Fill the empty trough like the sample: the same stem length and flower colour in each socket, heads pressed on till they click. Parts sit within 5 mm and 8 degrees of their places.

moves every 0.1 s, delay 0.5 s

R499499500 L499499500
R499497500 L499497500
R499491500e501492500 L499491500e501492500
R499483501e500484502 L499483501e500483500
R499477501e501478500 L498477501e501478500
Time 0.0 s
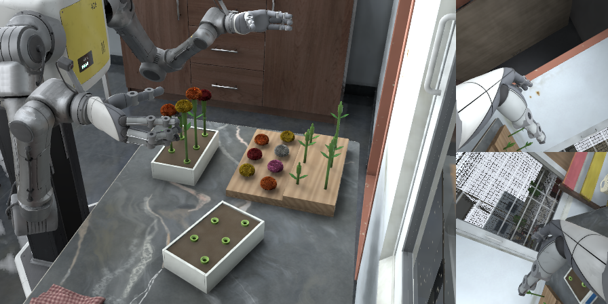C534 R470614459594494533533517407104t509490633i525612635m507613635r489613631e385694475 L533625611536484408407502463104t509510633i525388635m507387635r489387631e432690682

R498473501e504475494 L498473501e504478500
R499475500e503477496 L499475500e504478500
R499477500e501478499 L500477500e502478500
R499479500e499480502 L499480501e500479499
R499478501e500479501 L499478501e500479499
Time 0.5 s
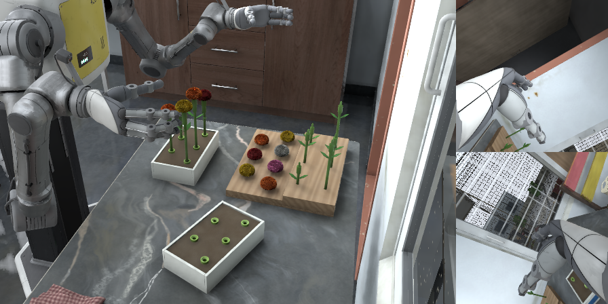C534 R471607459594494533533517407104t509490633i525612635m507613635r489613631e385688474 L533619611536484408407502463104t509510633i525388635m507387635r489387631e433684682

R499478501e500479501 L499478500e501479499
R499478500e500479501 L499478500e501479500
R499482500e498482505 L499482500e498480499
R499489501e496488508 L499489501e496485499
R498496501
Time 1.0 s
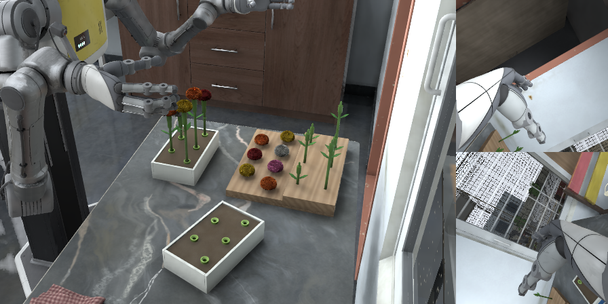C534 R471595459594494533533517407104t509490633i525612635m507613635r489613631e386676473 L533606611536484408407502463104t509510633i525388635m507387635r489387631e434673682

hold
hold
L499498500
hold
hold
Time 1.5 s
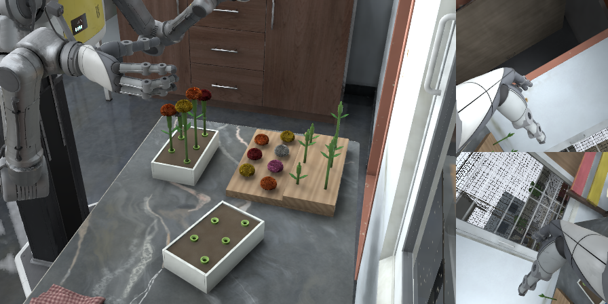C534 R470588459594494533533517407104t509490633i525612635m507613635r489613631e384668475 L533599611536484408407502463104t509510633i525388635m507387635r489387631e432664682

Rr500493501
Rr499465497
Ri501500500r500436470
Rr500443450
Rr503473448
Rr501495471
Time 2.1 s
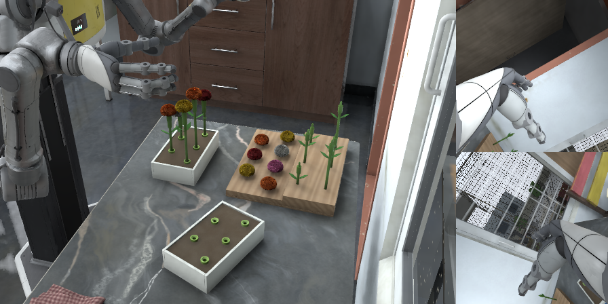C534 R470588459594494533533517407104t509490633i525612635m507613635r489611632e384668475 L533599611536484408407502463104t509510633i525388635m507387635r489387631e432664682

hold
Rr500500497
R499499501
R500498503501498499500
R502496508502496498500e501499499
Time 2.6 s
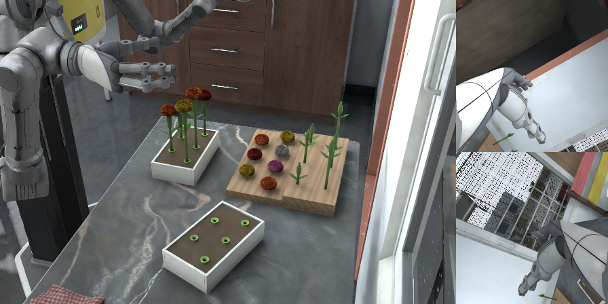C534 R470588459594494533533517407104t509490633i526612635m507613635r489543574e384668475 L533599611536484408407502463104t509510633i525388635m507387635r489387631e432664682

R504493514503493497500e501498496
R505491521505489496500e502497495
R506489527508485495500e502496493
R505486531511483494500e502495492
R504484534513480494500e502494490
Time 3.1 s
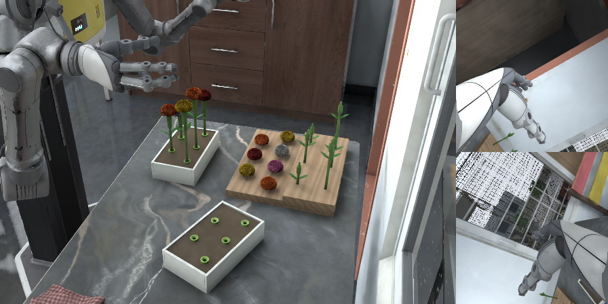C534 R471587460593492535536518408104t509490633i526612635m507613635r489543571e385668475 L533599611536484408407502463104t509510633i525388635m507387635r489387631e432664682

R502482538516476494500e502493489
R499481539519474496500e502492488
R496480538523472498500e502491487
R494478535527470500500e502490486
R494477529531468503500e503490486
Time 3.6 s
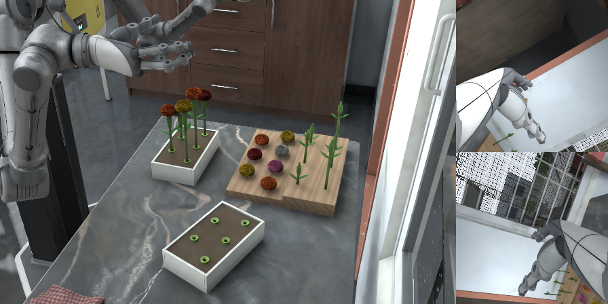C534 R474580476579477557561528426104t509490633i526612635m507613635r489543571e386665471 L533599611536484408407502463104t509510633i525388635m507387635r489387631e432664682

R494477522534468506500e503489485
R497478514537468511500e502488485
R504480505540468516500e503487484
R513484496543469521500e503486485
R523491488545470526500e502486485
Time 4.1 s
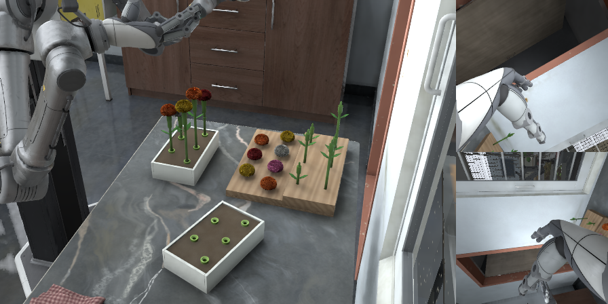C534 R471568496543444570587548485104t509490633i526612635m507613635r489543571e387660463 L533599611536484408407502463104t509510633i525388635m507387635r489387631e432664682

R534500481546472531500e502485485
R544511476547475535500e501485485
R552524474547480538500e500484485
R555539476546485541500e498484485
R555555481544489544500e497485486
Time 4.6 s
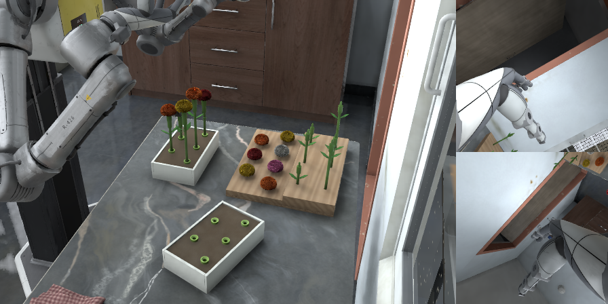C534 R476558495536413534553550569104t509490633i526612635m507613635r489543571e388653454 L533599611536484408407502463104t509510633i525388635m507387635r489387631e432664682

R551570488540495546500e497485487
R542582498534500546500e499486489
R533591511526502547500e504487491
R526590523518501546500e515488493
R521581536509497543500e529487495
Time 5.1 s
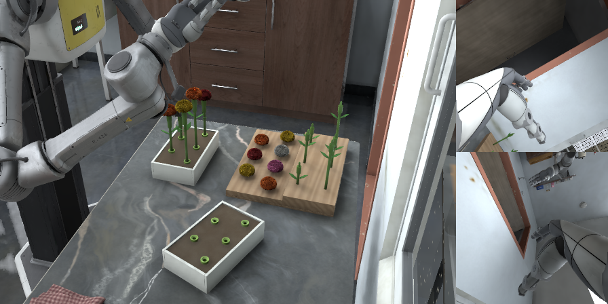C534 R506575481586450490505489599104t509490633i526612635m507613635r489543571e388644447 L533599611536484408407502463104t509510633i525388635m507387635r489387631e432664682

R522563543503493537500e545485499
R525543547500490530500e556481502
R525525548498488524500e560477505
R521513547496486520500e559474508
R516506546495485517500e555472510
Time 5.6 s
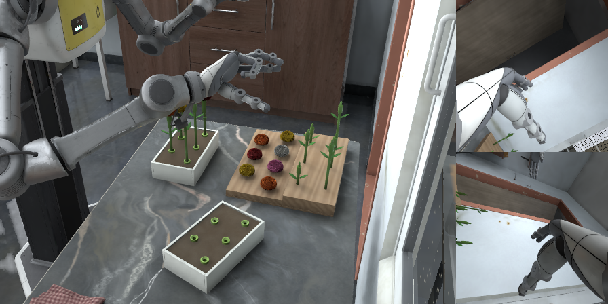C534 R525625488593534484530461587104t509490633i526612635m506613635r489543571e394639443 L533599611536484408407502463104t509510633i525388635m507387635r489387631e432664682

R510502544495485515500e550471511
R505499541495485514500e545470512
R501497537495485513500e540471513
R497495533494486511500e535472513
R495494529495487509500e531474513
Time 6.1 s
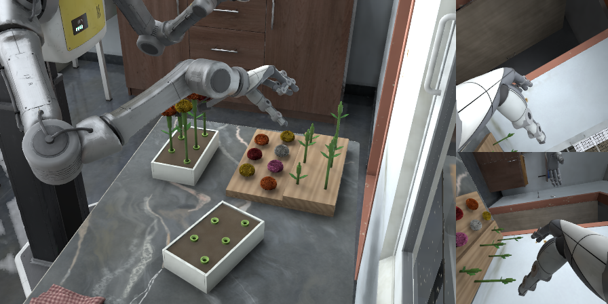C534 R537641513571570499524477595104t509490633i526612635m506613635r489543571e422629447 L533599611536484408407502463104t509510633i525388635m507387635r489387631e432664682

R494493525496489508500e526476512
R493493520496490507500e522479511
R493493516496491506500e519482511
R494494513497493505500e514486509
R496495509498495503500e511490508
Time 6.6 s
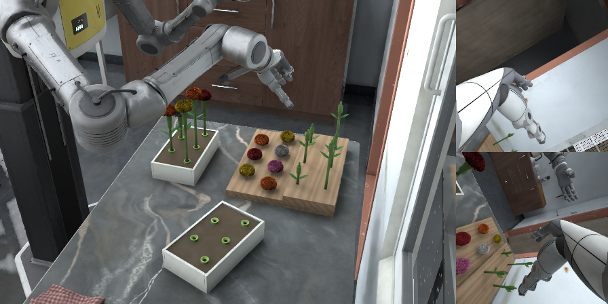C534 R537641532553584507502490600104t509490633i526612635m506613635r489543571e442614453 L533599612536484408407502463104t509510633i525388635m507387635r489387631e432664682

R496497505499497502500e507493505
R497498502
hold
hold
hold
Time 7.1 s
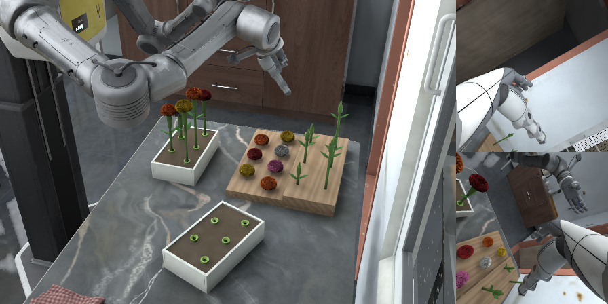C534 R534639541543590509488497599104t509490633i526612635m506613635r489543571e451605458 L533599612536484408407502463104t509510633i525388635m507387635r489387631e432664682

R499499500
hold
R498498500
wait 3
R499495500t501505501i500496501m500497500
R499493500t501508501i500493501m500493500
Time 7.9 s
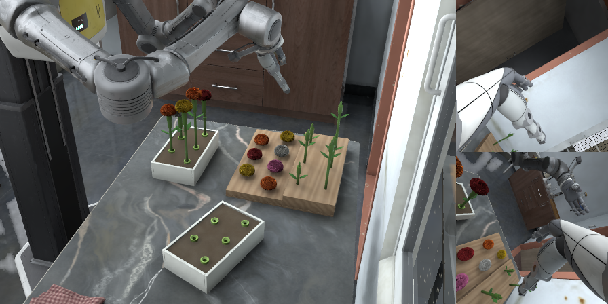C534 R533638542542590509487496599104t509490633i526612635m506613635r489543571e451604458 L533599612536484408407502463104t509510633i525388635m507387635r489387631e432664682

R500499500t502510500i500491500m500491500
R502509500t502510500i500491499m500490500
R503520500t502510500i500491499m500490500
R503527500t502510500i500490500m500489500
R502535500500500500500t502510500i500490500m500489500
R502540500t502510500i500489500m500489500
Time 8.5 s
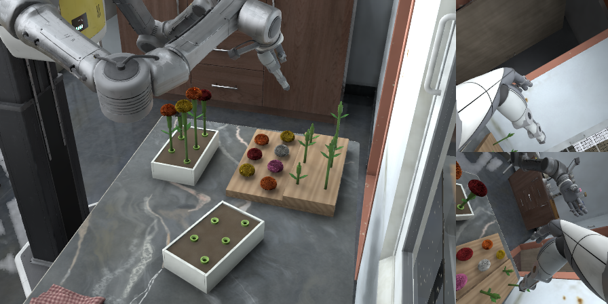C534 R533637542543590509487497599090t510498634i526604636m506606635r489543571e451603458 L533599612536484408407502463104t509510633i525388635m507387635r489387631e432664682

R502542500t501503500i500495500m500495500
R502542500500500500500t500503500i500496500m500495500
R501541500t500502500m500498500
R502537500t501514498i499492499m500493498r500501498
R501531500t500501500i500499500m500499500r500501500
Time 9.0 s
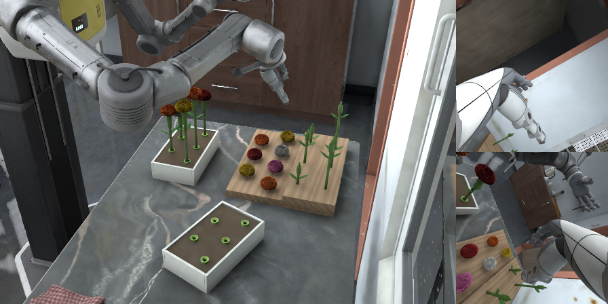C534 R536653542542590509487497599057t513514634i526588635m506588635r489543571e451612461 L533599612536484408407502463104t509510633i525388635m507387635r489387631e432664682

R500526500r500500501
R499520500
R499516499e501504504
R499511500e502502504
R499507500
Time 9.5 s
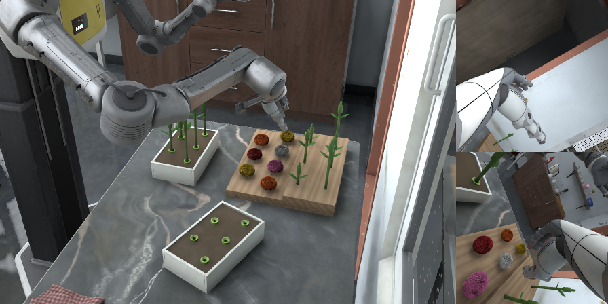C534 R537675542542590509486496599041t514524633i525580635m506581634r489544570e449623466 L533599612536484408407502463104t509510633i525388635m507387635r489387631e432664682

R499505500
R499503500
hold
hold
hold
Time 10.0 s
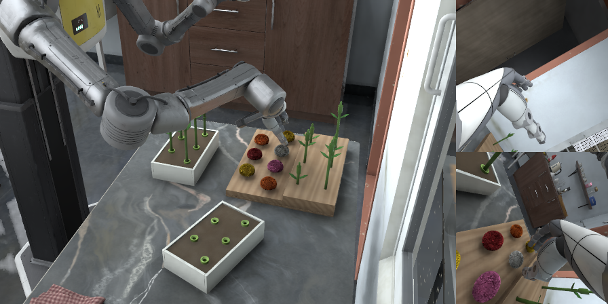C534 R538683542542590509487497599049t513518634i526583635m506583635r489543572e449626468 L533599612536484408407502463104t509510633i525388635m507387635r489387631e432664682

R499504499500499500500
R500510499
R500514499
R500515499
R499514499
R498511500
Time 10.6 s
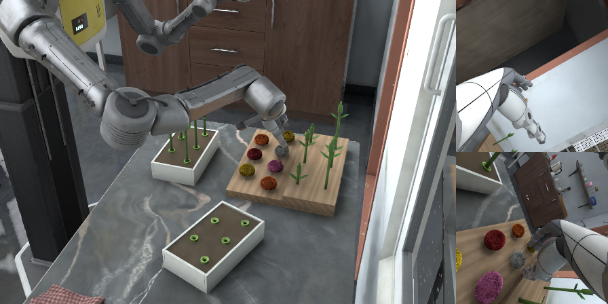C534 R538684542542590509486497599049t513518634i526583635m506583635r489543572e449627469 L533599612536484408407502463104t509510633i525388635m507387635r489387631e432664682

R498507500
R499503500
hold
hold
hold
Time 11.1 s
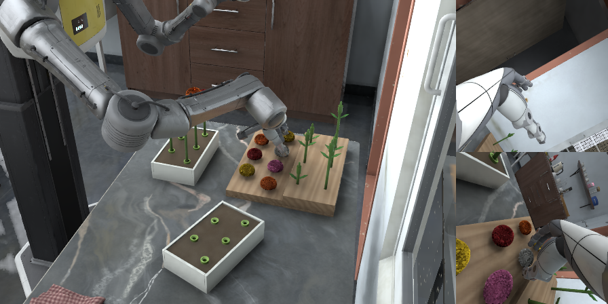C534 R538692542542590509486496599049t513518634i526583635m506583635r489543572e449630472 L533599612536484408407502463104t509510633i525388635m507387635r489387631e432664682

hold
Rt500502500i500499500m500498500
Rt501505500i500495500m500495500
Rt501508500i500492500m500492500
Rt502510500i500490500m500495500
Rt501504500i500495500m500495500
Rt500504499m500496499r500500499
Rt501519495i499492498m500490497r500500497
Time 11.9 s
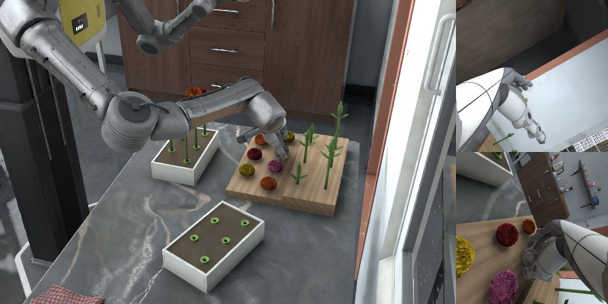C534 R538694542542590509486497599047t513519634i526582635m506582635r489543572e448631472 L533599612536484408407502463104t509510633i525388635m507387635r489387631e432664682

Rt503533489i498485496m500485494
Rt504536487i498483495m500483493r500500497
R499494499t504536487i498481494m499480493r500500497
R499488499t503533487i497480494m499481493r500500497
R499479500500501499500t502530489i497483495m499483494r500500497
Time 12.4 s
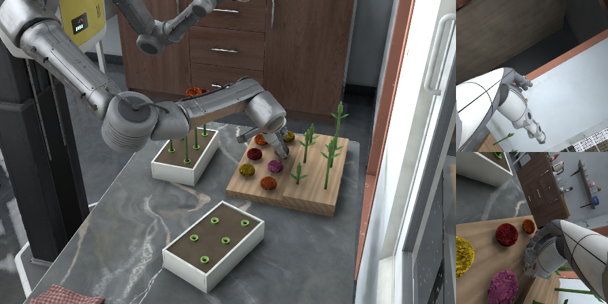C534 R538694542542590509486496599035t514525634i526575636m506576636r489543571e448631472 L533599612536484408407502463104t509510633i525388635m507387635r489387631e432664682

R498472499500503499500t502526491i498487496m500488495r500501497
R499463494500507500500t501520494i499490497m500491497r500501497
R502456486500512500500t500515496i500493498m500494498r500501497
R504457478500516500500t499511497i500495499m499495499
R504462471501518500500t499508498i500496499m499496499r500501498
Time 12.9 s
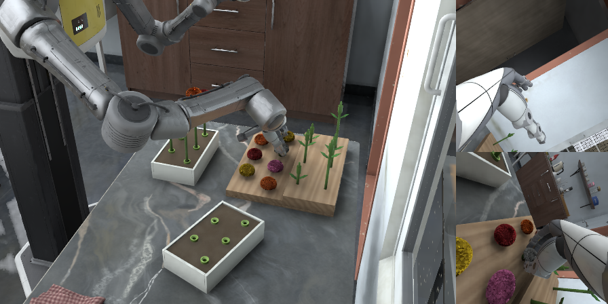C534 R538691542542590509486497599025t515530633i525571635m507571634r489543566e448629470 L533599612536484408407502463104t509510633i525388635m507387635r489387631e432664682

R505470465501518500500t499507498i499497499m499497499
R507478461500518500500t499509498i499496499r500502499
R508486458500517500500t500513497i499494499m500494498
R508492457500515500500t500519495i499491498m500491497
R506499463499512499500t500518495m500492497
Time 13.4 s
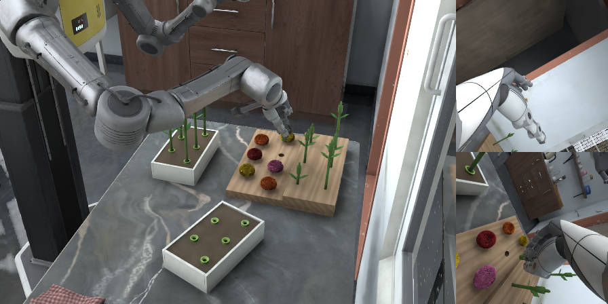C534 R540670534543590500506497600027t515529634i526572635m507572635r489545562e445621460 L533599612536484408407502463104t509510633i525388635m507387635r489387631e432664682

R505504470499509499500t500517496i499492498
R503507479500505500500t500518495m500492497
R502508487500502500500t499514496i499493498m500494498
R500508494t499513497i499494498
R499506497t499511498i500495499m500495499
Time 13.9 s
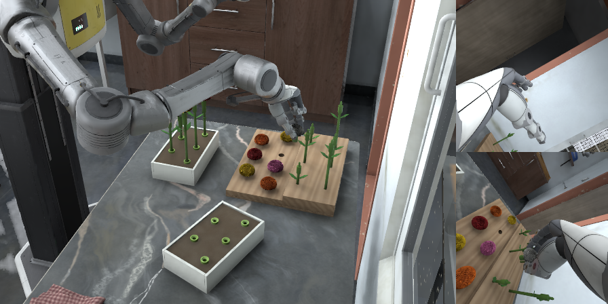C534 R544662512541590487536496593028t515528634i525572635m507573635r489547560e439619453 L533599612536484408407502463104t509510633i525388635m507387635r489387631e432664682

R499503499t499513497m500494498
Rt499515497i499494499
Rt499514496
Rt499514496
Rt499514496
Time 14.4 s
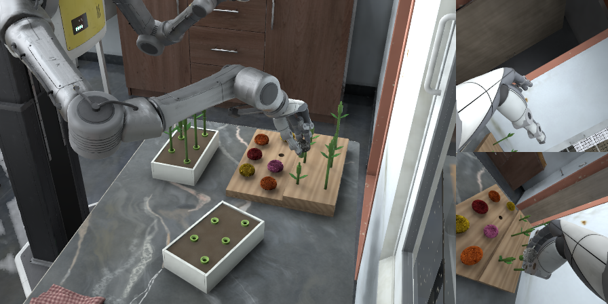C534 R545666504540590485542497590030t515527634i526573635m507573635r489547560e437621452 L533599611536484408407502463104t509510633i525388635m507387635r489387631e432664682

Rt500517496m499492497
Rt500521495i499491498m499490497
R498501501500500501500t501522494i499490497m500489496
R497503501500500502500t501522494
R497504500500500502500t500522494
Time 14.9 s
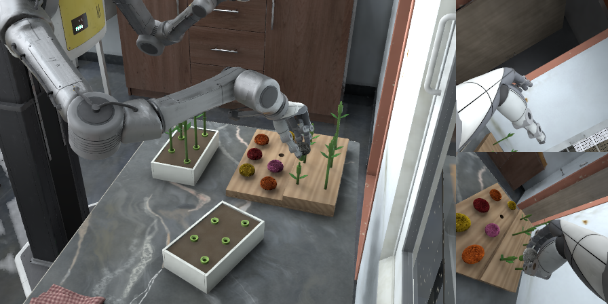C534 R545666504540590484542497590033t514525634i526574636m507575636r489547560e437621452 L533599612536484408407502463104t509510633i525388635m507387635r489387631e432664682

R498504500t501523494
R499505500t501524494m499488496
R499507500t501524494
R499507500t501524494
R499506500t501523494
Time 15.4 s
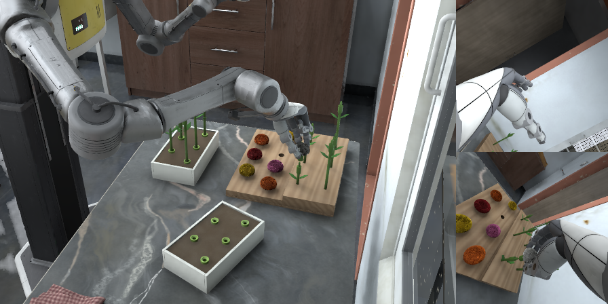C534 R545668504538591485542497591033t514525634i527573635m507575636r489547560e437621452 L533599612536484408407502463104t509510633i525388635m507387635r489387631e432664682

R499505501t501522494m500489496
R499505501t501522494
R499506500t501525493i498489497m500488496
R499507499t502528492i498488497m500486496
Rt502532490i498486496m499484495
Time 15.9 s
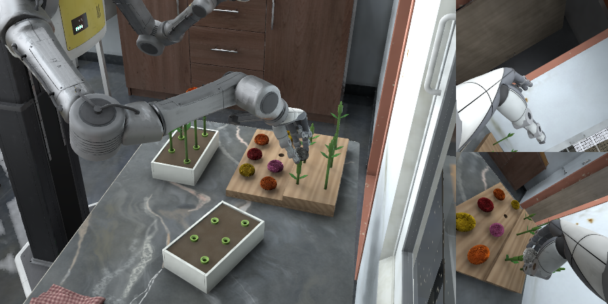C534 R545671504538591484542498590033t514525634i526573635m506575636r489547560e437622453 L533599612536484408407502463104t509510633i525388635m507387635r489387631e432664682

R498505499t502532490m499484494
R498501499t502531490
R498497499t502531490m500485494
R499492500t502530490
R499488500t502527492i498488497m500487495
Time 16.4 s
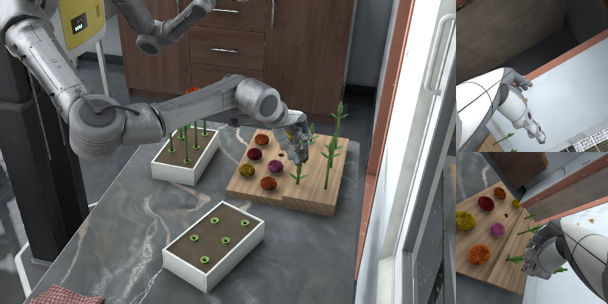C534 R545672504539591484542497591032t514525634i526573635m507575636r489547560e437623454 L533599612536484408407502463104t509510633i525388635m507387635r489387631e432664682

R499484500t501520495i498491498m500490497
R498482500t501520495i498492498
R499482500t501520495
R499484500t501519495m500490497
R499488500t501519495
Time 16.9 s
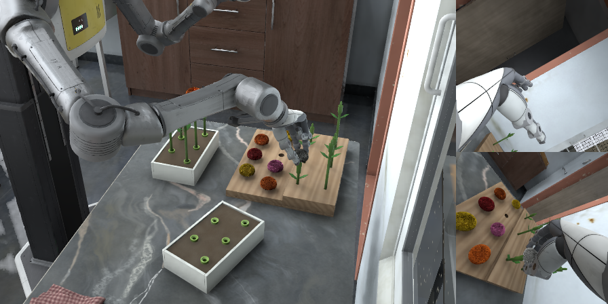C534 R545671504538591485542498590032t514525634i526573635m506575635r489547560e437622453 L533599611536484408407502463104t509510633i525388635m507387635r489387631e432664682

R499492500t501520495
Rt501521495i499491498
Rt501521494m500489496
Rt501521494
Rt501521494
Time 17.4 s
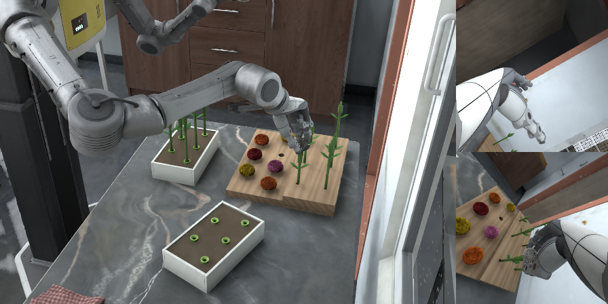C534 R545662504538591484542498591033t514525634i526574635m506575636r489547560e438618451 L533599612536484408407502463104t509510633i525388635m507387635r489387631e432664682

Rt501521494i498490497
Rt501522494m500488496
R498498500t501523494
R496494498500501500500t501524494
R492489495500502500500t501524494i498489498
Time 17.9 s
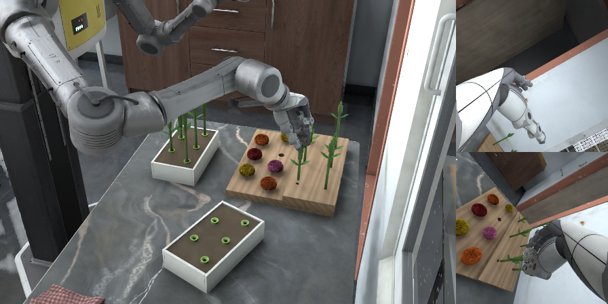C534 R545661504538591484542498591033t514525634i526574635m507575636r489547560e438617451 L533599611536484408407502463104t509510633i525388635m507387635r489387631e432664682

R482485488500503500500t501524494e487491485
R472484480500505500500t501524493i498489497
R464484473501507500500t501524494
R459485469501509501500t502526493i498488497m499487496
R457487468501510501500t502528492i498487497m499486495
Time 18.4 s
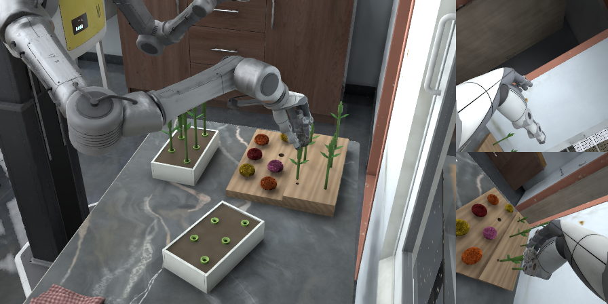C534 R543659503538591484544498590033t514525634i526574635m507575636r489547560e437617450 L533599612536484408407502463104t509510633i525388635m507387635r489387631e432664682

R457489468501510501500t502529491i498487496
R457491467500510501500t502527492
R457494467500510501500t502526492i499488496
R458496469501510501500t502526492
R460499471501508501500t502527492
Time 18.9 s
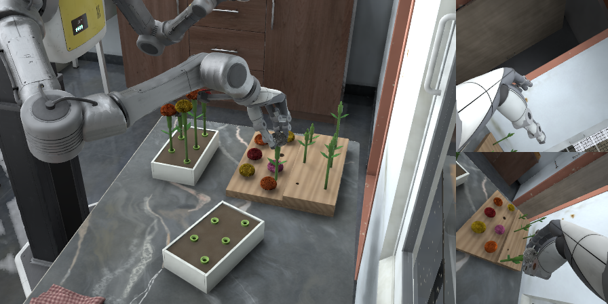C534 R524651489535591480556497583033t514526634i526574636m506575636r489547560e417612436 L533599611536484408407502464104t509510633i525388635m507387635r489387631e432664682

R467502475500506501500t502528492i498487497
R474504481500504501500t502529491m500485494
R481506487t501525493i498488497m500487495
R487507491t501519495i498491498m500489497
R492506495499501500500t501519496i498492498m500490497
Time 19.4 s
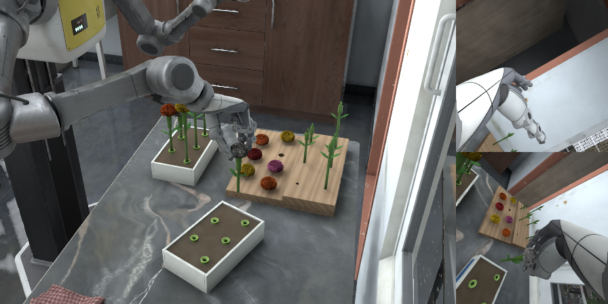C534 R502648472530592475569496572032t514526634i526573635m506575636r489547560e392604427 L533599611536484408407502464104t509510633i525388635m507387635r489387631e432664682

R496505498t501519496
R498503500t501519496
Rt501518496
Rt501518496i499492498m500491497
Rt501517496
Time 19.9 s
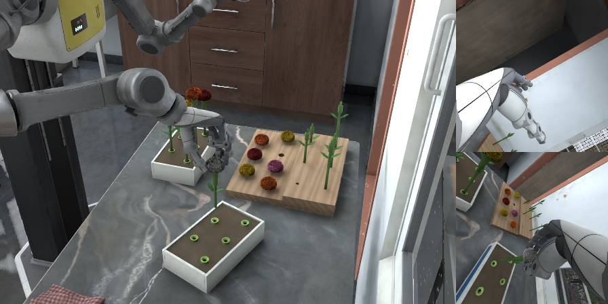C534 R493652464529592474572497569033t514525634i526574635m507575636r489547560e381599425 L533599611536484408407502463104t509510633i525388635m507387635r489387631e432664682

Rt501517496i499493498
Rt501517496
Rt501517496
Rt501518496
Rt501518495i499492498
Rt501518495m499490496
Rt501518495
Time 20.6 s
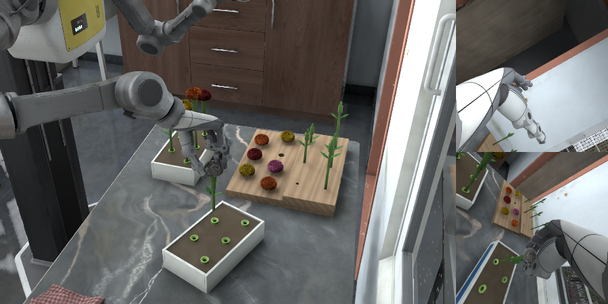C534 R492653464529592474573497569033t514525634i526574635m507575636r489547560e380600425 L533599611536484408407502463104t509510633i525388635m507387635r489387631e432664682

Rt501520495i498491498m500489496
Rt502524494i498490498m500488496
Rt502525493i498489497
R500501501t502525493
R500505501t502524493
R500508500t502524493i498490497
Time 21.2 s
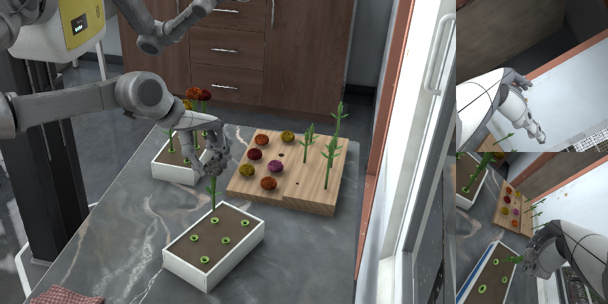C534 R492653464529592474573497569033t514525634i526573635m506575635r489547560e380600425 L533599611536484408407502463104t509510633i525388635m507387635r489387631e432664682

R500509500500499500500t502524493
R500509500t502523494
R500508501t502524494
R500506501t502524493i499489497
R499505501t502524493
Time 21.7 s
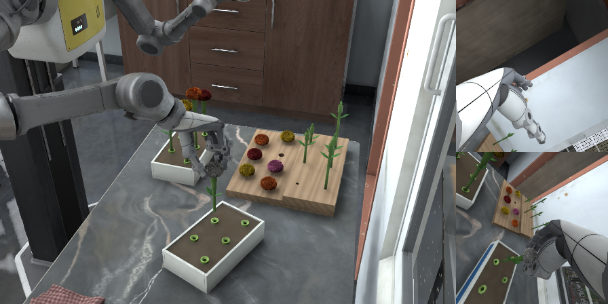C534 R493655464528592474573497569033t514525634i526573635m507575635r489547560e380601426 L533599611536484408407502463104t509510633i525388635m507387635r489387631e432664682

R499505501t502524493
R499504501t502524494
R499505500t502523494
R498507500t502523494i498490498
R498508501t502523494
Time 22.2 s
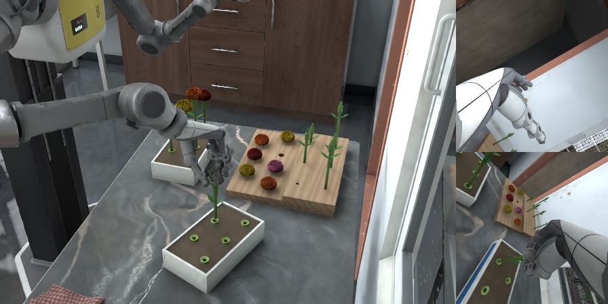C534 R493659464529592474572497569033t514525634i526573635m507575635r489547560e381604426 L533599611536484408407502463104t509510633i525388635m507387635r489387631e432664682

R499509501t502523494
R499509501t502522494
R499508500t502522494m500489496
R499506500t502521494i498491497
R499503501t502521495
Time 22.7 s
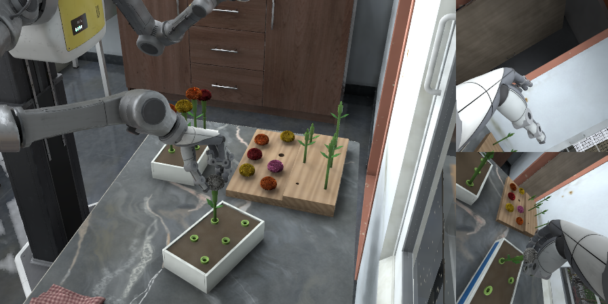C534 R493663464529592474572497569033t514525634i526573635m507575635r489547560e380607427 L533599611536484408407502463104t509510633i525388635m507387635r489387631e432664682

R499501501t502521495
Rt502523494i499490498m499488496
Rt502524493
Rt502525493i499489497
Rt502524493m500488496
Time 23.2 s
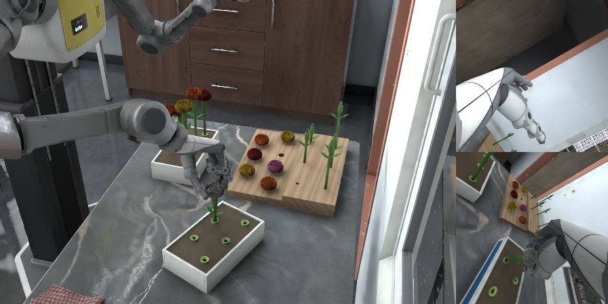C534 R493668464529592474572497569033t514525634i526573635m507575635r489547560e380610428 L533599611536484408407502463104t509510633i525388635m507387635r489387631e432664682

Rt501512498i499495499m500494499
Rt500499500i499500500m500499500
Ri500501500m500501500
Ri500501500
Rt500501500i500501500m500501500
Rt500499500i500501500m500501500
Rt499496500i500506500m500505500
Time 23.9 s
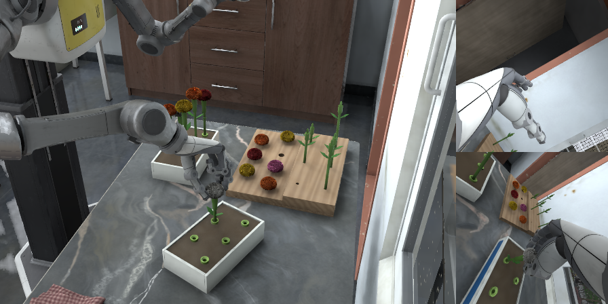C534 R493668464529592474572497569034t514524634i526574635m506576636r489547560e380610428 L533599611536484408407502463104t509510633i525388635m507387635r489387631e432664682

Rt499493499i500508500m500508499r500498505
Rt499495500m500505500
Rt500498500r500499506
Rm501500500r500499506
Rt500501500r500499505
R499496501r500499503
R499490501
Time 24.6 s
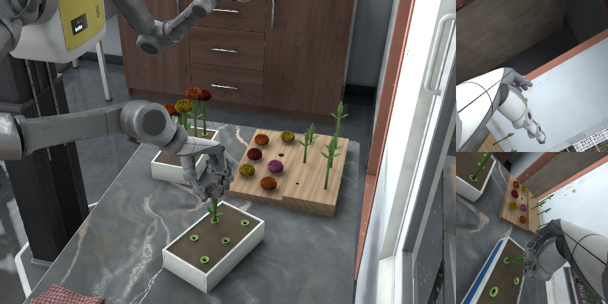C534 R493668464529592474572497569048t513518634i526582635m506583635r489545563e380610428 L533599611536484408407502463104t509510633i525388635m507387635r489387631e432664682

R500482502
R500474503500498500500r500500501
R502473510500495500500
R506477520500493500500
R510486531500489500500
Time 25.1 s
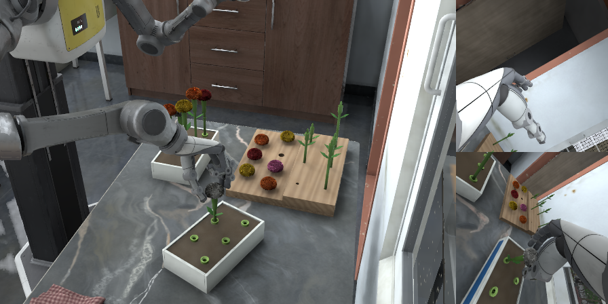C534 R493667464529592474572497569050t513518634i526583635m507584635r489544571e380609427 L533599611536484408407502463104t509510633i525388635m507387635r489387631e432664682

R513496540500485500500
R514503543500483499500
R513508542500482499500
R512510539500481499500
R511512537501481499500
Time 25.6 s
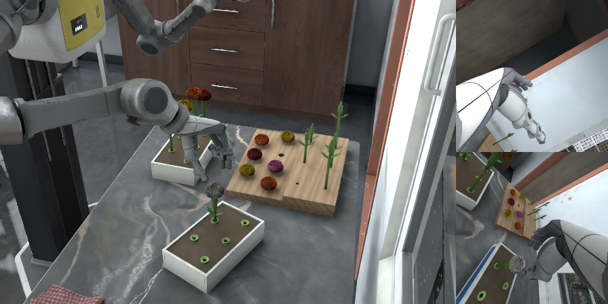C534 R495655470531592476566497575050t513518634i526583635m507584635r489544571e386603426 L533599611536484408407502463104t509510633i525388635m507387635r489387631e432664682

R511514535501482500500
R511515534500482500500
R511515533500482499500
R511515533501482499500
R511517535500482500500
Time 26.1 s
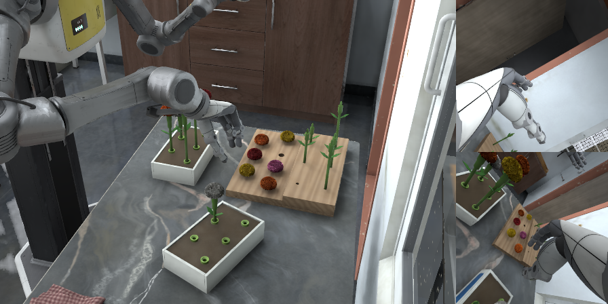C534 R503659492538592487538497593050t513518634i526583635m507584635r489544571e403609430 L533599611536484408407502463104t509510633i525388635m507387635r489387631e432664682

R512519536500481500500
R513520538500482499500
R513521539500484499500
R511520536500486499500
R509517529500490500500
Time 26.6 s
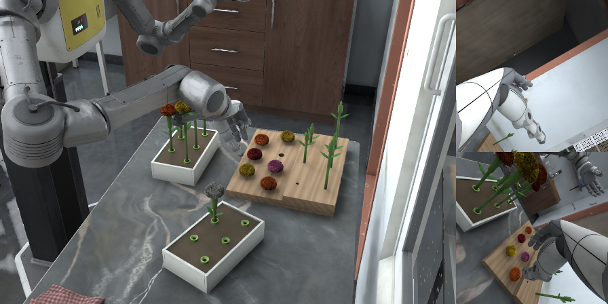C534 R510668511541591501504496600050t513518634i526583635m507584635r489544572e420615439 L533599611536484408407502463104t509510633i525388635m507387635r489387631e432664682

R507513522500494500500
R504510516
R502508510
R501506505
R500504502
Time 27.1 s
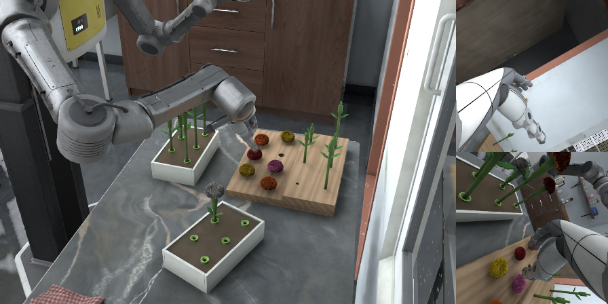C534 R517679531539591514474497597050t513518634i526583635m507584635r489544572e436622453 L533599612536484408407502463104t509510633i525388635m507387635r489387631e432664682

hold
R499500500
hold
hold
hold
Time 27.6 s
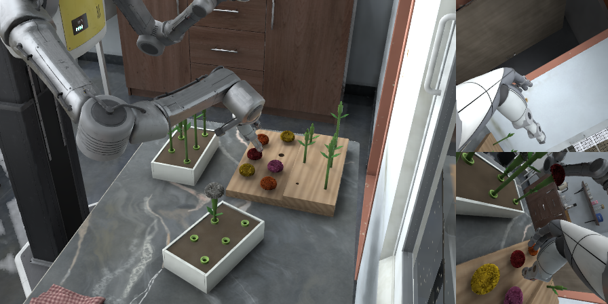C534 R519685538538591515471497596050t513518634i526583635m507584635r489544572e440625458 L533599612536484408407502463104t509510633i525388635m507387635r489387631e432664682

hold
hold
R498499499
R498499498
R499499499
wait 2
R499503499500499499500
R499508499
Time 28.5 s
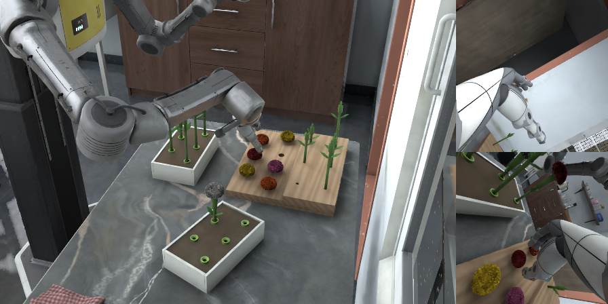C534 R519685538539591515471497596050t513518634i526583635m507584635r489544572e439625457 L533599612536484408407502463104t509510633i525388635m507387635r489387631e432664682

R499513499
R499514500
R499512500
R498509500
R499506500
R499504500
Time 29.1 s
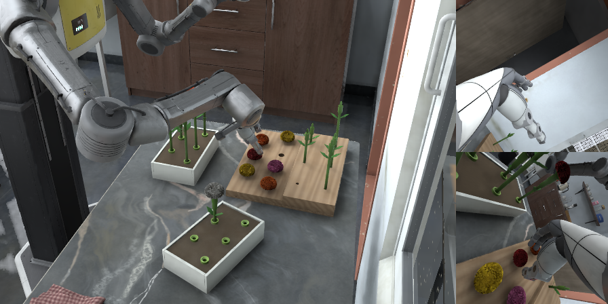C534 R519688537539591515470497595050t513518634i526583635m507584635r489544572e439627458 L533599612536484408407502463104t509510633i525388635m507387635r489387631e432664682

hold
hold
hold
Rt501504500i500496500m500496500
Rt501507500i500493500m500493500
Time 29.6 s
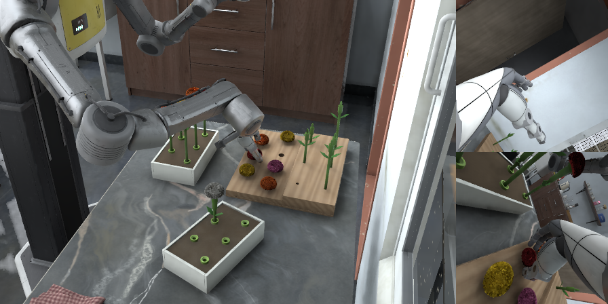C534 R519693537539591515470497595050t513518634i526583635m507584635r489544572e439630460 L533599612536484408407502463104t509510633i525388635m507387635r489387631e432664682

Rt502510500i500490500m500490500
R499499499501500500500t501504500i500495500m500495500
Rt500499500i500499500m500499500
Rt501513497i499494499m499494498r500500498
Rt503528491i498487496m499488495r500500497
Rt504538486i497482494m499483493r500500497
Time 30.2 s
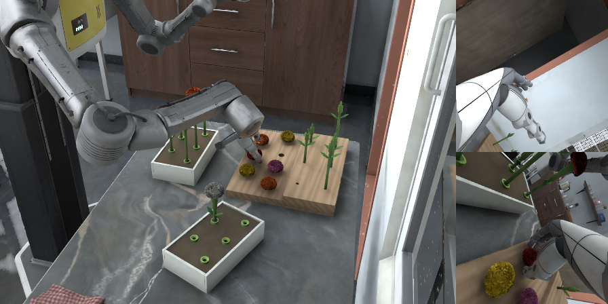C534 R519694537539591515470497595039t514523634i526578635m507578635r489544572e439630460 L533599612536484408407502463104t509510633i525388635m507387635r489387631e432664682

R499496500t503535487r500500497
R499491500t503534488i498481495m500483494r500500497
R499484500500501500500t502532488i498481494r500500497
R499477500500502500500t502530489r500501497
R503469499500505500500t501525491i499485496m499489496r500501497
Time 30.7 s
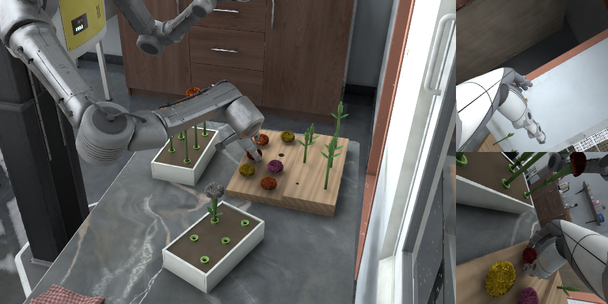C534 R519694537539591516470496595031t515527633i526574635m506574635r489544569e438630460 L533599612536484408407502463104t509510633i525388635m507387635r489387631e432664682

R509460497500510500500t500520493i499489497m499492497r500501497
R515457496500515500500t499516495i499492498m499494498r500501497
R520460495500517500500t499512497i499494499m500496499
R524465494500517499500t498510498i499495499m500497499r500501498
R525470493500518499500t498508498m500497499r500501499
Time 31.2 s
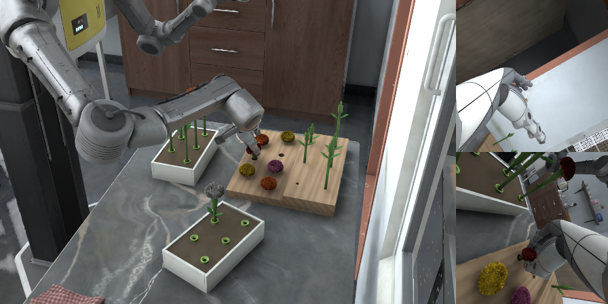C534 R519686537539591515472496596024t515531633i525571634m507570634r489544564e439626457 L533599612536484408407502463104t509510633i525388635m507387635r489387631e432664682

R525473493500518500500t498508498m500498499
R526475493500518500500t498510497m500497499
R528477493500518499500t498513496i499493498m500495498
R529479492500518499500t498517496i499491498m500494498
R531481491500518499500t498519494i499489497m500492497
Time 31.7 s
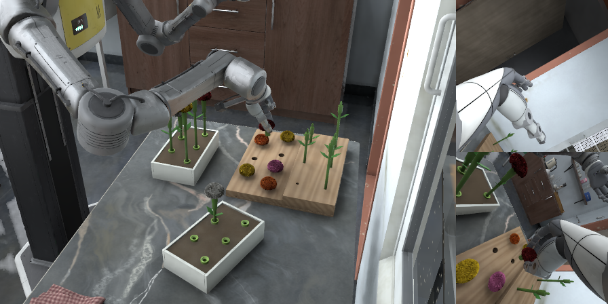C534 R530666534542591503501497600026t515529633i525573635m506571634r489546560e442619455 L533599612536484408407502463104t509510633i525388635m507387635r489387631e432664682

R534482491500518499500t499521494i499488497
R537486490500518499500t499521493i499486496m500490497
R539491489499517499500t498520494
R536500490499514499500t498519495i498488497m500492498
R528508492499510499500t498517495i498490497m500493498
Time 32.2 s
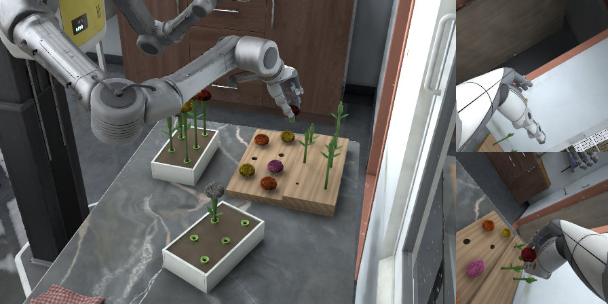C534 R546653529540591489534496594027t515529633i525573635m506572634r489546560e449616461 L533599612536484408407502463104t509510633i525388635m507387635r489387631e432664682

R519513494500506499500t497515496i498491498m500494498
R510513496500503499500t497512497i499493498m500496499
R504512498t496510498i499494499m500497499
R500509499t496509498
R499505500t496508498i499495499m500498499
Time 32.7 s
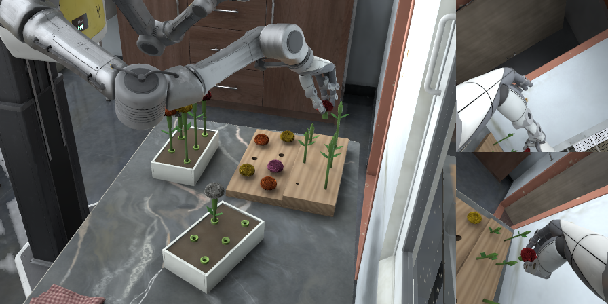C534 R566650524535591478560496580025t515530633i526571635m507570635r489546560e458614473 L533599612536484408407502463104t509510633i525388635m507387635r489387631e432664682

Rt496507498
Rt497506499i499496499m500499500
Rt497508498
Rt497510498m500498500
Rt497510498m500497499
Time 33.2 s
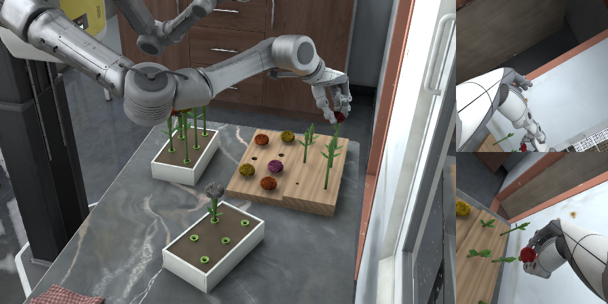C534 R570656522534591476563496577027t515528634i526572636m507571635r489546560e459616476 L533599612536484408407502463104t509510633i525388635m507387635r489387631e432664682

R499499499t497511497i499494498
R499500498501500501500t497510497
R499501498504500503500t497511497
R499503498505501504500t497515496i499492498m500494498
R499504499t498521495i498489498m500492497e504496503
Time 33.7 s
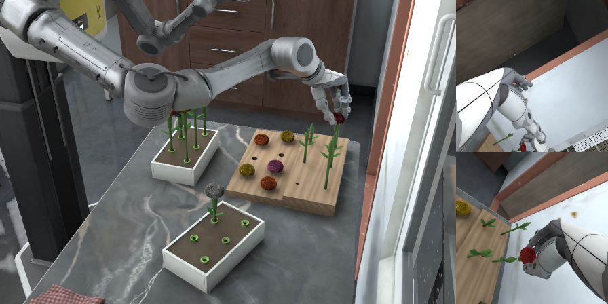C534 R570656522535591476563496577030t515527634i526573636m507572636r489546560e459616476 L533599612536484408407502463104t509510633i525388635m507387635r489387631e432664682

R499505500t498523494i498488497m500491497
R499506499t498522494
R498507500t498519495i498487497m500495498
R499506500t497516496i498488497m500497499
R499507500t497515496i497489497
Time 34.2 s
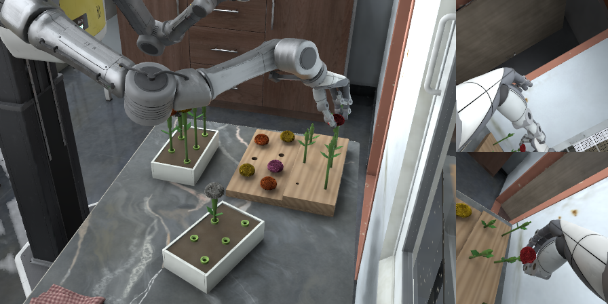C534 R570658522531593481564495577030t515526634i526573635m507572636r489546560e460616476 L533599612536484408407502463104t509510633i525388635m507387635r489387631e432664682

R499509499t497513497m500498499
R499511499t497513497
R499512499t497518496i498486497m500497499
Rt502524494i498485497m500492497
Rt503527492i497484496m500490496
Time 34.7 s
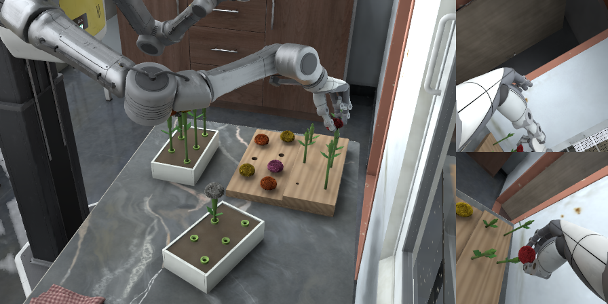C534 R571660522531593481564495577030t515527634i527576636m507570635r489546560e460617477 L533599612536484408407502463104t509510633i525388635m507387635r489387631e432664682

R499509497t503527492i497484496
R498505497t502526492m500491497
R498500498t502525492
R499496499t502525493
R499490499t502524493
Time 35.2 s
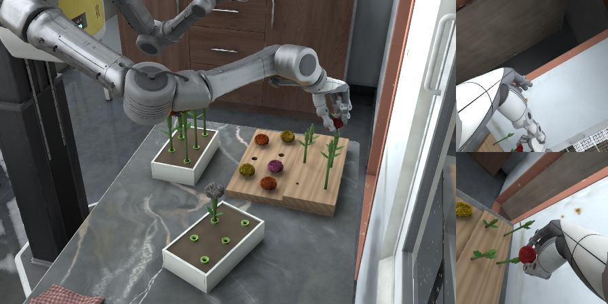C534 R571661523532593481564494577029t515527634i527575636m507570634r489546560e460617478 L533599612536484408407502463104t509510633i525388635m507387635r489387631e432664682

R498483499t502523493i497485496
R498480500t502521494i498486496m500493497
R498482500t502519495i498487497
R498486500t502518495m500494498
R499491500t502518496i497488497
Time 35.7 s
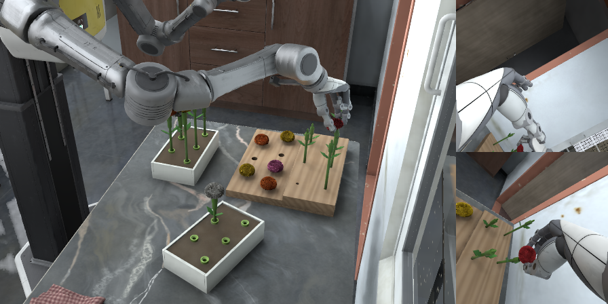C534 R571660522530593481564495577029t515527634i527576636m507570634r489546560e460616477 L533599612536484408407502463104t509510633i525388635m507387635r489387631e432664682

R499494500t502518496
Rt502518496
Rt502518496
Rt502517496
Rt502517496
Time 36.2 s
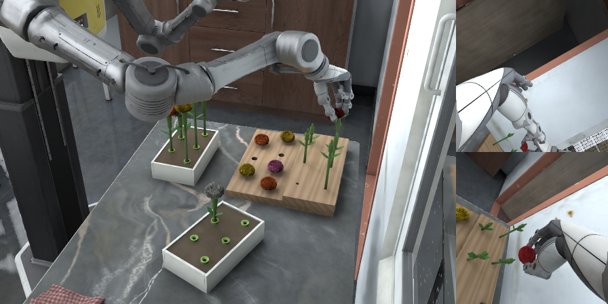C534 R570652522531593481564495577030t515527634i527576636m507570634r489546560e461612475 L533599612536484408407502463104t509510633i525388635m507387635r489387631e432664682

Rt502517496m500495498
Rt502517496i498489498
R498501499t502516496
R498505499t502516496
R498508499t502516496
R499509500t502515496
R499508500t502515496
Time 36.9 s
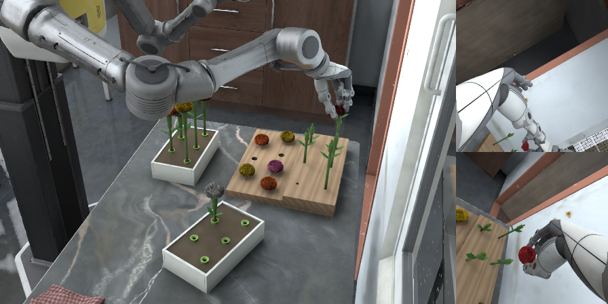C534 R570651522531593481564495577030t515527634i526576636m506570634r489546560e461612475 L533599612536484408407502463104t509510633i525388635m507387635r489387631e432664682

R498506500t501515496
Rt502516496
R498501499t502518496i498488497m500494498
Rt502519496
Rt502518496
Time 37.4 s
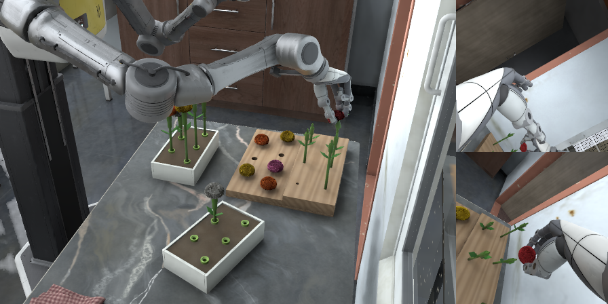C534 R570655522530593481564495577030t515527634i526576636m506570634r489546560e460614476 L533599612536484408407502463104t509510633i525388635m507387635r489387631e432664682

Rt502518495
Rt502517496
Rt502515496i498489497m500495498
R499495500500499500500t501515497
R499490500t501514497
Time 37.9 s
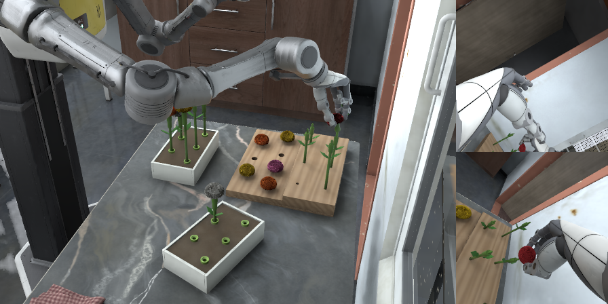C534 R570656522531593481564495577030t515527634i526576636m506570635r489546560e460615476 L533599612536484408407502463104t509510633i525388635m507387635r489387631e432664682

R495484501500497501500t502516496
R489479502500494502500t502518496m500495498
R481480504500491504500t502518496i498488498m500494498
R472489507500488505500t502518495
R467501510500486506500t502518495i498488497
R466509509500484507500t502516496
R468514509500483508500t501515497i498489498m500495498
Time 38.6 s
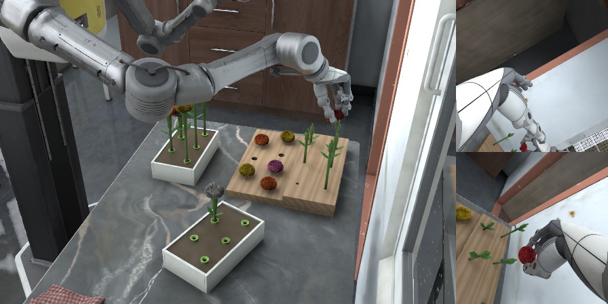C534 R569652523530593481561496579030t515526634i526576636m506570634r489546560e460611474 L533599612536484408407502463104t509510633i525388635m507387635r489387631e432664682

R471516508500483508500t501515497i498489498
R473518508500482507500t502516496
R474519508500482507500t501515496
R475520508500483508500t501514497i498490497m501496498
R475521507500483508500t501513497
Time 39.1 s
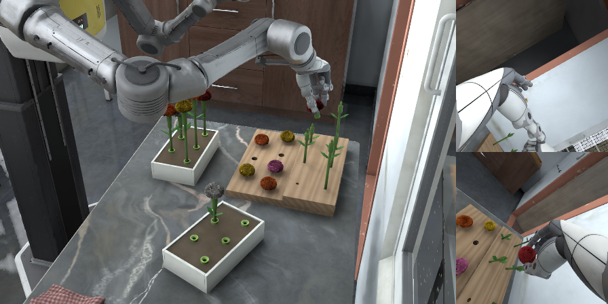C534 R554651527525596488540501592030t515527634i526576636m506570634r489546560e457610468 L533599612536484408407502463104t509510633i525388635m507387635r489387631e432664682

R475522507500483508500t501513497i498490498
R475523507500483508500t502517496i498489498m500494498
R475526508500483507500t502520495i498487497m500493497
R474529508500483507500t502519495
R476529507500485506500t502518496i498488497m500494498e504509513
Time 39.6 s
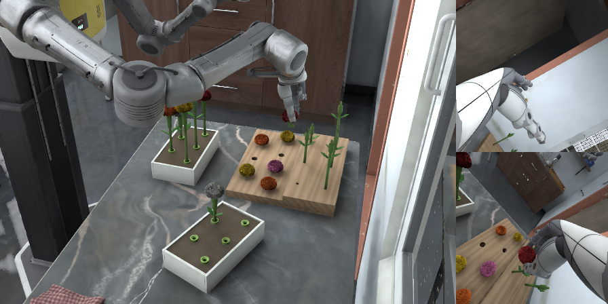C534 R540661532516599494509505600030t515526634i526576636m506570634r489546560e457613469 L533599612536484408407502463104t509510633i525388635m507387635r489387631e432664682

R480528506500489505500t502518496
R486523504499493503500t502517496
R491519503t502517496i498489497
R496513500t502516496m500495498
R498508499t502516496
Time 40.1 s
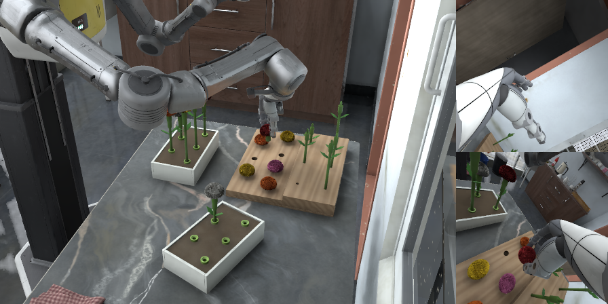C534 R527676536504600497476504597030t515527634i527575636m507570634r489546560e458618474 L533599612536484408407502463104t509510633i525388635m507387635r489387631e432664682

R499504500t502516496i498489498
R499502500t502517496m500494498
Rt502518496
Rt502517496i498488497
Rt502516496i498489497
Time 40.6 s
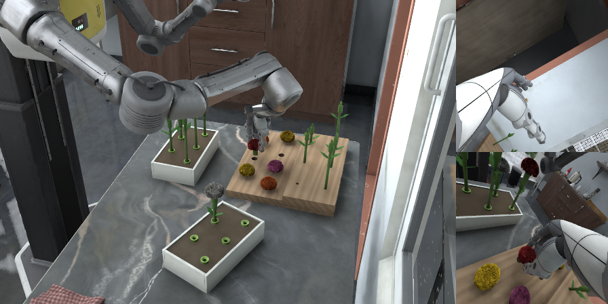C534 R522686538501600496468504595030t515526634i527576636m507570634r489546560e457622477 L533599612536484408407502463104t509510633i525388635m507387635r489387631e432664682

Rt502515497m500495498
Rt502514497i498490498
R498500500t502515497i498489498
R498501500t502516496
R498503500t502515496
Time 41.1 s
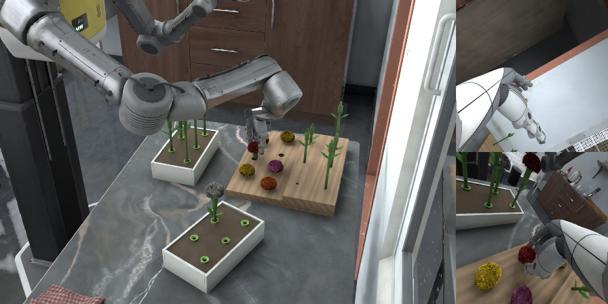C534 R522688538501600496468504595030t515527634i527576636m507570634r489546560e457622477 L533599612536484408407502463104t509510633i525388635m507387635r489387631e432664682

R498505500
R498507500
R498507500
R498508499t502517496m500494497
R498509498t503520495i498487497m500493497
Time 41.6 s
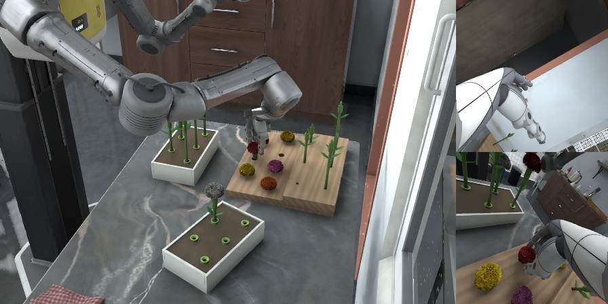C534 R521688538501600496468504595030t515526634i527576636m506570634r489546560e457623477 L533599612536484408407502463104t509510633i525388635m507387635r489387631e432664682

R497509498t503522494i497486496m500491496
R498507498t503524493i497483495
Rt499507499i499496499m500499501
Rt498496502i501503501m500503502
Rt496481506i502510503m500510504r500498508
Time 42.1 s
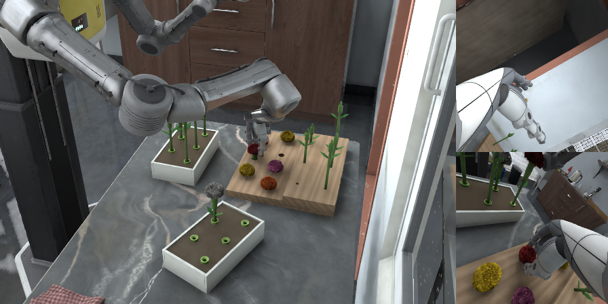C534 R522691539501600496468504595030t515527634i527576636m506570634r489546560e457624479 L533599612536484408407502463104t509510633i525388635m507387635r489387631e432664682

hold
hold
Rr500499505
hold
hold
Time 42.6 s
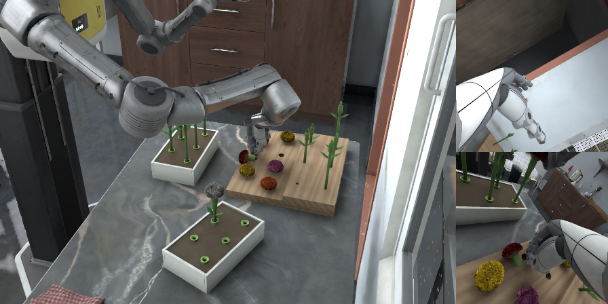C534 R521693538501600496468504595003t518545630i525564633m506564632r489546560e456625479 L533599612536484408407502463104t509510633i525388635m507387635r489387631e432664682

hold
hold
hold
hold
hold
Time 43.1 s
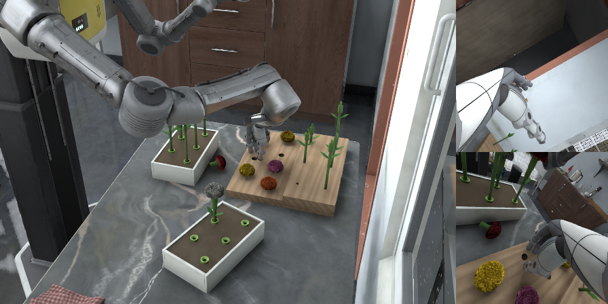C534 R521693538501600496468504595026t515529634i526571635m506572635r489543571e456625479 L533599612536484408407502463104t509510633i525388635m507387635r489387631e432664682

hold
hold
hold
hold
hold
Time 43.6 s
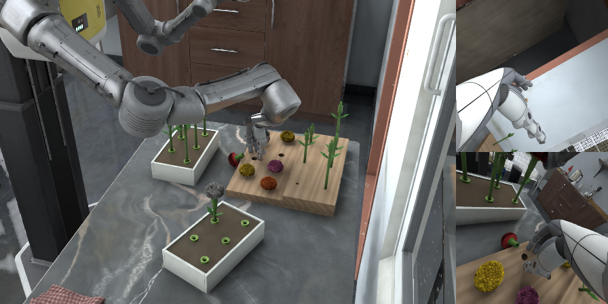C534 R521693538501600496468504595026t515529634i526571635m506572635r489543571e456625479 L533599612536484408407502463104t509510633i525388635m507387635r489387631e432664682

hold
hold
hold
hold
hold
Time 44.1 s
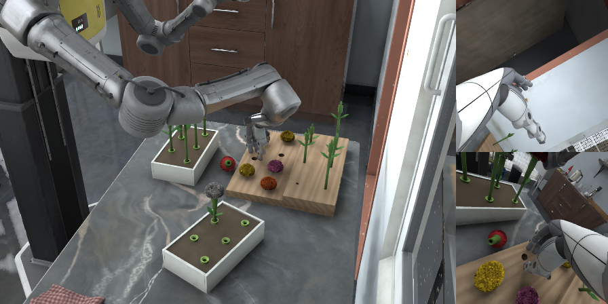C534 R521693538501600496468504595026t515529634i526571635m506572635r489543571e456625479 L533599612536484408407502463104t509510633i525388635m507387635r489387631e432664682

hold
hold
hold
hold
hold
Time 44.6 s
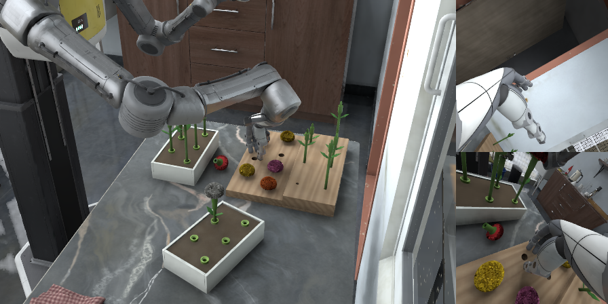C534 R521693538501600496468504595026t515529634i526571635m506572635r489543571e456625479 L533599612536484408407502463104t509510633i525388635m507387635r489387631e432664682

hold
hold
R498494499
R498488499
R497479498
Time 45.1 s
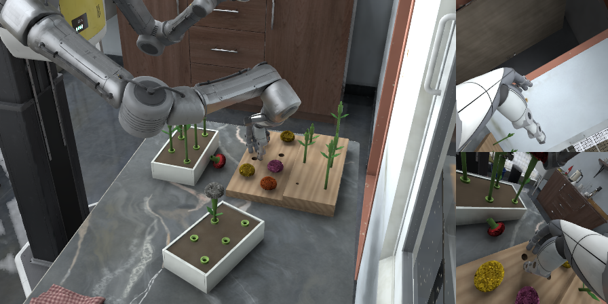C534 R521693538501600496468504595026t515529634i526571635m506572635r489543571e456625479 L533599612536484408407502463104t509510633i525388635m507387635r489387631e432664682

R496472498
R496471498
R497475498
R498481499
R498486499
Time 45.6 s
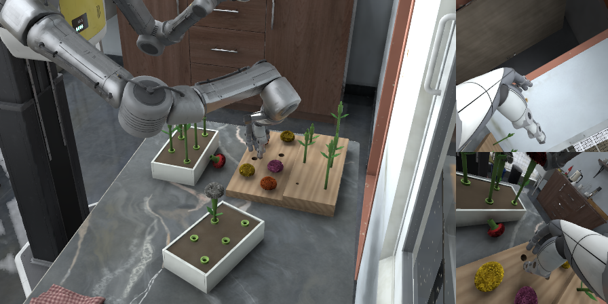C534 R521690538501600496468504595026t515529634i526571635m506572635r489543571e456623477 L533599612536484408407502463104t509510633i525388635m507387635r489387631e432664682

R498490499
R498494499
R499497500
R499498500
hold
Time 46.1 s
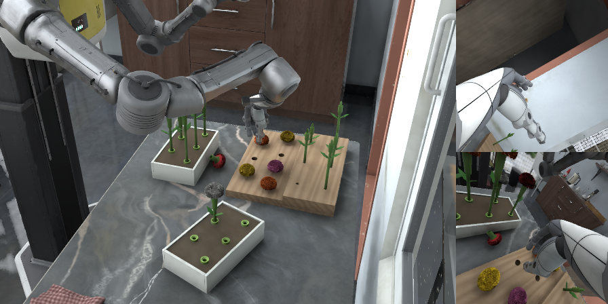C534 R520677537501600496468504595026t515529634i526571635m506572635r489543571e456619473 L533599612536484408407502463104t509510633i525388635m507387635r489387631e432664682

hold
Ri500501500
Rt499496501i499506502m500496498
Rt497484502i497519503m499483485
Rt495471501i493531501m499478467
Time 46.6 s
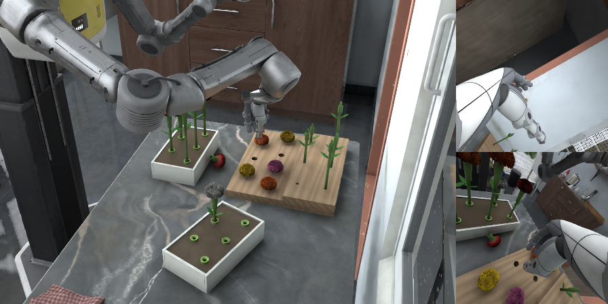C534 R520675537501600496468504595026t515529634i526571635m506572635r489543571e456618472 L533599612536484408407502463104t509510633i525388635m507387635r489387631e432664682

Rt495469498i495530497m500481458
Rt497477496i494520495m501494465
Rm501499481
hold
Rm500500498
Rt501504501i500501500m500500499
R498496499501500501500t501508501i499498500
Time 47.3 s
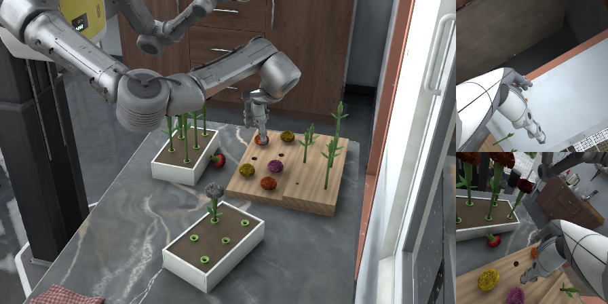C534 R520675537501600496468504595062t510497635i520605637m506546593r489543571e456618472 L533599612536484408407502463104t509510633i525388635m507387635r489387631e432664682

R497492499502501502500t502511501i500494500
R494490497503502504500t502511500i500491500
R489491495504502507500t502510500i500491500
R485494494505503509500t502510500i500491500
R483499493507504510500t502510500i500490499
R484503493507504511500t502510500i500491499
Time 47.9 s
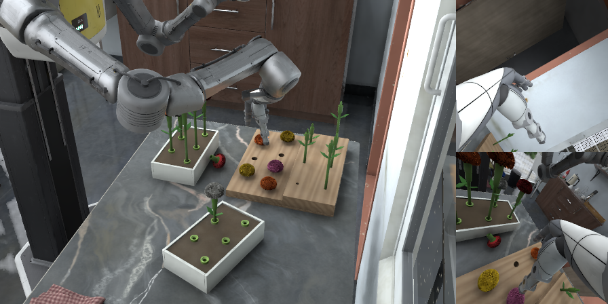C534 R519674537500600497468502595064t510496634i516606636m506547581r489543571e456618472 L533599612536484408407502463104t509510633i525388635m507387635r489387631e432664682

R486505493507504511500t502510500i500491500
R486508494507504511500t502509500i500491500
R487508494507504511500t501508500i500490500e496508500
R487509494507504511500t501507500i500490500e496508501
R487509494507504511500t501506500i500496500e496509502
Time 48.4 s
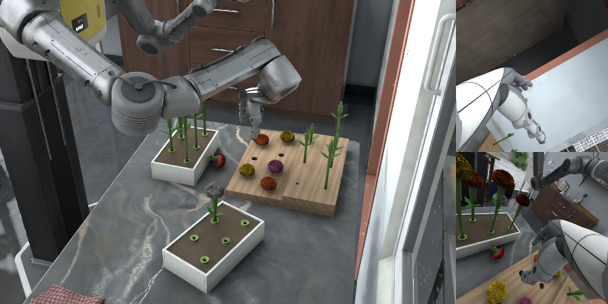C534 R513672535485599507474489596039t512513634i516589635m506547581r489543571e453620468 L533599612536484408407502463104t509510633i525388635m507387635r489387631e432664682

R487510495507504511500t500502500i499496500
R487512495507504511500t500499500i500498500
R487513495507503510500t500506498i501490498m500500498r500500499
R488514495506503509500t500501500i500499500m500501500r501500500
R490512496504503507500t500503500i500497500r500500499
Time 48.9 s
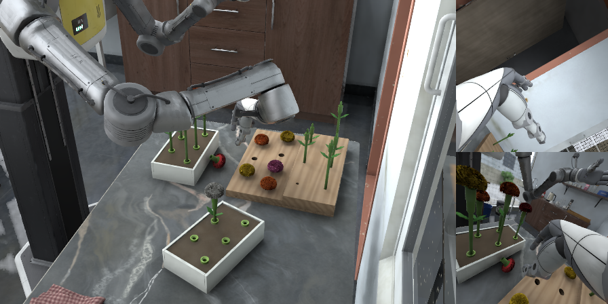C534 R505676533467592522485472595019t515526634i517575635m507547580r489543571e449625467 L533599612536484408407502463104t509510633i525388635m507387635r489387631e432664682

R492510497503502505500t500509498i501491498m500500498r500500498
R495508498t500499500i500502500m500500501r500500501
R496506499500500501500t499496501i499506501m500500501
R498504500500500501500
R499502500
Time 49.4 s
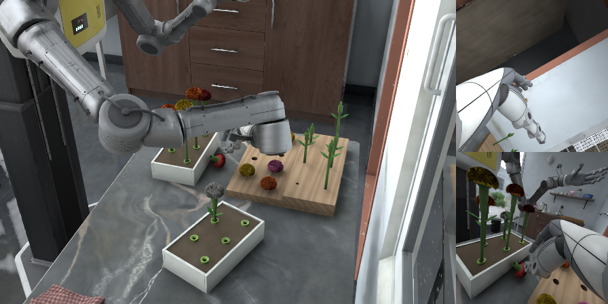C534 R498683531452581535498459591013t515530634i517570635m507547580r490543571e445632469 L533599612536484408407502463104t509510633i525388635m507387635r489387631e432664682

hold
hold
hold
R496504501
R494508503
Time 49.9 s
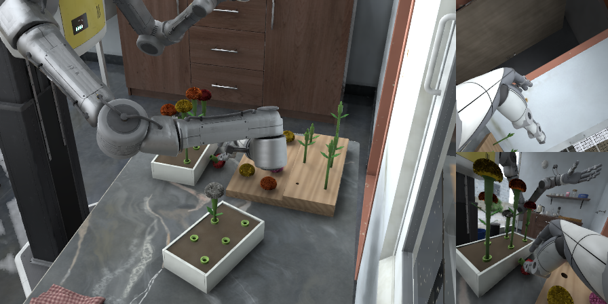C534 R497686530449578537501457590015t515529634i517572636m507547580r490543572e445633470 L533599612536484408407502463104t509510633i525388635m507387635r489387631e432664682

R493511505
R492512506
R491512506
R492510505
R494506504
R496504502
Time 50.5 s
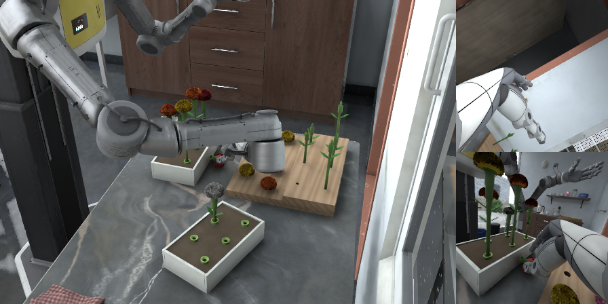C534 R495690531450578537501457590015t515528634i517572636m507547580r490543572e444635471 L533599612536484408407502463104t509510633i525388635m507387635r489387631e432664682

R497502501
hold
hold
hold
Rt501504500i500496500
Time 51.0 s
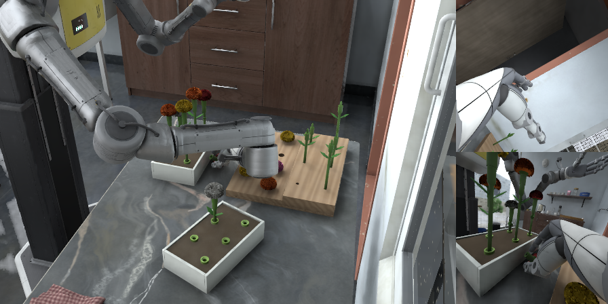C534 R492695534449578537501457590015t515528634i517572636m507547580r490543572e442638472 L533599612536484408407502463104t509510633i525388635m507387635r489387631e432664682

Rt501506500i500495500
Ri500495500
Rt500504500i500494500
Rt501504500i501494500
Rt501504500i501494500
Rt501504500i501494500
Rt500503499i500495498r500500499
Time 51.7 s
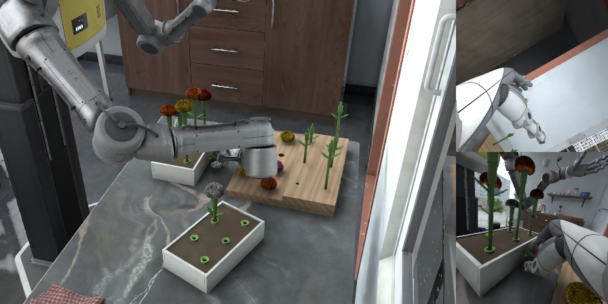C534 R492695534450578537501457590009t516533634i517568636m507547580r490543572e442638472 L533599612536484408407502463104t509510633i525388635m507387635r489387631e432664682

Rt500508497i501491496m500500497r500500497
Rt501514495i502486494
R499497500t501515495i502487495m500500496r500500497
R500494499t501514495m500500497r500500497
R502490497t501514496m500500497r500500497
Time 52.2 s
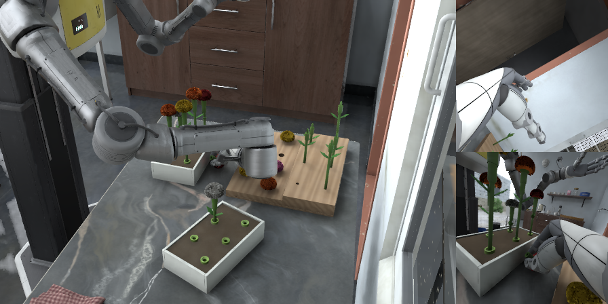C534 R492695534449578537501457590002t516536635i517562637m507547580r490543572e442638472 L533599612536484408407502463104t509510633i525388635m507387635r489387631e432664682

R503487497t501513496m500500497r500500497
R505484496t501513496m500500497r500500497e506490496
R506480495t501512496i502487495m500500497r500501497e507487495
R506479495t500512496m500500497r500501497
R504482496t501512496m500500497
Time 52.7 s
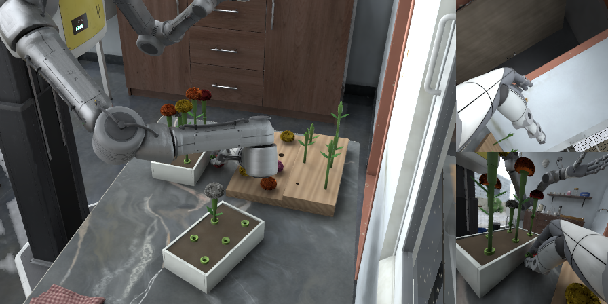C534 R492694534450578537501457590000t517538634i517561635m507548576r490544567e442638471 L533599612536484408407502463104t509510633i525388635m507387635r489387631e432664682

R503487497t501512496m500500497r499501498
R501492498t501512496m500501497
R500495499t500512496r499502499
Rt500512496
Rt500512496
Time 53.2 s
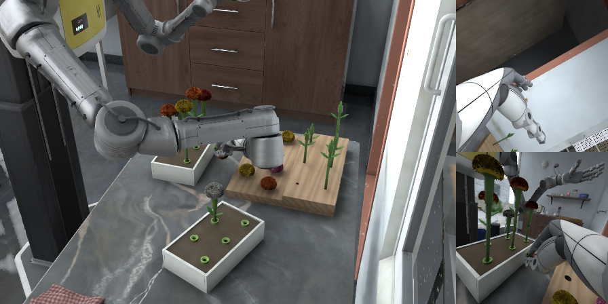C534 R495684531450578537501457590000t517538634i517560635m507548571r490545562e444633468 L533599612536484408407502463104t509510633i525388635m507387635r489387631e432664682

R499499500t500512496
Rt500512496
Rt500512496
Rt500512496
R499496499t500512496
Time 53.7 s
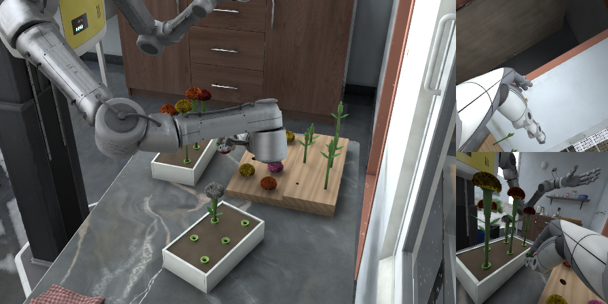C534 R496681531450578537501457590000t517539634i517560635m507549568r488547560e444632468 L533599612536484408407502463104t509510633i525388635m507387635r489387631e432664682

R500491497499502499500t500512496
R504487491496505499500t500512496
R509487482494509498500t500512496
R512489476492513497500t500512496
R512492475490514497500t500512496
R512495476489515497500t500512496
R512497478489515497500t500512496
R510498479489515497500t500512496e489486482
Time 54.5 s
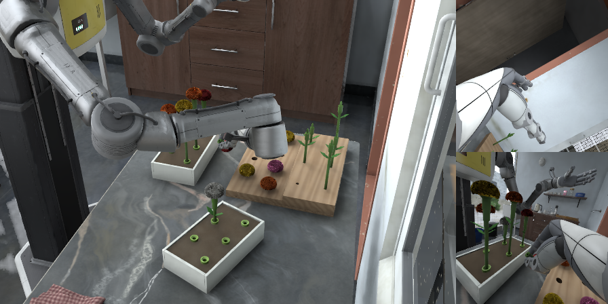C534 R499677527453581537507462592000t517539634i517560635m507549568r488547560e442629463 L533599612536484408407502463104t509510633i525388635m507387635r489387631e432664682

R510498480490515496500t500512496
R510498481490515496500t500512496
R509499483489515496500t500512496
R509499484489515497500t500512496
R508499484489515497500t500512496
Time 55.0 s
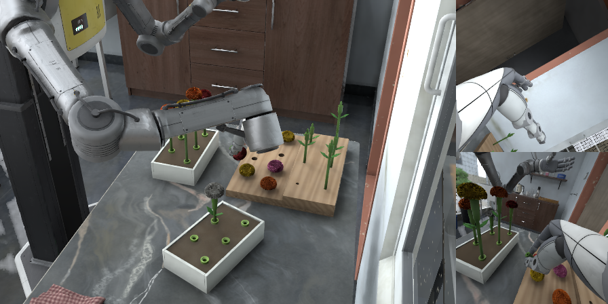C534 R506675514467589530531480593000t517539634i517560635m507549568r488547560e436622452 L533599612536484408407502463104t509510633i525388635m507387635r489387631e432664682

R509499484489515496500t500512496
R508500484489515496500t500512496
R509500484489515496500t500512496
R509501484489515497500t500512496
R509501486489514497500t500512496
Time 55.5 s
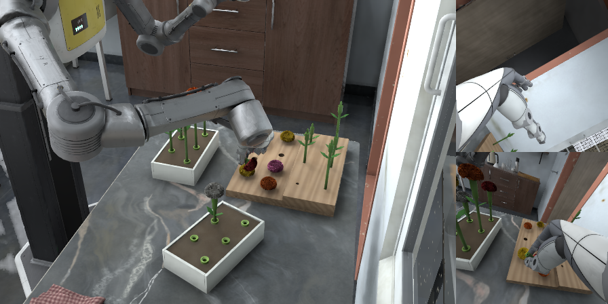C534 R513675504479596519556495583000t517539634i517560635m507549568r488547560e429616444 L533599611536484408407502463104t509510633i525388635m507387635r489387631e432664682

R509501486489514496500t500512496
R509502485489515496500t500512496
R508502485489515497500t500512496
R508503485489515497500t500512496
R509503484489515497500t500512496
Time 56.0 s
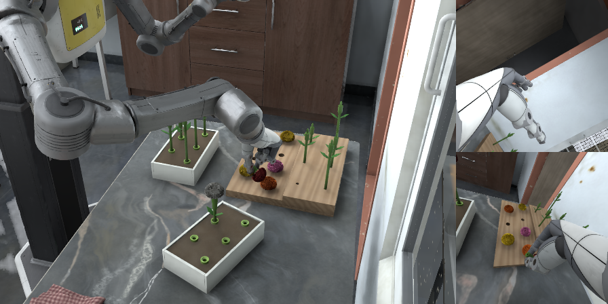C534 R518676494488599504576507564000t517539634i517560635m507549568r488547560e426612441 L533599611536484408407502463104t509510633i525388635m507387635r489387631e432664682

R510504484488515497500t500512496
R510504485488515497500t500512496
R510505484488515496500t500512496
R510505484488515497500t500512496
R510506482488515497500t500512496
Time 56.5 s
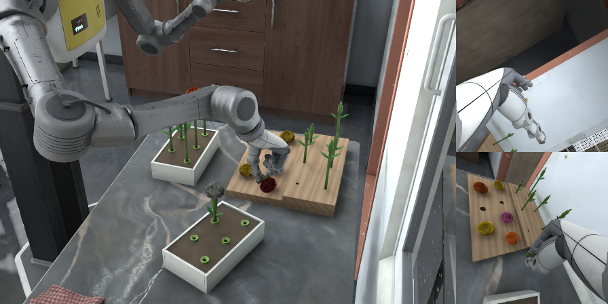C534 R524678485492599487591512538000t517539634i517560635m507549568r488547560e426615442 L533599611536484408407502463104t509510633i525388635m507387635r489387631e432664682

R511506482489515497500t500512496
R512508481489515497500t500512496
R512508480488515497500t500512496
R513510479488515497500t500512496e519507520
R514513478488515497500t500512496
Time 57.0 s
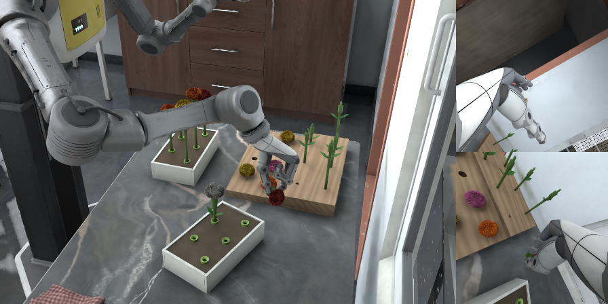C534 R530680475492595469599512509000t517539634i517560635m507549568r488547560e431621448 L533599611536484408407502463104t509510633i525388635m507387635r489387631e432664682

R514516478489513498500t500512496
R512520479492511498500t500512496
R509520484495507499500t500512496
R504518491t500512496
R500514497t500512496
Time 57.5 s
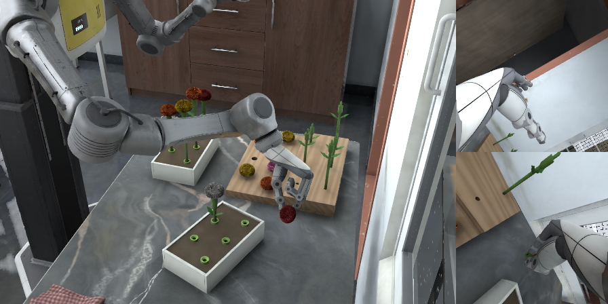C534 R537685463486587454598505479000t517539634i517560635m507549568r488547560e439625457 L533599611536484408407502463104t509510633i525388635m507387635r489387631e432664682

R498510499499500500500t500512496
R498505500t500513496
R499502500t500513496
Rt500512496
Rt500512496
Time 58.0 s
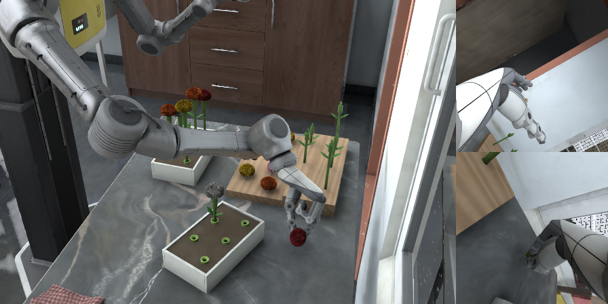C534 R542695456482584449595501468000t517539634i517560635m507549568r488547560e444629465 L533599612536484408407502463104t509510633i525388635m507387635r489387631e432664682

Rt500512496
Rt500512496
Rt500512496
R499501500t500512496
R499503500t500512496
R498504500t499512496
R498505500t499512496
R499505500t499512496
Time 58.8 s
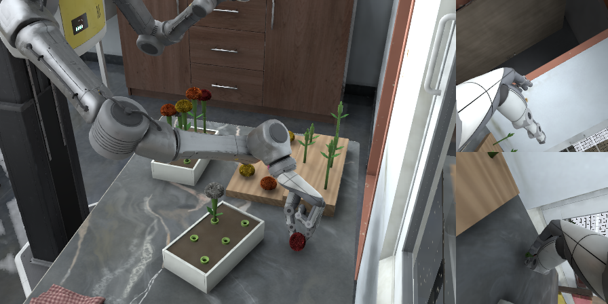C534 R542696456481583448595501468000t517539634i517560635m507549568r488547560e444630466 L533599612536484408407502463104t509510633i525388635m507387635r489387631e432664682

R499504500t499512496
R499502500t499512496
Rt499512496
Rt499512496
Rt499512496
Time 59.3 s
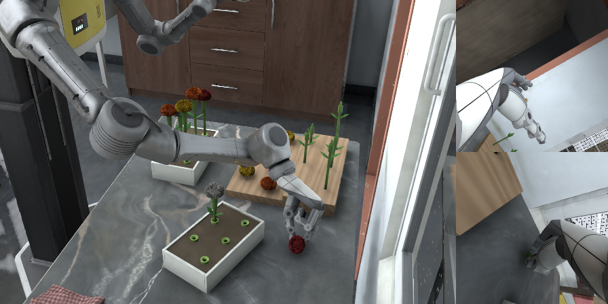C534 R542699456481583448595501468000t517539634i517560635m507549568r488547560e444632468 L533599612536484408407502463104t509510633i525388635m507387635r489387631e432664682

Rt499513496
Rt499513496
Rt499512496
Rt500506498i501494498
Rt500500499i500499500
Rt500499500i500501500
hold
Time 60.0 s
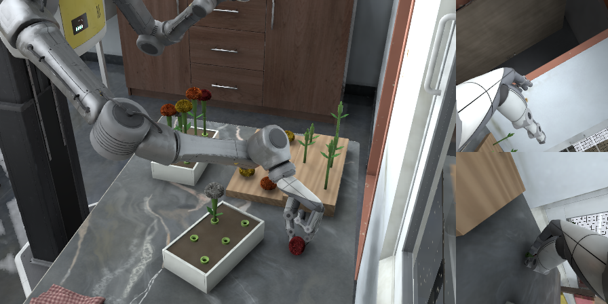C534 R542700456481583448595501468000t517539634i517560635m507549568r488547560e444632468 L533599612536484408407502463104t509510633i525388635m507387635r489387631e432664682

Rt500499500i500501500
Ri500501500
Rt499496500i499505500m500500501
Rt499492500i499510500m500501504r500498505
Rt499492500i499510500m500498507r500499505
Rm500498508r501499506
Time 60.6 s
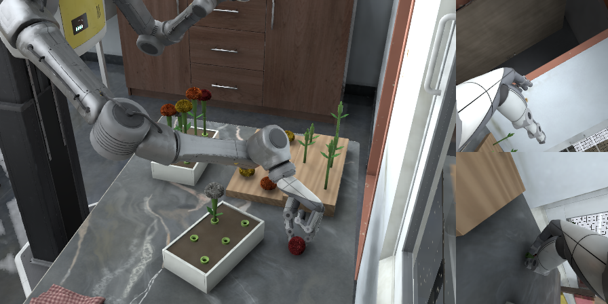C534 R542700456481583448595501468003t516536634i517562635m507549568r488547560e444632468 L533599612536484408407502463104t509510633i525388635m507387635r489387631e432664682

Ri500503500m500499506r501499505
Rm500500502r500499505
R499497500m500500502r500499504
R499493500m500500502r500499502
R499488500
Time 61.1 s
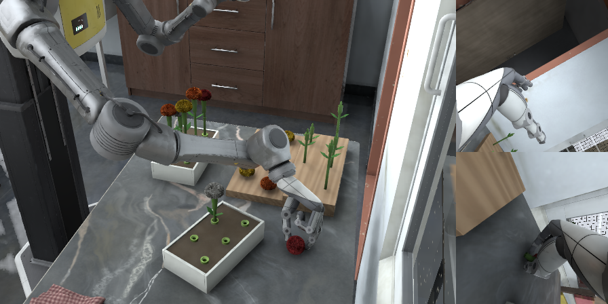C534 R542700456481583448595501468016t515528634i516573635m507547575r489545566e444632468 L533599612536484408407502463104t509510633i525388635m507387635r489387631e432664682

R499483500m500500502
R499479500e502490493
R499477499e502488492
R499479500e502490494
R499483500
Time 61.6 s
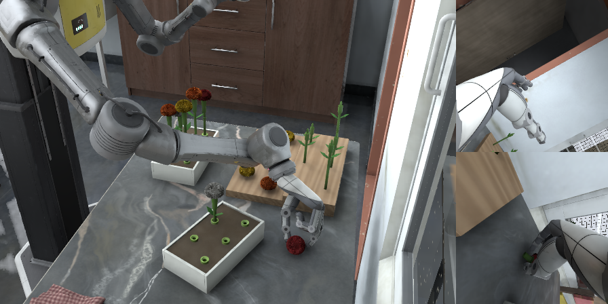C534 R542697456482583448595501468018t515527634i517575635m507547579r489543571e444631467 L533599612536484408407502463104t509510633i525388635m507387635r489387631e432664682

R499488500
R499492499
R500495500
R500497500
R499498500
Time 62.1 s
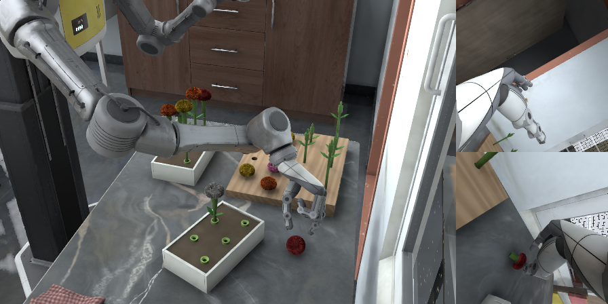C534 R542687456482584448595501468018t515527634i517575635m507547580r489543571e444626462 L533599612536484408407502463104t509510633i525388635m507387635r489387631e432664682

hold
hold
hold
Rt499496501i500506501m499500504
Rt497485503i500518503m498505524
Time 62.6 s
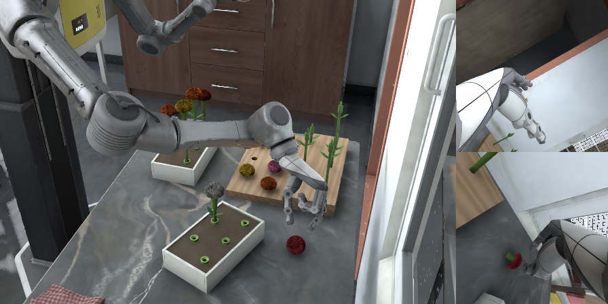C534 R542685456481583448595501468018t515527634i517575635m507547580r489543571e444625462 L533599612536484408407502463104t509510633i525388635m507387635r489387631e432664682

Rt496474501i504525501m497530546
Rt496472498i506526498m500554545
Rt497478497i505518497m501552526
Ri505511498m502535507
Rm501517501
hold
R499498500501500499500t501504501i501498501m500497500
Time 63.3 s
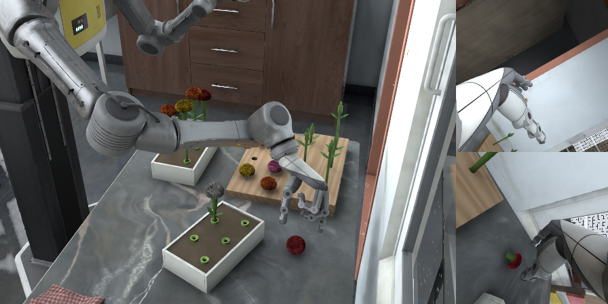C534 R542685456481583448595501468071t510502635i520601637m505576628r489543571e444625462 L533599612536484408407502463104t509510633i525388635m507387635r489387631e432664682

R498494499505500498500t501508501i500494501m500491500
R498490497510500497500t502510501i500491501m500489500
R497489495514500496500t502510500i500490500m500489500
R496490493516500495500t502510500i500491499m500489500
R495492491517500494500t502510500i500491499m500489500
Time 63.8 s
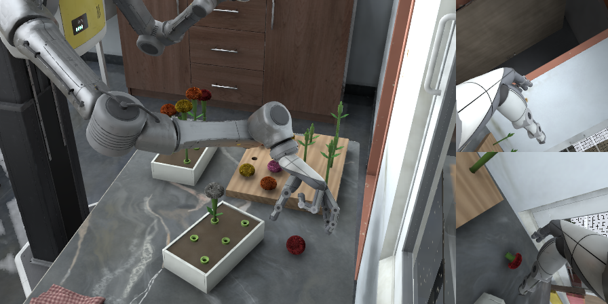C534 R542685456482584449595501468104t509491633i525612635m507611635r489543571e444625462 L533599612536484408407502463104t509510633i525388635m507387635r489387631e432664682

R495494490517499494500t502510500i500491500m500490500
R495496490517499494500t502510500i500490500m500495500
R495499490517500495500t500503500i500495500m500495500e485496487
R496500491518500495500t500503500i500495500m500496500
R496501491518500494500t500499500i500499500m500499500
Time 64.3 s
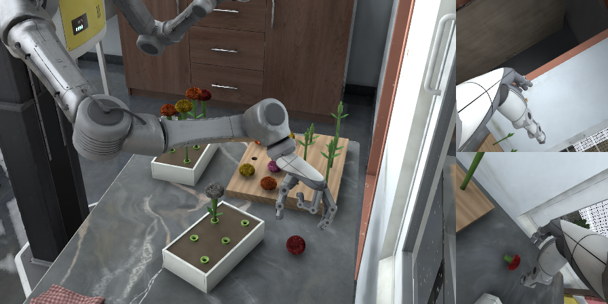C534 R541681454489595471595501469071t511507634i525596635m507593635r489543571e436623453 L533599612536484408407502463104t509510633i525388635m507387635r489387631e432664682

R495502491517500494500t500510499i500494500m500496499r500500499
R495503491517500494500t500501500i500499500m500499500r500500501
R496504491517500494500t500503500i500498500m500498500r500500501
R496505492517500495500t500498500i500501500m500501500
R496505493517500495500
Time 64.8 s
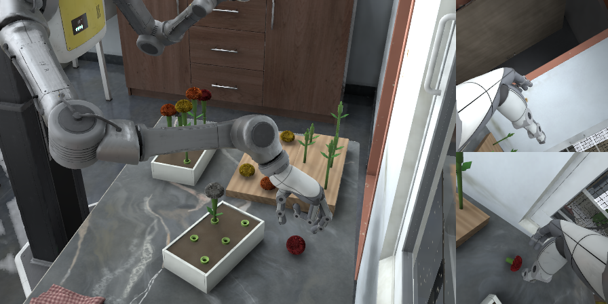C534 R540681450499600503595502470054t513515634i525586635m506585635r489543571e427622446 L533599611536484408407502463104t509510633i525388635m507387635r489387631e432664682

R496505493517500494500
R496506493517500494500
R497507493517500495500
R497508494517500495500
R497509495517499495500
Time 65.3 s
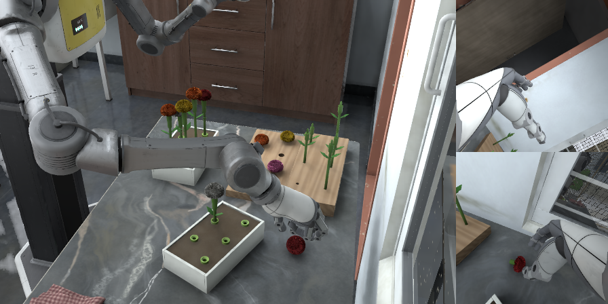C534 R538683447509593534596501471049t513519634i525584635m506583635r489543572e421624443 L533599611536484408407502463104t509510633i525388635m507387635r489387631e432664682

R497510495516499495500
R497510497514500495500
R497508499509500497500
R498505500504500499500
R499502501
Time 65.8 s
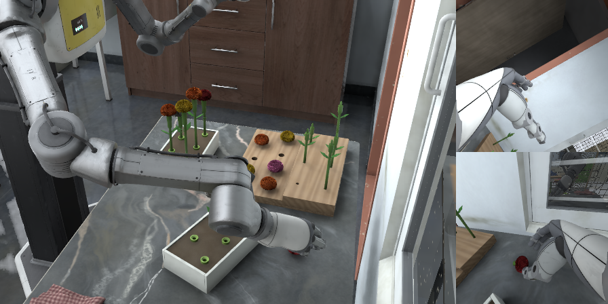C534 R537687444518576562596501472049t513518634i525584635m506584635r489543572e423628447 L533599611536484408407502463104t509510633i525388635m507387635r489387631e432664682

hold
hold
hold
hold
hold
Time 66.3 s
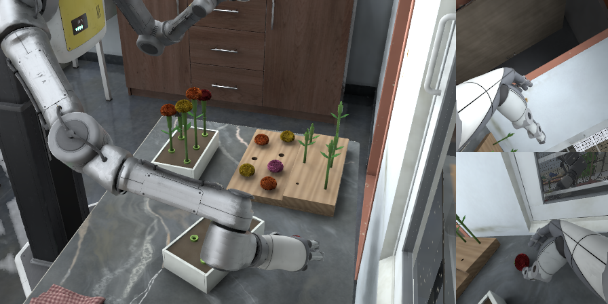C534 R537691443521565573596500472049t513518634i525584635m506584635r489543572e429630452 L533599611536484408407502463104t509510633i525388635m507387635r489387631e432664682

R499498502
hold
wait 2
R499501504497501501500
R500503509495502502500
R500504513493504503500
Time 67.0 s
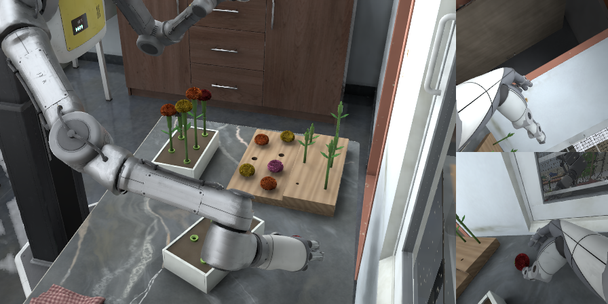C534 R537691444521566573596500472049t513518634i525584635m506584635r489543572e429630452 L533599611536484408407502463104t509510633i525388635m507387635r489387631e432664682

R501506515491505503500e486499491
R502507514
R502507511498501500500
R501506507
R500504505
hold
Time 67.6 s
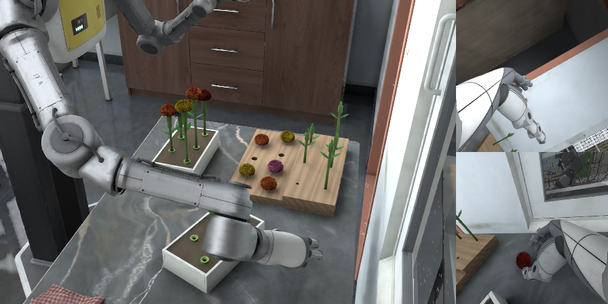C534 R537694447521572566595502468049t513518634i525584635m506584635r489543572e423631449 L533599611536484408407502463104t509510633i525388635m507387635r489387631e432664682

R499499502
hold
hold
hold
R499499501t500503500i500497500m500497500
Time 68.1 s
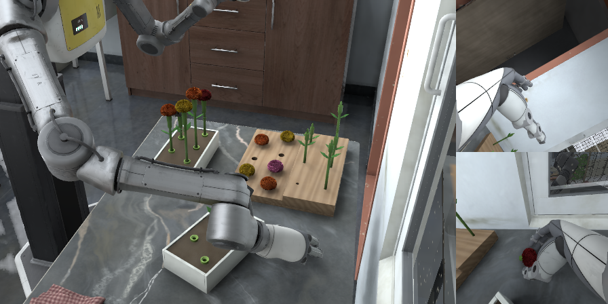C534 R539697451522575563594501466049t513518634i525584635m506584635r489543572e423633450 L533599611536484408407502463104t509510633i525388635m507387635r489387631e432664682

Rt501507500i500493500m500494500
R499499501t502509500i500490500m500491500
Rt500501500i500499500m501500500r500500499
Rt500510498i500496499m500496499r500500498
Rt502524493i499490497m500489496r500500497
Rt504536487i498481495m499481494r500500497
Rt503533488m499482493r500500497
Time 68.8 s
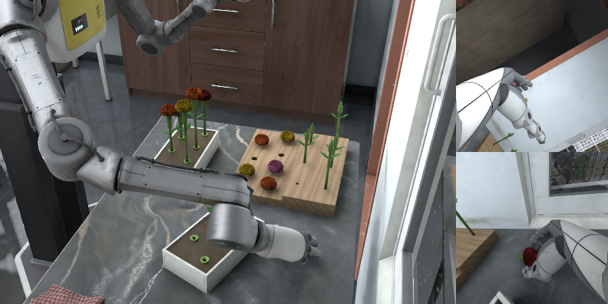C534 R539697451522575563594501466040t514523634i525579635m506579635r489543572e423633450 L533599611536484408407502463104t509510633i525388635m507387635r489387631e432664682

Rt503533488i498481495m499481493r500500497
Rt503532488r500500497
R499494501t502531488m500484494r500500497
R499487501t502529489i498485496m500486495r500501497
R498480501499499500500t501526491i499487496m499488496r500501497
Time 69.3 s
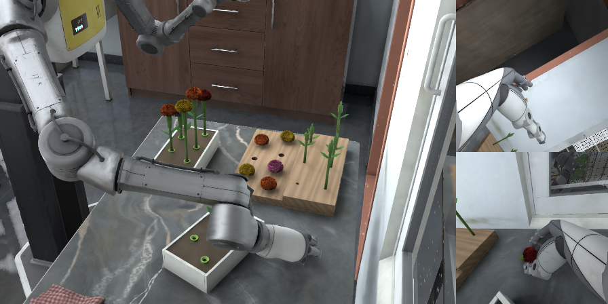C534 R539698451522575563594501466030t515529633i525575635m507576635r489543568e423633450 L533599611536484408407502463104t509510633i525388635m507387635r489387631e432664682

R497474504498498500500t500522493i499489497m499489497r500501497
R495471514495495498500t500519494i499490497m499491497r500501498
R493470525491492497500t499516495i499492498m500492497r500501499
R492473533489489497500t499514496i499493498m500493497r500502499
R494474536488487496500t499514496i500494498
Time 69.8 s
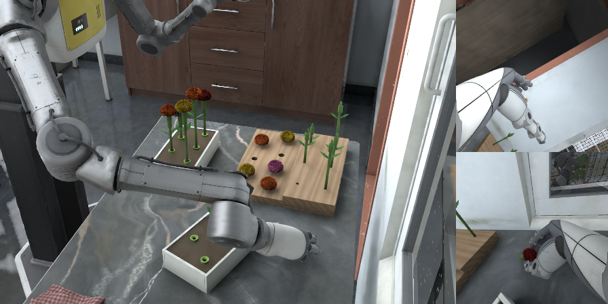C534 R539694451522575563594501466025t516531633i525572635m507573634r489544563e421631448 L533599611536484408407502463104t509510633i525388635m507387635r489387631e432664682

R497478535488487496500t499515496i500493498
R499480533487487497500t499519494i499491497m499491497e507490498
R501482532487487497500t500523492i499489497m499489496e511490500
R502482531488487496500t500525492m499488496e513492502
R503483530488487496500t501528490i498486496m499485495
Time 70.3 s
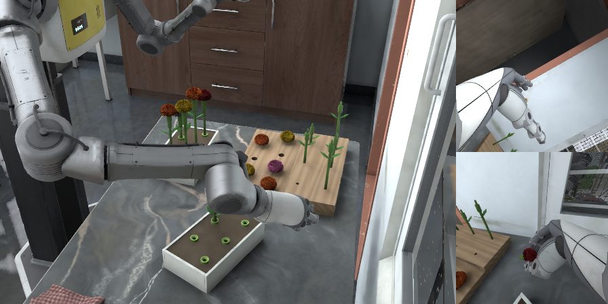C534 R536680462517583553598493480027t515530633i525573635m507574634r489546560e415625441 L533599611536484408407502463104t509510633i525388635m507387635r489387631e432664682

R505484529487487496500t500528490i498485496
R506485529487487496500t500526491i498486496
R507485528488487496500t500525492i499487497m500488496
R508486527488487497500t499522493i499489497m500489496
R509486527487487497500t499519494i499491498m499491497
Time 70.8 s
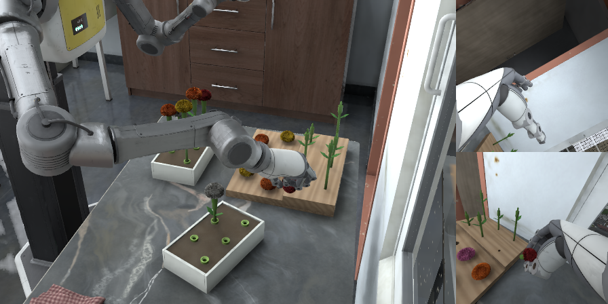C534 R536671478512593535599485506026t515531633i526572635m507574634r489547560e419620441 L533599611536484408407502463104t509510633i525388635m507387635r489387631e432664682

R511486528487487496500t498516496i499493498m499492498
R512486527487487496500t498513496i499494498m499494498
R514487527487487496500t497512497i500495499m500494498
R516488527487488496500t497511497
R518489527487488496500t497514496i499493498m500493497
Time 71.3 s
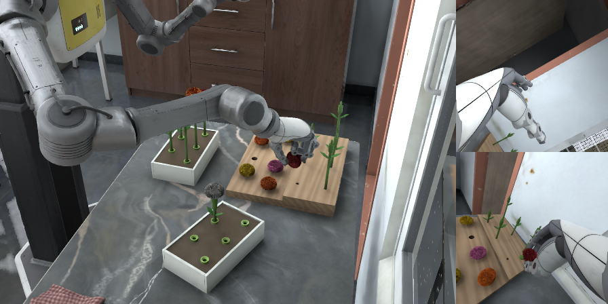C534 R541664493513598515593483534025t515531633i525571635m507573635r489547560e430616445 L533599611536484408407502463104t509510633i525388635m507387635r489387631e432664682

R521489527487487496500t498515496i499493498
R526490527487487496500t498516496
R529492527488488496500t498519495i499492498m499491497
R529496523490491497500t498520494i499491498
R526499518492493498500t498519494
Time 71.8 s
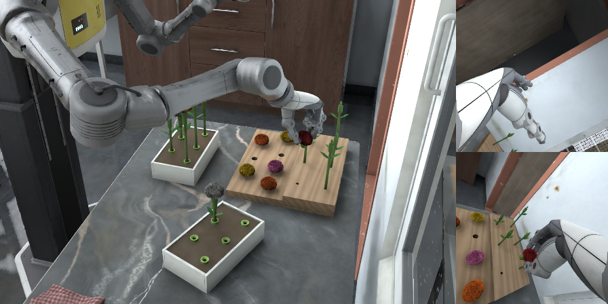C534 R549657506519598494580488558027t515529634i526572635m507573635r489547560e444610453 L533599611536484408407502463104t509510633i525388635m507387635r489387631e432664682

R520501512496496498500t498519494m500491497
R514503507t497518495i499492498
R508504502t497517495
R504503500t497517495m500491497
R501502500t497518495i499492498
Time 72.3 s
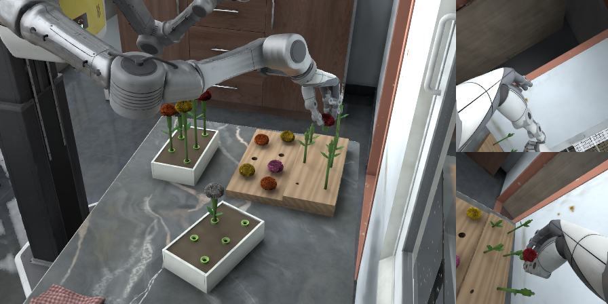C534 R565654519527594478566499575027t515530634i526572635m506573635r489547560e460604470 L533599612536484408407502463104t509510633i525388635m507387635r489387631e432664682

R499501500t497519495
Rt498520494
Rt498521494
Rt498522494i498490498m500489497
Rt498524493i498490497m500488496
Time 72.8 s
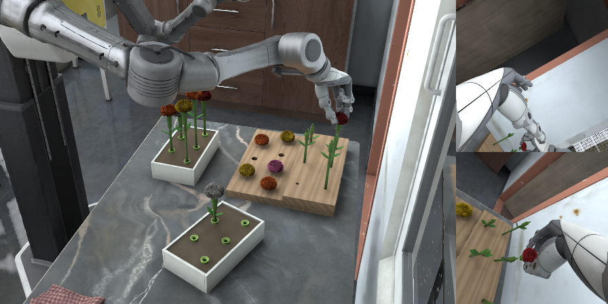C534 R571656522528593476564500577029t515528634i526572635m507574635r489547560e463604475 L533599612536484408407502463104t509510633i525388635m507387635r489387631e432664682

Rt498524493i498489497
Rt498523494
R498499499t498523493
R498500498t498524493
Rt498524493
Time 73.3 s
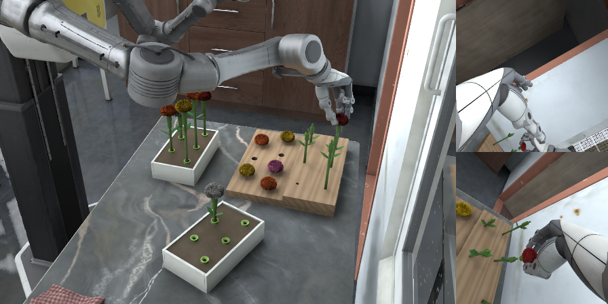C534 R571656522529593476564500577032t515527634i527574636m507576636r489547560e463604475 L533599612536484408407502463104t509510633i525388635m507387635r489387631e432664682

Rt498524493
Rt498524493
Rt499524493
R498499500t499524493
R496499500t499524493
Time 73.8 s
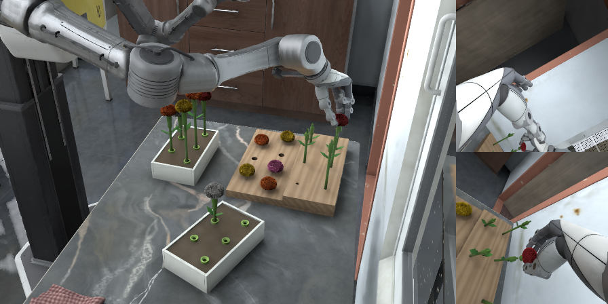C534 R571657522529593476564500577032t515526634i527574636m507576636r489547560e463605475 L533599612536484408407502463104t509510633i525388635m507387635r489387631e432664682

R495500500t499524493e501497499
R496501499t499524493e501498500
R497502499t499524493
R498503499t499524493
R498503500t499524493
R498505500t499524493
R498506500t499524493
R497506500t499524493
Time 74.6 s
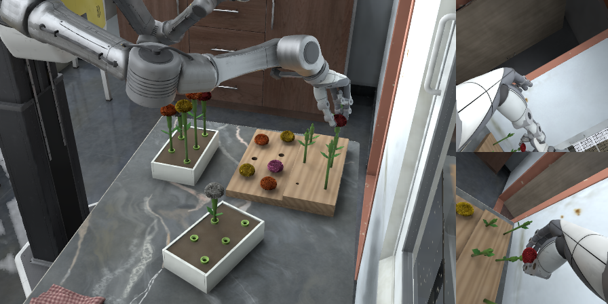C534 R570657522529593476564500577032t515526634i527574636m507576636r489547560e463604474 L533599612536484408407502463104t509510633i525388635m507387635r489387631e432664682

R497506501t499524493
R497506501t499524493
R498505500t499524493
R498506499t499525493m500487495
R499507499t499525493i497488497m500486495
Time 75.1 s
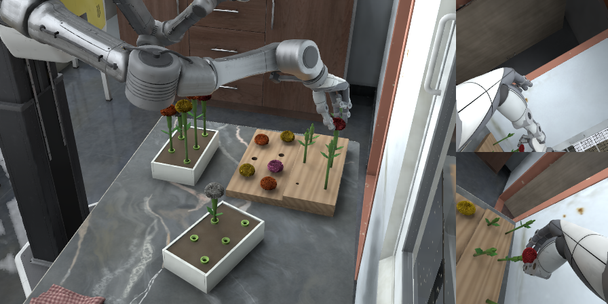C534 R570660522529593476564500577032t515526634i527574636m507576636r489547560e462606474 L533599612536484408407502463104t509510633i525388635m507387635r489387631e432664682

Rt500526492
R499503499t500527492
R498498498t500527492i498487497
R498494498t500528491i498487496m499485494
R499490499t500528491
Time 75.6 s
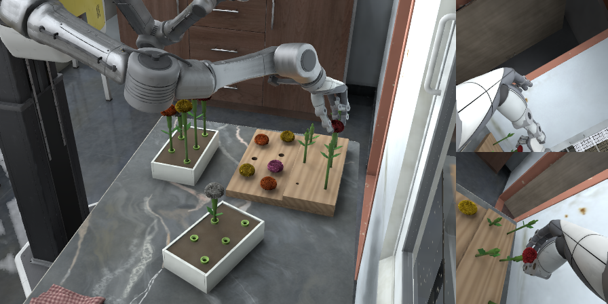C534 R569662523529593476564499577032t515526634i527574635m507576635r489547560e462608475 L533599612536484408407502463104t509510633i525388635m507387635r489387631e432664682

R499485500t500527492m499485495
R498482500t500528491
R498482499t500529490m500485494
R499483499t500528491
R499486500t500528491
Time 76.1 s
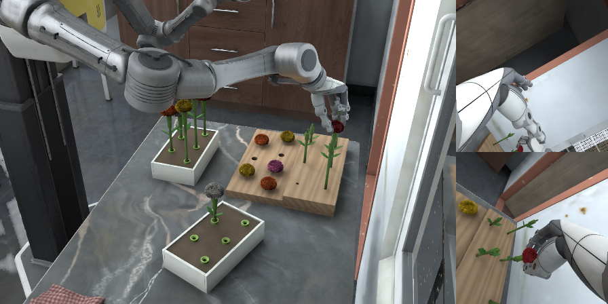C534 R569661522528593476564500577032t515526634i527574635m507576636r489547560e462606474 L533599612536484408407502463104t509510633i525388635m507387635r489387631e432664682

R498490500t500528491
R498494500t500528491
Rt500528491
R499498499t500528492
Rt500528492
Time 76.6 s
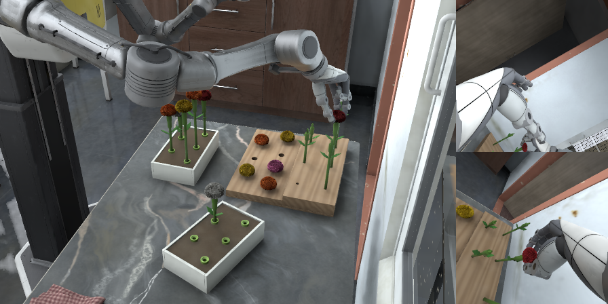C534 R569652522529593476564500577032t515526634i527574635m507576635r489547560e463602473 L533599612536484408407502463104t509510633i525388635m507387635r489387631e432664682

Rt500528492
Rt500527492i497487497m500486495
Rt500527492i497488497
R497497499t500526492
R493493498t500526492m500487495
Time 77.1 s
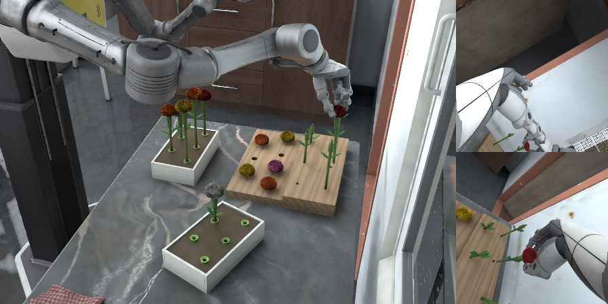C534 R569650522529593476564500577032t515526634i527574635m507575635r489547560e463601472 L533599612536484408407502463104t509510633i525388635m507387635r489387631e432664682

R485489494500502500500t500526492
R475486487500503500500t500526492
R466485480500504501500t500527492m500486495
R460485475501506501500t500527492
R457487471501508501500t500527492e470494464
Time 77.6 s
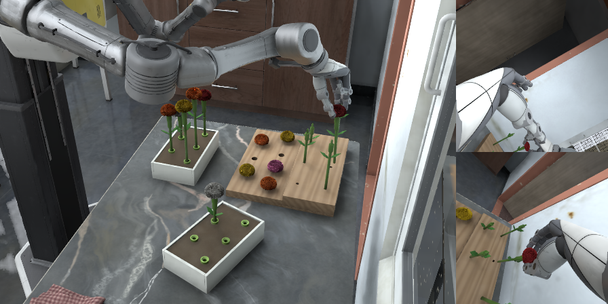C534 R568649522529593476564500577032t515526634i526574635m507576635r489547560e462601471 L533599612536484408407502463104t509510633i525388635m507387635r489387631e432664682

R458489468501508501500t500527492
R459490466501509502500t500526492
R460490464501510502500t500526492
R462491463500510502500t500526492
R463492461500509502500t500527492
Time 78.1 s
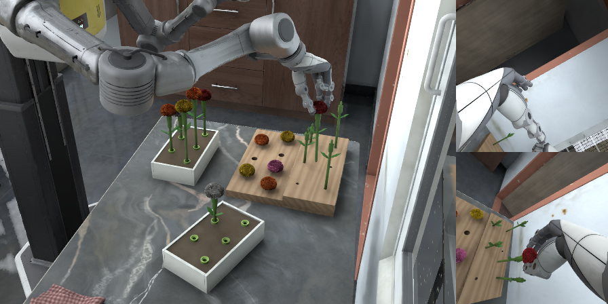C534 R551642511526593474571500570032t515526634i526574635m507576635r489547560e449599454 L533599612536484408407502464104t509510633i525388635m507387635r489387631e432664682

R464494460501509501500t500527492
R466495458501509501500t500527492
R468497458500508502500t500527492
R472499460500506502500t500527492
R477502465500505501500t500526492e469487488
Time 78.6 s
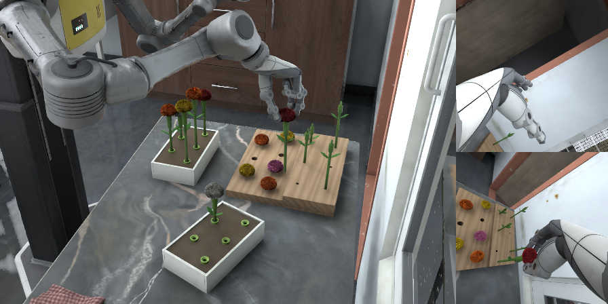C534 R530637492520594471582500557032t515526634i526574635m507576635r489547560e430596438 L533599612536484408407502464104t509510633i525388635m507387635r489387631e432664682

R482503471500504500500t500526492
R488504477t500526492
R492505484500501501500t500527492
R495505490t500527492
R497505495t500527492
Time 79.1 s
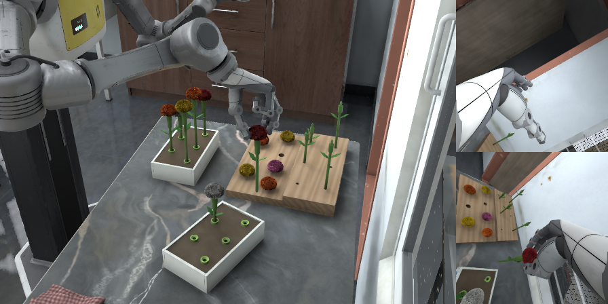C534 R514637471515594470589501546032t515526634i526574635m507576635r489547560e409589428 L533599611536484408407502464104t509510633i525388635m507387635r489387631e432664682

R498504498t500527492
Rt500527492
Rt500527492
Rt500526492
Rt500526492
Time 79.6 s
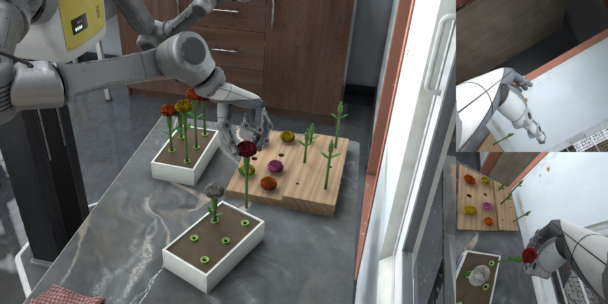C534 R510640462514594470590501544032t515526634i526574635m507576635r489547560e402587426 L533599611536484408407502463104t509510633i525388635m507387635r489387631e432664682

Rt500527492
Rt500527492
Rt500527492
Rt500527492
R500499502t500527492
Rt500527492
Rt500527492
Rt500527492
Rt500527492
R499500501t500527492
R499504500t500527492
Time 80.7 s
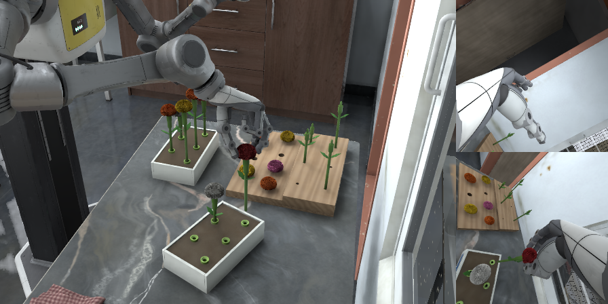C534 R510640462514594470590501544032t515526634i526574635m507576635r489547560e402588426 L533599611536484408407502463104t509510633i525388635m507387635r489387631e432664682

R499509500t500527492
R499512500t500527492
R499513500501500500500t500527492
R499511500t500527492
R499509500500500500500t500527492
R499507501t500527492
R499505501t500527492
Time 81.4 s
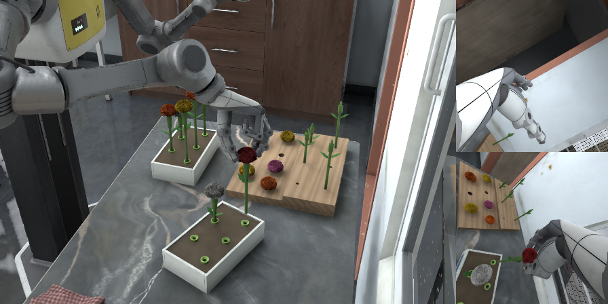C534 R510644462513594470590501544032t515526634i526574635m507576635r489547560e402590427 L533599611536484408407502463104t509510633i525388635m507387635r489387631e432664682

R499504501t500527492
R499505501t500527492
R499506501t500527492
R499507500t500527492
R498509500t500527492
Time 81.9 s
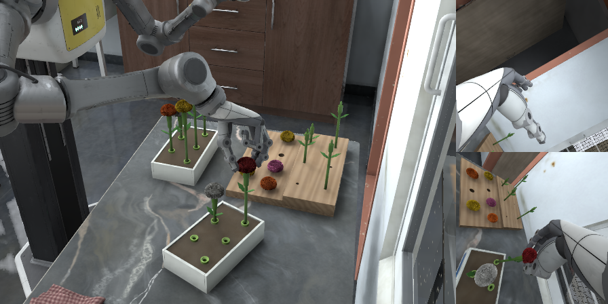C534 R510649462513595470590501544032t515526634i526574635m507576635r489547560e402593427 L533599611536484408407502463104t509510633i525388635m507387635r489387631e432664682

R498510501t500527492
R499509501t500527492
R499507500t500527492
R499504500t500527492
R499502501t500527492
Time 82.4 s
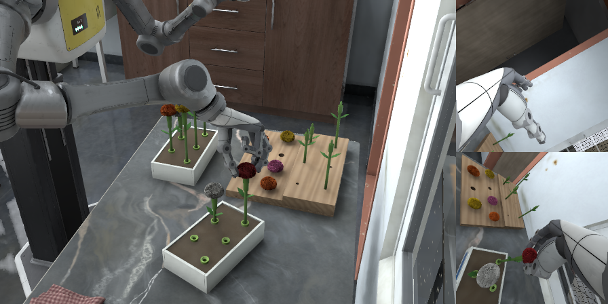C534 R510653462513595470590501544032t515526634i526574635m507576635r489547560e402596427 L533599611536484408407502463104t509510633i525388635m507387635r489387631e432664682

Rt500527492
Rt500527492
Rt500527492
Rt500527492
Rt500520495i498491498m500490497
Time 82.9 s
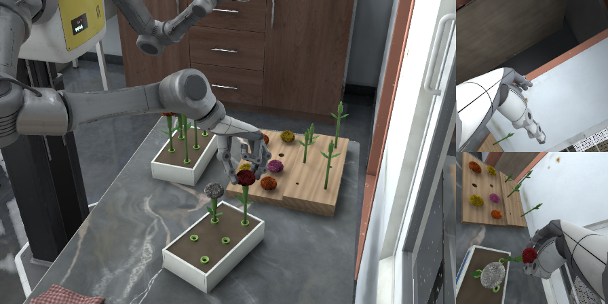C534 R510657462513595470590501544032t515526634i526574635m507576635r489547560e402598428 L533599611536484408407502463104t509510633i525388635m507387635r489387631e432664682

Rt500507499i499497500m500496499
Rt500499500i500501500m500501500
hold
R499500500i500501500
Rt500500499i500501500m500501500
Rt500498500i500503500m500503500
Rt499495500i500506500m500506500r500499503
Rt499496500m500504500r500497506
Rt500498500i500502500m500501500r500497507
Rm500499500r500498507
Rt500501500
Rm500499500r500500503
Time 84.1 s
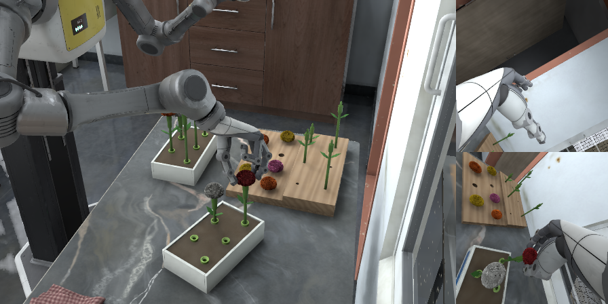C534 R510657462513595470590501544040t514523634i526578636m507580636r489547560e402598428 L533599611536484408407502463104t509510633i525388635m507387635r489387631e432664682

hold
hold
R499493501t500498500i500503500m500502500
R499486501
R499481503500499500500
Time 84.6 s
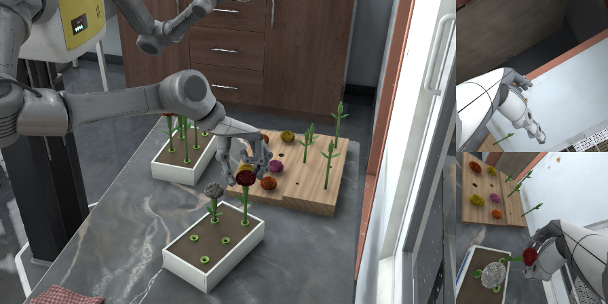C534 R510657462513595470590501544045t514520634i526581636m507581636r489543571e402598428 L533599611536484408407502463104t509510633i525388635m507387635r489387631e432664682

R500479507500497500500t500499500
R502484518500494500500
R504492530500491500500
R505500539500487499500
R505505544500483498500e520507507
R504509542500482498500
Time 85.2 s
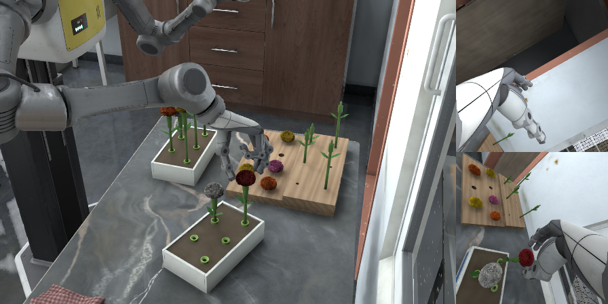C534 R510652463514595471589501545049t513519634i526584636m507583636r489543571e402594427 L533599611536484408407502463104t509510633i525388635m507387635r489387631e432664682

R504510538500482499500
R504511536501481499500
R503511534501481498500
R503511532501482498500
R503511531501482498500
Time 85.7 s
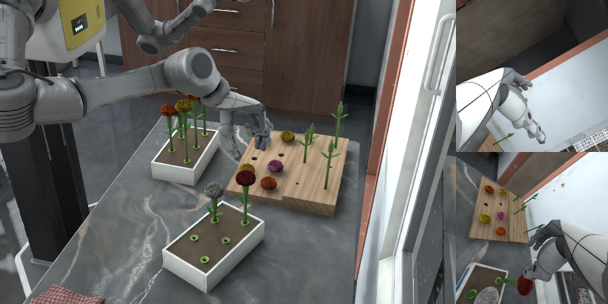C534 R513650481522594474576500564049t513518634i526584636m507583636r489543571e411597430 L533599611536484408407502463104t509510633i525388635m507387635r489387631e432664682

R503511530500482498500
R503512530500482499500
R503513530501481499500
R504512529501481498500
R503512529500482498500
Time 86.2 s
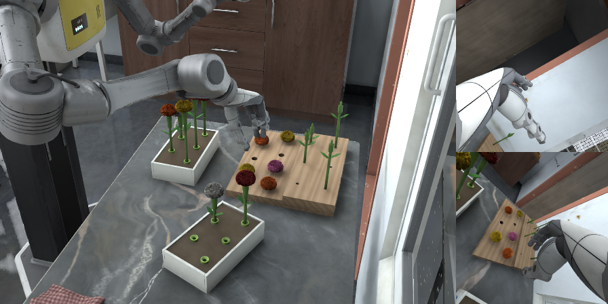C534 R516657500531594484550498587049t513518634i526584636m507583636r489543571e420600434 L533599611536484408407502463104t509510633i525388635m507387635r489387631e432664682

R503513530500482499500
R504513531500482499500
R504514532500482499500
R504515534501481498500
R504516536501481498500
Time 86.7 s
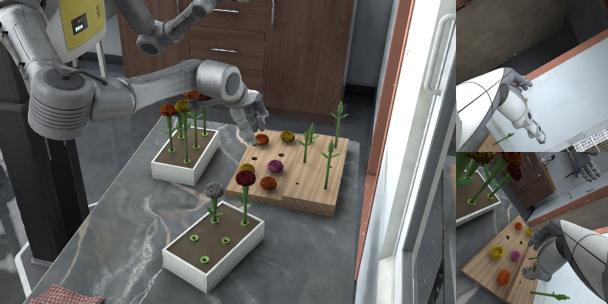C534 R519664516538593497517497598049t513518634i526584636m507583636r489543571e431601440 L533599611536484408407502463104t509510633i525388635m507387635r489387631e432664682

R505518538500483499500
R505518539500484499500e527515535
R504516534500487499500
R503513528500491499500
R502511521500495499500
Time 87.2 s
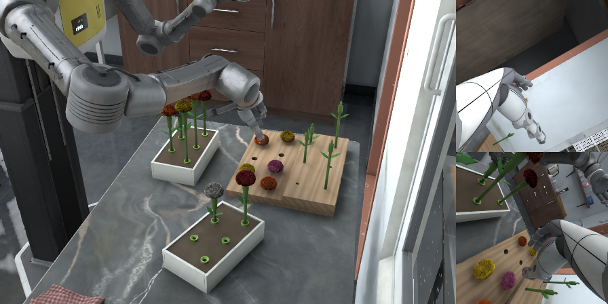C534 R521673535539591511483496598049t513518634i526584636m507583636r489543571e445606452 L533599612536484408407502463104t509510633i525388635m507387635r489387631e432664682

R501509514
R500507507
R499504504
R499502501
hold
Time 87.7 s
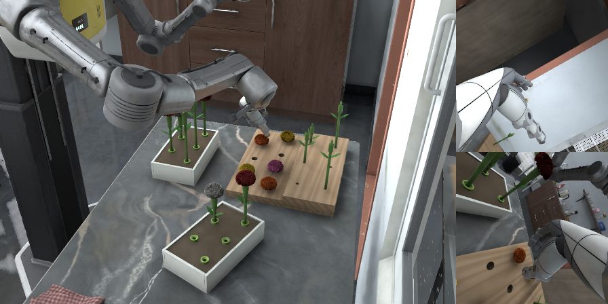C534 R524682553537591520460496591049t513518634i526584636m507583636r489543571e455613467 L533599612536484408407502463104t509510633i525388635m507387635r489387631e432664682

hold
hold
hold
hold
R499499498
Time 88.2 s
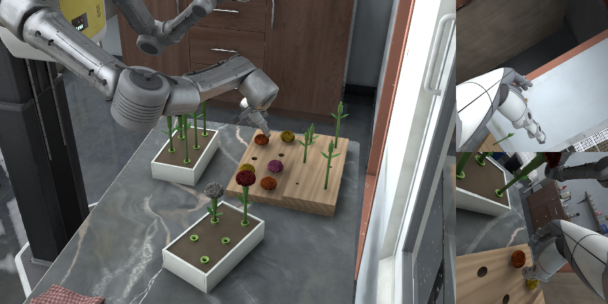C534 R525685557537591520459496591049t513518634i526584636m507583636r489543571e456615470 L533599612536484408407502463104t509510633i525388635m507387635r489387631e432664682

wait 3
R499504500
R500509500500501499500
R499513499
R499514499
R499512500
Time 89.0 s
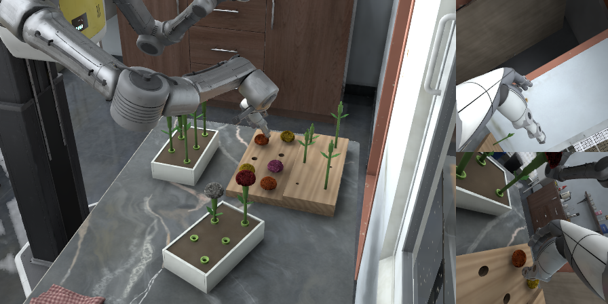C534 R525685556537591520459496591049t513518634i526584636m507583636r489543571e456615469 L533599612536484408407502463104t509510633i525388635m507387635r489387631e432664682

R499509500
R498506500
R498503500
R499501499
hold
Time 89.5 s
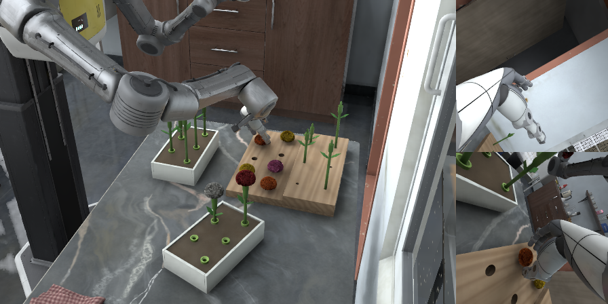C534 R525692556538591520460497592049t513518634i526584636m507583636r489543571e455619471 L533599612536484408407502463104t509510633i525388635m507387635r489387631e432664682

hold
hold
Rt501504500i500496500m500496500
Rt501507500i500492500m500492500
Rt502510500i500490500
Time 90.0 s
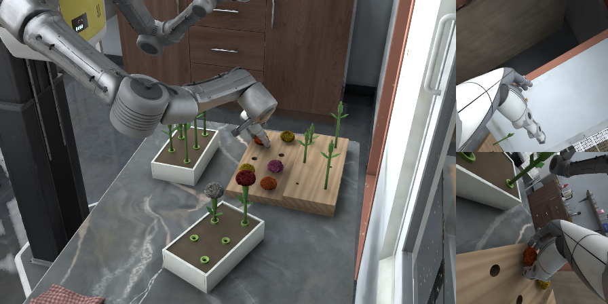C534 R525694556538590520460497592049t513518634i526584636m507583636r489543571e455621472 L533599612536484408407502463104t509510633i525388635m507387635r489387631e432664682

Rt501504500i500494500m500494500
Rt500500499i499498499m500498499
R499500500t501514497i499493498m500492497r500500499
Rt503529491i498487496m499487495r500500497
Rt504538486i498482495m499483493
Rt503535487r500500497
Rt503534487i498480494m500482493r500500497
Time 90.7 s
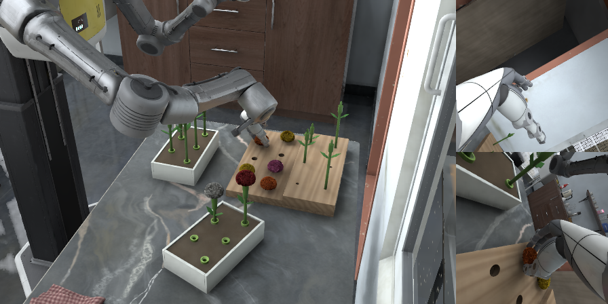C534 R525694556538590520460497592036t514524634i526576636m507576636r489543571e455621472 L533599612536484408407502463104t509510633i525388635m507387635r489387631e432664682

Rt503532488r500500497
Rt502530489i498483495m499484494r500500497
Rt501527491i498486496m499487495r500501497
Rt501523493i498489497m499490497r500501497
R498496499t500519495i498491498m499492498e502496500
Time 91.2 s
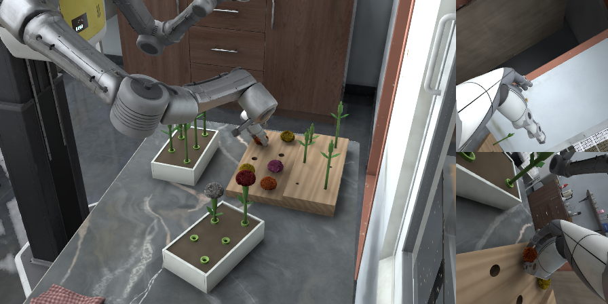C534 R525694556538590520460497592027t515530633i526573635m507573634r489543567e455621472 L533599612536484408407502463104t509510633i525388635m507387635r489387631e432664682

R498491499t500515496i499493498m499493498r500501498e503493498
R499485499t499512497i499493498m499494498
R500479498500501500500t499510497i500495498m500495498r500501499
R505473494500505500500t499511497r500502499
R511470488500509500500t499515496i499493498m500493497
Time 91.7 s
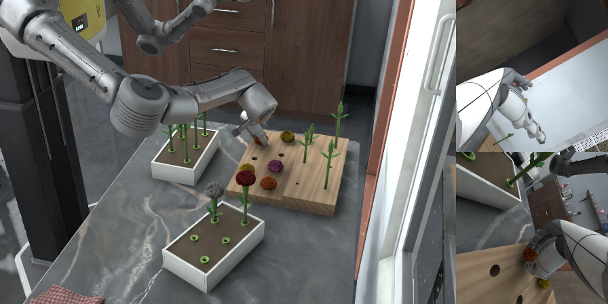C534 R525694556538591520460497592026t515530633i526572635m507572635r489544562e455620472 L533599612536484408407502463104t509510633i525388635m507387635r489387631e432664682

R516468482500513500500t500521494i499489498m499490497
R517469481500516500500t500524492i498488497m499489496e499479487
R517470480500518500500t500525492e499479488
R517471481500518499500t500525492i498487496m500487495e498481489
R517473482500518499500t500524493m500488496
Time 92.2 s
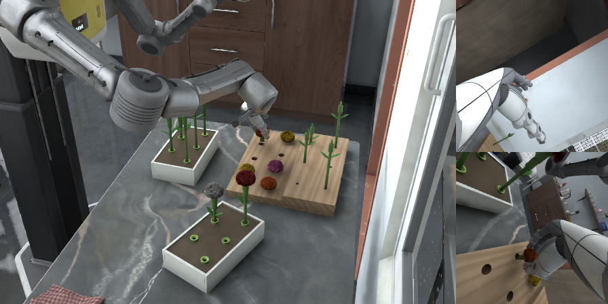C534 R527684554539591518465497593028t515528633i526573635m507573635r489547560e455613467 L533599612536484408407502463104t509510633i525388635m507387635r489387631e432664682

R517474481501518500500t499522493i499488497
R519474480501518500500t499521494i499489497m499490497
R521474479500517499500t498518495i499491498m499491497
R520478478499515499500t498516496i499492498m500492498
R518484479500511500500t498514497m500493498
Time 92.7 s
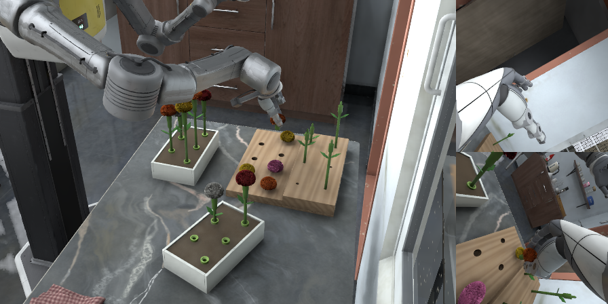C534 R537668544542591505495497600026t515529633i525572635m507572635r489547560e454603461 L533599612536484408407502463104t509510633i525388635m507387635r489387631e432664682

R515491483500507499500t497513497i500494499m500494498
R511498487500504499500t497512497m499495498
R506503492t497510497i499495499
R503505496500501500500t497509498i499496499m500496499
R500504499t497509498
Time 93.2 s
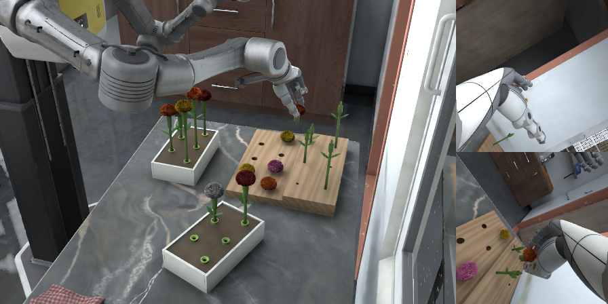C534 R548655532541591492525497597027t515529634i526572635m507572635r489547560e454598459 L533599612536484408407502463104t509510633i525388635m507387635r489387631e432664682

Rt497514497i499494499m500494498
Rt498515496i499494498
Rt498516496i499493498
Rt498516496
Rt498520495i499491498m500491497
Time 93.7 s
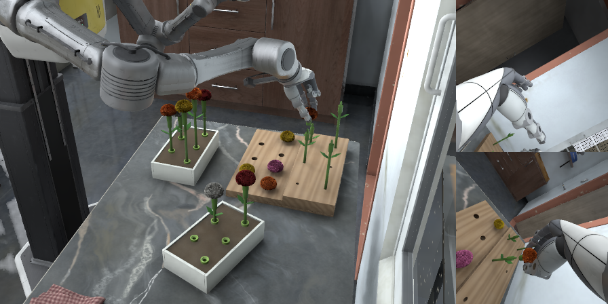C534 R553656527541591490531497595030t515526634i526572636m507573636r489547560e454599459 L533599612536484408407502463104t509510633i525388635m507387635r489387631e432664682

Rt498522494i498490497m500489496
R499500500t498523494i498489497
R498502501t498522494
R497505502t498523494m500488496
R498506501t499523493
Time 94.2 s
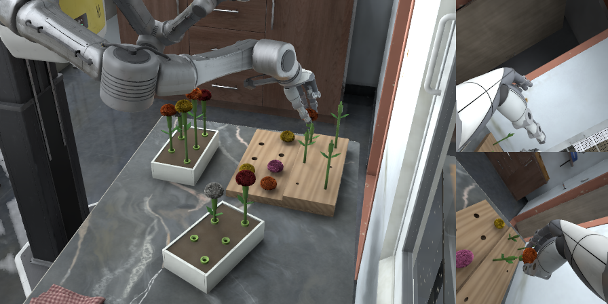C534 R553656527541591490531497595032t514525634i527574636m507574636r489547560e454599459 L533599612536484408407502463104t509510633i525388635m507387635r489387631e432664682

R498507500t498523493
R498507500t498523494
R499507501t499525493i498488497
R499506501t499525493
R499506500t499525493
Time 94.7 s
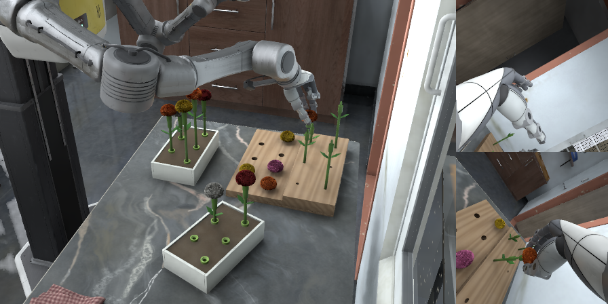C534 R552658527541591490530497595032t514525634i527574636m507574636r489547560e454600460 L533599612536484408407502463104t509510633i525388635m507387635r489387631e432664682

R499505500t499524493
R499507499t499524493
R499508499t499524493m500488495
Rt499525493m500487495
Rt499527492i497487497
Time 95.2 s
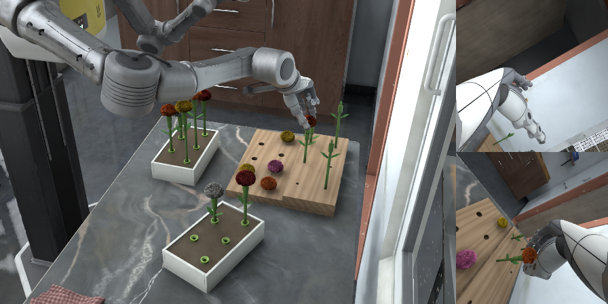C534 R552662528541591490531497595032t514525634i527574636m507574636r489547560e454602460 L533599612536484408407502463104t509510633i525388635m507387635r489387631e432664682

R499504498t500530491i497486496m499485495
R499500498t500530491
R499495499t500530491
R499491499t499529491
R499486500500500499500t499528491m500486494
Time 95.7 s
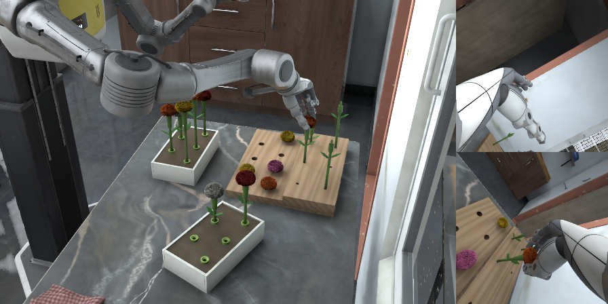C534 R553662528542590490530497595032t514525634i527574635m507574636r489547560e454603461 L533599612536484408407502463104t509510633i525388635m507387635r489387631e432664682

R498482500t499527493i498487497m500487495
R498482500t499526493
R499483500t499525493i498488497
R499487499t498523494m501488496
R499490499t498522494i498489497m501489496e502491500
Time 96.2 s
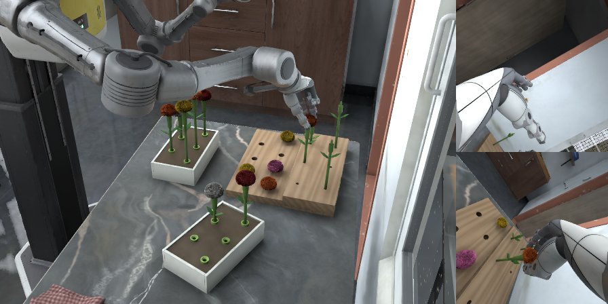C534 R553659528541591490531497595032t514525634i526574635m506574636r489547560e454601460 L533599612536484408407502463104t509510633i525388635m507387635r489387631e432664682

R499494500t498521494i498490497m500490496
Rt498520495
Rt498521495
R499498500t498525493i498488497m500488495
Rt499527492i498487497m500487495
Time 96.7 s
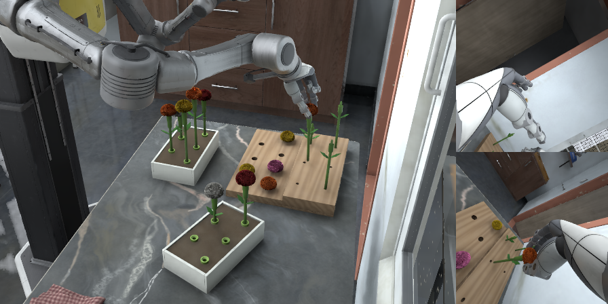C534 R553652528542590490531497595032t514525634i527573636m507574636r489547560e454596459 L533599612536484408407502463104t509510633i525388635m507387635r489387631e432664682

Rt499528492
Rt499528492
Rt499526493
R498499499t498525493i497488497m500488496
R496495497t498525493
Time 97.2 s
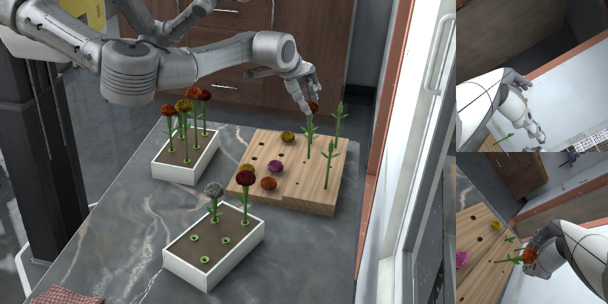C534 R553651528542590490530497595032t514525634i527573635m507574635r489547560e454595459 L533599612536484408407502463104t509510633i525388635m507387635r489387631e432664682

R492490493500501500500t498524493i498489497m500489496
R484483484t498524494
R477478475500502501500t498524494
R471474469500503501500t498524494
R468472465501503501500t498523494
R466471463501503501500t498523494
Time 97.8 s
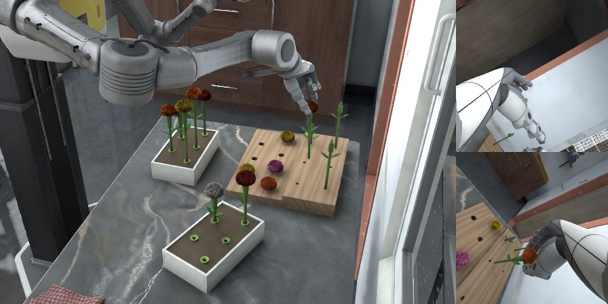C534 R551649526541590490531497595032t514525634i526573636m507574636r489547560e453594457 L533599612536484408407502463104t509510633i525388635m507387635r489387631e432664682

R466471463500503501500t498523494
R466472464500504502500t498523494
R466473464500505502500t498523494e462475479
R466474463501505502500t498523494e461474482
R466474463501504502500t498523494
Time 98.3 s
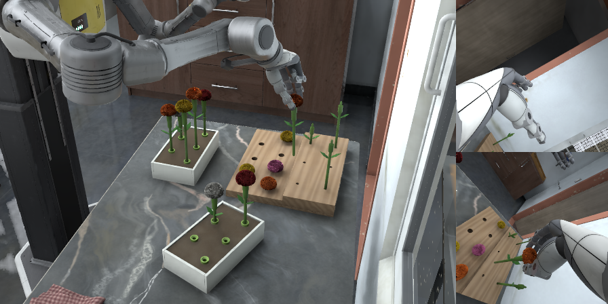C534 R537636510540591488536496593032t514525634i527573636m507574636r489547560e437586442 L533599612536484408407502464104t509510633i525388635m507387635r489387631e432664682

R465477462500504502500t498523494
R464479461500505502500t498523494
R463482460500505502500t498523494
R463486460500504502500t498523494
R463493459501504502500t498523494
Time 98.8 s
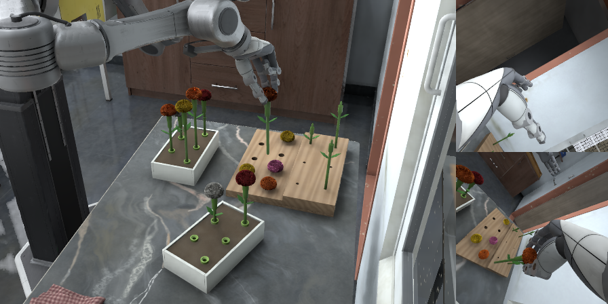C534 R519622490538592486543496590032t514525634i527573636m507574636r489547560e415573430 L533599611536484408407502463104t509510633i525388635m507387635r489387631e432665682

R463500459501504501500t498523494
R465511462500504501500t498523494
R468521466500504502500t499523494
R474531472500503502500t499523494
R480538479500503501500t499523494
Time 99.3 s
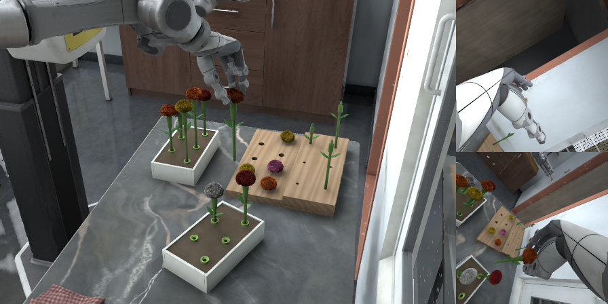C534 R499614469534592483550497587032t514525634i527573636m507574636r489547560e389562426 L533599611536484408407502464104t509510633i525388635m507387635r489387631e433664682

R487537487t499523494
R492531493t499523494
R496524497t499523494e505504498
R498517500t499523494
R499511501t499523494
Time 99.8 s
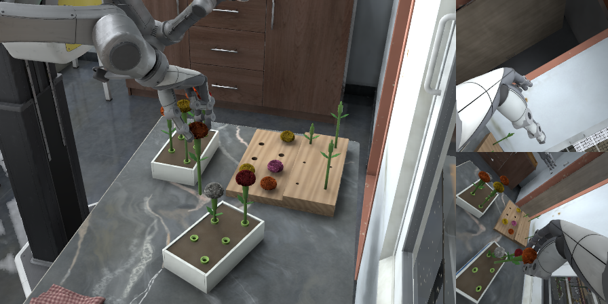C534 R484628452532593482556497583032t514525634i527573636m507574636r489547560e372558427 L533599611536484408407502463104t509510633i525388635m507387635r489387631e433664682

R498507501t499523494
R499502501t499523494
R499500502t499523494i497489497
Rt499523494
R499499501500501500500t499523494
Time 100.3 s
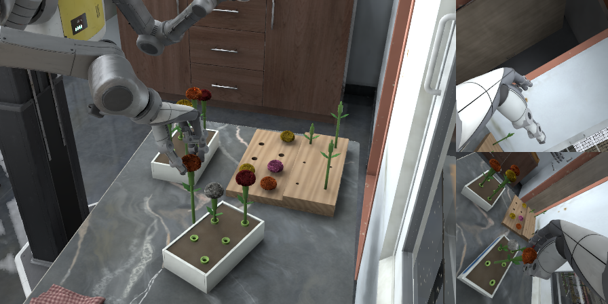C534 R482640449531593482556497583032t514525634i527573636m507574636r489547560e373561427 L533599611536484408407502463104t509510633i525388635m507387635r489387631e432664682

Rt499523494
Rt499523494
Rt499524493
Rt499524493
R499499502t499524493
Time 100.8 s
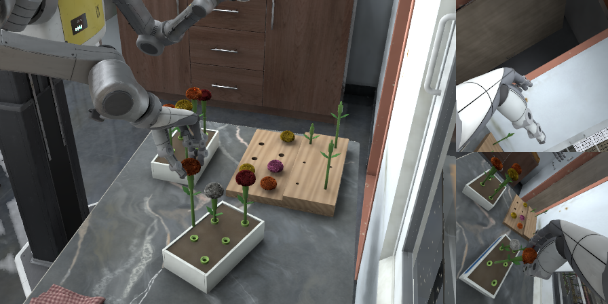C534 R482641449531593482556497583033t514525634i526573636m507574636r489547560e373561427 L533599611536484408407502463104t509510633i525388635m507387635r489387631e432664682

Rt499524493i498488497
Rt499524493
Rt499524493
Rt499524493
Rt499524493
R500501501t499524494
R501505501500499501500t499524494
R501510501t499524493
R500512501500500501500t499524493
R499511500t499523494
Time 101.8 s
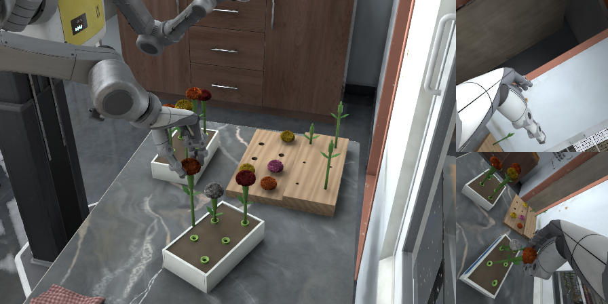C534 R482641450531593482557497582032t514525634i526574636m507574636r489547560e373561427 L533599611536484408407502463104t509510633i525388635m507387635r489387631e432664682

R499509501t499524494
R499508501t499524494
R499506501t499524494
R500504501t499524493
R500504501t499523494
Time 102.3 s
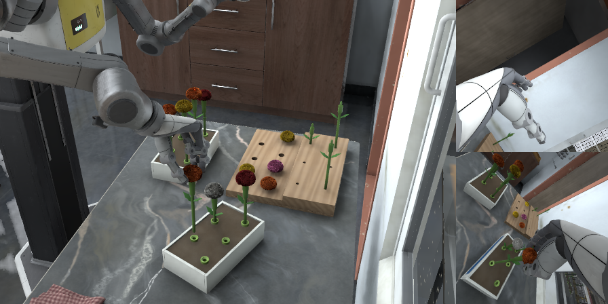C534 R482647449530594482556498583032t514525634i526574636m507574636r489547560e376564426 L533599611536484408407502463104t509510633i525388635m507387635r489387631e432664682

R499505501t499523494
R498507501t499523494
R498508500t499523494
R499509500t499523494i498489497
R499509501t499523494
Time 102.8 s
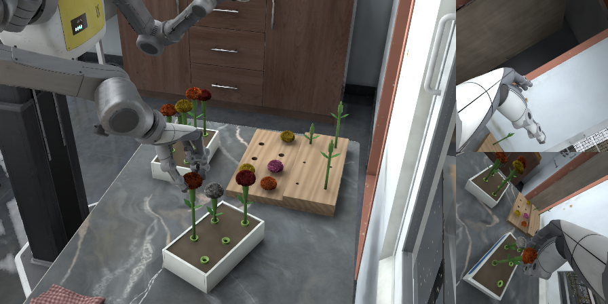C534 R482651449530594482556498583033t514525634i526573636m507574636r489547560e377566425 L533599611536484408407502463104t509510633i525388635m507387635r489387631e432664682

R499508501t499523494
R499506501t499523494
R499503501t499523493
Rt499523493
R499500501t499524493
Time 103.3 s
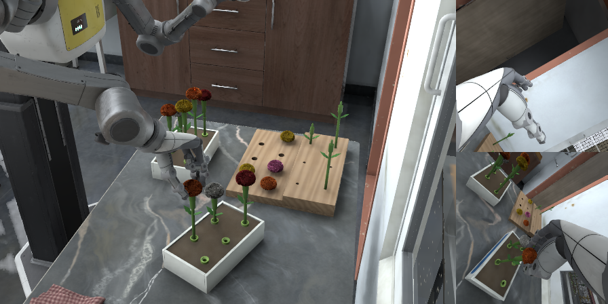C534 R482656449530594482556498583033t514525634i526573636m507574636r489547560e378568425 L533599611536484408407502463104t509510633i525388635m507387635r489387631e432664682

Rt499526493i498487497m500488496
Rt499528492i498487496
Rt499528492
Rt499514497i499493498m500493498
Rt500499500i500500501m500499500
Ri500501500m500501500
hold
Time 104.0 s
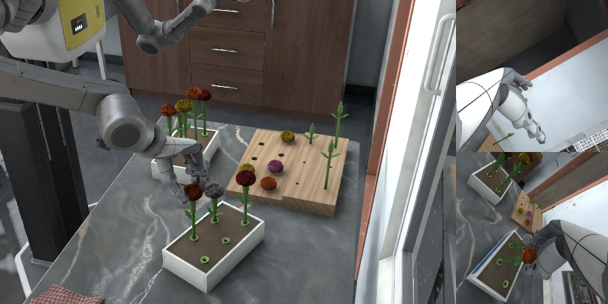C534 R482657449530594482556498583032t514525634i527573635m507574636r489547560e378569425 L533599611536484408407502463104t509510633i525388635m507387635r489387631e432664682

Rt500501500i499501500m500501500
Rt500499500i499501500m500501500
Rt499496500i500506500m500505500
Rt499495499i500508499m500507499r500498505
Rt500498500i500505500m500504500
Rt500501500i499501500m500501500r500499506
Ri499499500r500499506
Rr500499505
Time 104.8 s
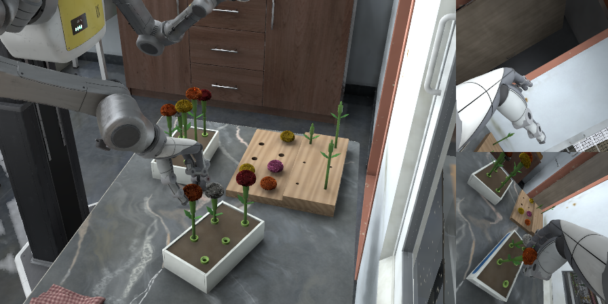C534 R482658449530594482556498583038t514522634i526576636m507576636r489547560e378569425 L533599611536484408407502463104t509510633i525388635m507387635r489387631e432664682

Ri500499500r500499504
Rr500499502
hold
R500499500499500498500
R500499500498500495500
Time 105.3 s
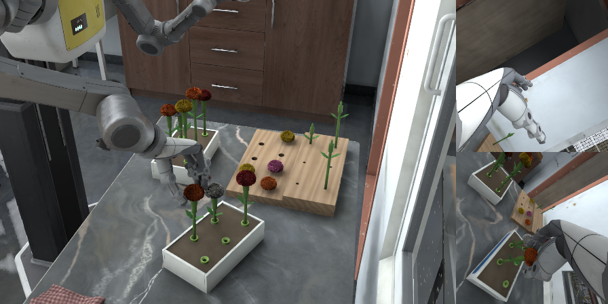C534 R482658449530594482556498583045t514520634i525582635m507581636r489544569e378569425 L533599611536484408407502463104t509510633i525388635m507387635r489387631e432664682

R500498501498500494500
R499498501498500496500
hold
hold
hold
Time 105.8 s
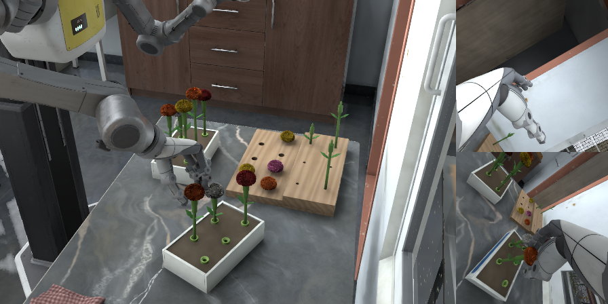C534 R482658449533593481556498583045t514520634i525581635m507581636r489543571e377569425 L533599611536484408407502463104t509510633i525388635m507387635r489387631e432664682

Rt500503500i500497500m500496500
Rt501505500i500495500m500494500
Ri500495500m500494500
Rt501504500i500495500m500494500
Rt500501500i500499500m500499499
Rt501514497i499494498m500494497r500500498
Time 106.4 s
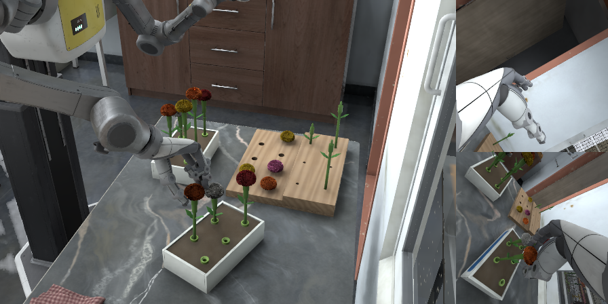C534 R483657449536591479556497583043t514521634i525580635m507580636r489543571e376569425 L533599611536484408407502463104t509510633i525388635m507387635r489387631e432664682

Rt503529492i498488497m499487495r500500497
Rt504538486i498482495m499482493r500500497
R499498501500500499500t504536487r500500497
R499497500501500499500t504536486i498480494m499481493r500500497
R499497500501500499500t503536487r500500497
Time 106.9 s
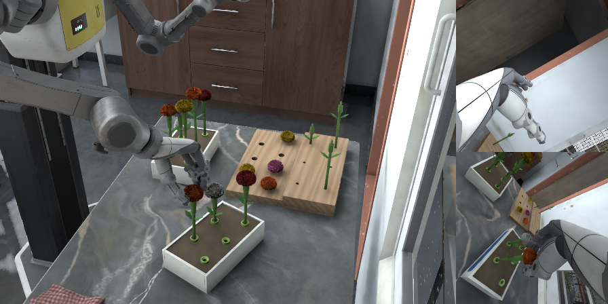C534 R483657449536591479556497583035t514524634i526575635m507575635r489543571e376569425 L533599611536484408407502463104t509510633i525388635m507387635r489387631e432664682

R499497500t503535487r500500497
R499499501500500499500t503533488i497482495m500482493r500501497
R499500501t502531490i498484496m500484494r500501497
R499501501t502528491i498485496m500485495
R499501501t502527492m500486495r500501498
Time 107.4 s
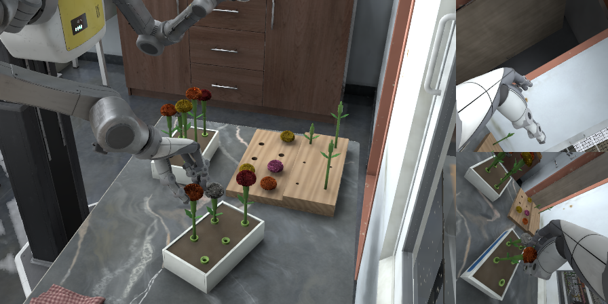C534 R482657448537591480556496583032t515527634i526575635m506574635r489543566e376569425 L533599611536484408407502463104t509510633i525388635m507387635r489387631e432664682

Rt501525492i498486496
R499500501t501524493i498487497m500487495r500501499
Rt501524493r500502499
Rt501526492i498486496m500486495
Rt501527492i498485496
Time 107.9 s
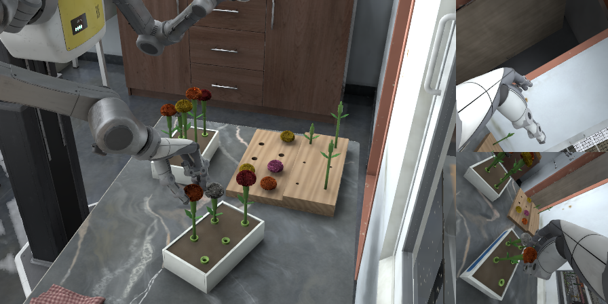C534 R482657448537591480556495583032t515526634i526575635m506575636r489545562e376569425 L533599611536484408407502463104t509510633i525388635m507387635r489387631e432664682

Rt502529491m500485494
R498499502499500499500t502530490i498484495
R497500503499500498500t502530490
R497500502t502530491i498484496
Rt502531490
Rt502531490
Rt502530490
Rt501529491i498485496
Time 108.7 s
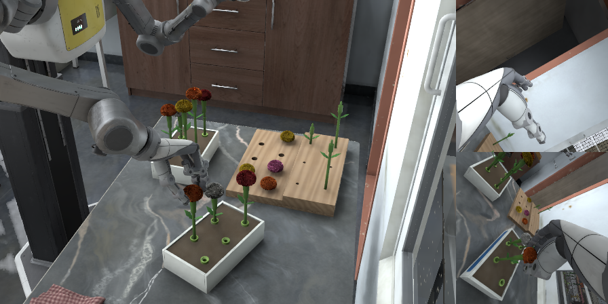C534 R482658449538590479556495583032t515526634i526575635m507574635r489547560e375569425 L533599611536484408407502463104t509510633i525388635m507387635r489387631e432664682

R499499501t501528491m499486495
Rt500515497i499493499m500493498
Rt500501500i499500500m501500500
Rt500499500i500501500m500501500
hold
Rt500500499i500501500
Rm500501500
Rt499496500i500505500m500505500
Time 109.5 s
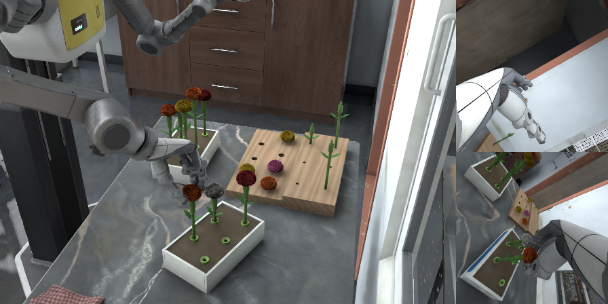C534 R482658449539590479556495583034t514525634i526575636m507575636r489547560e375569425 L533599611536484408407502463104t509510633i525388635m507387635r489387631e432664682

Rt499495500m500507499r500498505
Rt499497501m500504500
Rm500501500r500499506
Rt500501500m500499500r500499506
Rr500499505
Rr500499504
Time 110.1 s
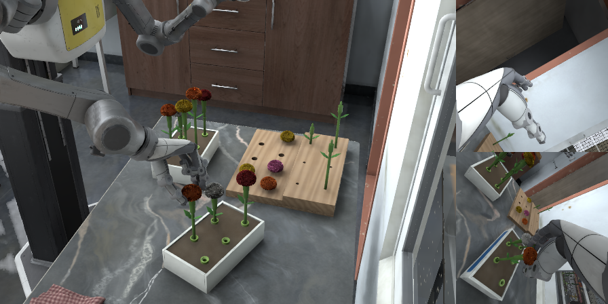C534 R482658449539590479556495583044t514520634i526581636m507581635r489546561e375569425 L533599611536484408407502463104t509510633i525388635m507387635r489387631e432664682

Rr500499502
hold
R499496501t500498500i500502500m500502500
R499490501
R500482502
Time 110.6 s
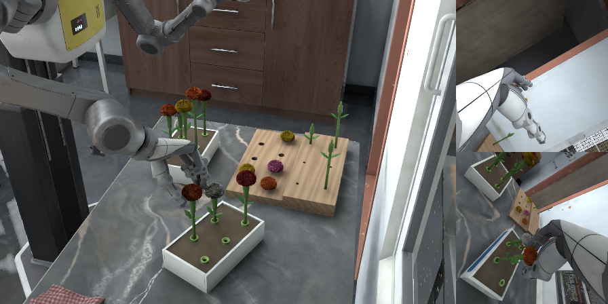C534 R482658449539590479556495583045t514520634i526582636m507581635r489544571e375569425 L533599611536484408407502463104t509510633i525388635m507387635r489387631e432664682

R500475504500499500500
R503473510500498500500
R507479519500497500500
R513490529500495500500
R517501539500492500500
R519510546500490501500e533523496
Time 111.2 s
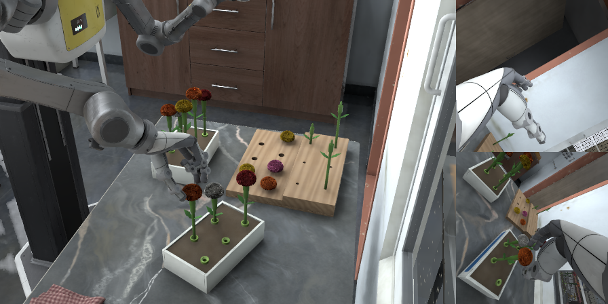C534 R482651449539590479556495583049t513518634i526583636m507583635r489543571e373565426 L533599611536484408407502463104t509510633i525388635m507387635r489387631e432664682

R520517546500489501500e539526498
R519522545500488500500
R518525545500487500500
R518526544500487500500
R518527542500487500500
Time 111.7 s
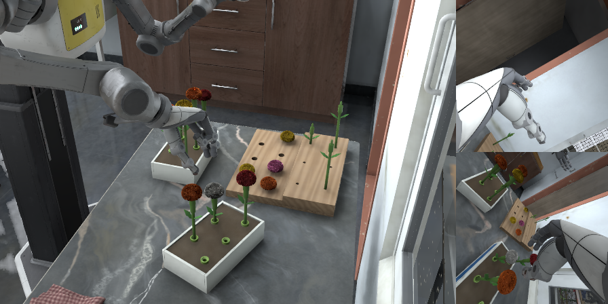C534 R489648466540590484545495589049t513518634i526583636m507583635r489543571e382570425 L533599611536484408407502463104t509510633i525388635m507387635r489387631e432664682

R518528542500487500500
R517528542500488500500
R516528540500489500500
R516527538500491500500
R514524534500493500500
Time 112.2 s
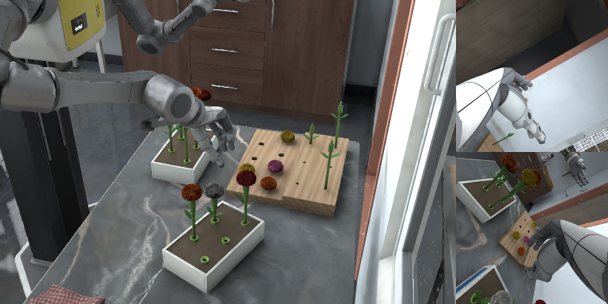C534 R500662490542591494523496597049t513518634i526583636m507583635r489543571e404587427 L533599611536484408407502463104t509510633i525388635m507387635r489387631e432664682

R511520528500495500500e528516518
R508516521500497500500e520512514
R505511515
R503508510
R501506506
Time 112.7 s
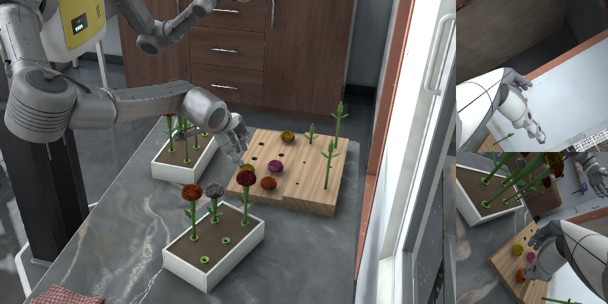C534 R510677511542591502504496600049t513518634i526583636m507583635r489543571e424602436 L533599611536484408407502463104t509510633i525388635m507387635r489387631e432664682

R500504502
hold
R499500500
hold
hold
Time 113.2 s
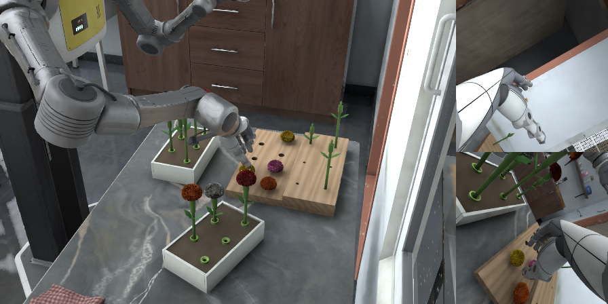C534 R513684519541591503502496600049t513518634i526583636m507583635r489543571e430607441 L533599611536484408407502463104t509510633i525388635m507387635r489387631e432664682

hold
R498504500499499500500
R497509500
R498513500500499500500
R498514500
R499513500
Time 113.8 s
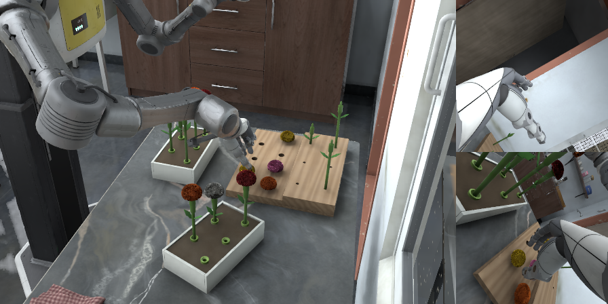C534 R513685519542591503502496600049t513518634i526583636m507583635r489543571e430607442 L533599611536484408407502463104t509510633i525388635m507387635r489387631e432664682

R499511501
R499507500
R498503500
hold
hold
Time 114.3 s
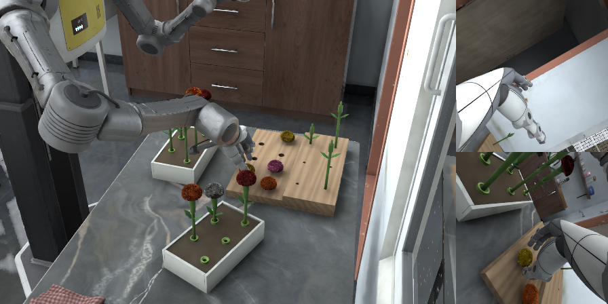C534 R513691519541591503500497600049t513518634i526583636m507583635r489543571e431611443 L533599611536484408407502463104t509510633i525388635m507387635r489387631e432664682

hold
Rt501504500i500496500m500497500
Rt501507500i500492500m500493500
Rt502510500i500490500m500490500
Rt501504500i500494500m500495500
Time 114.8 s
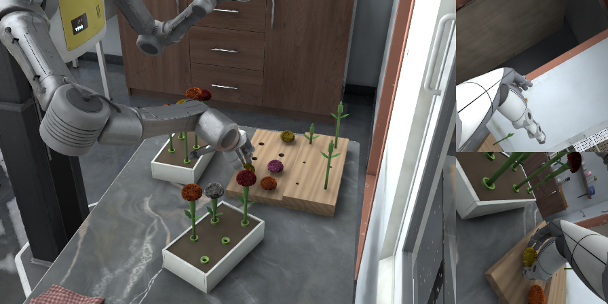C534 R513694519541591503500497600049t513518634i526583636m507583635r489543571e431612444 L533599611536484408407502463104t509510633i525388635m507387635r489387631e432664682

Rt500504499i499497499m500497499
Rt501519495i498492497m500491496r500500497
Rt503532489i498485495m499485494
Rt503536487i498483495m499483493r500500497
R499496500t503532489m499484494r500500497
R499491500t501522494i499488497m500488496r500500497
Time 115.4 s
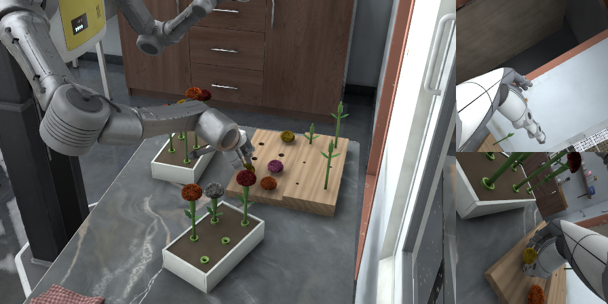C534 R513694519541591503500497600035t514524634i526574636m507576636r489543571e431612443 L533599611536484408407502463104t509510633i525388635m507387635r489387631e432664682

R500484501500501500500t501520494i499488497r500500497
R501477501t500519494i499490497m500490497r500501497
R507470505500503500500t500517495i499491498m500492497r500501497
R519464510500507500500t499515496i499492498m500492498r500501497
R529462515500511500500t499514496m500493498
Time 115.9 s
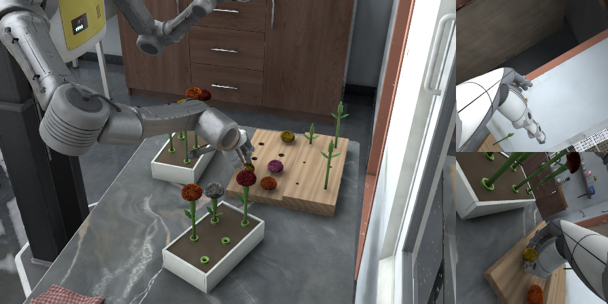C534 R513692519541591503500497600026t515530633i525572635m506573634r489543566e430611443 L533599611536484408407502463104t509510633i525388635m507387635r489387631e432664682

R535463517500513500500t499514496i499493498r500501498
R538464519500515500500t499515496
R540465520500517499500t499517495i499491498m499491497r499502499
R541467521500518499500t500521493i499490497m499490496
R542468521500518499500t500522493i499489497m499489496
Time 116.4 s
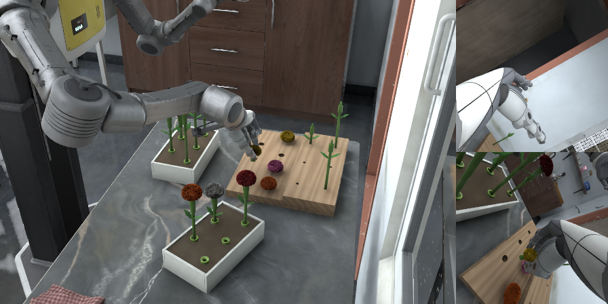C534 R520676522541591498511497599026t515530633i525572635m507573635r489545562e434607444 L533599611536484408407502463104t509510633i525388635m507387635r489387631e432664682

R543469521500517499500t500524493i499487497m499487496
R544470522500517499500t500524493
R544474521499516499500t500524493
R544477521499514498500t499520494i498490497m500490496
R541482519499511498500t498515496i499493498m500493498
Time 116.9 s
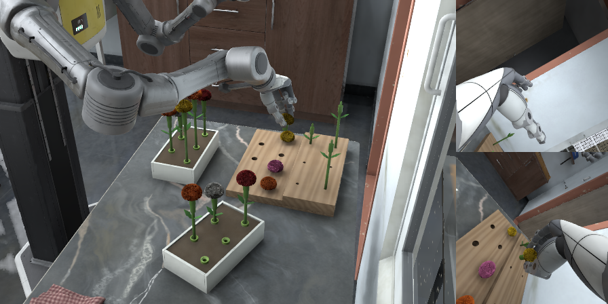C534 R543658532538591486540497591026t515530633i526571635m507573634r488547560e449608457 L533599611536484408407502463104t509510633i525388635m507387635r489387631e432664682

R534489516500508499500t498511497i499495499m500495498
R526495512500505499500t497509498i500496499m500496499
R519501508t497508498i500497499
R512504504t497508498m500496499
R505505501t497508498
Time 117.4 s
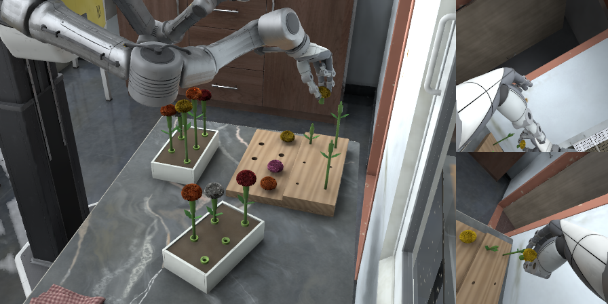C534 R567645543533591476564497577026t515529634i526571635m507572635r488547560e466603480 L533599612536484408407502463104t509510633i525388635m507387635r489387631e432664682

R501503501t497511497i499496499m499495498
R500502500500500499500t498514497i499494499m499493498
Rt498517496i499493498m500492497
R498500499t498520495i499491498m500490497
Rt498520495
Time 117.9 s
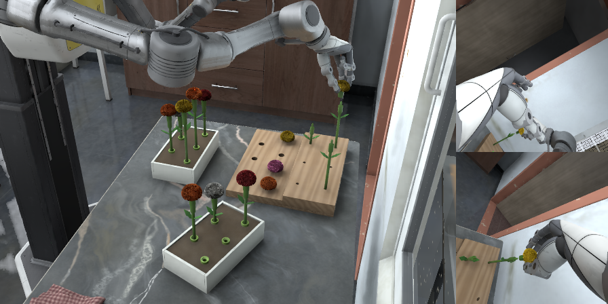C534 R577646547532591475567497574029t515527634i526572635m507573636r488547560e471602492 L533599612536484408407502463104t509510633i525388635m507387635r489387631e432664682

Rt498520495
Rt498519495i498492498m499490496
Rt498519495
Rt498518495m500490496
R498499498t498520495
Rt499523494i499491498m500489496
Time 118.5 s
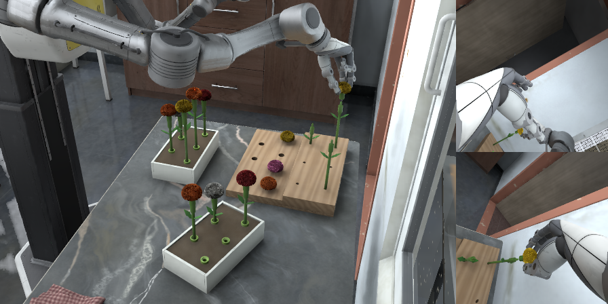C534 R577647548533591475567497574032t514526634i527572636m507575636r488547560e471602492 L533599612536484408407502463104t509510633i525388635m507387635r489387631e432664682

R498499498t499525493i499490497m499488496
Rt498518496i499493498m500491497
Rt498518496
Rt498518495
R497500499t498519495
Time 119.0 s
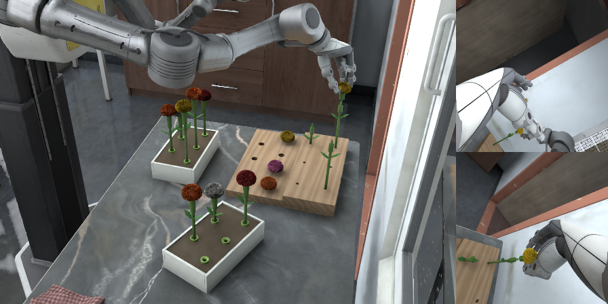C534 R577647547533591474567497574033t514525634i526573636m507575636r488547560e471602492 L533599612536484408407502463104t509510633i525388635m507387635r489387631e432664682

R497501499t498519495i499492498m499490497
R497503499t498520495m499489496
R498504500t498521495i499491498
R499505500t498521495
R499506499t498521495e501500503
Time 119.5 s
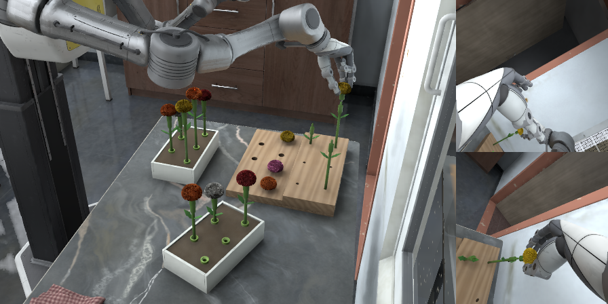C534 R577647547533591475567497574033t514525634i526573636m507575636r488547560e471603491 L533599612536484408407502463104t509510633i525388635m507387635r489387631e432664682

R499506498t498521495
R500505498t498520495i498492498
R500506499t498520495
R500505499t498520495
R499506499t498521495i499491498
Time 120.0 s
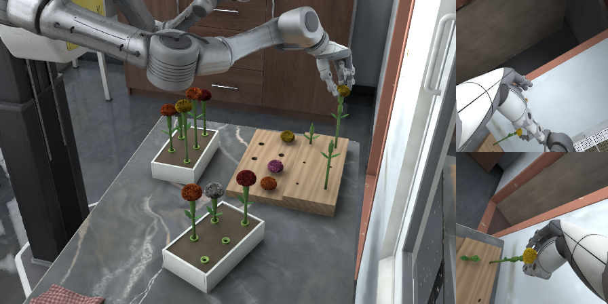C534 R576650547533591475567497574033t514525634i527573636m507575636r488547560e471604492 L533599612536484408407502463104t509510633i525388635m507387635r489387631e432664682

R499506499t499524493i499490497m500488496
Rt499527492i498488497m500487495
Rt499528491m500486495
R499501499t500530491i498487497m500485495
R498496499t500530490i498486496
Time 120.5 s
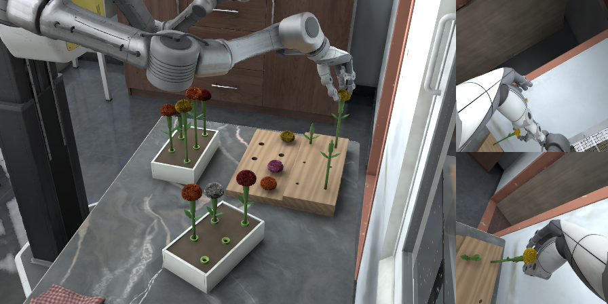C534 R577652547533591474567496574033t514525634i526573636m506575635r488547560e471605492 L533599612536484408407502463104t509510633i525388635m507387635r489387631e432664682

R498492499t500530490m499484494
R498487499t499526493i498488497m499486495
R498483499t498519495i499492498m500489496
R498482499t498518495
R498483500t498517496i499493498m500490497
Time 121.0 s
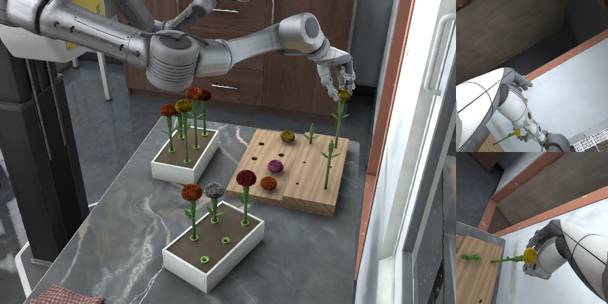C534 R577652547533591474567497574032t514526634i526573636m507575636r488547560e471604492 L533599612536484408407502463104t509510633i525388635m507387635r489387631e432664682

R499484500t498517496
R499487499t498519495
R498492499t498521495i498492498
R498496499t498522494m499489496
Rt498522494i498491498m499488496
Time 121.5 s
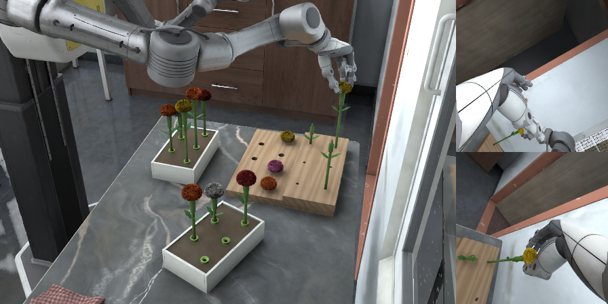C534 R577644547533591475567497574033t514525634i527573636m507575636r488547560e471601491 L533599612536484408407502463104t509510633i525388635m507387635r489387631e432664682

Rt498522494
Rt498523494
Rt498523494
Rt498522494
R498497500t498522494
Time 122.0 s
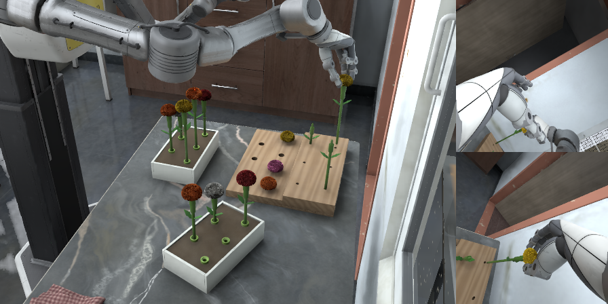C534 R577641546533591475567497574033t514525634i526573636m507575636r488547560e472599491 L533599612536484408407502463104t509510633i525388635m507387635r489387631e432664682

R498492499t498522495
R496485496500501500500t498522495
R490476488t498522494
R483468479500501500500t498521494i499491498m500489496
R476466470500502500500t498521494
R471467464500502500500t498523493i499490497m500487495e484484461
R469469461500502501500t498526493i498489497m500486495e480482459
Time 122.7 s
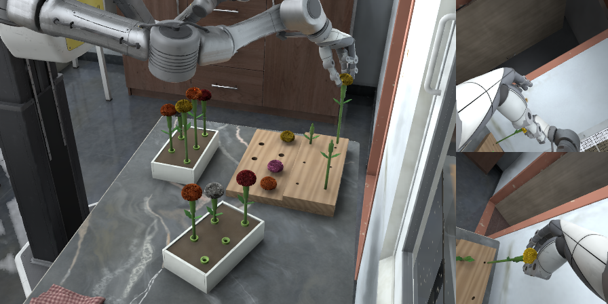C534 R577639546533591474567497574033t514525634i526573636m506575636r488547560e472597490 L533599612536484408407502463104t509510633i525388635m507387635r489387631e432664682

R468471460501503501500t499527492i498488497
R467474459500503501500t499528492m499485495
R466476458500503501500t499527492
R466478458500503501500t498527492m500486495
R466479457500504501500t498526492m500486495
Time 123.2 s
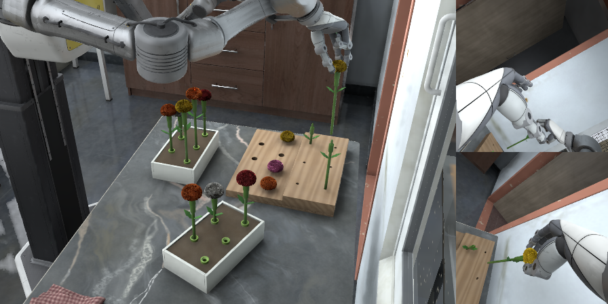C534 R566623533533591473569496572032t514525634i526573636m507575636r488547560e464589470 L533599612536484408407502464104t509510633i525388635m507387635r489387631e432664682

R466480457500504501500t498525493i498489497
R465481457501504501500t498525493m499487495
R465483456500504501500t498525493
R465485456500503501500t498525493e459485473
R464487456500503501500t498525492i499489497e456484475 Le502500499
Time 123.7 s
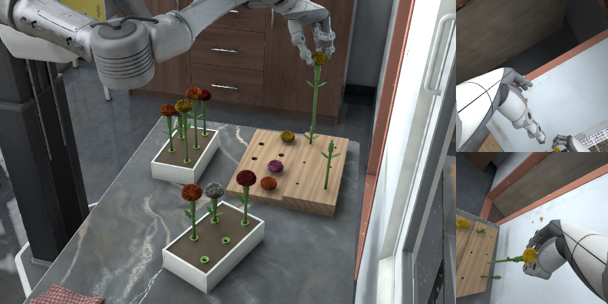C534 R549610511531591472573496568032t514525634i526573636m507575636r488547560e448584450 L533599612536484408407502464104t509510633i525388635m507387635r489387631e432664682

R464488455500504501500t498526492
R464492455500504501500t498526492
R464493456500504501500t498526492m500486495
R464497456500503501500t498526493
R464501455501503501500t498525493
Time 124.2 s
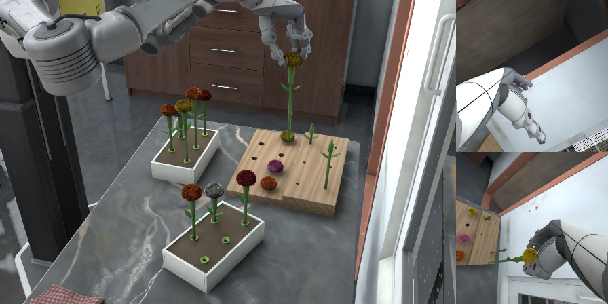C534 R530601488529591471577496563032t514525634i526573636m506575636r488547560e425576435 L533599611536484408407502464104t509510633i525388635m507387635r489387631e432664682

R464506456501503501500t498525493
R465511458500503501500t498525493m500487495
R467518460500503501500t498524493i498490497
R470525463500503501500t498524493
R474532468t498524493
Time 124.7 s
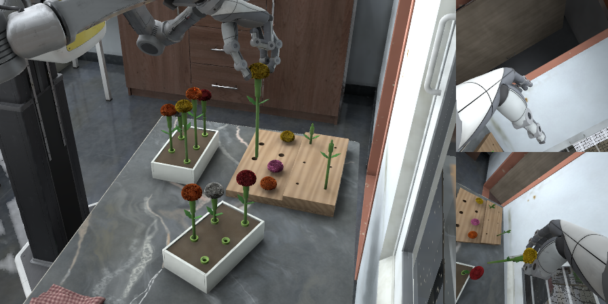C534 R511599464526591469581496558032t514525634i527573636m507575636r488547560e397569426 L533599611536484408407502464104t509510633i525388635m507387635r489387631e432664682

R478537474499502500500t498525492
R484537482t498526492i498489497m499486495
R491533490500501500500t498527492
R495525496t498528492i498488497m499485495
R497518499t498528492
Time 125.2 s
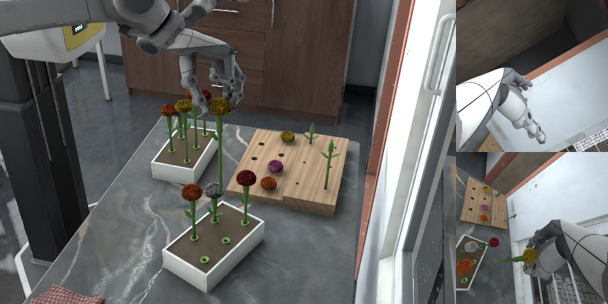C534 R494609441524592469584497554032t514525634i526573635m507575635r488547560e374561427 L533599611536484408407502464104t509510633i525388635m507387635r489387631e432664682

R498512501t498524493i498490497m500487495
R499507501t498523494i498490498
R499503501t498523494
Rt497519495i499492498m499490496
Rt497519495i499493498
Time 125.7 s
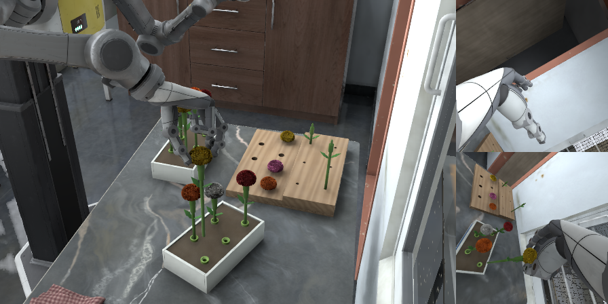C534 R488626434523592468585497553032t514525634i526573636m507575636r488547560e370562427 L533599611536484408407502463104t509510633i525388635m507387635r489387631e432664682

R499499501t497519495
Rt497520495
Rt497521494i499491498m500488496
Rt497522494
Rt497522494
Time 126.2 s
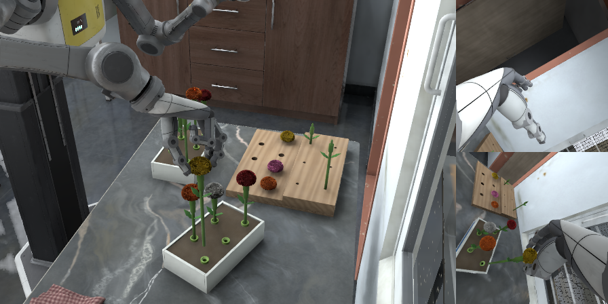C534 R488629434523592468585497552033t514525634i526573636m507575635r488547560e370563426 L533599611536484408407502463104t509510633i525388635m507387635r489387631e432664682

R500499502t497522494
R500498503t497522494
Rt497522494
R499499502t497522494
Rt497522494
Rt497522494
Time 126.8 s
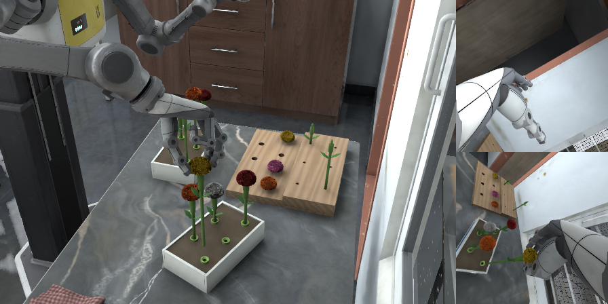C534 R488629434523592468585497552033t514525634i527573636m507575635r488547560e370564426 L533599611536484408407502463104t509510633i525388635m507387635r489387631e432664682

Rt497522494
R499501501t498522494
R499507500501500500500t498522494
R500512499501500501500t498522494
R500515500501500501500t498522494e506507498
R500514500t498522494
R499512500t498522494
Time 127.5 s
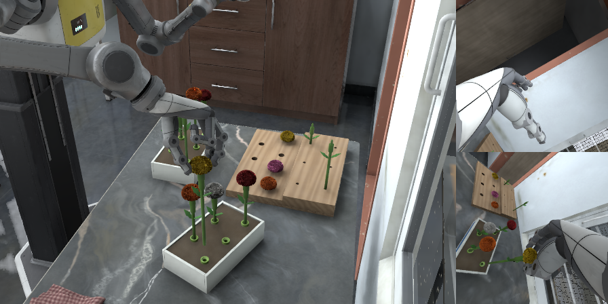C534 R488629434523592468585497552033t514525634i527573636m507575635r488547560e370564426 L533599611536484408407502463104t509510633i525388635m507387635r489387631e432664682

R499510501t498522494
R499507502t498522494
R499505501t498522494
R499504501t498522494
R499505501t498522494
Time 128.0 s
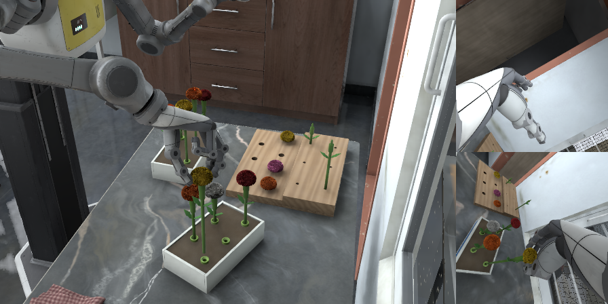C534 R488637434522593469585497552033t514525634i527573636m507575635r488547560e372567426 L533599611536484408407502463104t509510633i525388635m507387635r489387631e432664682

R499506501t498522494
R499508501t498522494
R498509501t498522494
R498509501t498522494
R499508501t498522494
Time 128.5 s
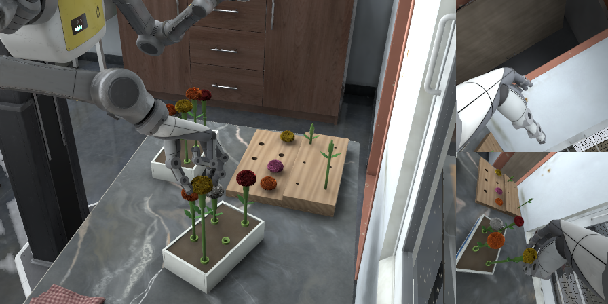C534 R488641434522593469585497552033t514525634i527573636m507575635r488547560e373569425 L533599611536484408407502463104t509510633i525388635m507387635r489387631e432664682

R499506501t498522494
R499503501t498522494
R499501501t498522494
Rt498522494
Rt498522494
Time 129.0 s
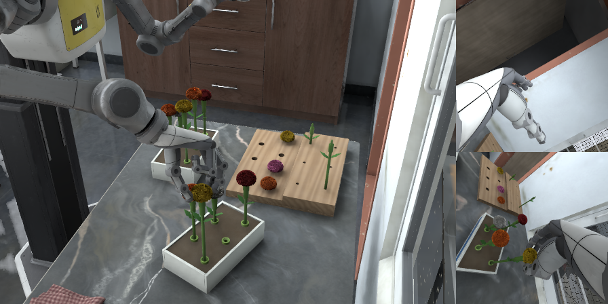C534 R488646434522593470585497552033t514525634i527573636m507575635r488547560e373572425 L533599611536484408407502463104t509510633i525388635m507387635r489387631e432664682

Rt498522494
Rt498523494i498490498
Rt499513497i499495499m500493498
Rt500501500i500499500m500499500
Rt500499500i500501500m500501500
hold
Rt500500499i500501500m500501500
Ri500501500m500501500
Rt499496500i500505500m500505500
Rt499495501i500507500m500505500r500498505
Rt499497501i499506500m500503500r501497507
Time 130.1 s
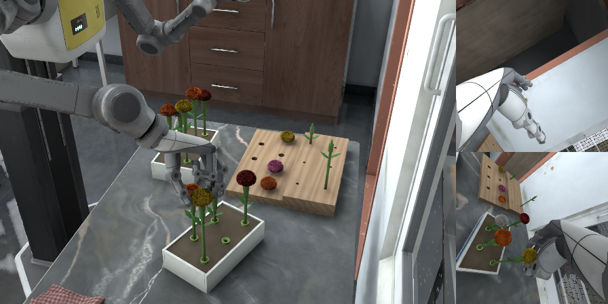C534 R488648434522593469585497552037t514523634i527575636m507577636r488547560e373573425 L533599611536484408407502463104t509510633i525388635m507387635r489387631e432664682

Rt500501500r501497507
Rt500501500r500499506
Rt500501500r500500504
Ri500499500
hold
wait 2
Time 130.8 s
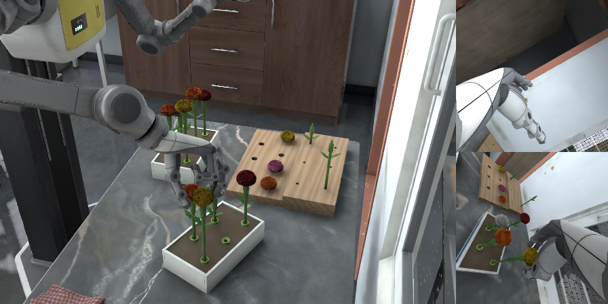C534 R488648434522593469585497552046t513520634i526582636m507582636r489543568e373573425 L533599611536484408407502463104t509510633i525388635m507387635r489387631e432664682

hold
hold
R501499500499500499500
R502499499497500498500
R501499499497500498500
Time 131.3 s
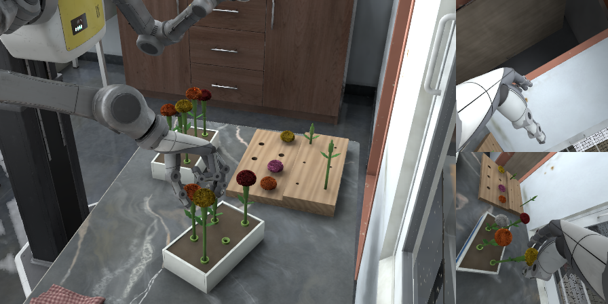C534 R488648434522593469585497552045t514520634i526581636m507582636r489544571e373573425 L533599611536484408407502463104t509510633i525388635m507387635r489387631e432664682

R500499500
R500498501
hold
hold
hold
Rt501504500i500494500m500496500
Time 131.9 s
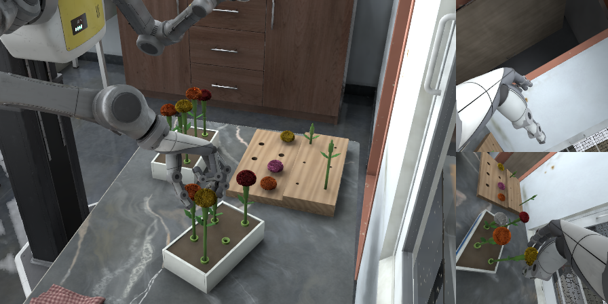C534 R489648433524591467585497553045t514520634i526581636m507582636r489544571e373574425 L533599611536484408407502463104t509510633i525388635m507387635r489387631e432664682

Rt501505500i500493500m500494500
Rt501505500i500493500m500494500
Rt501505500i500495500m500494500
Rt501507499i499495499m500497499
Rt502522494i498489496m499491496r500500498
Rt504534488i498483494m499485493r500500497
Rt503533489m499485494r500500497
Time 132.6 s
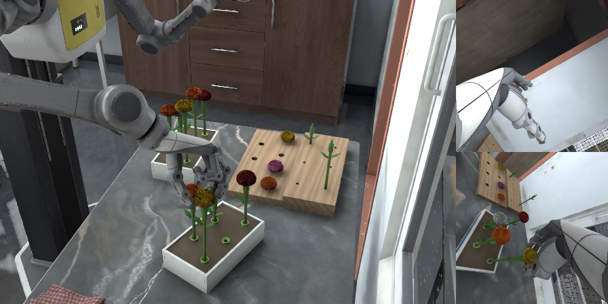C534 R489647433524591467585497553036t514523635i526574636m507577636r489544571e373574425 L533599611536484408407502463104t509510633i525388635m507387635r489387631e432664682

R498498502499500499500t503533489i498483495r500500497
R497497504499500498500t503533489r500500497
R497497504499500497500t503531489i497484495r500500497
R497498503499500498500t502529490i498485495m500486495r500501497
R498499502t502527492i498486496m500487496r500501497
R499500502t502526492m500488496r500501497
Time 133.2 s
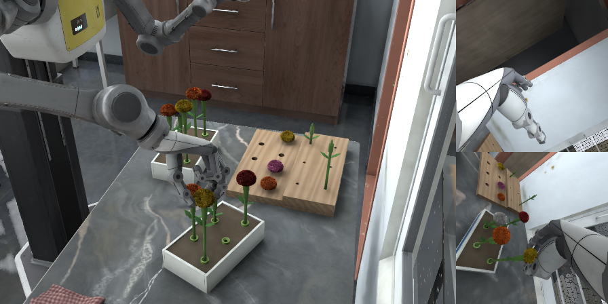C534 R489648433524591466585497553032t515526634i526573635m507576635r489544568e373574425 L533599611536484408407502463104t509510633i525388635m507387635r489387631e432664682

R500501501t502526492
R499501501t502526493r500501498
R499501501t502525493i498487497
Rt502525493r500501499
Rt501525492m499489496
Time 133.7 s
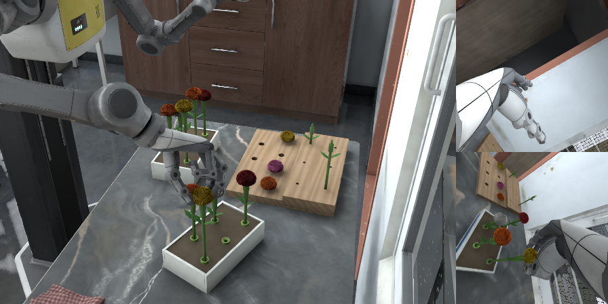C534 R488647434527590465585495552032t514526634i526573635m507576635r489545563e372574425 L533599611536484408407502463104t509510633i525388635m507387635r489387631e432664682

Rt501525493
Rt501525493i498487496
Rt500513497i499493498m500494498
Rt500499500i501500500m501500500
Ri500501500
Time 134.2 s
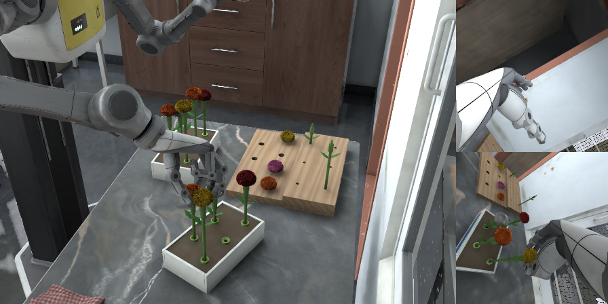C534 R488648434527590465585495553032t515526634i526573636m507576635r489546560e372575425 L533599611536484408407502463104t509510633i525388635m507387635r489387631e432664682

Rm500501500
Rt500501500i499501500
Rt500499500i500501500m500501500
Rt499496500i500505500m500505500r500500501
Rt499495500i500507500m500506500r500498505
Rt500498500m500504500r500497507
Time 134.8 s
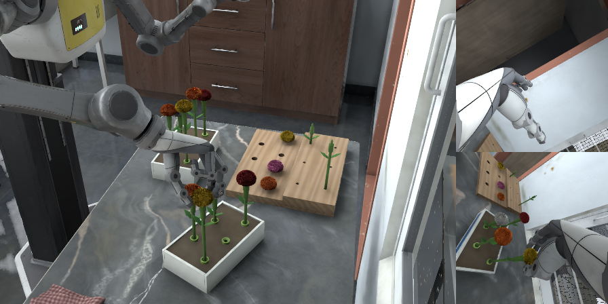C534 R488648434527590465585495552037t514523634i526575636m507577635r489546560e372575425 L533599611536484408407502463104t509510633i525388635m507387635r489387631e432664682

Ri500502500m499500500r500498507
Rm500498500r500499506
hold
Rr500500502
hold
hold
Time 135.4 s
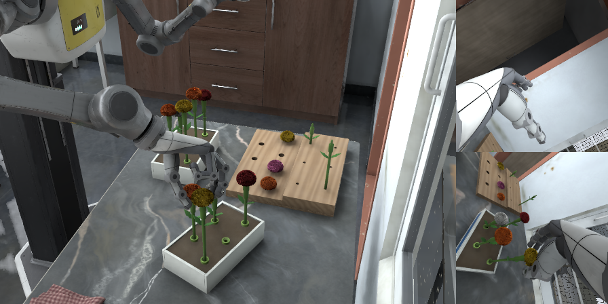C534 R488648434527590465585495552046t514520634i526582636m507583635r489543567e372575425 L533599611536484408407502463104t509510633i525388635m507387635r489387631e432664682

R499493502t500498500i500502500m500503500
R499486502
R499478503500499500500
R499474506500498500500
R501476515500497500500
R502484524500496500500
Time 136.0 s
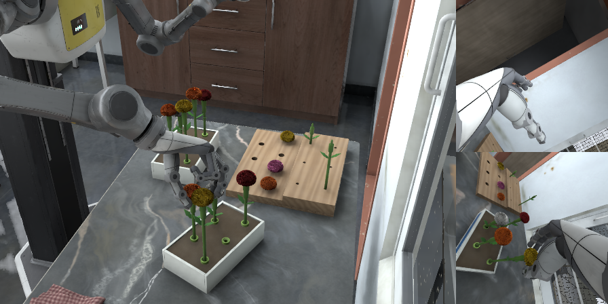C534 R488647434527590465585495552046t513520634i526582636m507582635r489543571e372574425 L533599611536484408407502463104t509510633i525388635m507387635r489387631e432664682

R506496535500493500500
R510507543500491500500
R513516547500489500500
R515522546500487500500
R516526544500486500500
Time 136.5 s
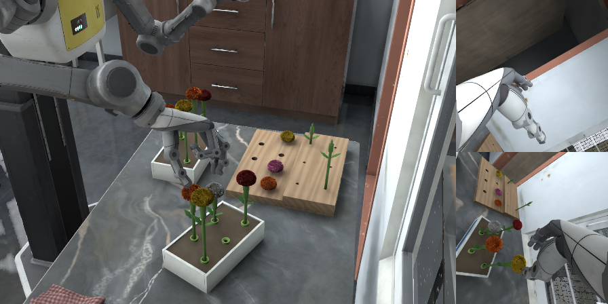C534 R489636440528590466583495556049t513518634i526583636m507584635r489543571e371568425 L533599611536484408407502463104t509510633i525388635m507387635r489387631e432664682

R517528541500486501500e534529502
R518529540500485501500e537529505
R519530539500485500500e536529507
R520531537500486500500
R521531536500486500500
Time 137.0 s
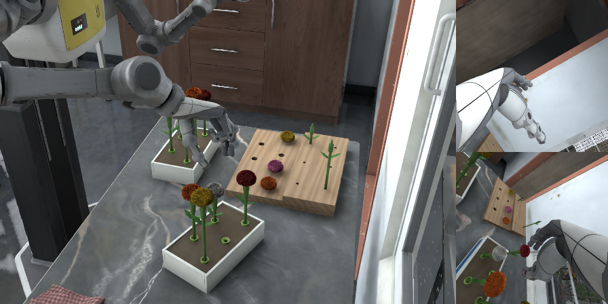C534 R497646463534590473569496572049t513518634i526583636m507584635r489543571e384584424 L533599611536484408407502463104t509510633i525388635m507387635r489387631e432664682

R523531535501487500500
R524530533501488500500
R524529531500489500500
R523527529500491500500
R520522524500493499500
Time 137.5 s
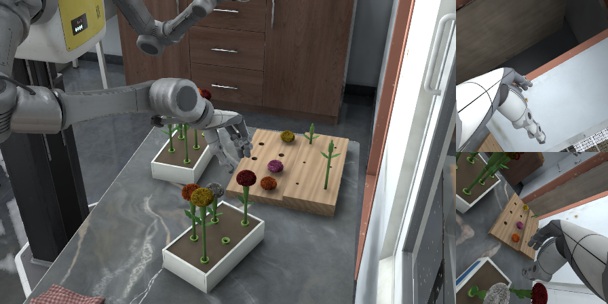C534 R508663484539590482547497588049t513518634i526583636m507584635r489543571e404599428 L533599611536484408407502463104t509510633i525388635m507387635r489387631e432664682

R517517518500496499500
R512513512500498500500
R509509508
R505506505
R502504503
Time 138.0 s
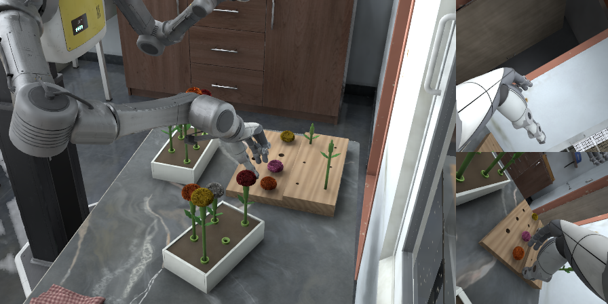C534 R522679500542590491529497596049t513518634i526583636m507584635r489543571e423609438 L533599611536484408407502463104t509510633i525388635m507387635r489387631e432664682

R500502501
R499501500
hold
hold
hold
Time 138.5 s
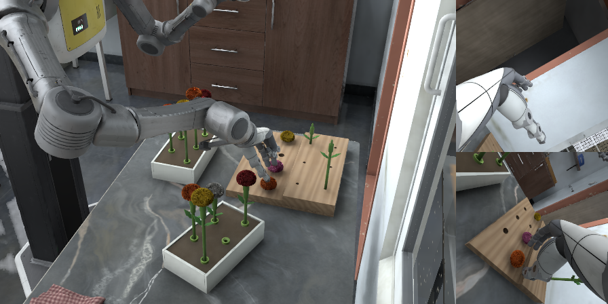C534 R526684504541591491528497596049t513518634i526583636m507584635r489543571e428613442 L533599611536484408407502463104t509510633i525388635m507387635r489387631e432664682

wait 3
R499499500
hold
hold
R499504500
R498509500
R498513500
R499515500
R499514500
R499510500
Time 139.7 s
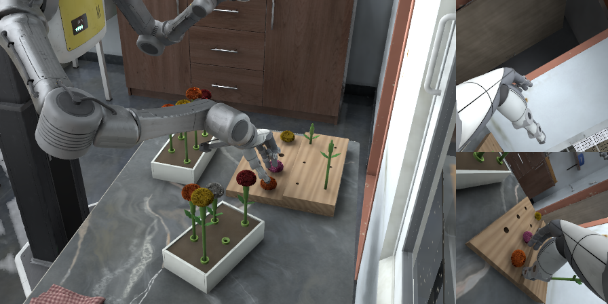C534 R526685504542590491528497596049t513518634i526583636m507584635r489543571e428613442 L533599611536484408407502463104t509510633i525388635m507387635r489387631e432664682

R499506500
R499503501
hold
R499499500
hold
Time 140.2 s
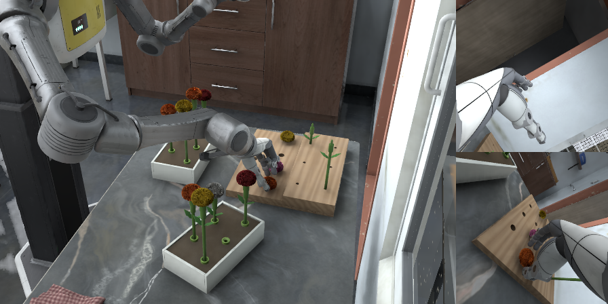C534 R526692504541591491528497596049t513518634i526583636m507584635r489543571e428617444 L533599611536484408407502463104t509510633i525388635m507387635r489387631e432664682

hold
Rt500502500i500497500m500498500
Rt501506500i500494500m500495500
Rt501509500i500494500m500491500
Rt501506500i500494500
Ri500494500m500495500
Rt500506499i499495499m499497499
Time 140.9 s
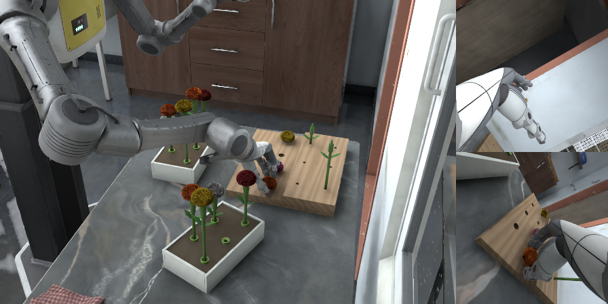C534 R526694504542591491528497596049t513518634i526583636m507584635r489543571e428618444 L533599611536484408407502463104t509510633i525388635m507387635r489387631e432664682

Rt502521494i498490497m499491496r500501498
Rt504535488i498484495m499485494r500500497
R499498501t504536486i498483494m500484493r500500497
R499494501t503535487i498481494m500482494r500500497
R499487500t503533487i498480494r500500497
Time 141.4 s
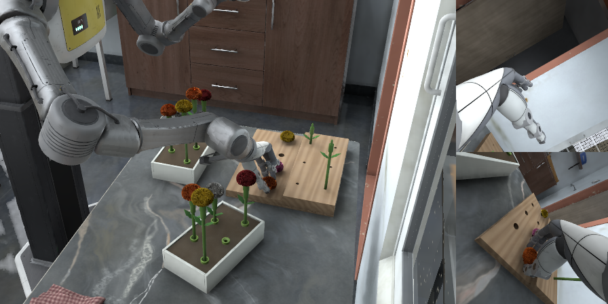C534 R526694504542591491528496596036t514524634i526575636m507576636r489543571e428618444 L533599611536484408407502463104t509510633i525388635m507387635r489387631e432664682

R499479500500501500500t501524492i498485496m499487496r500500497
R501472500500503500500t500518495i499490498m499491497r500501497
R509463499500507500500t500515496i499492498m499493498r500501497
R518456498500510500500t499512497i499493498m499494498r500501497
R525453498500514500500t499510498i499495499m500496499
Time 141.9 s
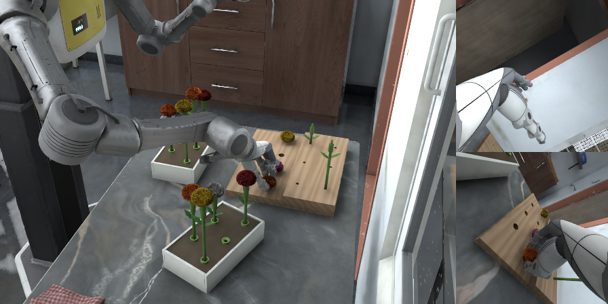C534 R526692504542590491528497596025t516531633i525572635m507573634r489544567e428617444 L533599611536484408407502463104t509510633i525388635m507387635r489387631e432664682

R530453497500516500500t499509498i500496499r500501498
R532455496500517500500t499511497i500495499
R533456496500518499500t499511498i500496499r500501499
R533459497499517499500t499513497i499494499m499495498
R534463496499514500500t499516495i499493498m499493497
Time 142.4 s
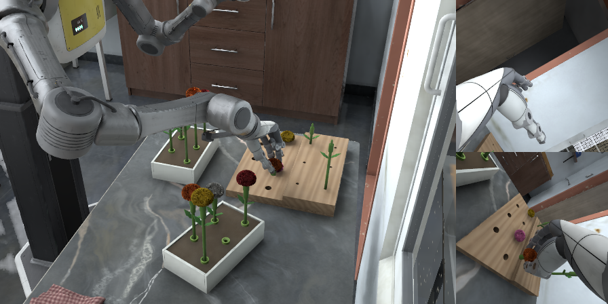C534 R532674503540591486539497592027t515529633i525572635m507572635r489545562e430611443 L533599611536484408407502463104t509510633i525388635m507387635r489387631e432664682

R531472496500511499500t499518495i499491498m499492497
R526481496500508499500t499517495
R520492497t499520494i499490497m500491497
R515499497499502499500t499520494
R508504498t499521494i498489497m500490497
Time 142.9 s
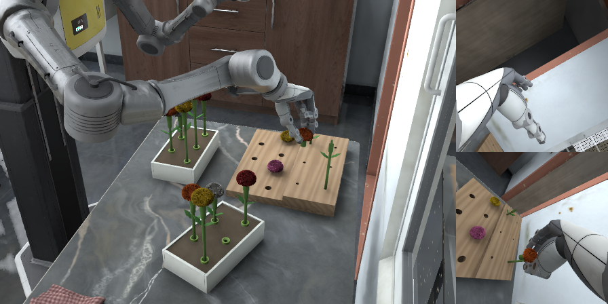C534 R550651500534591475566497575028t515528634i526573635m507573635r489546560e443605450 L533599611536484408407502463104t509510633i525388635m507387635r489387631e432664682

R502504499t498514496i499492498m500493498
R499503500t498515496
R499501500t498515496i499492498
Rt499516496
Rt499517496
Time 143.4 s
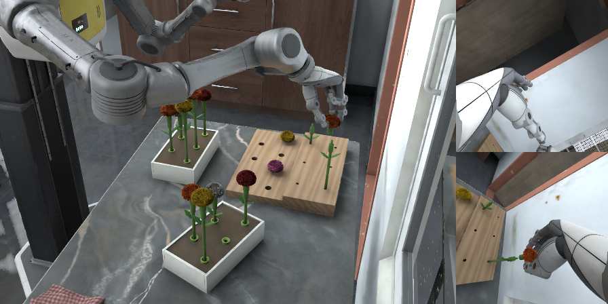C534 R562645498531591471573497568028t515529633i526572635m507573635r489546560e450604456 L533599612536484408407502463104t509510633i525388635m507387635r489387631e432664682

Rt499518495
Rt499519495
Rt499520495i498490498m499491497
R498501500t500522495
R498503500t500522494i498489497m500490497
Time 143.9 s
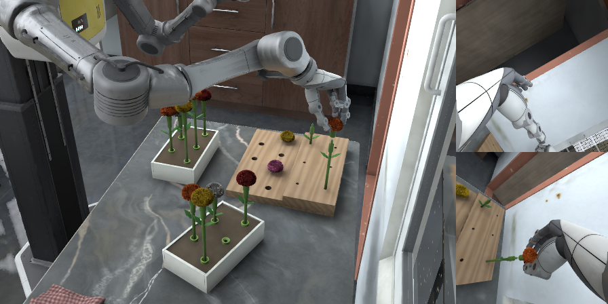C534 R562646498532590471573496568031t515526634i527573635m507574635r489546560e450604457 L533599612536484408407502463104t509510633i525388635m507387635r489387631e432664682

R498505500t500522494
R498505500t499522494
R499506500t499522495
R499507500t499522495
R499507500t499522495
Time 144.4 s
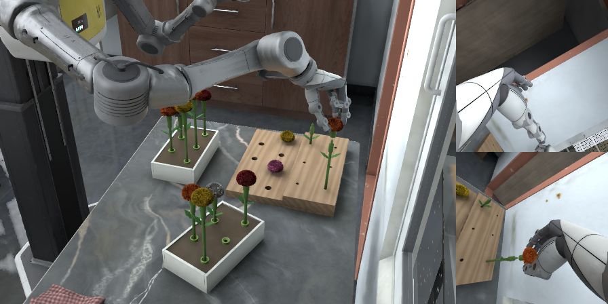C534 R562647498532590471573496568033t514525634i526574636m507575635r489546560e450605457 L533599612536484408407502463104t509510633i525388635m507387635r489387631e432664682

R499506500t499522495
R499505500t499521495i498490498m499491497
R499505500t499520495
R499507499t500522494i498489498m500490497
R499508499t500524493i498488497
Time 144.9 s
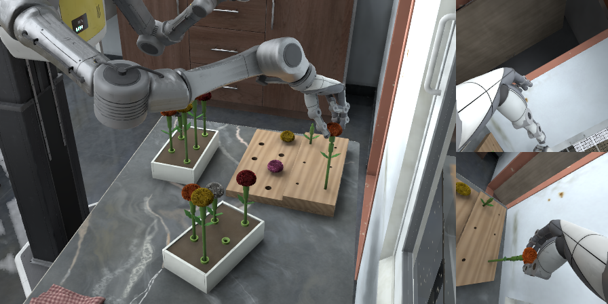C534 R562651499532590471573497568033t514525634i526574636m507575636r489546560e450607457 L533599612536484408407502463104t509510633i525388635m507387635r489387631e432664682

Rt500526492i498487496m500488496
R499506499t500527492i498486496
R499502499t501530491i498485496m499487495
R499497499t501533489i498483495m499485494e502494500
R499493499t501533489
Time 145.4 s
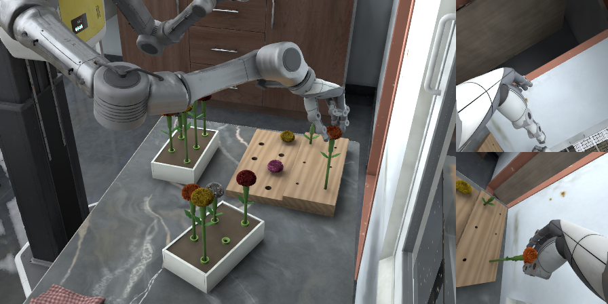C534 R562652499532590471573496568033t514525634i526574636m507575635r489546560e450608458 L533599612536484408407502463104t509510633i525388635m507387635r489387631e432664682

R499488500t501532490m500485495
R498483500t500525493i498487497m500489496r500501500
R498481500t499522494i498489497m500490497
R499482500t499521495i498490498m500491497
R499484500t499520495
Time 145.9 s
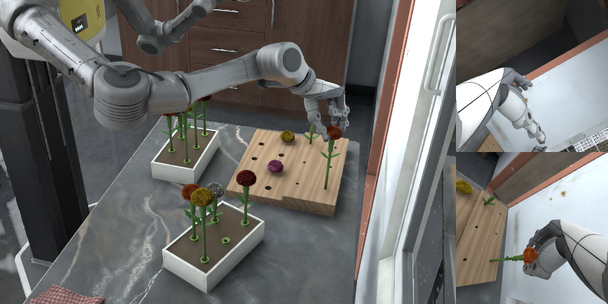C534 R563652498531590471573497568032t514526634i526574636m506574635r489546560e450606457 L533599612536484408407502463104t509510633i525388635m507387635r489387631e432664682

R499488500t499520495m500491497
R499492500t499520495
Rt499519495m500492497
Rt499519495
Rt499519495
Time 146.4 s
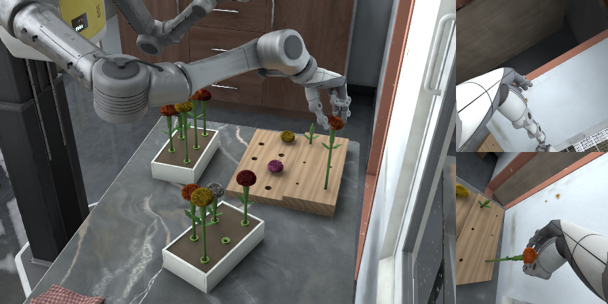C534 R563644498532590471573496568033t514525634i526574636m507575636r489547560e450602456 L533599612536484408407502463104t509510633i525388635m507387635r489387631e432664682

Rt499520495m499491497
R498498500t499521495i498489497
Rt499522494m500490497
Rt499521494
Rt499522494
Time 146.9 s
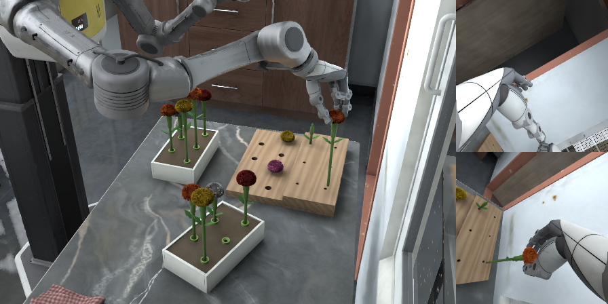C534 R563641498532590471573496568033t514525634i526574636m507575636r489547560e451601456 L533599612536484408407502463104t509510633i525388635m507387635r489387631e432664682

R499499499t499522494i498488497
R499495496t499523494
R498491490500501500500t499523494
R494488478500502500500t499523494
R490486467501504500500t499523494
R484485458501506501500t499522494
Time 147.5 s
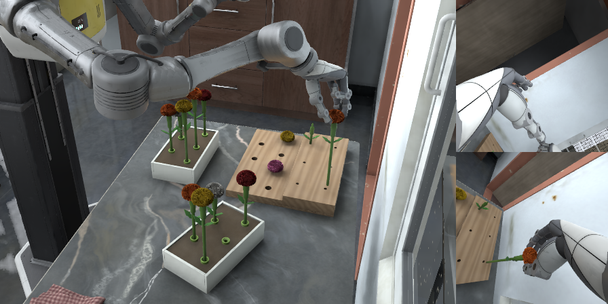C534 R562641498532590471573496568033t514525634i526574636m507575636r489547560e451601456 L533599612536484408407502463104t509510633i525388635m507387635r489387631e432664682

R479486454501507501500t499522494
R474486454501507500500t499522494
R470488457500508500500t499522494e470490476
R466488460500509501500t499524494m499489497e468488477
R462489463501509501500t500527493i498486497m499488496e466489478
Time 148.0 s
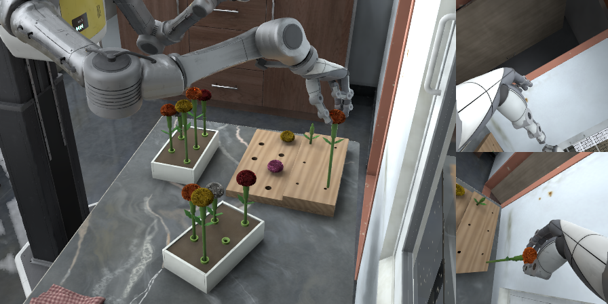C534 R560636487530591470576496565033t514525634i526574636m507575636r489547560e445597449 L533599612536484408407502463104t509510633i525388635m507387635r489387631e432664682

R459490467501509501500t500529491i498485496m499486495
R456492470500509501500t500530491i498484496m500486495
R453493475500509501500t500527492i498485496m500487495
R451495479501509501500t499526492i498486496
R451497484501507501500t499524493i498487496m500489496
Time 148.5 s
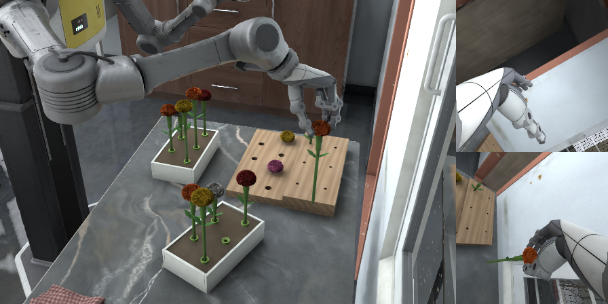C534 R544629464525591467585496553033t514525634i526574636m507575636r489547560e426591436 L533599611536484408407502464104t509510633i525388635m507387635r489387631e432664682

R453500489501506501500t499523494
R460503495500504501500t499523494i498488497
R469504498500503501500t499524493
R477505501t499525493i498487497
R483505502t499525493
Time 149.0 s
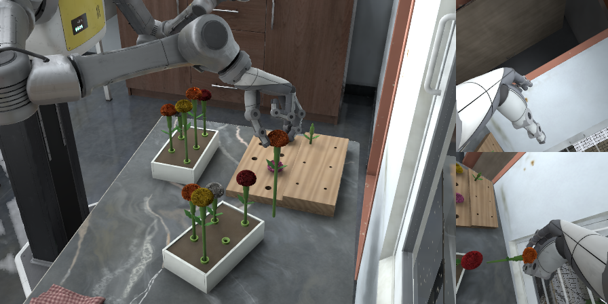C534 R519626449519592465592496538033t514525634i526574636m507574636r489547560e402585426 L533599611536484408407502464104t509510633i525388635m507387635r489387631e432664682

R490504502t499525493
R494504501t499524493
R497502501t499524493
Rt499524494i498488497
Rt499524494
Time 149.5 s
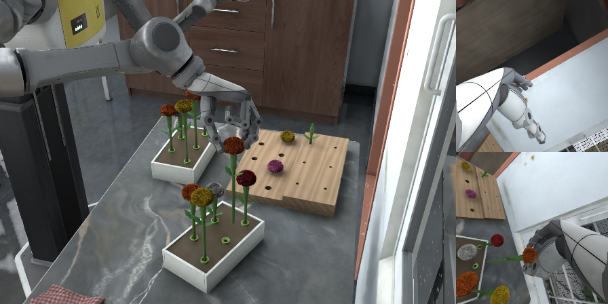C534 R502628447516592464594496533033t514525634i526574636m507575636r489547560e387580424 L533599611536484408407502463104t509510633i525388635m507387635r489387631e432664682

Rt499524494
Rt499523494
Rt499523494m499490497
R499500501t499523494
R499505501t499523494
R499510501t499523494
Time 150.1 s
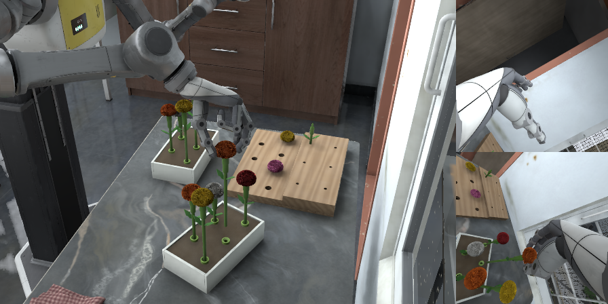C534 R500630447516592464594497533033t514525634i526574636m507574636r489547560e386580424 L533599611536484408407502463104t509510633i525388635m507387635r489387631e432664682

R499514501t499523494
R499515502t499522494
R499513502t499522494
R498511501t499523494e503504500
R499508501t499523494
R499505501t499523494
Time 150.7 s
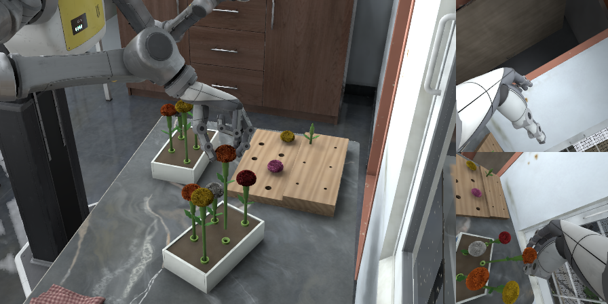C534 R500634447516592464594497533033t514525634i526574636m507575636r489547560e386582424 L533599611536484408407502463104t509510633i525388635m507387635r489387631e432664682

R499505501t499523494
R499505501t499523494
R499506501t499523494
R498507501t499523494
R498509501t499523494
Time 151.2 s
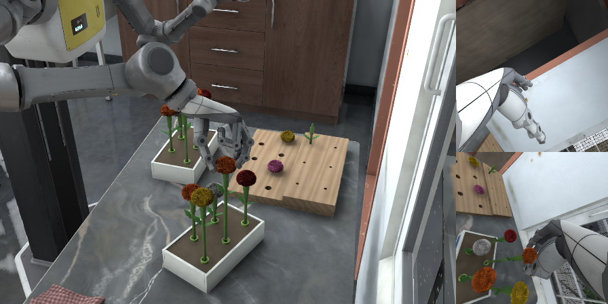C534 R500640448516592464594497533033t514525634i526574636m507575636r489547560e386585424 L533599611536484408407502463104t509510633i525388635m507387635r489387631e432664682

R498510501t499523494
R499509501t499523494
R499506500t499523494
R499504500t499523494
R499502501t499523494
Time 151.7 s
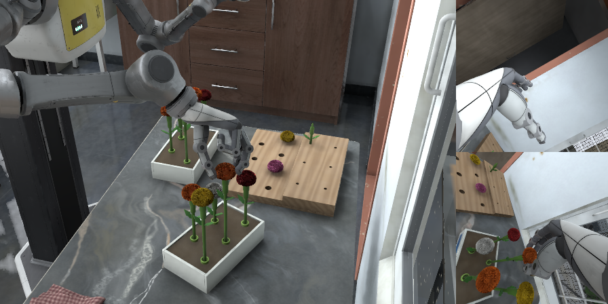C534 R499644448516592464594497533033t514525634i526574636m507575636r489547560e386587424 L533599611536484408407502463104t509510633i525388635m507387635r489387631e432664682

Rt499523494
Rt499523494
Rt499523494
Rt499523494
Rt499517496i498491498m500492498
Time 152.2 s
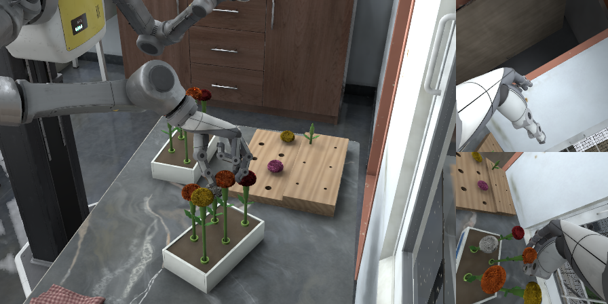C534 R499647448516592464594497533033t514525634i526574636m507575636r489547560e386590424 L533599611536484408407502463104t509510633i525388635m507387635r489387631e432664682

Rt499506499i499497499m500497499
Rt500499500i500501500m500501500
hold
Ri500501500m500501500
Rt500499500i500501500m500501500
Rt500498500i500503500m500503500
Rt499495500i500506500m500505500r500498503
Rt500497500i500504500r500499505
Rt500499500m500502500r500499506
Rt500501500r500499506
Rr500499505
Rr500498504
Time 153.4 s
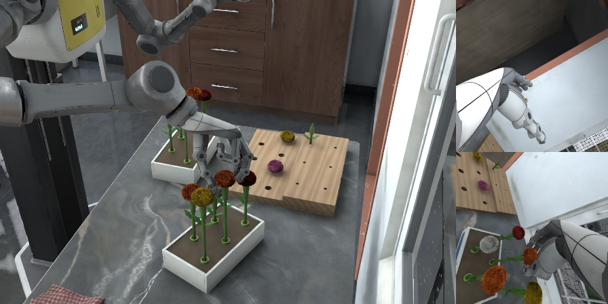C534 R499648448516592464594497533042t514521634i526579636m507579636r489547561e387590424 L533599611536484408407502463104t509510633i525388635m507387635r489387631e432664682

Rm500499499
hold
hold
Ri499499499
hold
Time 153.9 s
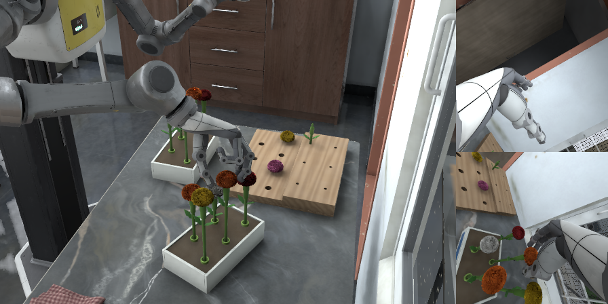C534 R499648448516592464594497533045t514520634i526581636m507581636r489544570e386590424 L533599611536484408407502463104t509510633i525388635m507387635r489387631e432664682

hold
hold
hold
hold
R500499500499501500500
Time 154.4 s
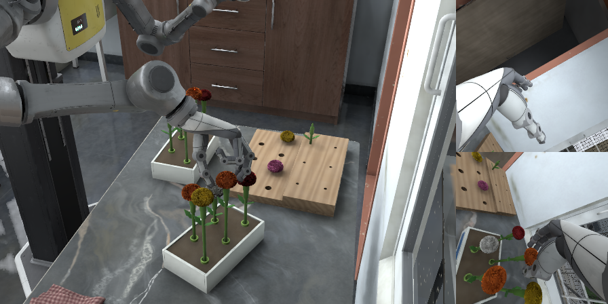C534 R499648448516592464594497533044t514520634i525580635m507580635r489543571e386590424 L533599611536484408407502463104t509510633i525388635m507387635r489387631e432664682

R501499499498501499500
R501498499498500499500
hold
hold
hold
Rt501505499i500498500m500497500
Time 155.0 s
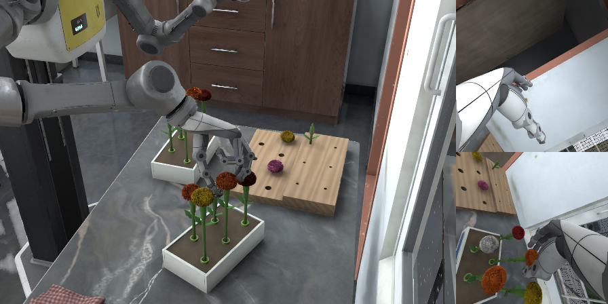C534 R499648447515592463595497532044t514520634i525580635m507580635r489543571e387590424 L533599611536484408407502463104t509510633i525388635m507387635r489387631e432664682

Rt501506499i500496500m500496500
Rt501505500m500496500
Rt500499500i500496500m500501500
Ri500497500m500501500
Ri500496500
Rt500505500i500499500m500498500
Rt501516497i500495499m500493498r500501498
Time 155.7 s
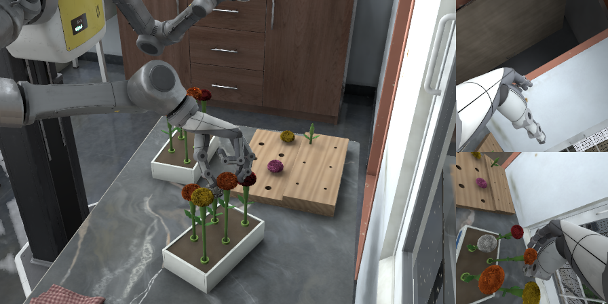C534 R500647447516591462595497532037t514524634i525577635m507578635r489543571e387590425 L533599611536484408407502463104t509510633i525388635m507387635r489387631e432664682

Rt501519496i499494498m500492497r500500497
Rt501518496i499491498m500491498r500500497
R499499501499500500500t501520495i499490498m499490497r500500497
R498498503498500499500t502524493i498488497m499488496r500500497
R497498504498500499500t502524493r500500497
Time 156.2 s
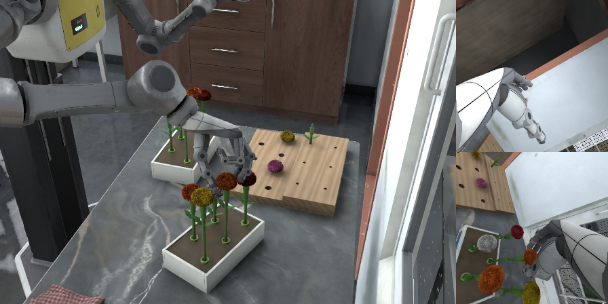C534 R500647447516591462595497532035t514525634i526575635m507578635r489544570e387590425 L533599611536484408407502463104t509510633i525388635m507387635r489387631e432664682

R497498504498500499500t502526492i498486496m500486495r500501497
Rt502526492r500501497
R499498502499500500500t502526493m500486496r500501497
R499499501t502526493
R499500501t502526492r500501498
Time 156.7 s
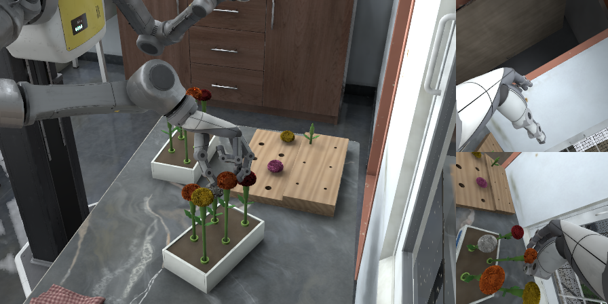C534 R499647448517590460595497532033t515526634i525574635m506577635r489544565e387591425 L533599611536484408407502463104t509510633i525388635m507387635r489387631e432664682

R499501501t501526493i498488497m500487496r500502499
R499501501t501525493m500488496
Rt501524493
R499501500t501523493
Rt501523493i499489497
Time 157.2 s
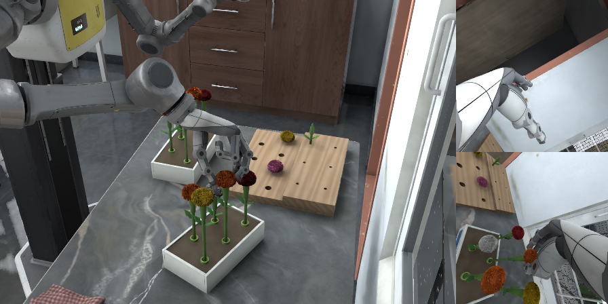C534 R499647448517590459595497532032t515526634i525573635m506576635r489545561e387591425 L533599611536484408407502463104t509510633i525388635m507387635r489387631e432664682

Rt501525493i499488497
Rt502529491i498486496m500486495
R499500501t502534488i498483495m500483494
R498500501t502534488
R498500501499500499500t502533488i498484495
Rt502533489
Rt502531489i497485495m499484494
Rt502530490i497486496m499485495
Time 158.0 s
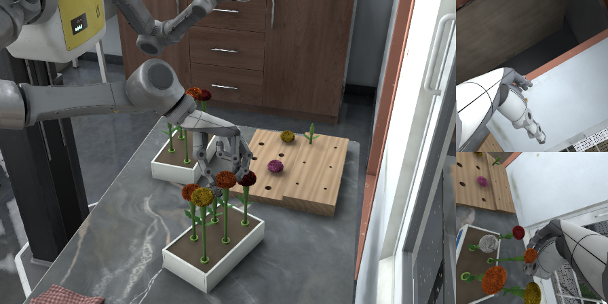C534 R499648448517589459595497532032t515526634i526573635m507576635r489547560e387592425 L533599611536484408407502463104t509510633i525388635m507387635r489387631e432664682

Rt501525493i498488497m499487496
Rt501527491m499486495
Rt501526492m500487495
Rt500513497i499494498m500493498
Rt500499500i499500500m500499500
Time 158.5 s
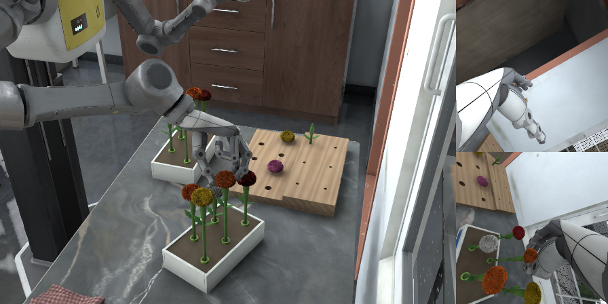C534 R499648448518589458594496533032t515526634i526572635m507576635r489547560e386592425 L533599611536484408407502463104t509510633i525388635m507387635r489387631e432664682

Rm500501500
Ri500501500
R499500501t500501500i500501500m500501500
Rt500499500i500501500m500501500
Rt499496500i500505500m500505500
Rt499495500i500506500m500505500r500498505
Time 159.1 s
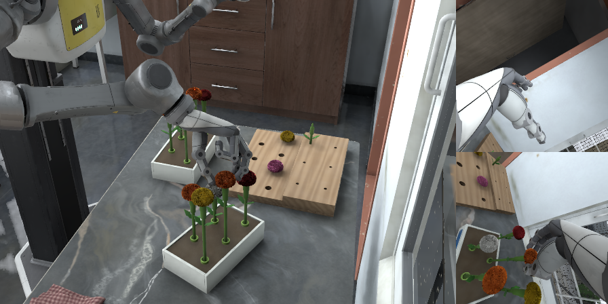C534 R499648448518589458594496533036t514524634i525574635m507578635r489547560e386592425 L533599611536484408407502463104t509510633i525388635m507387635r489387631e432664682

Rt500497500m500503500r500497507
Rt500500499m500499500r500497507
Rt500501500m500498500r500499505
Rr500500504
hold
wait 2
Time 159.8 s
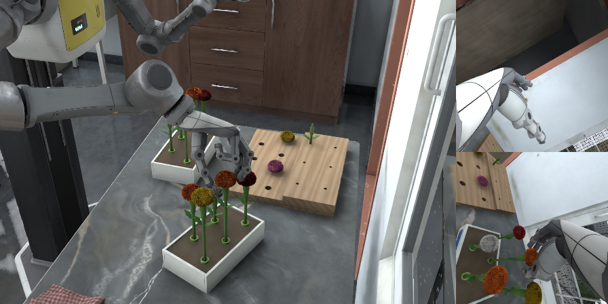C534 R499648448518589458594496533046t513519634i526580635m507583636r489544566e386592425 L533599611536484408407502463104t509510633i525388635m507387635r489387631e432664682

hold
hold
hold
R500499499501500501500
R501498498503500501500
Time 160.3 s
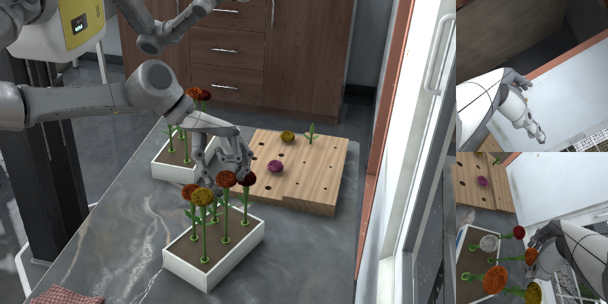C534 R499648448518589458594496533044t514520634i526581635m507581636r489544571e386592425 L533599611536484408407502463104t509510633i525388635m507387635r489387631e432664682

R501497498503500501500
R501498498
R500498499501500500500
hold
hold
hold
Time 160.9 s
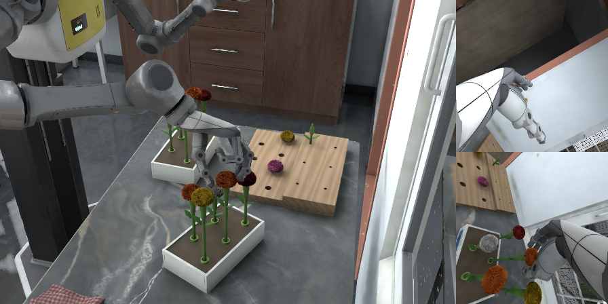C534 R499648448517590461595496532044t514520634i526581635m507581636r489544571e387591425 L533599611536484408407502463104t509510633i525388635m507387635r489387631e432664682

hold
hold
R500500501
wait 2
R499498501
hold
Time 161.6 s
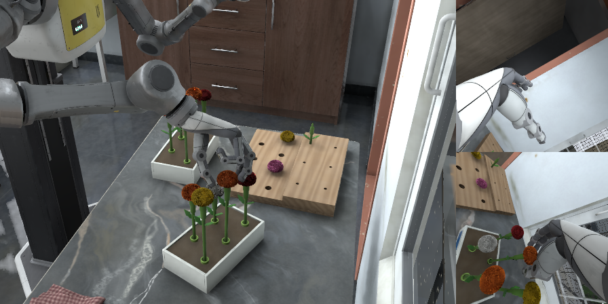C534 R500647447517591462595496532044t514520634i526581635m507581636r489544571e387590425 L533599611536484408407502463104t509510633i525388635m507387635r489387631e432664682

Rt500502500i500499500m500498500
R499499501t501505500i500496500m500495500
Ri500496500m500495500
Rt501504500i500496500m500495500
Rt500499500i500496500m500499500
Ri500495500
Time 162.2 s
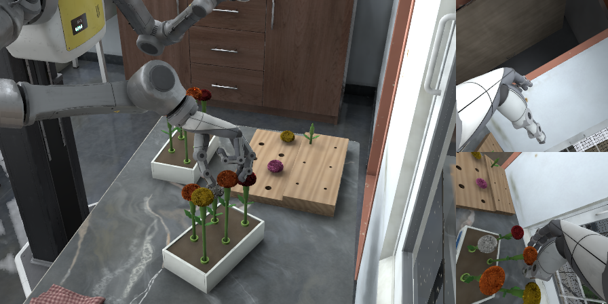C534 R500648447517591462595496532044t514521634i526581635m507581636r489544571e387591425 L533599611536484408407502463104t509510633i525388635m507387635r489387631e432664682

Rt501514497i499495499m500493498r500500499
Rt503530491i499490497m500486495r500500497
Rt503531491i498489497m500486495
R498498501t502526492m499487495r500500497
R497497501500500499500t502526492i498488497r500500497
Rt502527492i499487497m499486495r500500497
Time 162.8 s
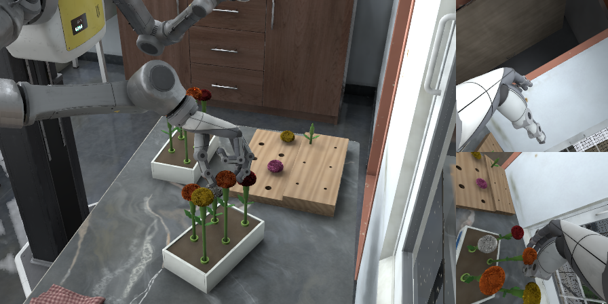C534 R500648447517591462595496532037t514522634i526574635m507576636r489544571e387591425 L533599611536484408407502463104t509510633i525388635m507387635r489387631e432664682

R498498500500500499500t502527492r500500497
R499500500t502528491i499486496r500501497
R499501501t502528491r500501497
R499501501t502529491m500485494r500501497
R499501501t502529491r500501498
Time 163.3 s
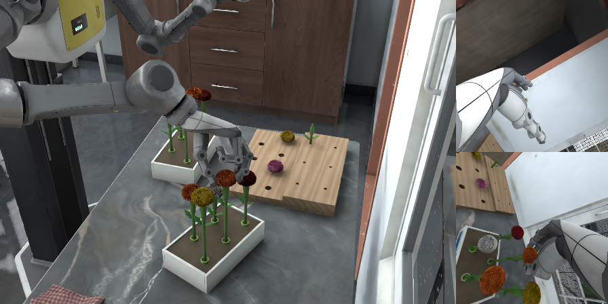C534 R499647447517591462594496532033t515526634i525575635m506575635r489544566e386590424 L533599611536484408407502463104t509510633i525388635m507387635r489387631e432664682

Rt502530490i498486496
Rt502530490r500501499
Rt503532489i498485496m500484494
Rt503532489
Rt502525493i498488497m499488496
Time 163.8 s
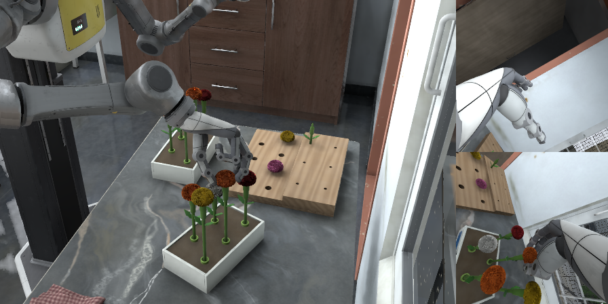C534 R499648447518591462594495532032t515526634i526575635m506575635r489545561e386591424 L533599611536484408407502463104t509510633i525388635m507387635r489387631e432664682

Rt500509498i499496499m499496499
Rt500499500i500501500m499500500
Rm500501500
Ri500501500
Rt500500499i500501500m500501500
Rt500498500i500503500m500503500
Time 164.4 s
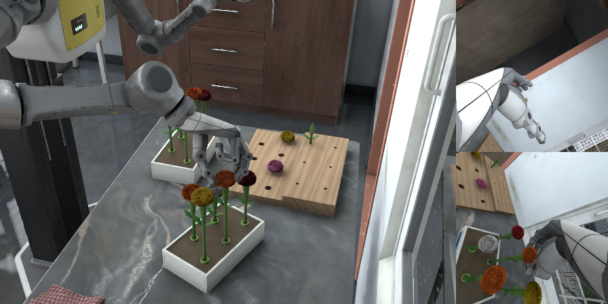C534 R499648447518591462594495532033t515526634i526575635m507575635r489546560e386591424 L533599611536484408407502463104t509510633i525388635m507387635r489387631e432664682

Rt499495500i500505500m501506500r500499503
Rr500498506
Ri500502500m500502500r500497507
Rr500499506
Rt500500501r500500505
hold
Rt500501500r500500502
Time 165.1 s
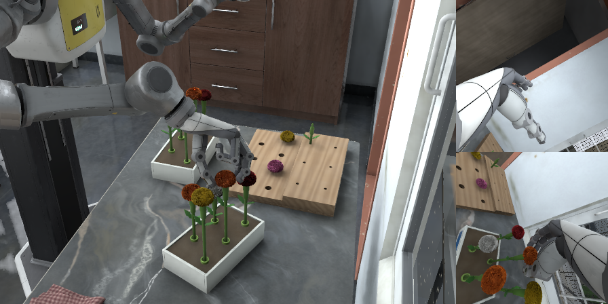C534 R499648447518591462594495532044t514521634i526581635m507581636r489545562e386591425 L533599611536484408407502463104t509510633i525388635m507387635r489387631e432664682

hold
R499498501t500499500i500501500m500501500
R499494501i500502500m500502500
R499487500
R498477499t500499500
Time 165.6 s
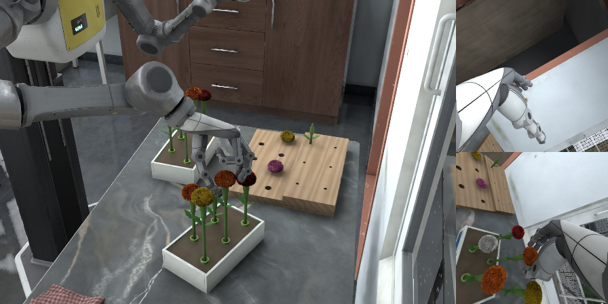C534 R499648447518591462594495532046t513520634i526582635m507582636r489544571e386591425 L533599611536484408407502463104t509510633i525388635m507387635r489387631e432664682

R496469497
R492463490
R488460482
R485462478
R484466477
R486475478
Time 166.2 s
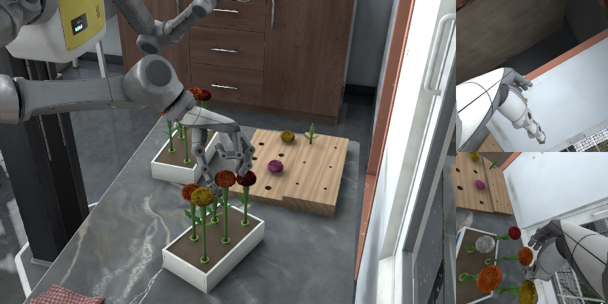C534 R499641447518591462594495532049t513518634i526584635m507584636r489544571e385585424 L533599611536484408407502463104t509510633i525388635m507387635r489387631e432664682

R488485481
R491496486
R493504491
R496506496
R498505499
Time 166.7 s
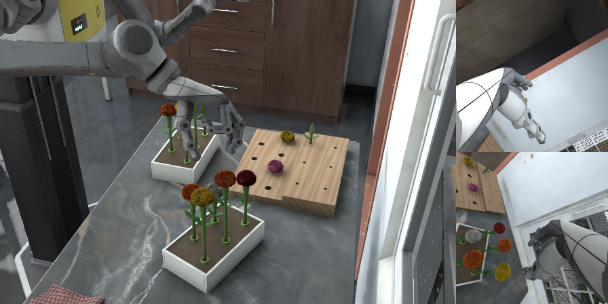C534 R492622436518591462594495533050t513518634i526584635m507584636r489544571e374567426 L533599611536484408407502463104t509510633i525388635m507387635r489387631e432664682

hold
R499501501
hold
hold
hold
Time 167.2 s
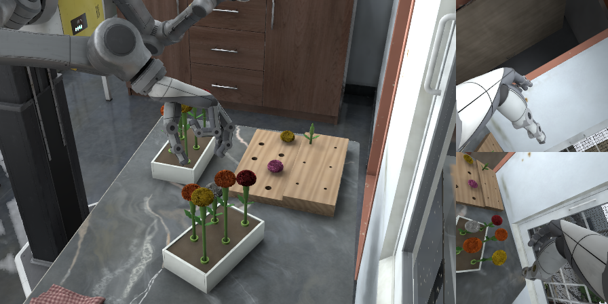C534 R489622430518591462594495533050t513518634i526584635m507584636r489544571e370564426 L533599611536484408407502463104t509510633i525388635m507387635r489387631e432664682

hold
hold
hold
hold
hold
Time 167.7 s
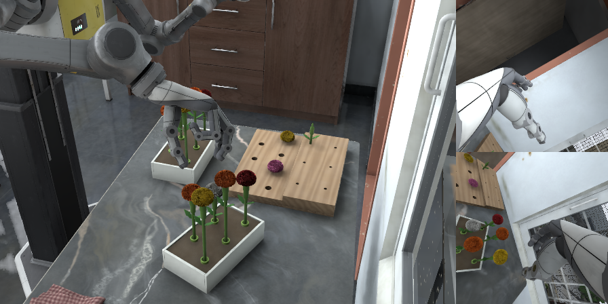C534 R489623430518591462594495532050t513518634i526584635m507584636r489544571e370564426 L533599611536484408407502463104t509510633i525388635m507387635r489387631e432664682

hold
hold
hold
hold
hold
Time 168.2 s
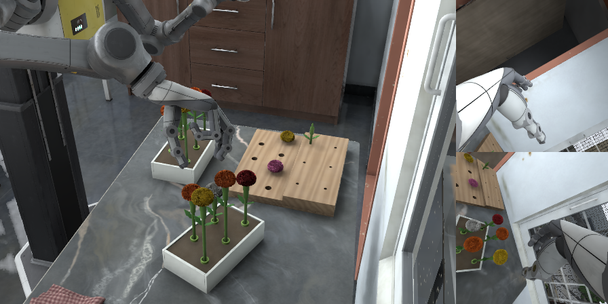C534 R489623430518591462594495532050t513518634i526584635m507584636r489544571e370564426 L533599611536484408407502463104t509510633i525388635m507387635r489387631e432664682

done
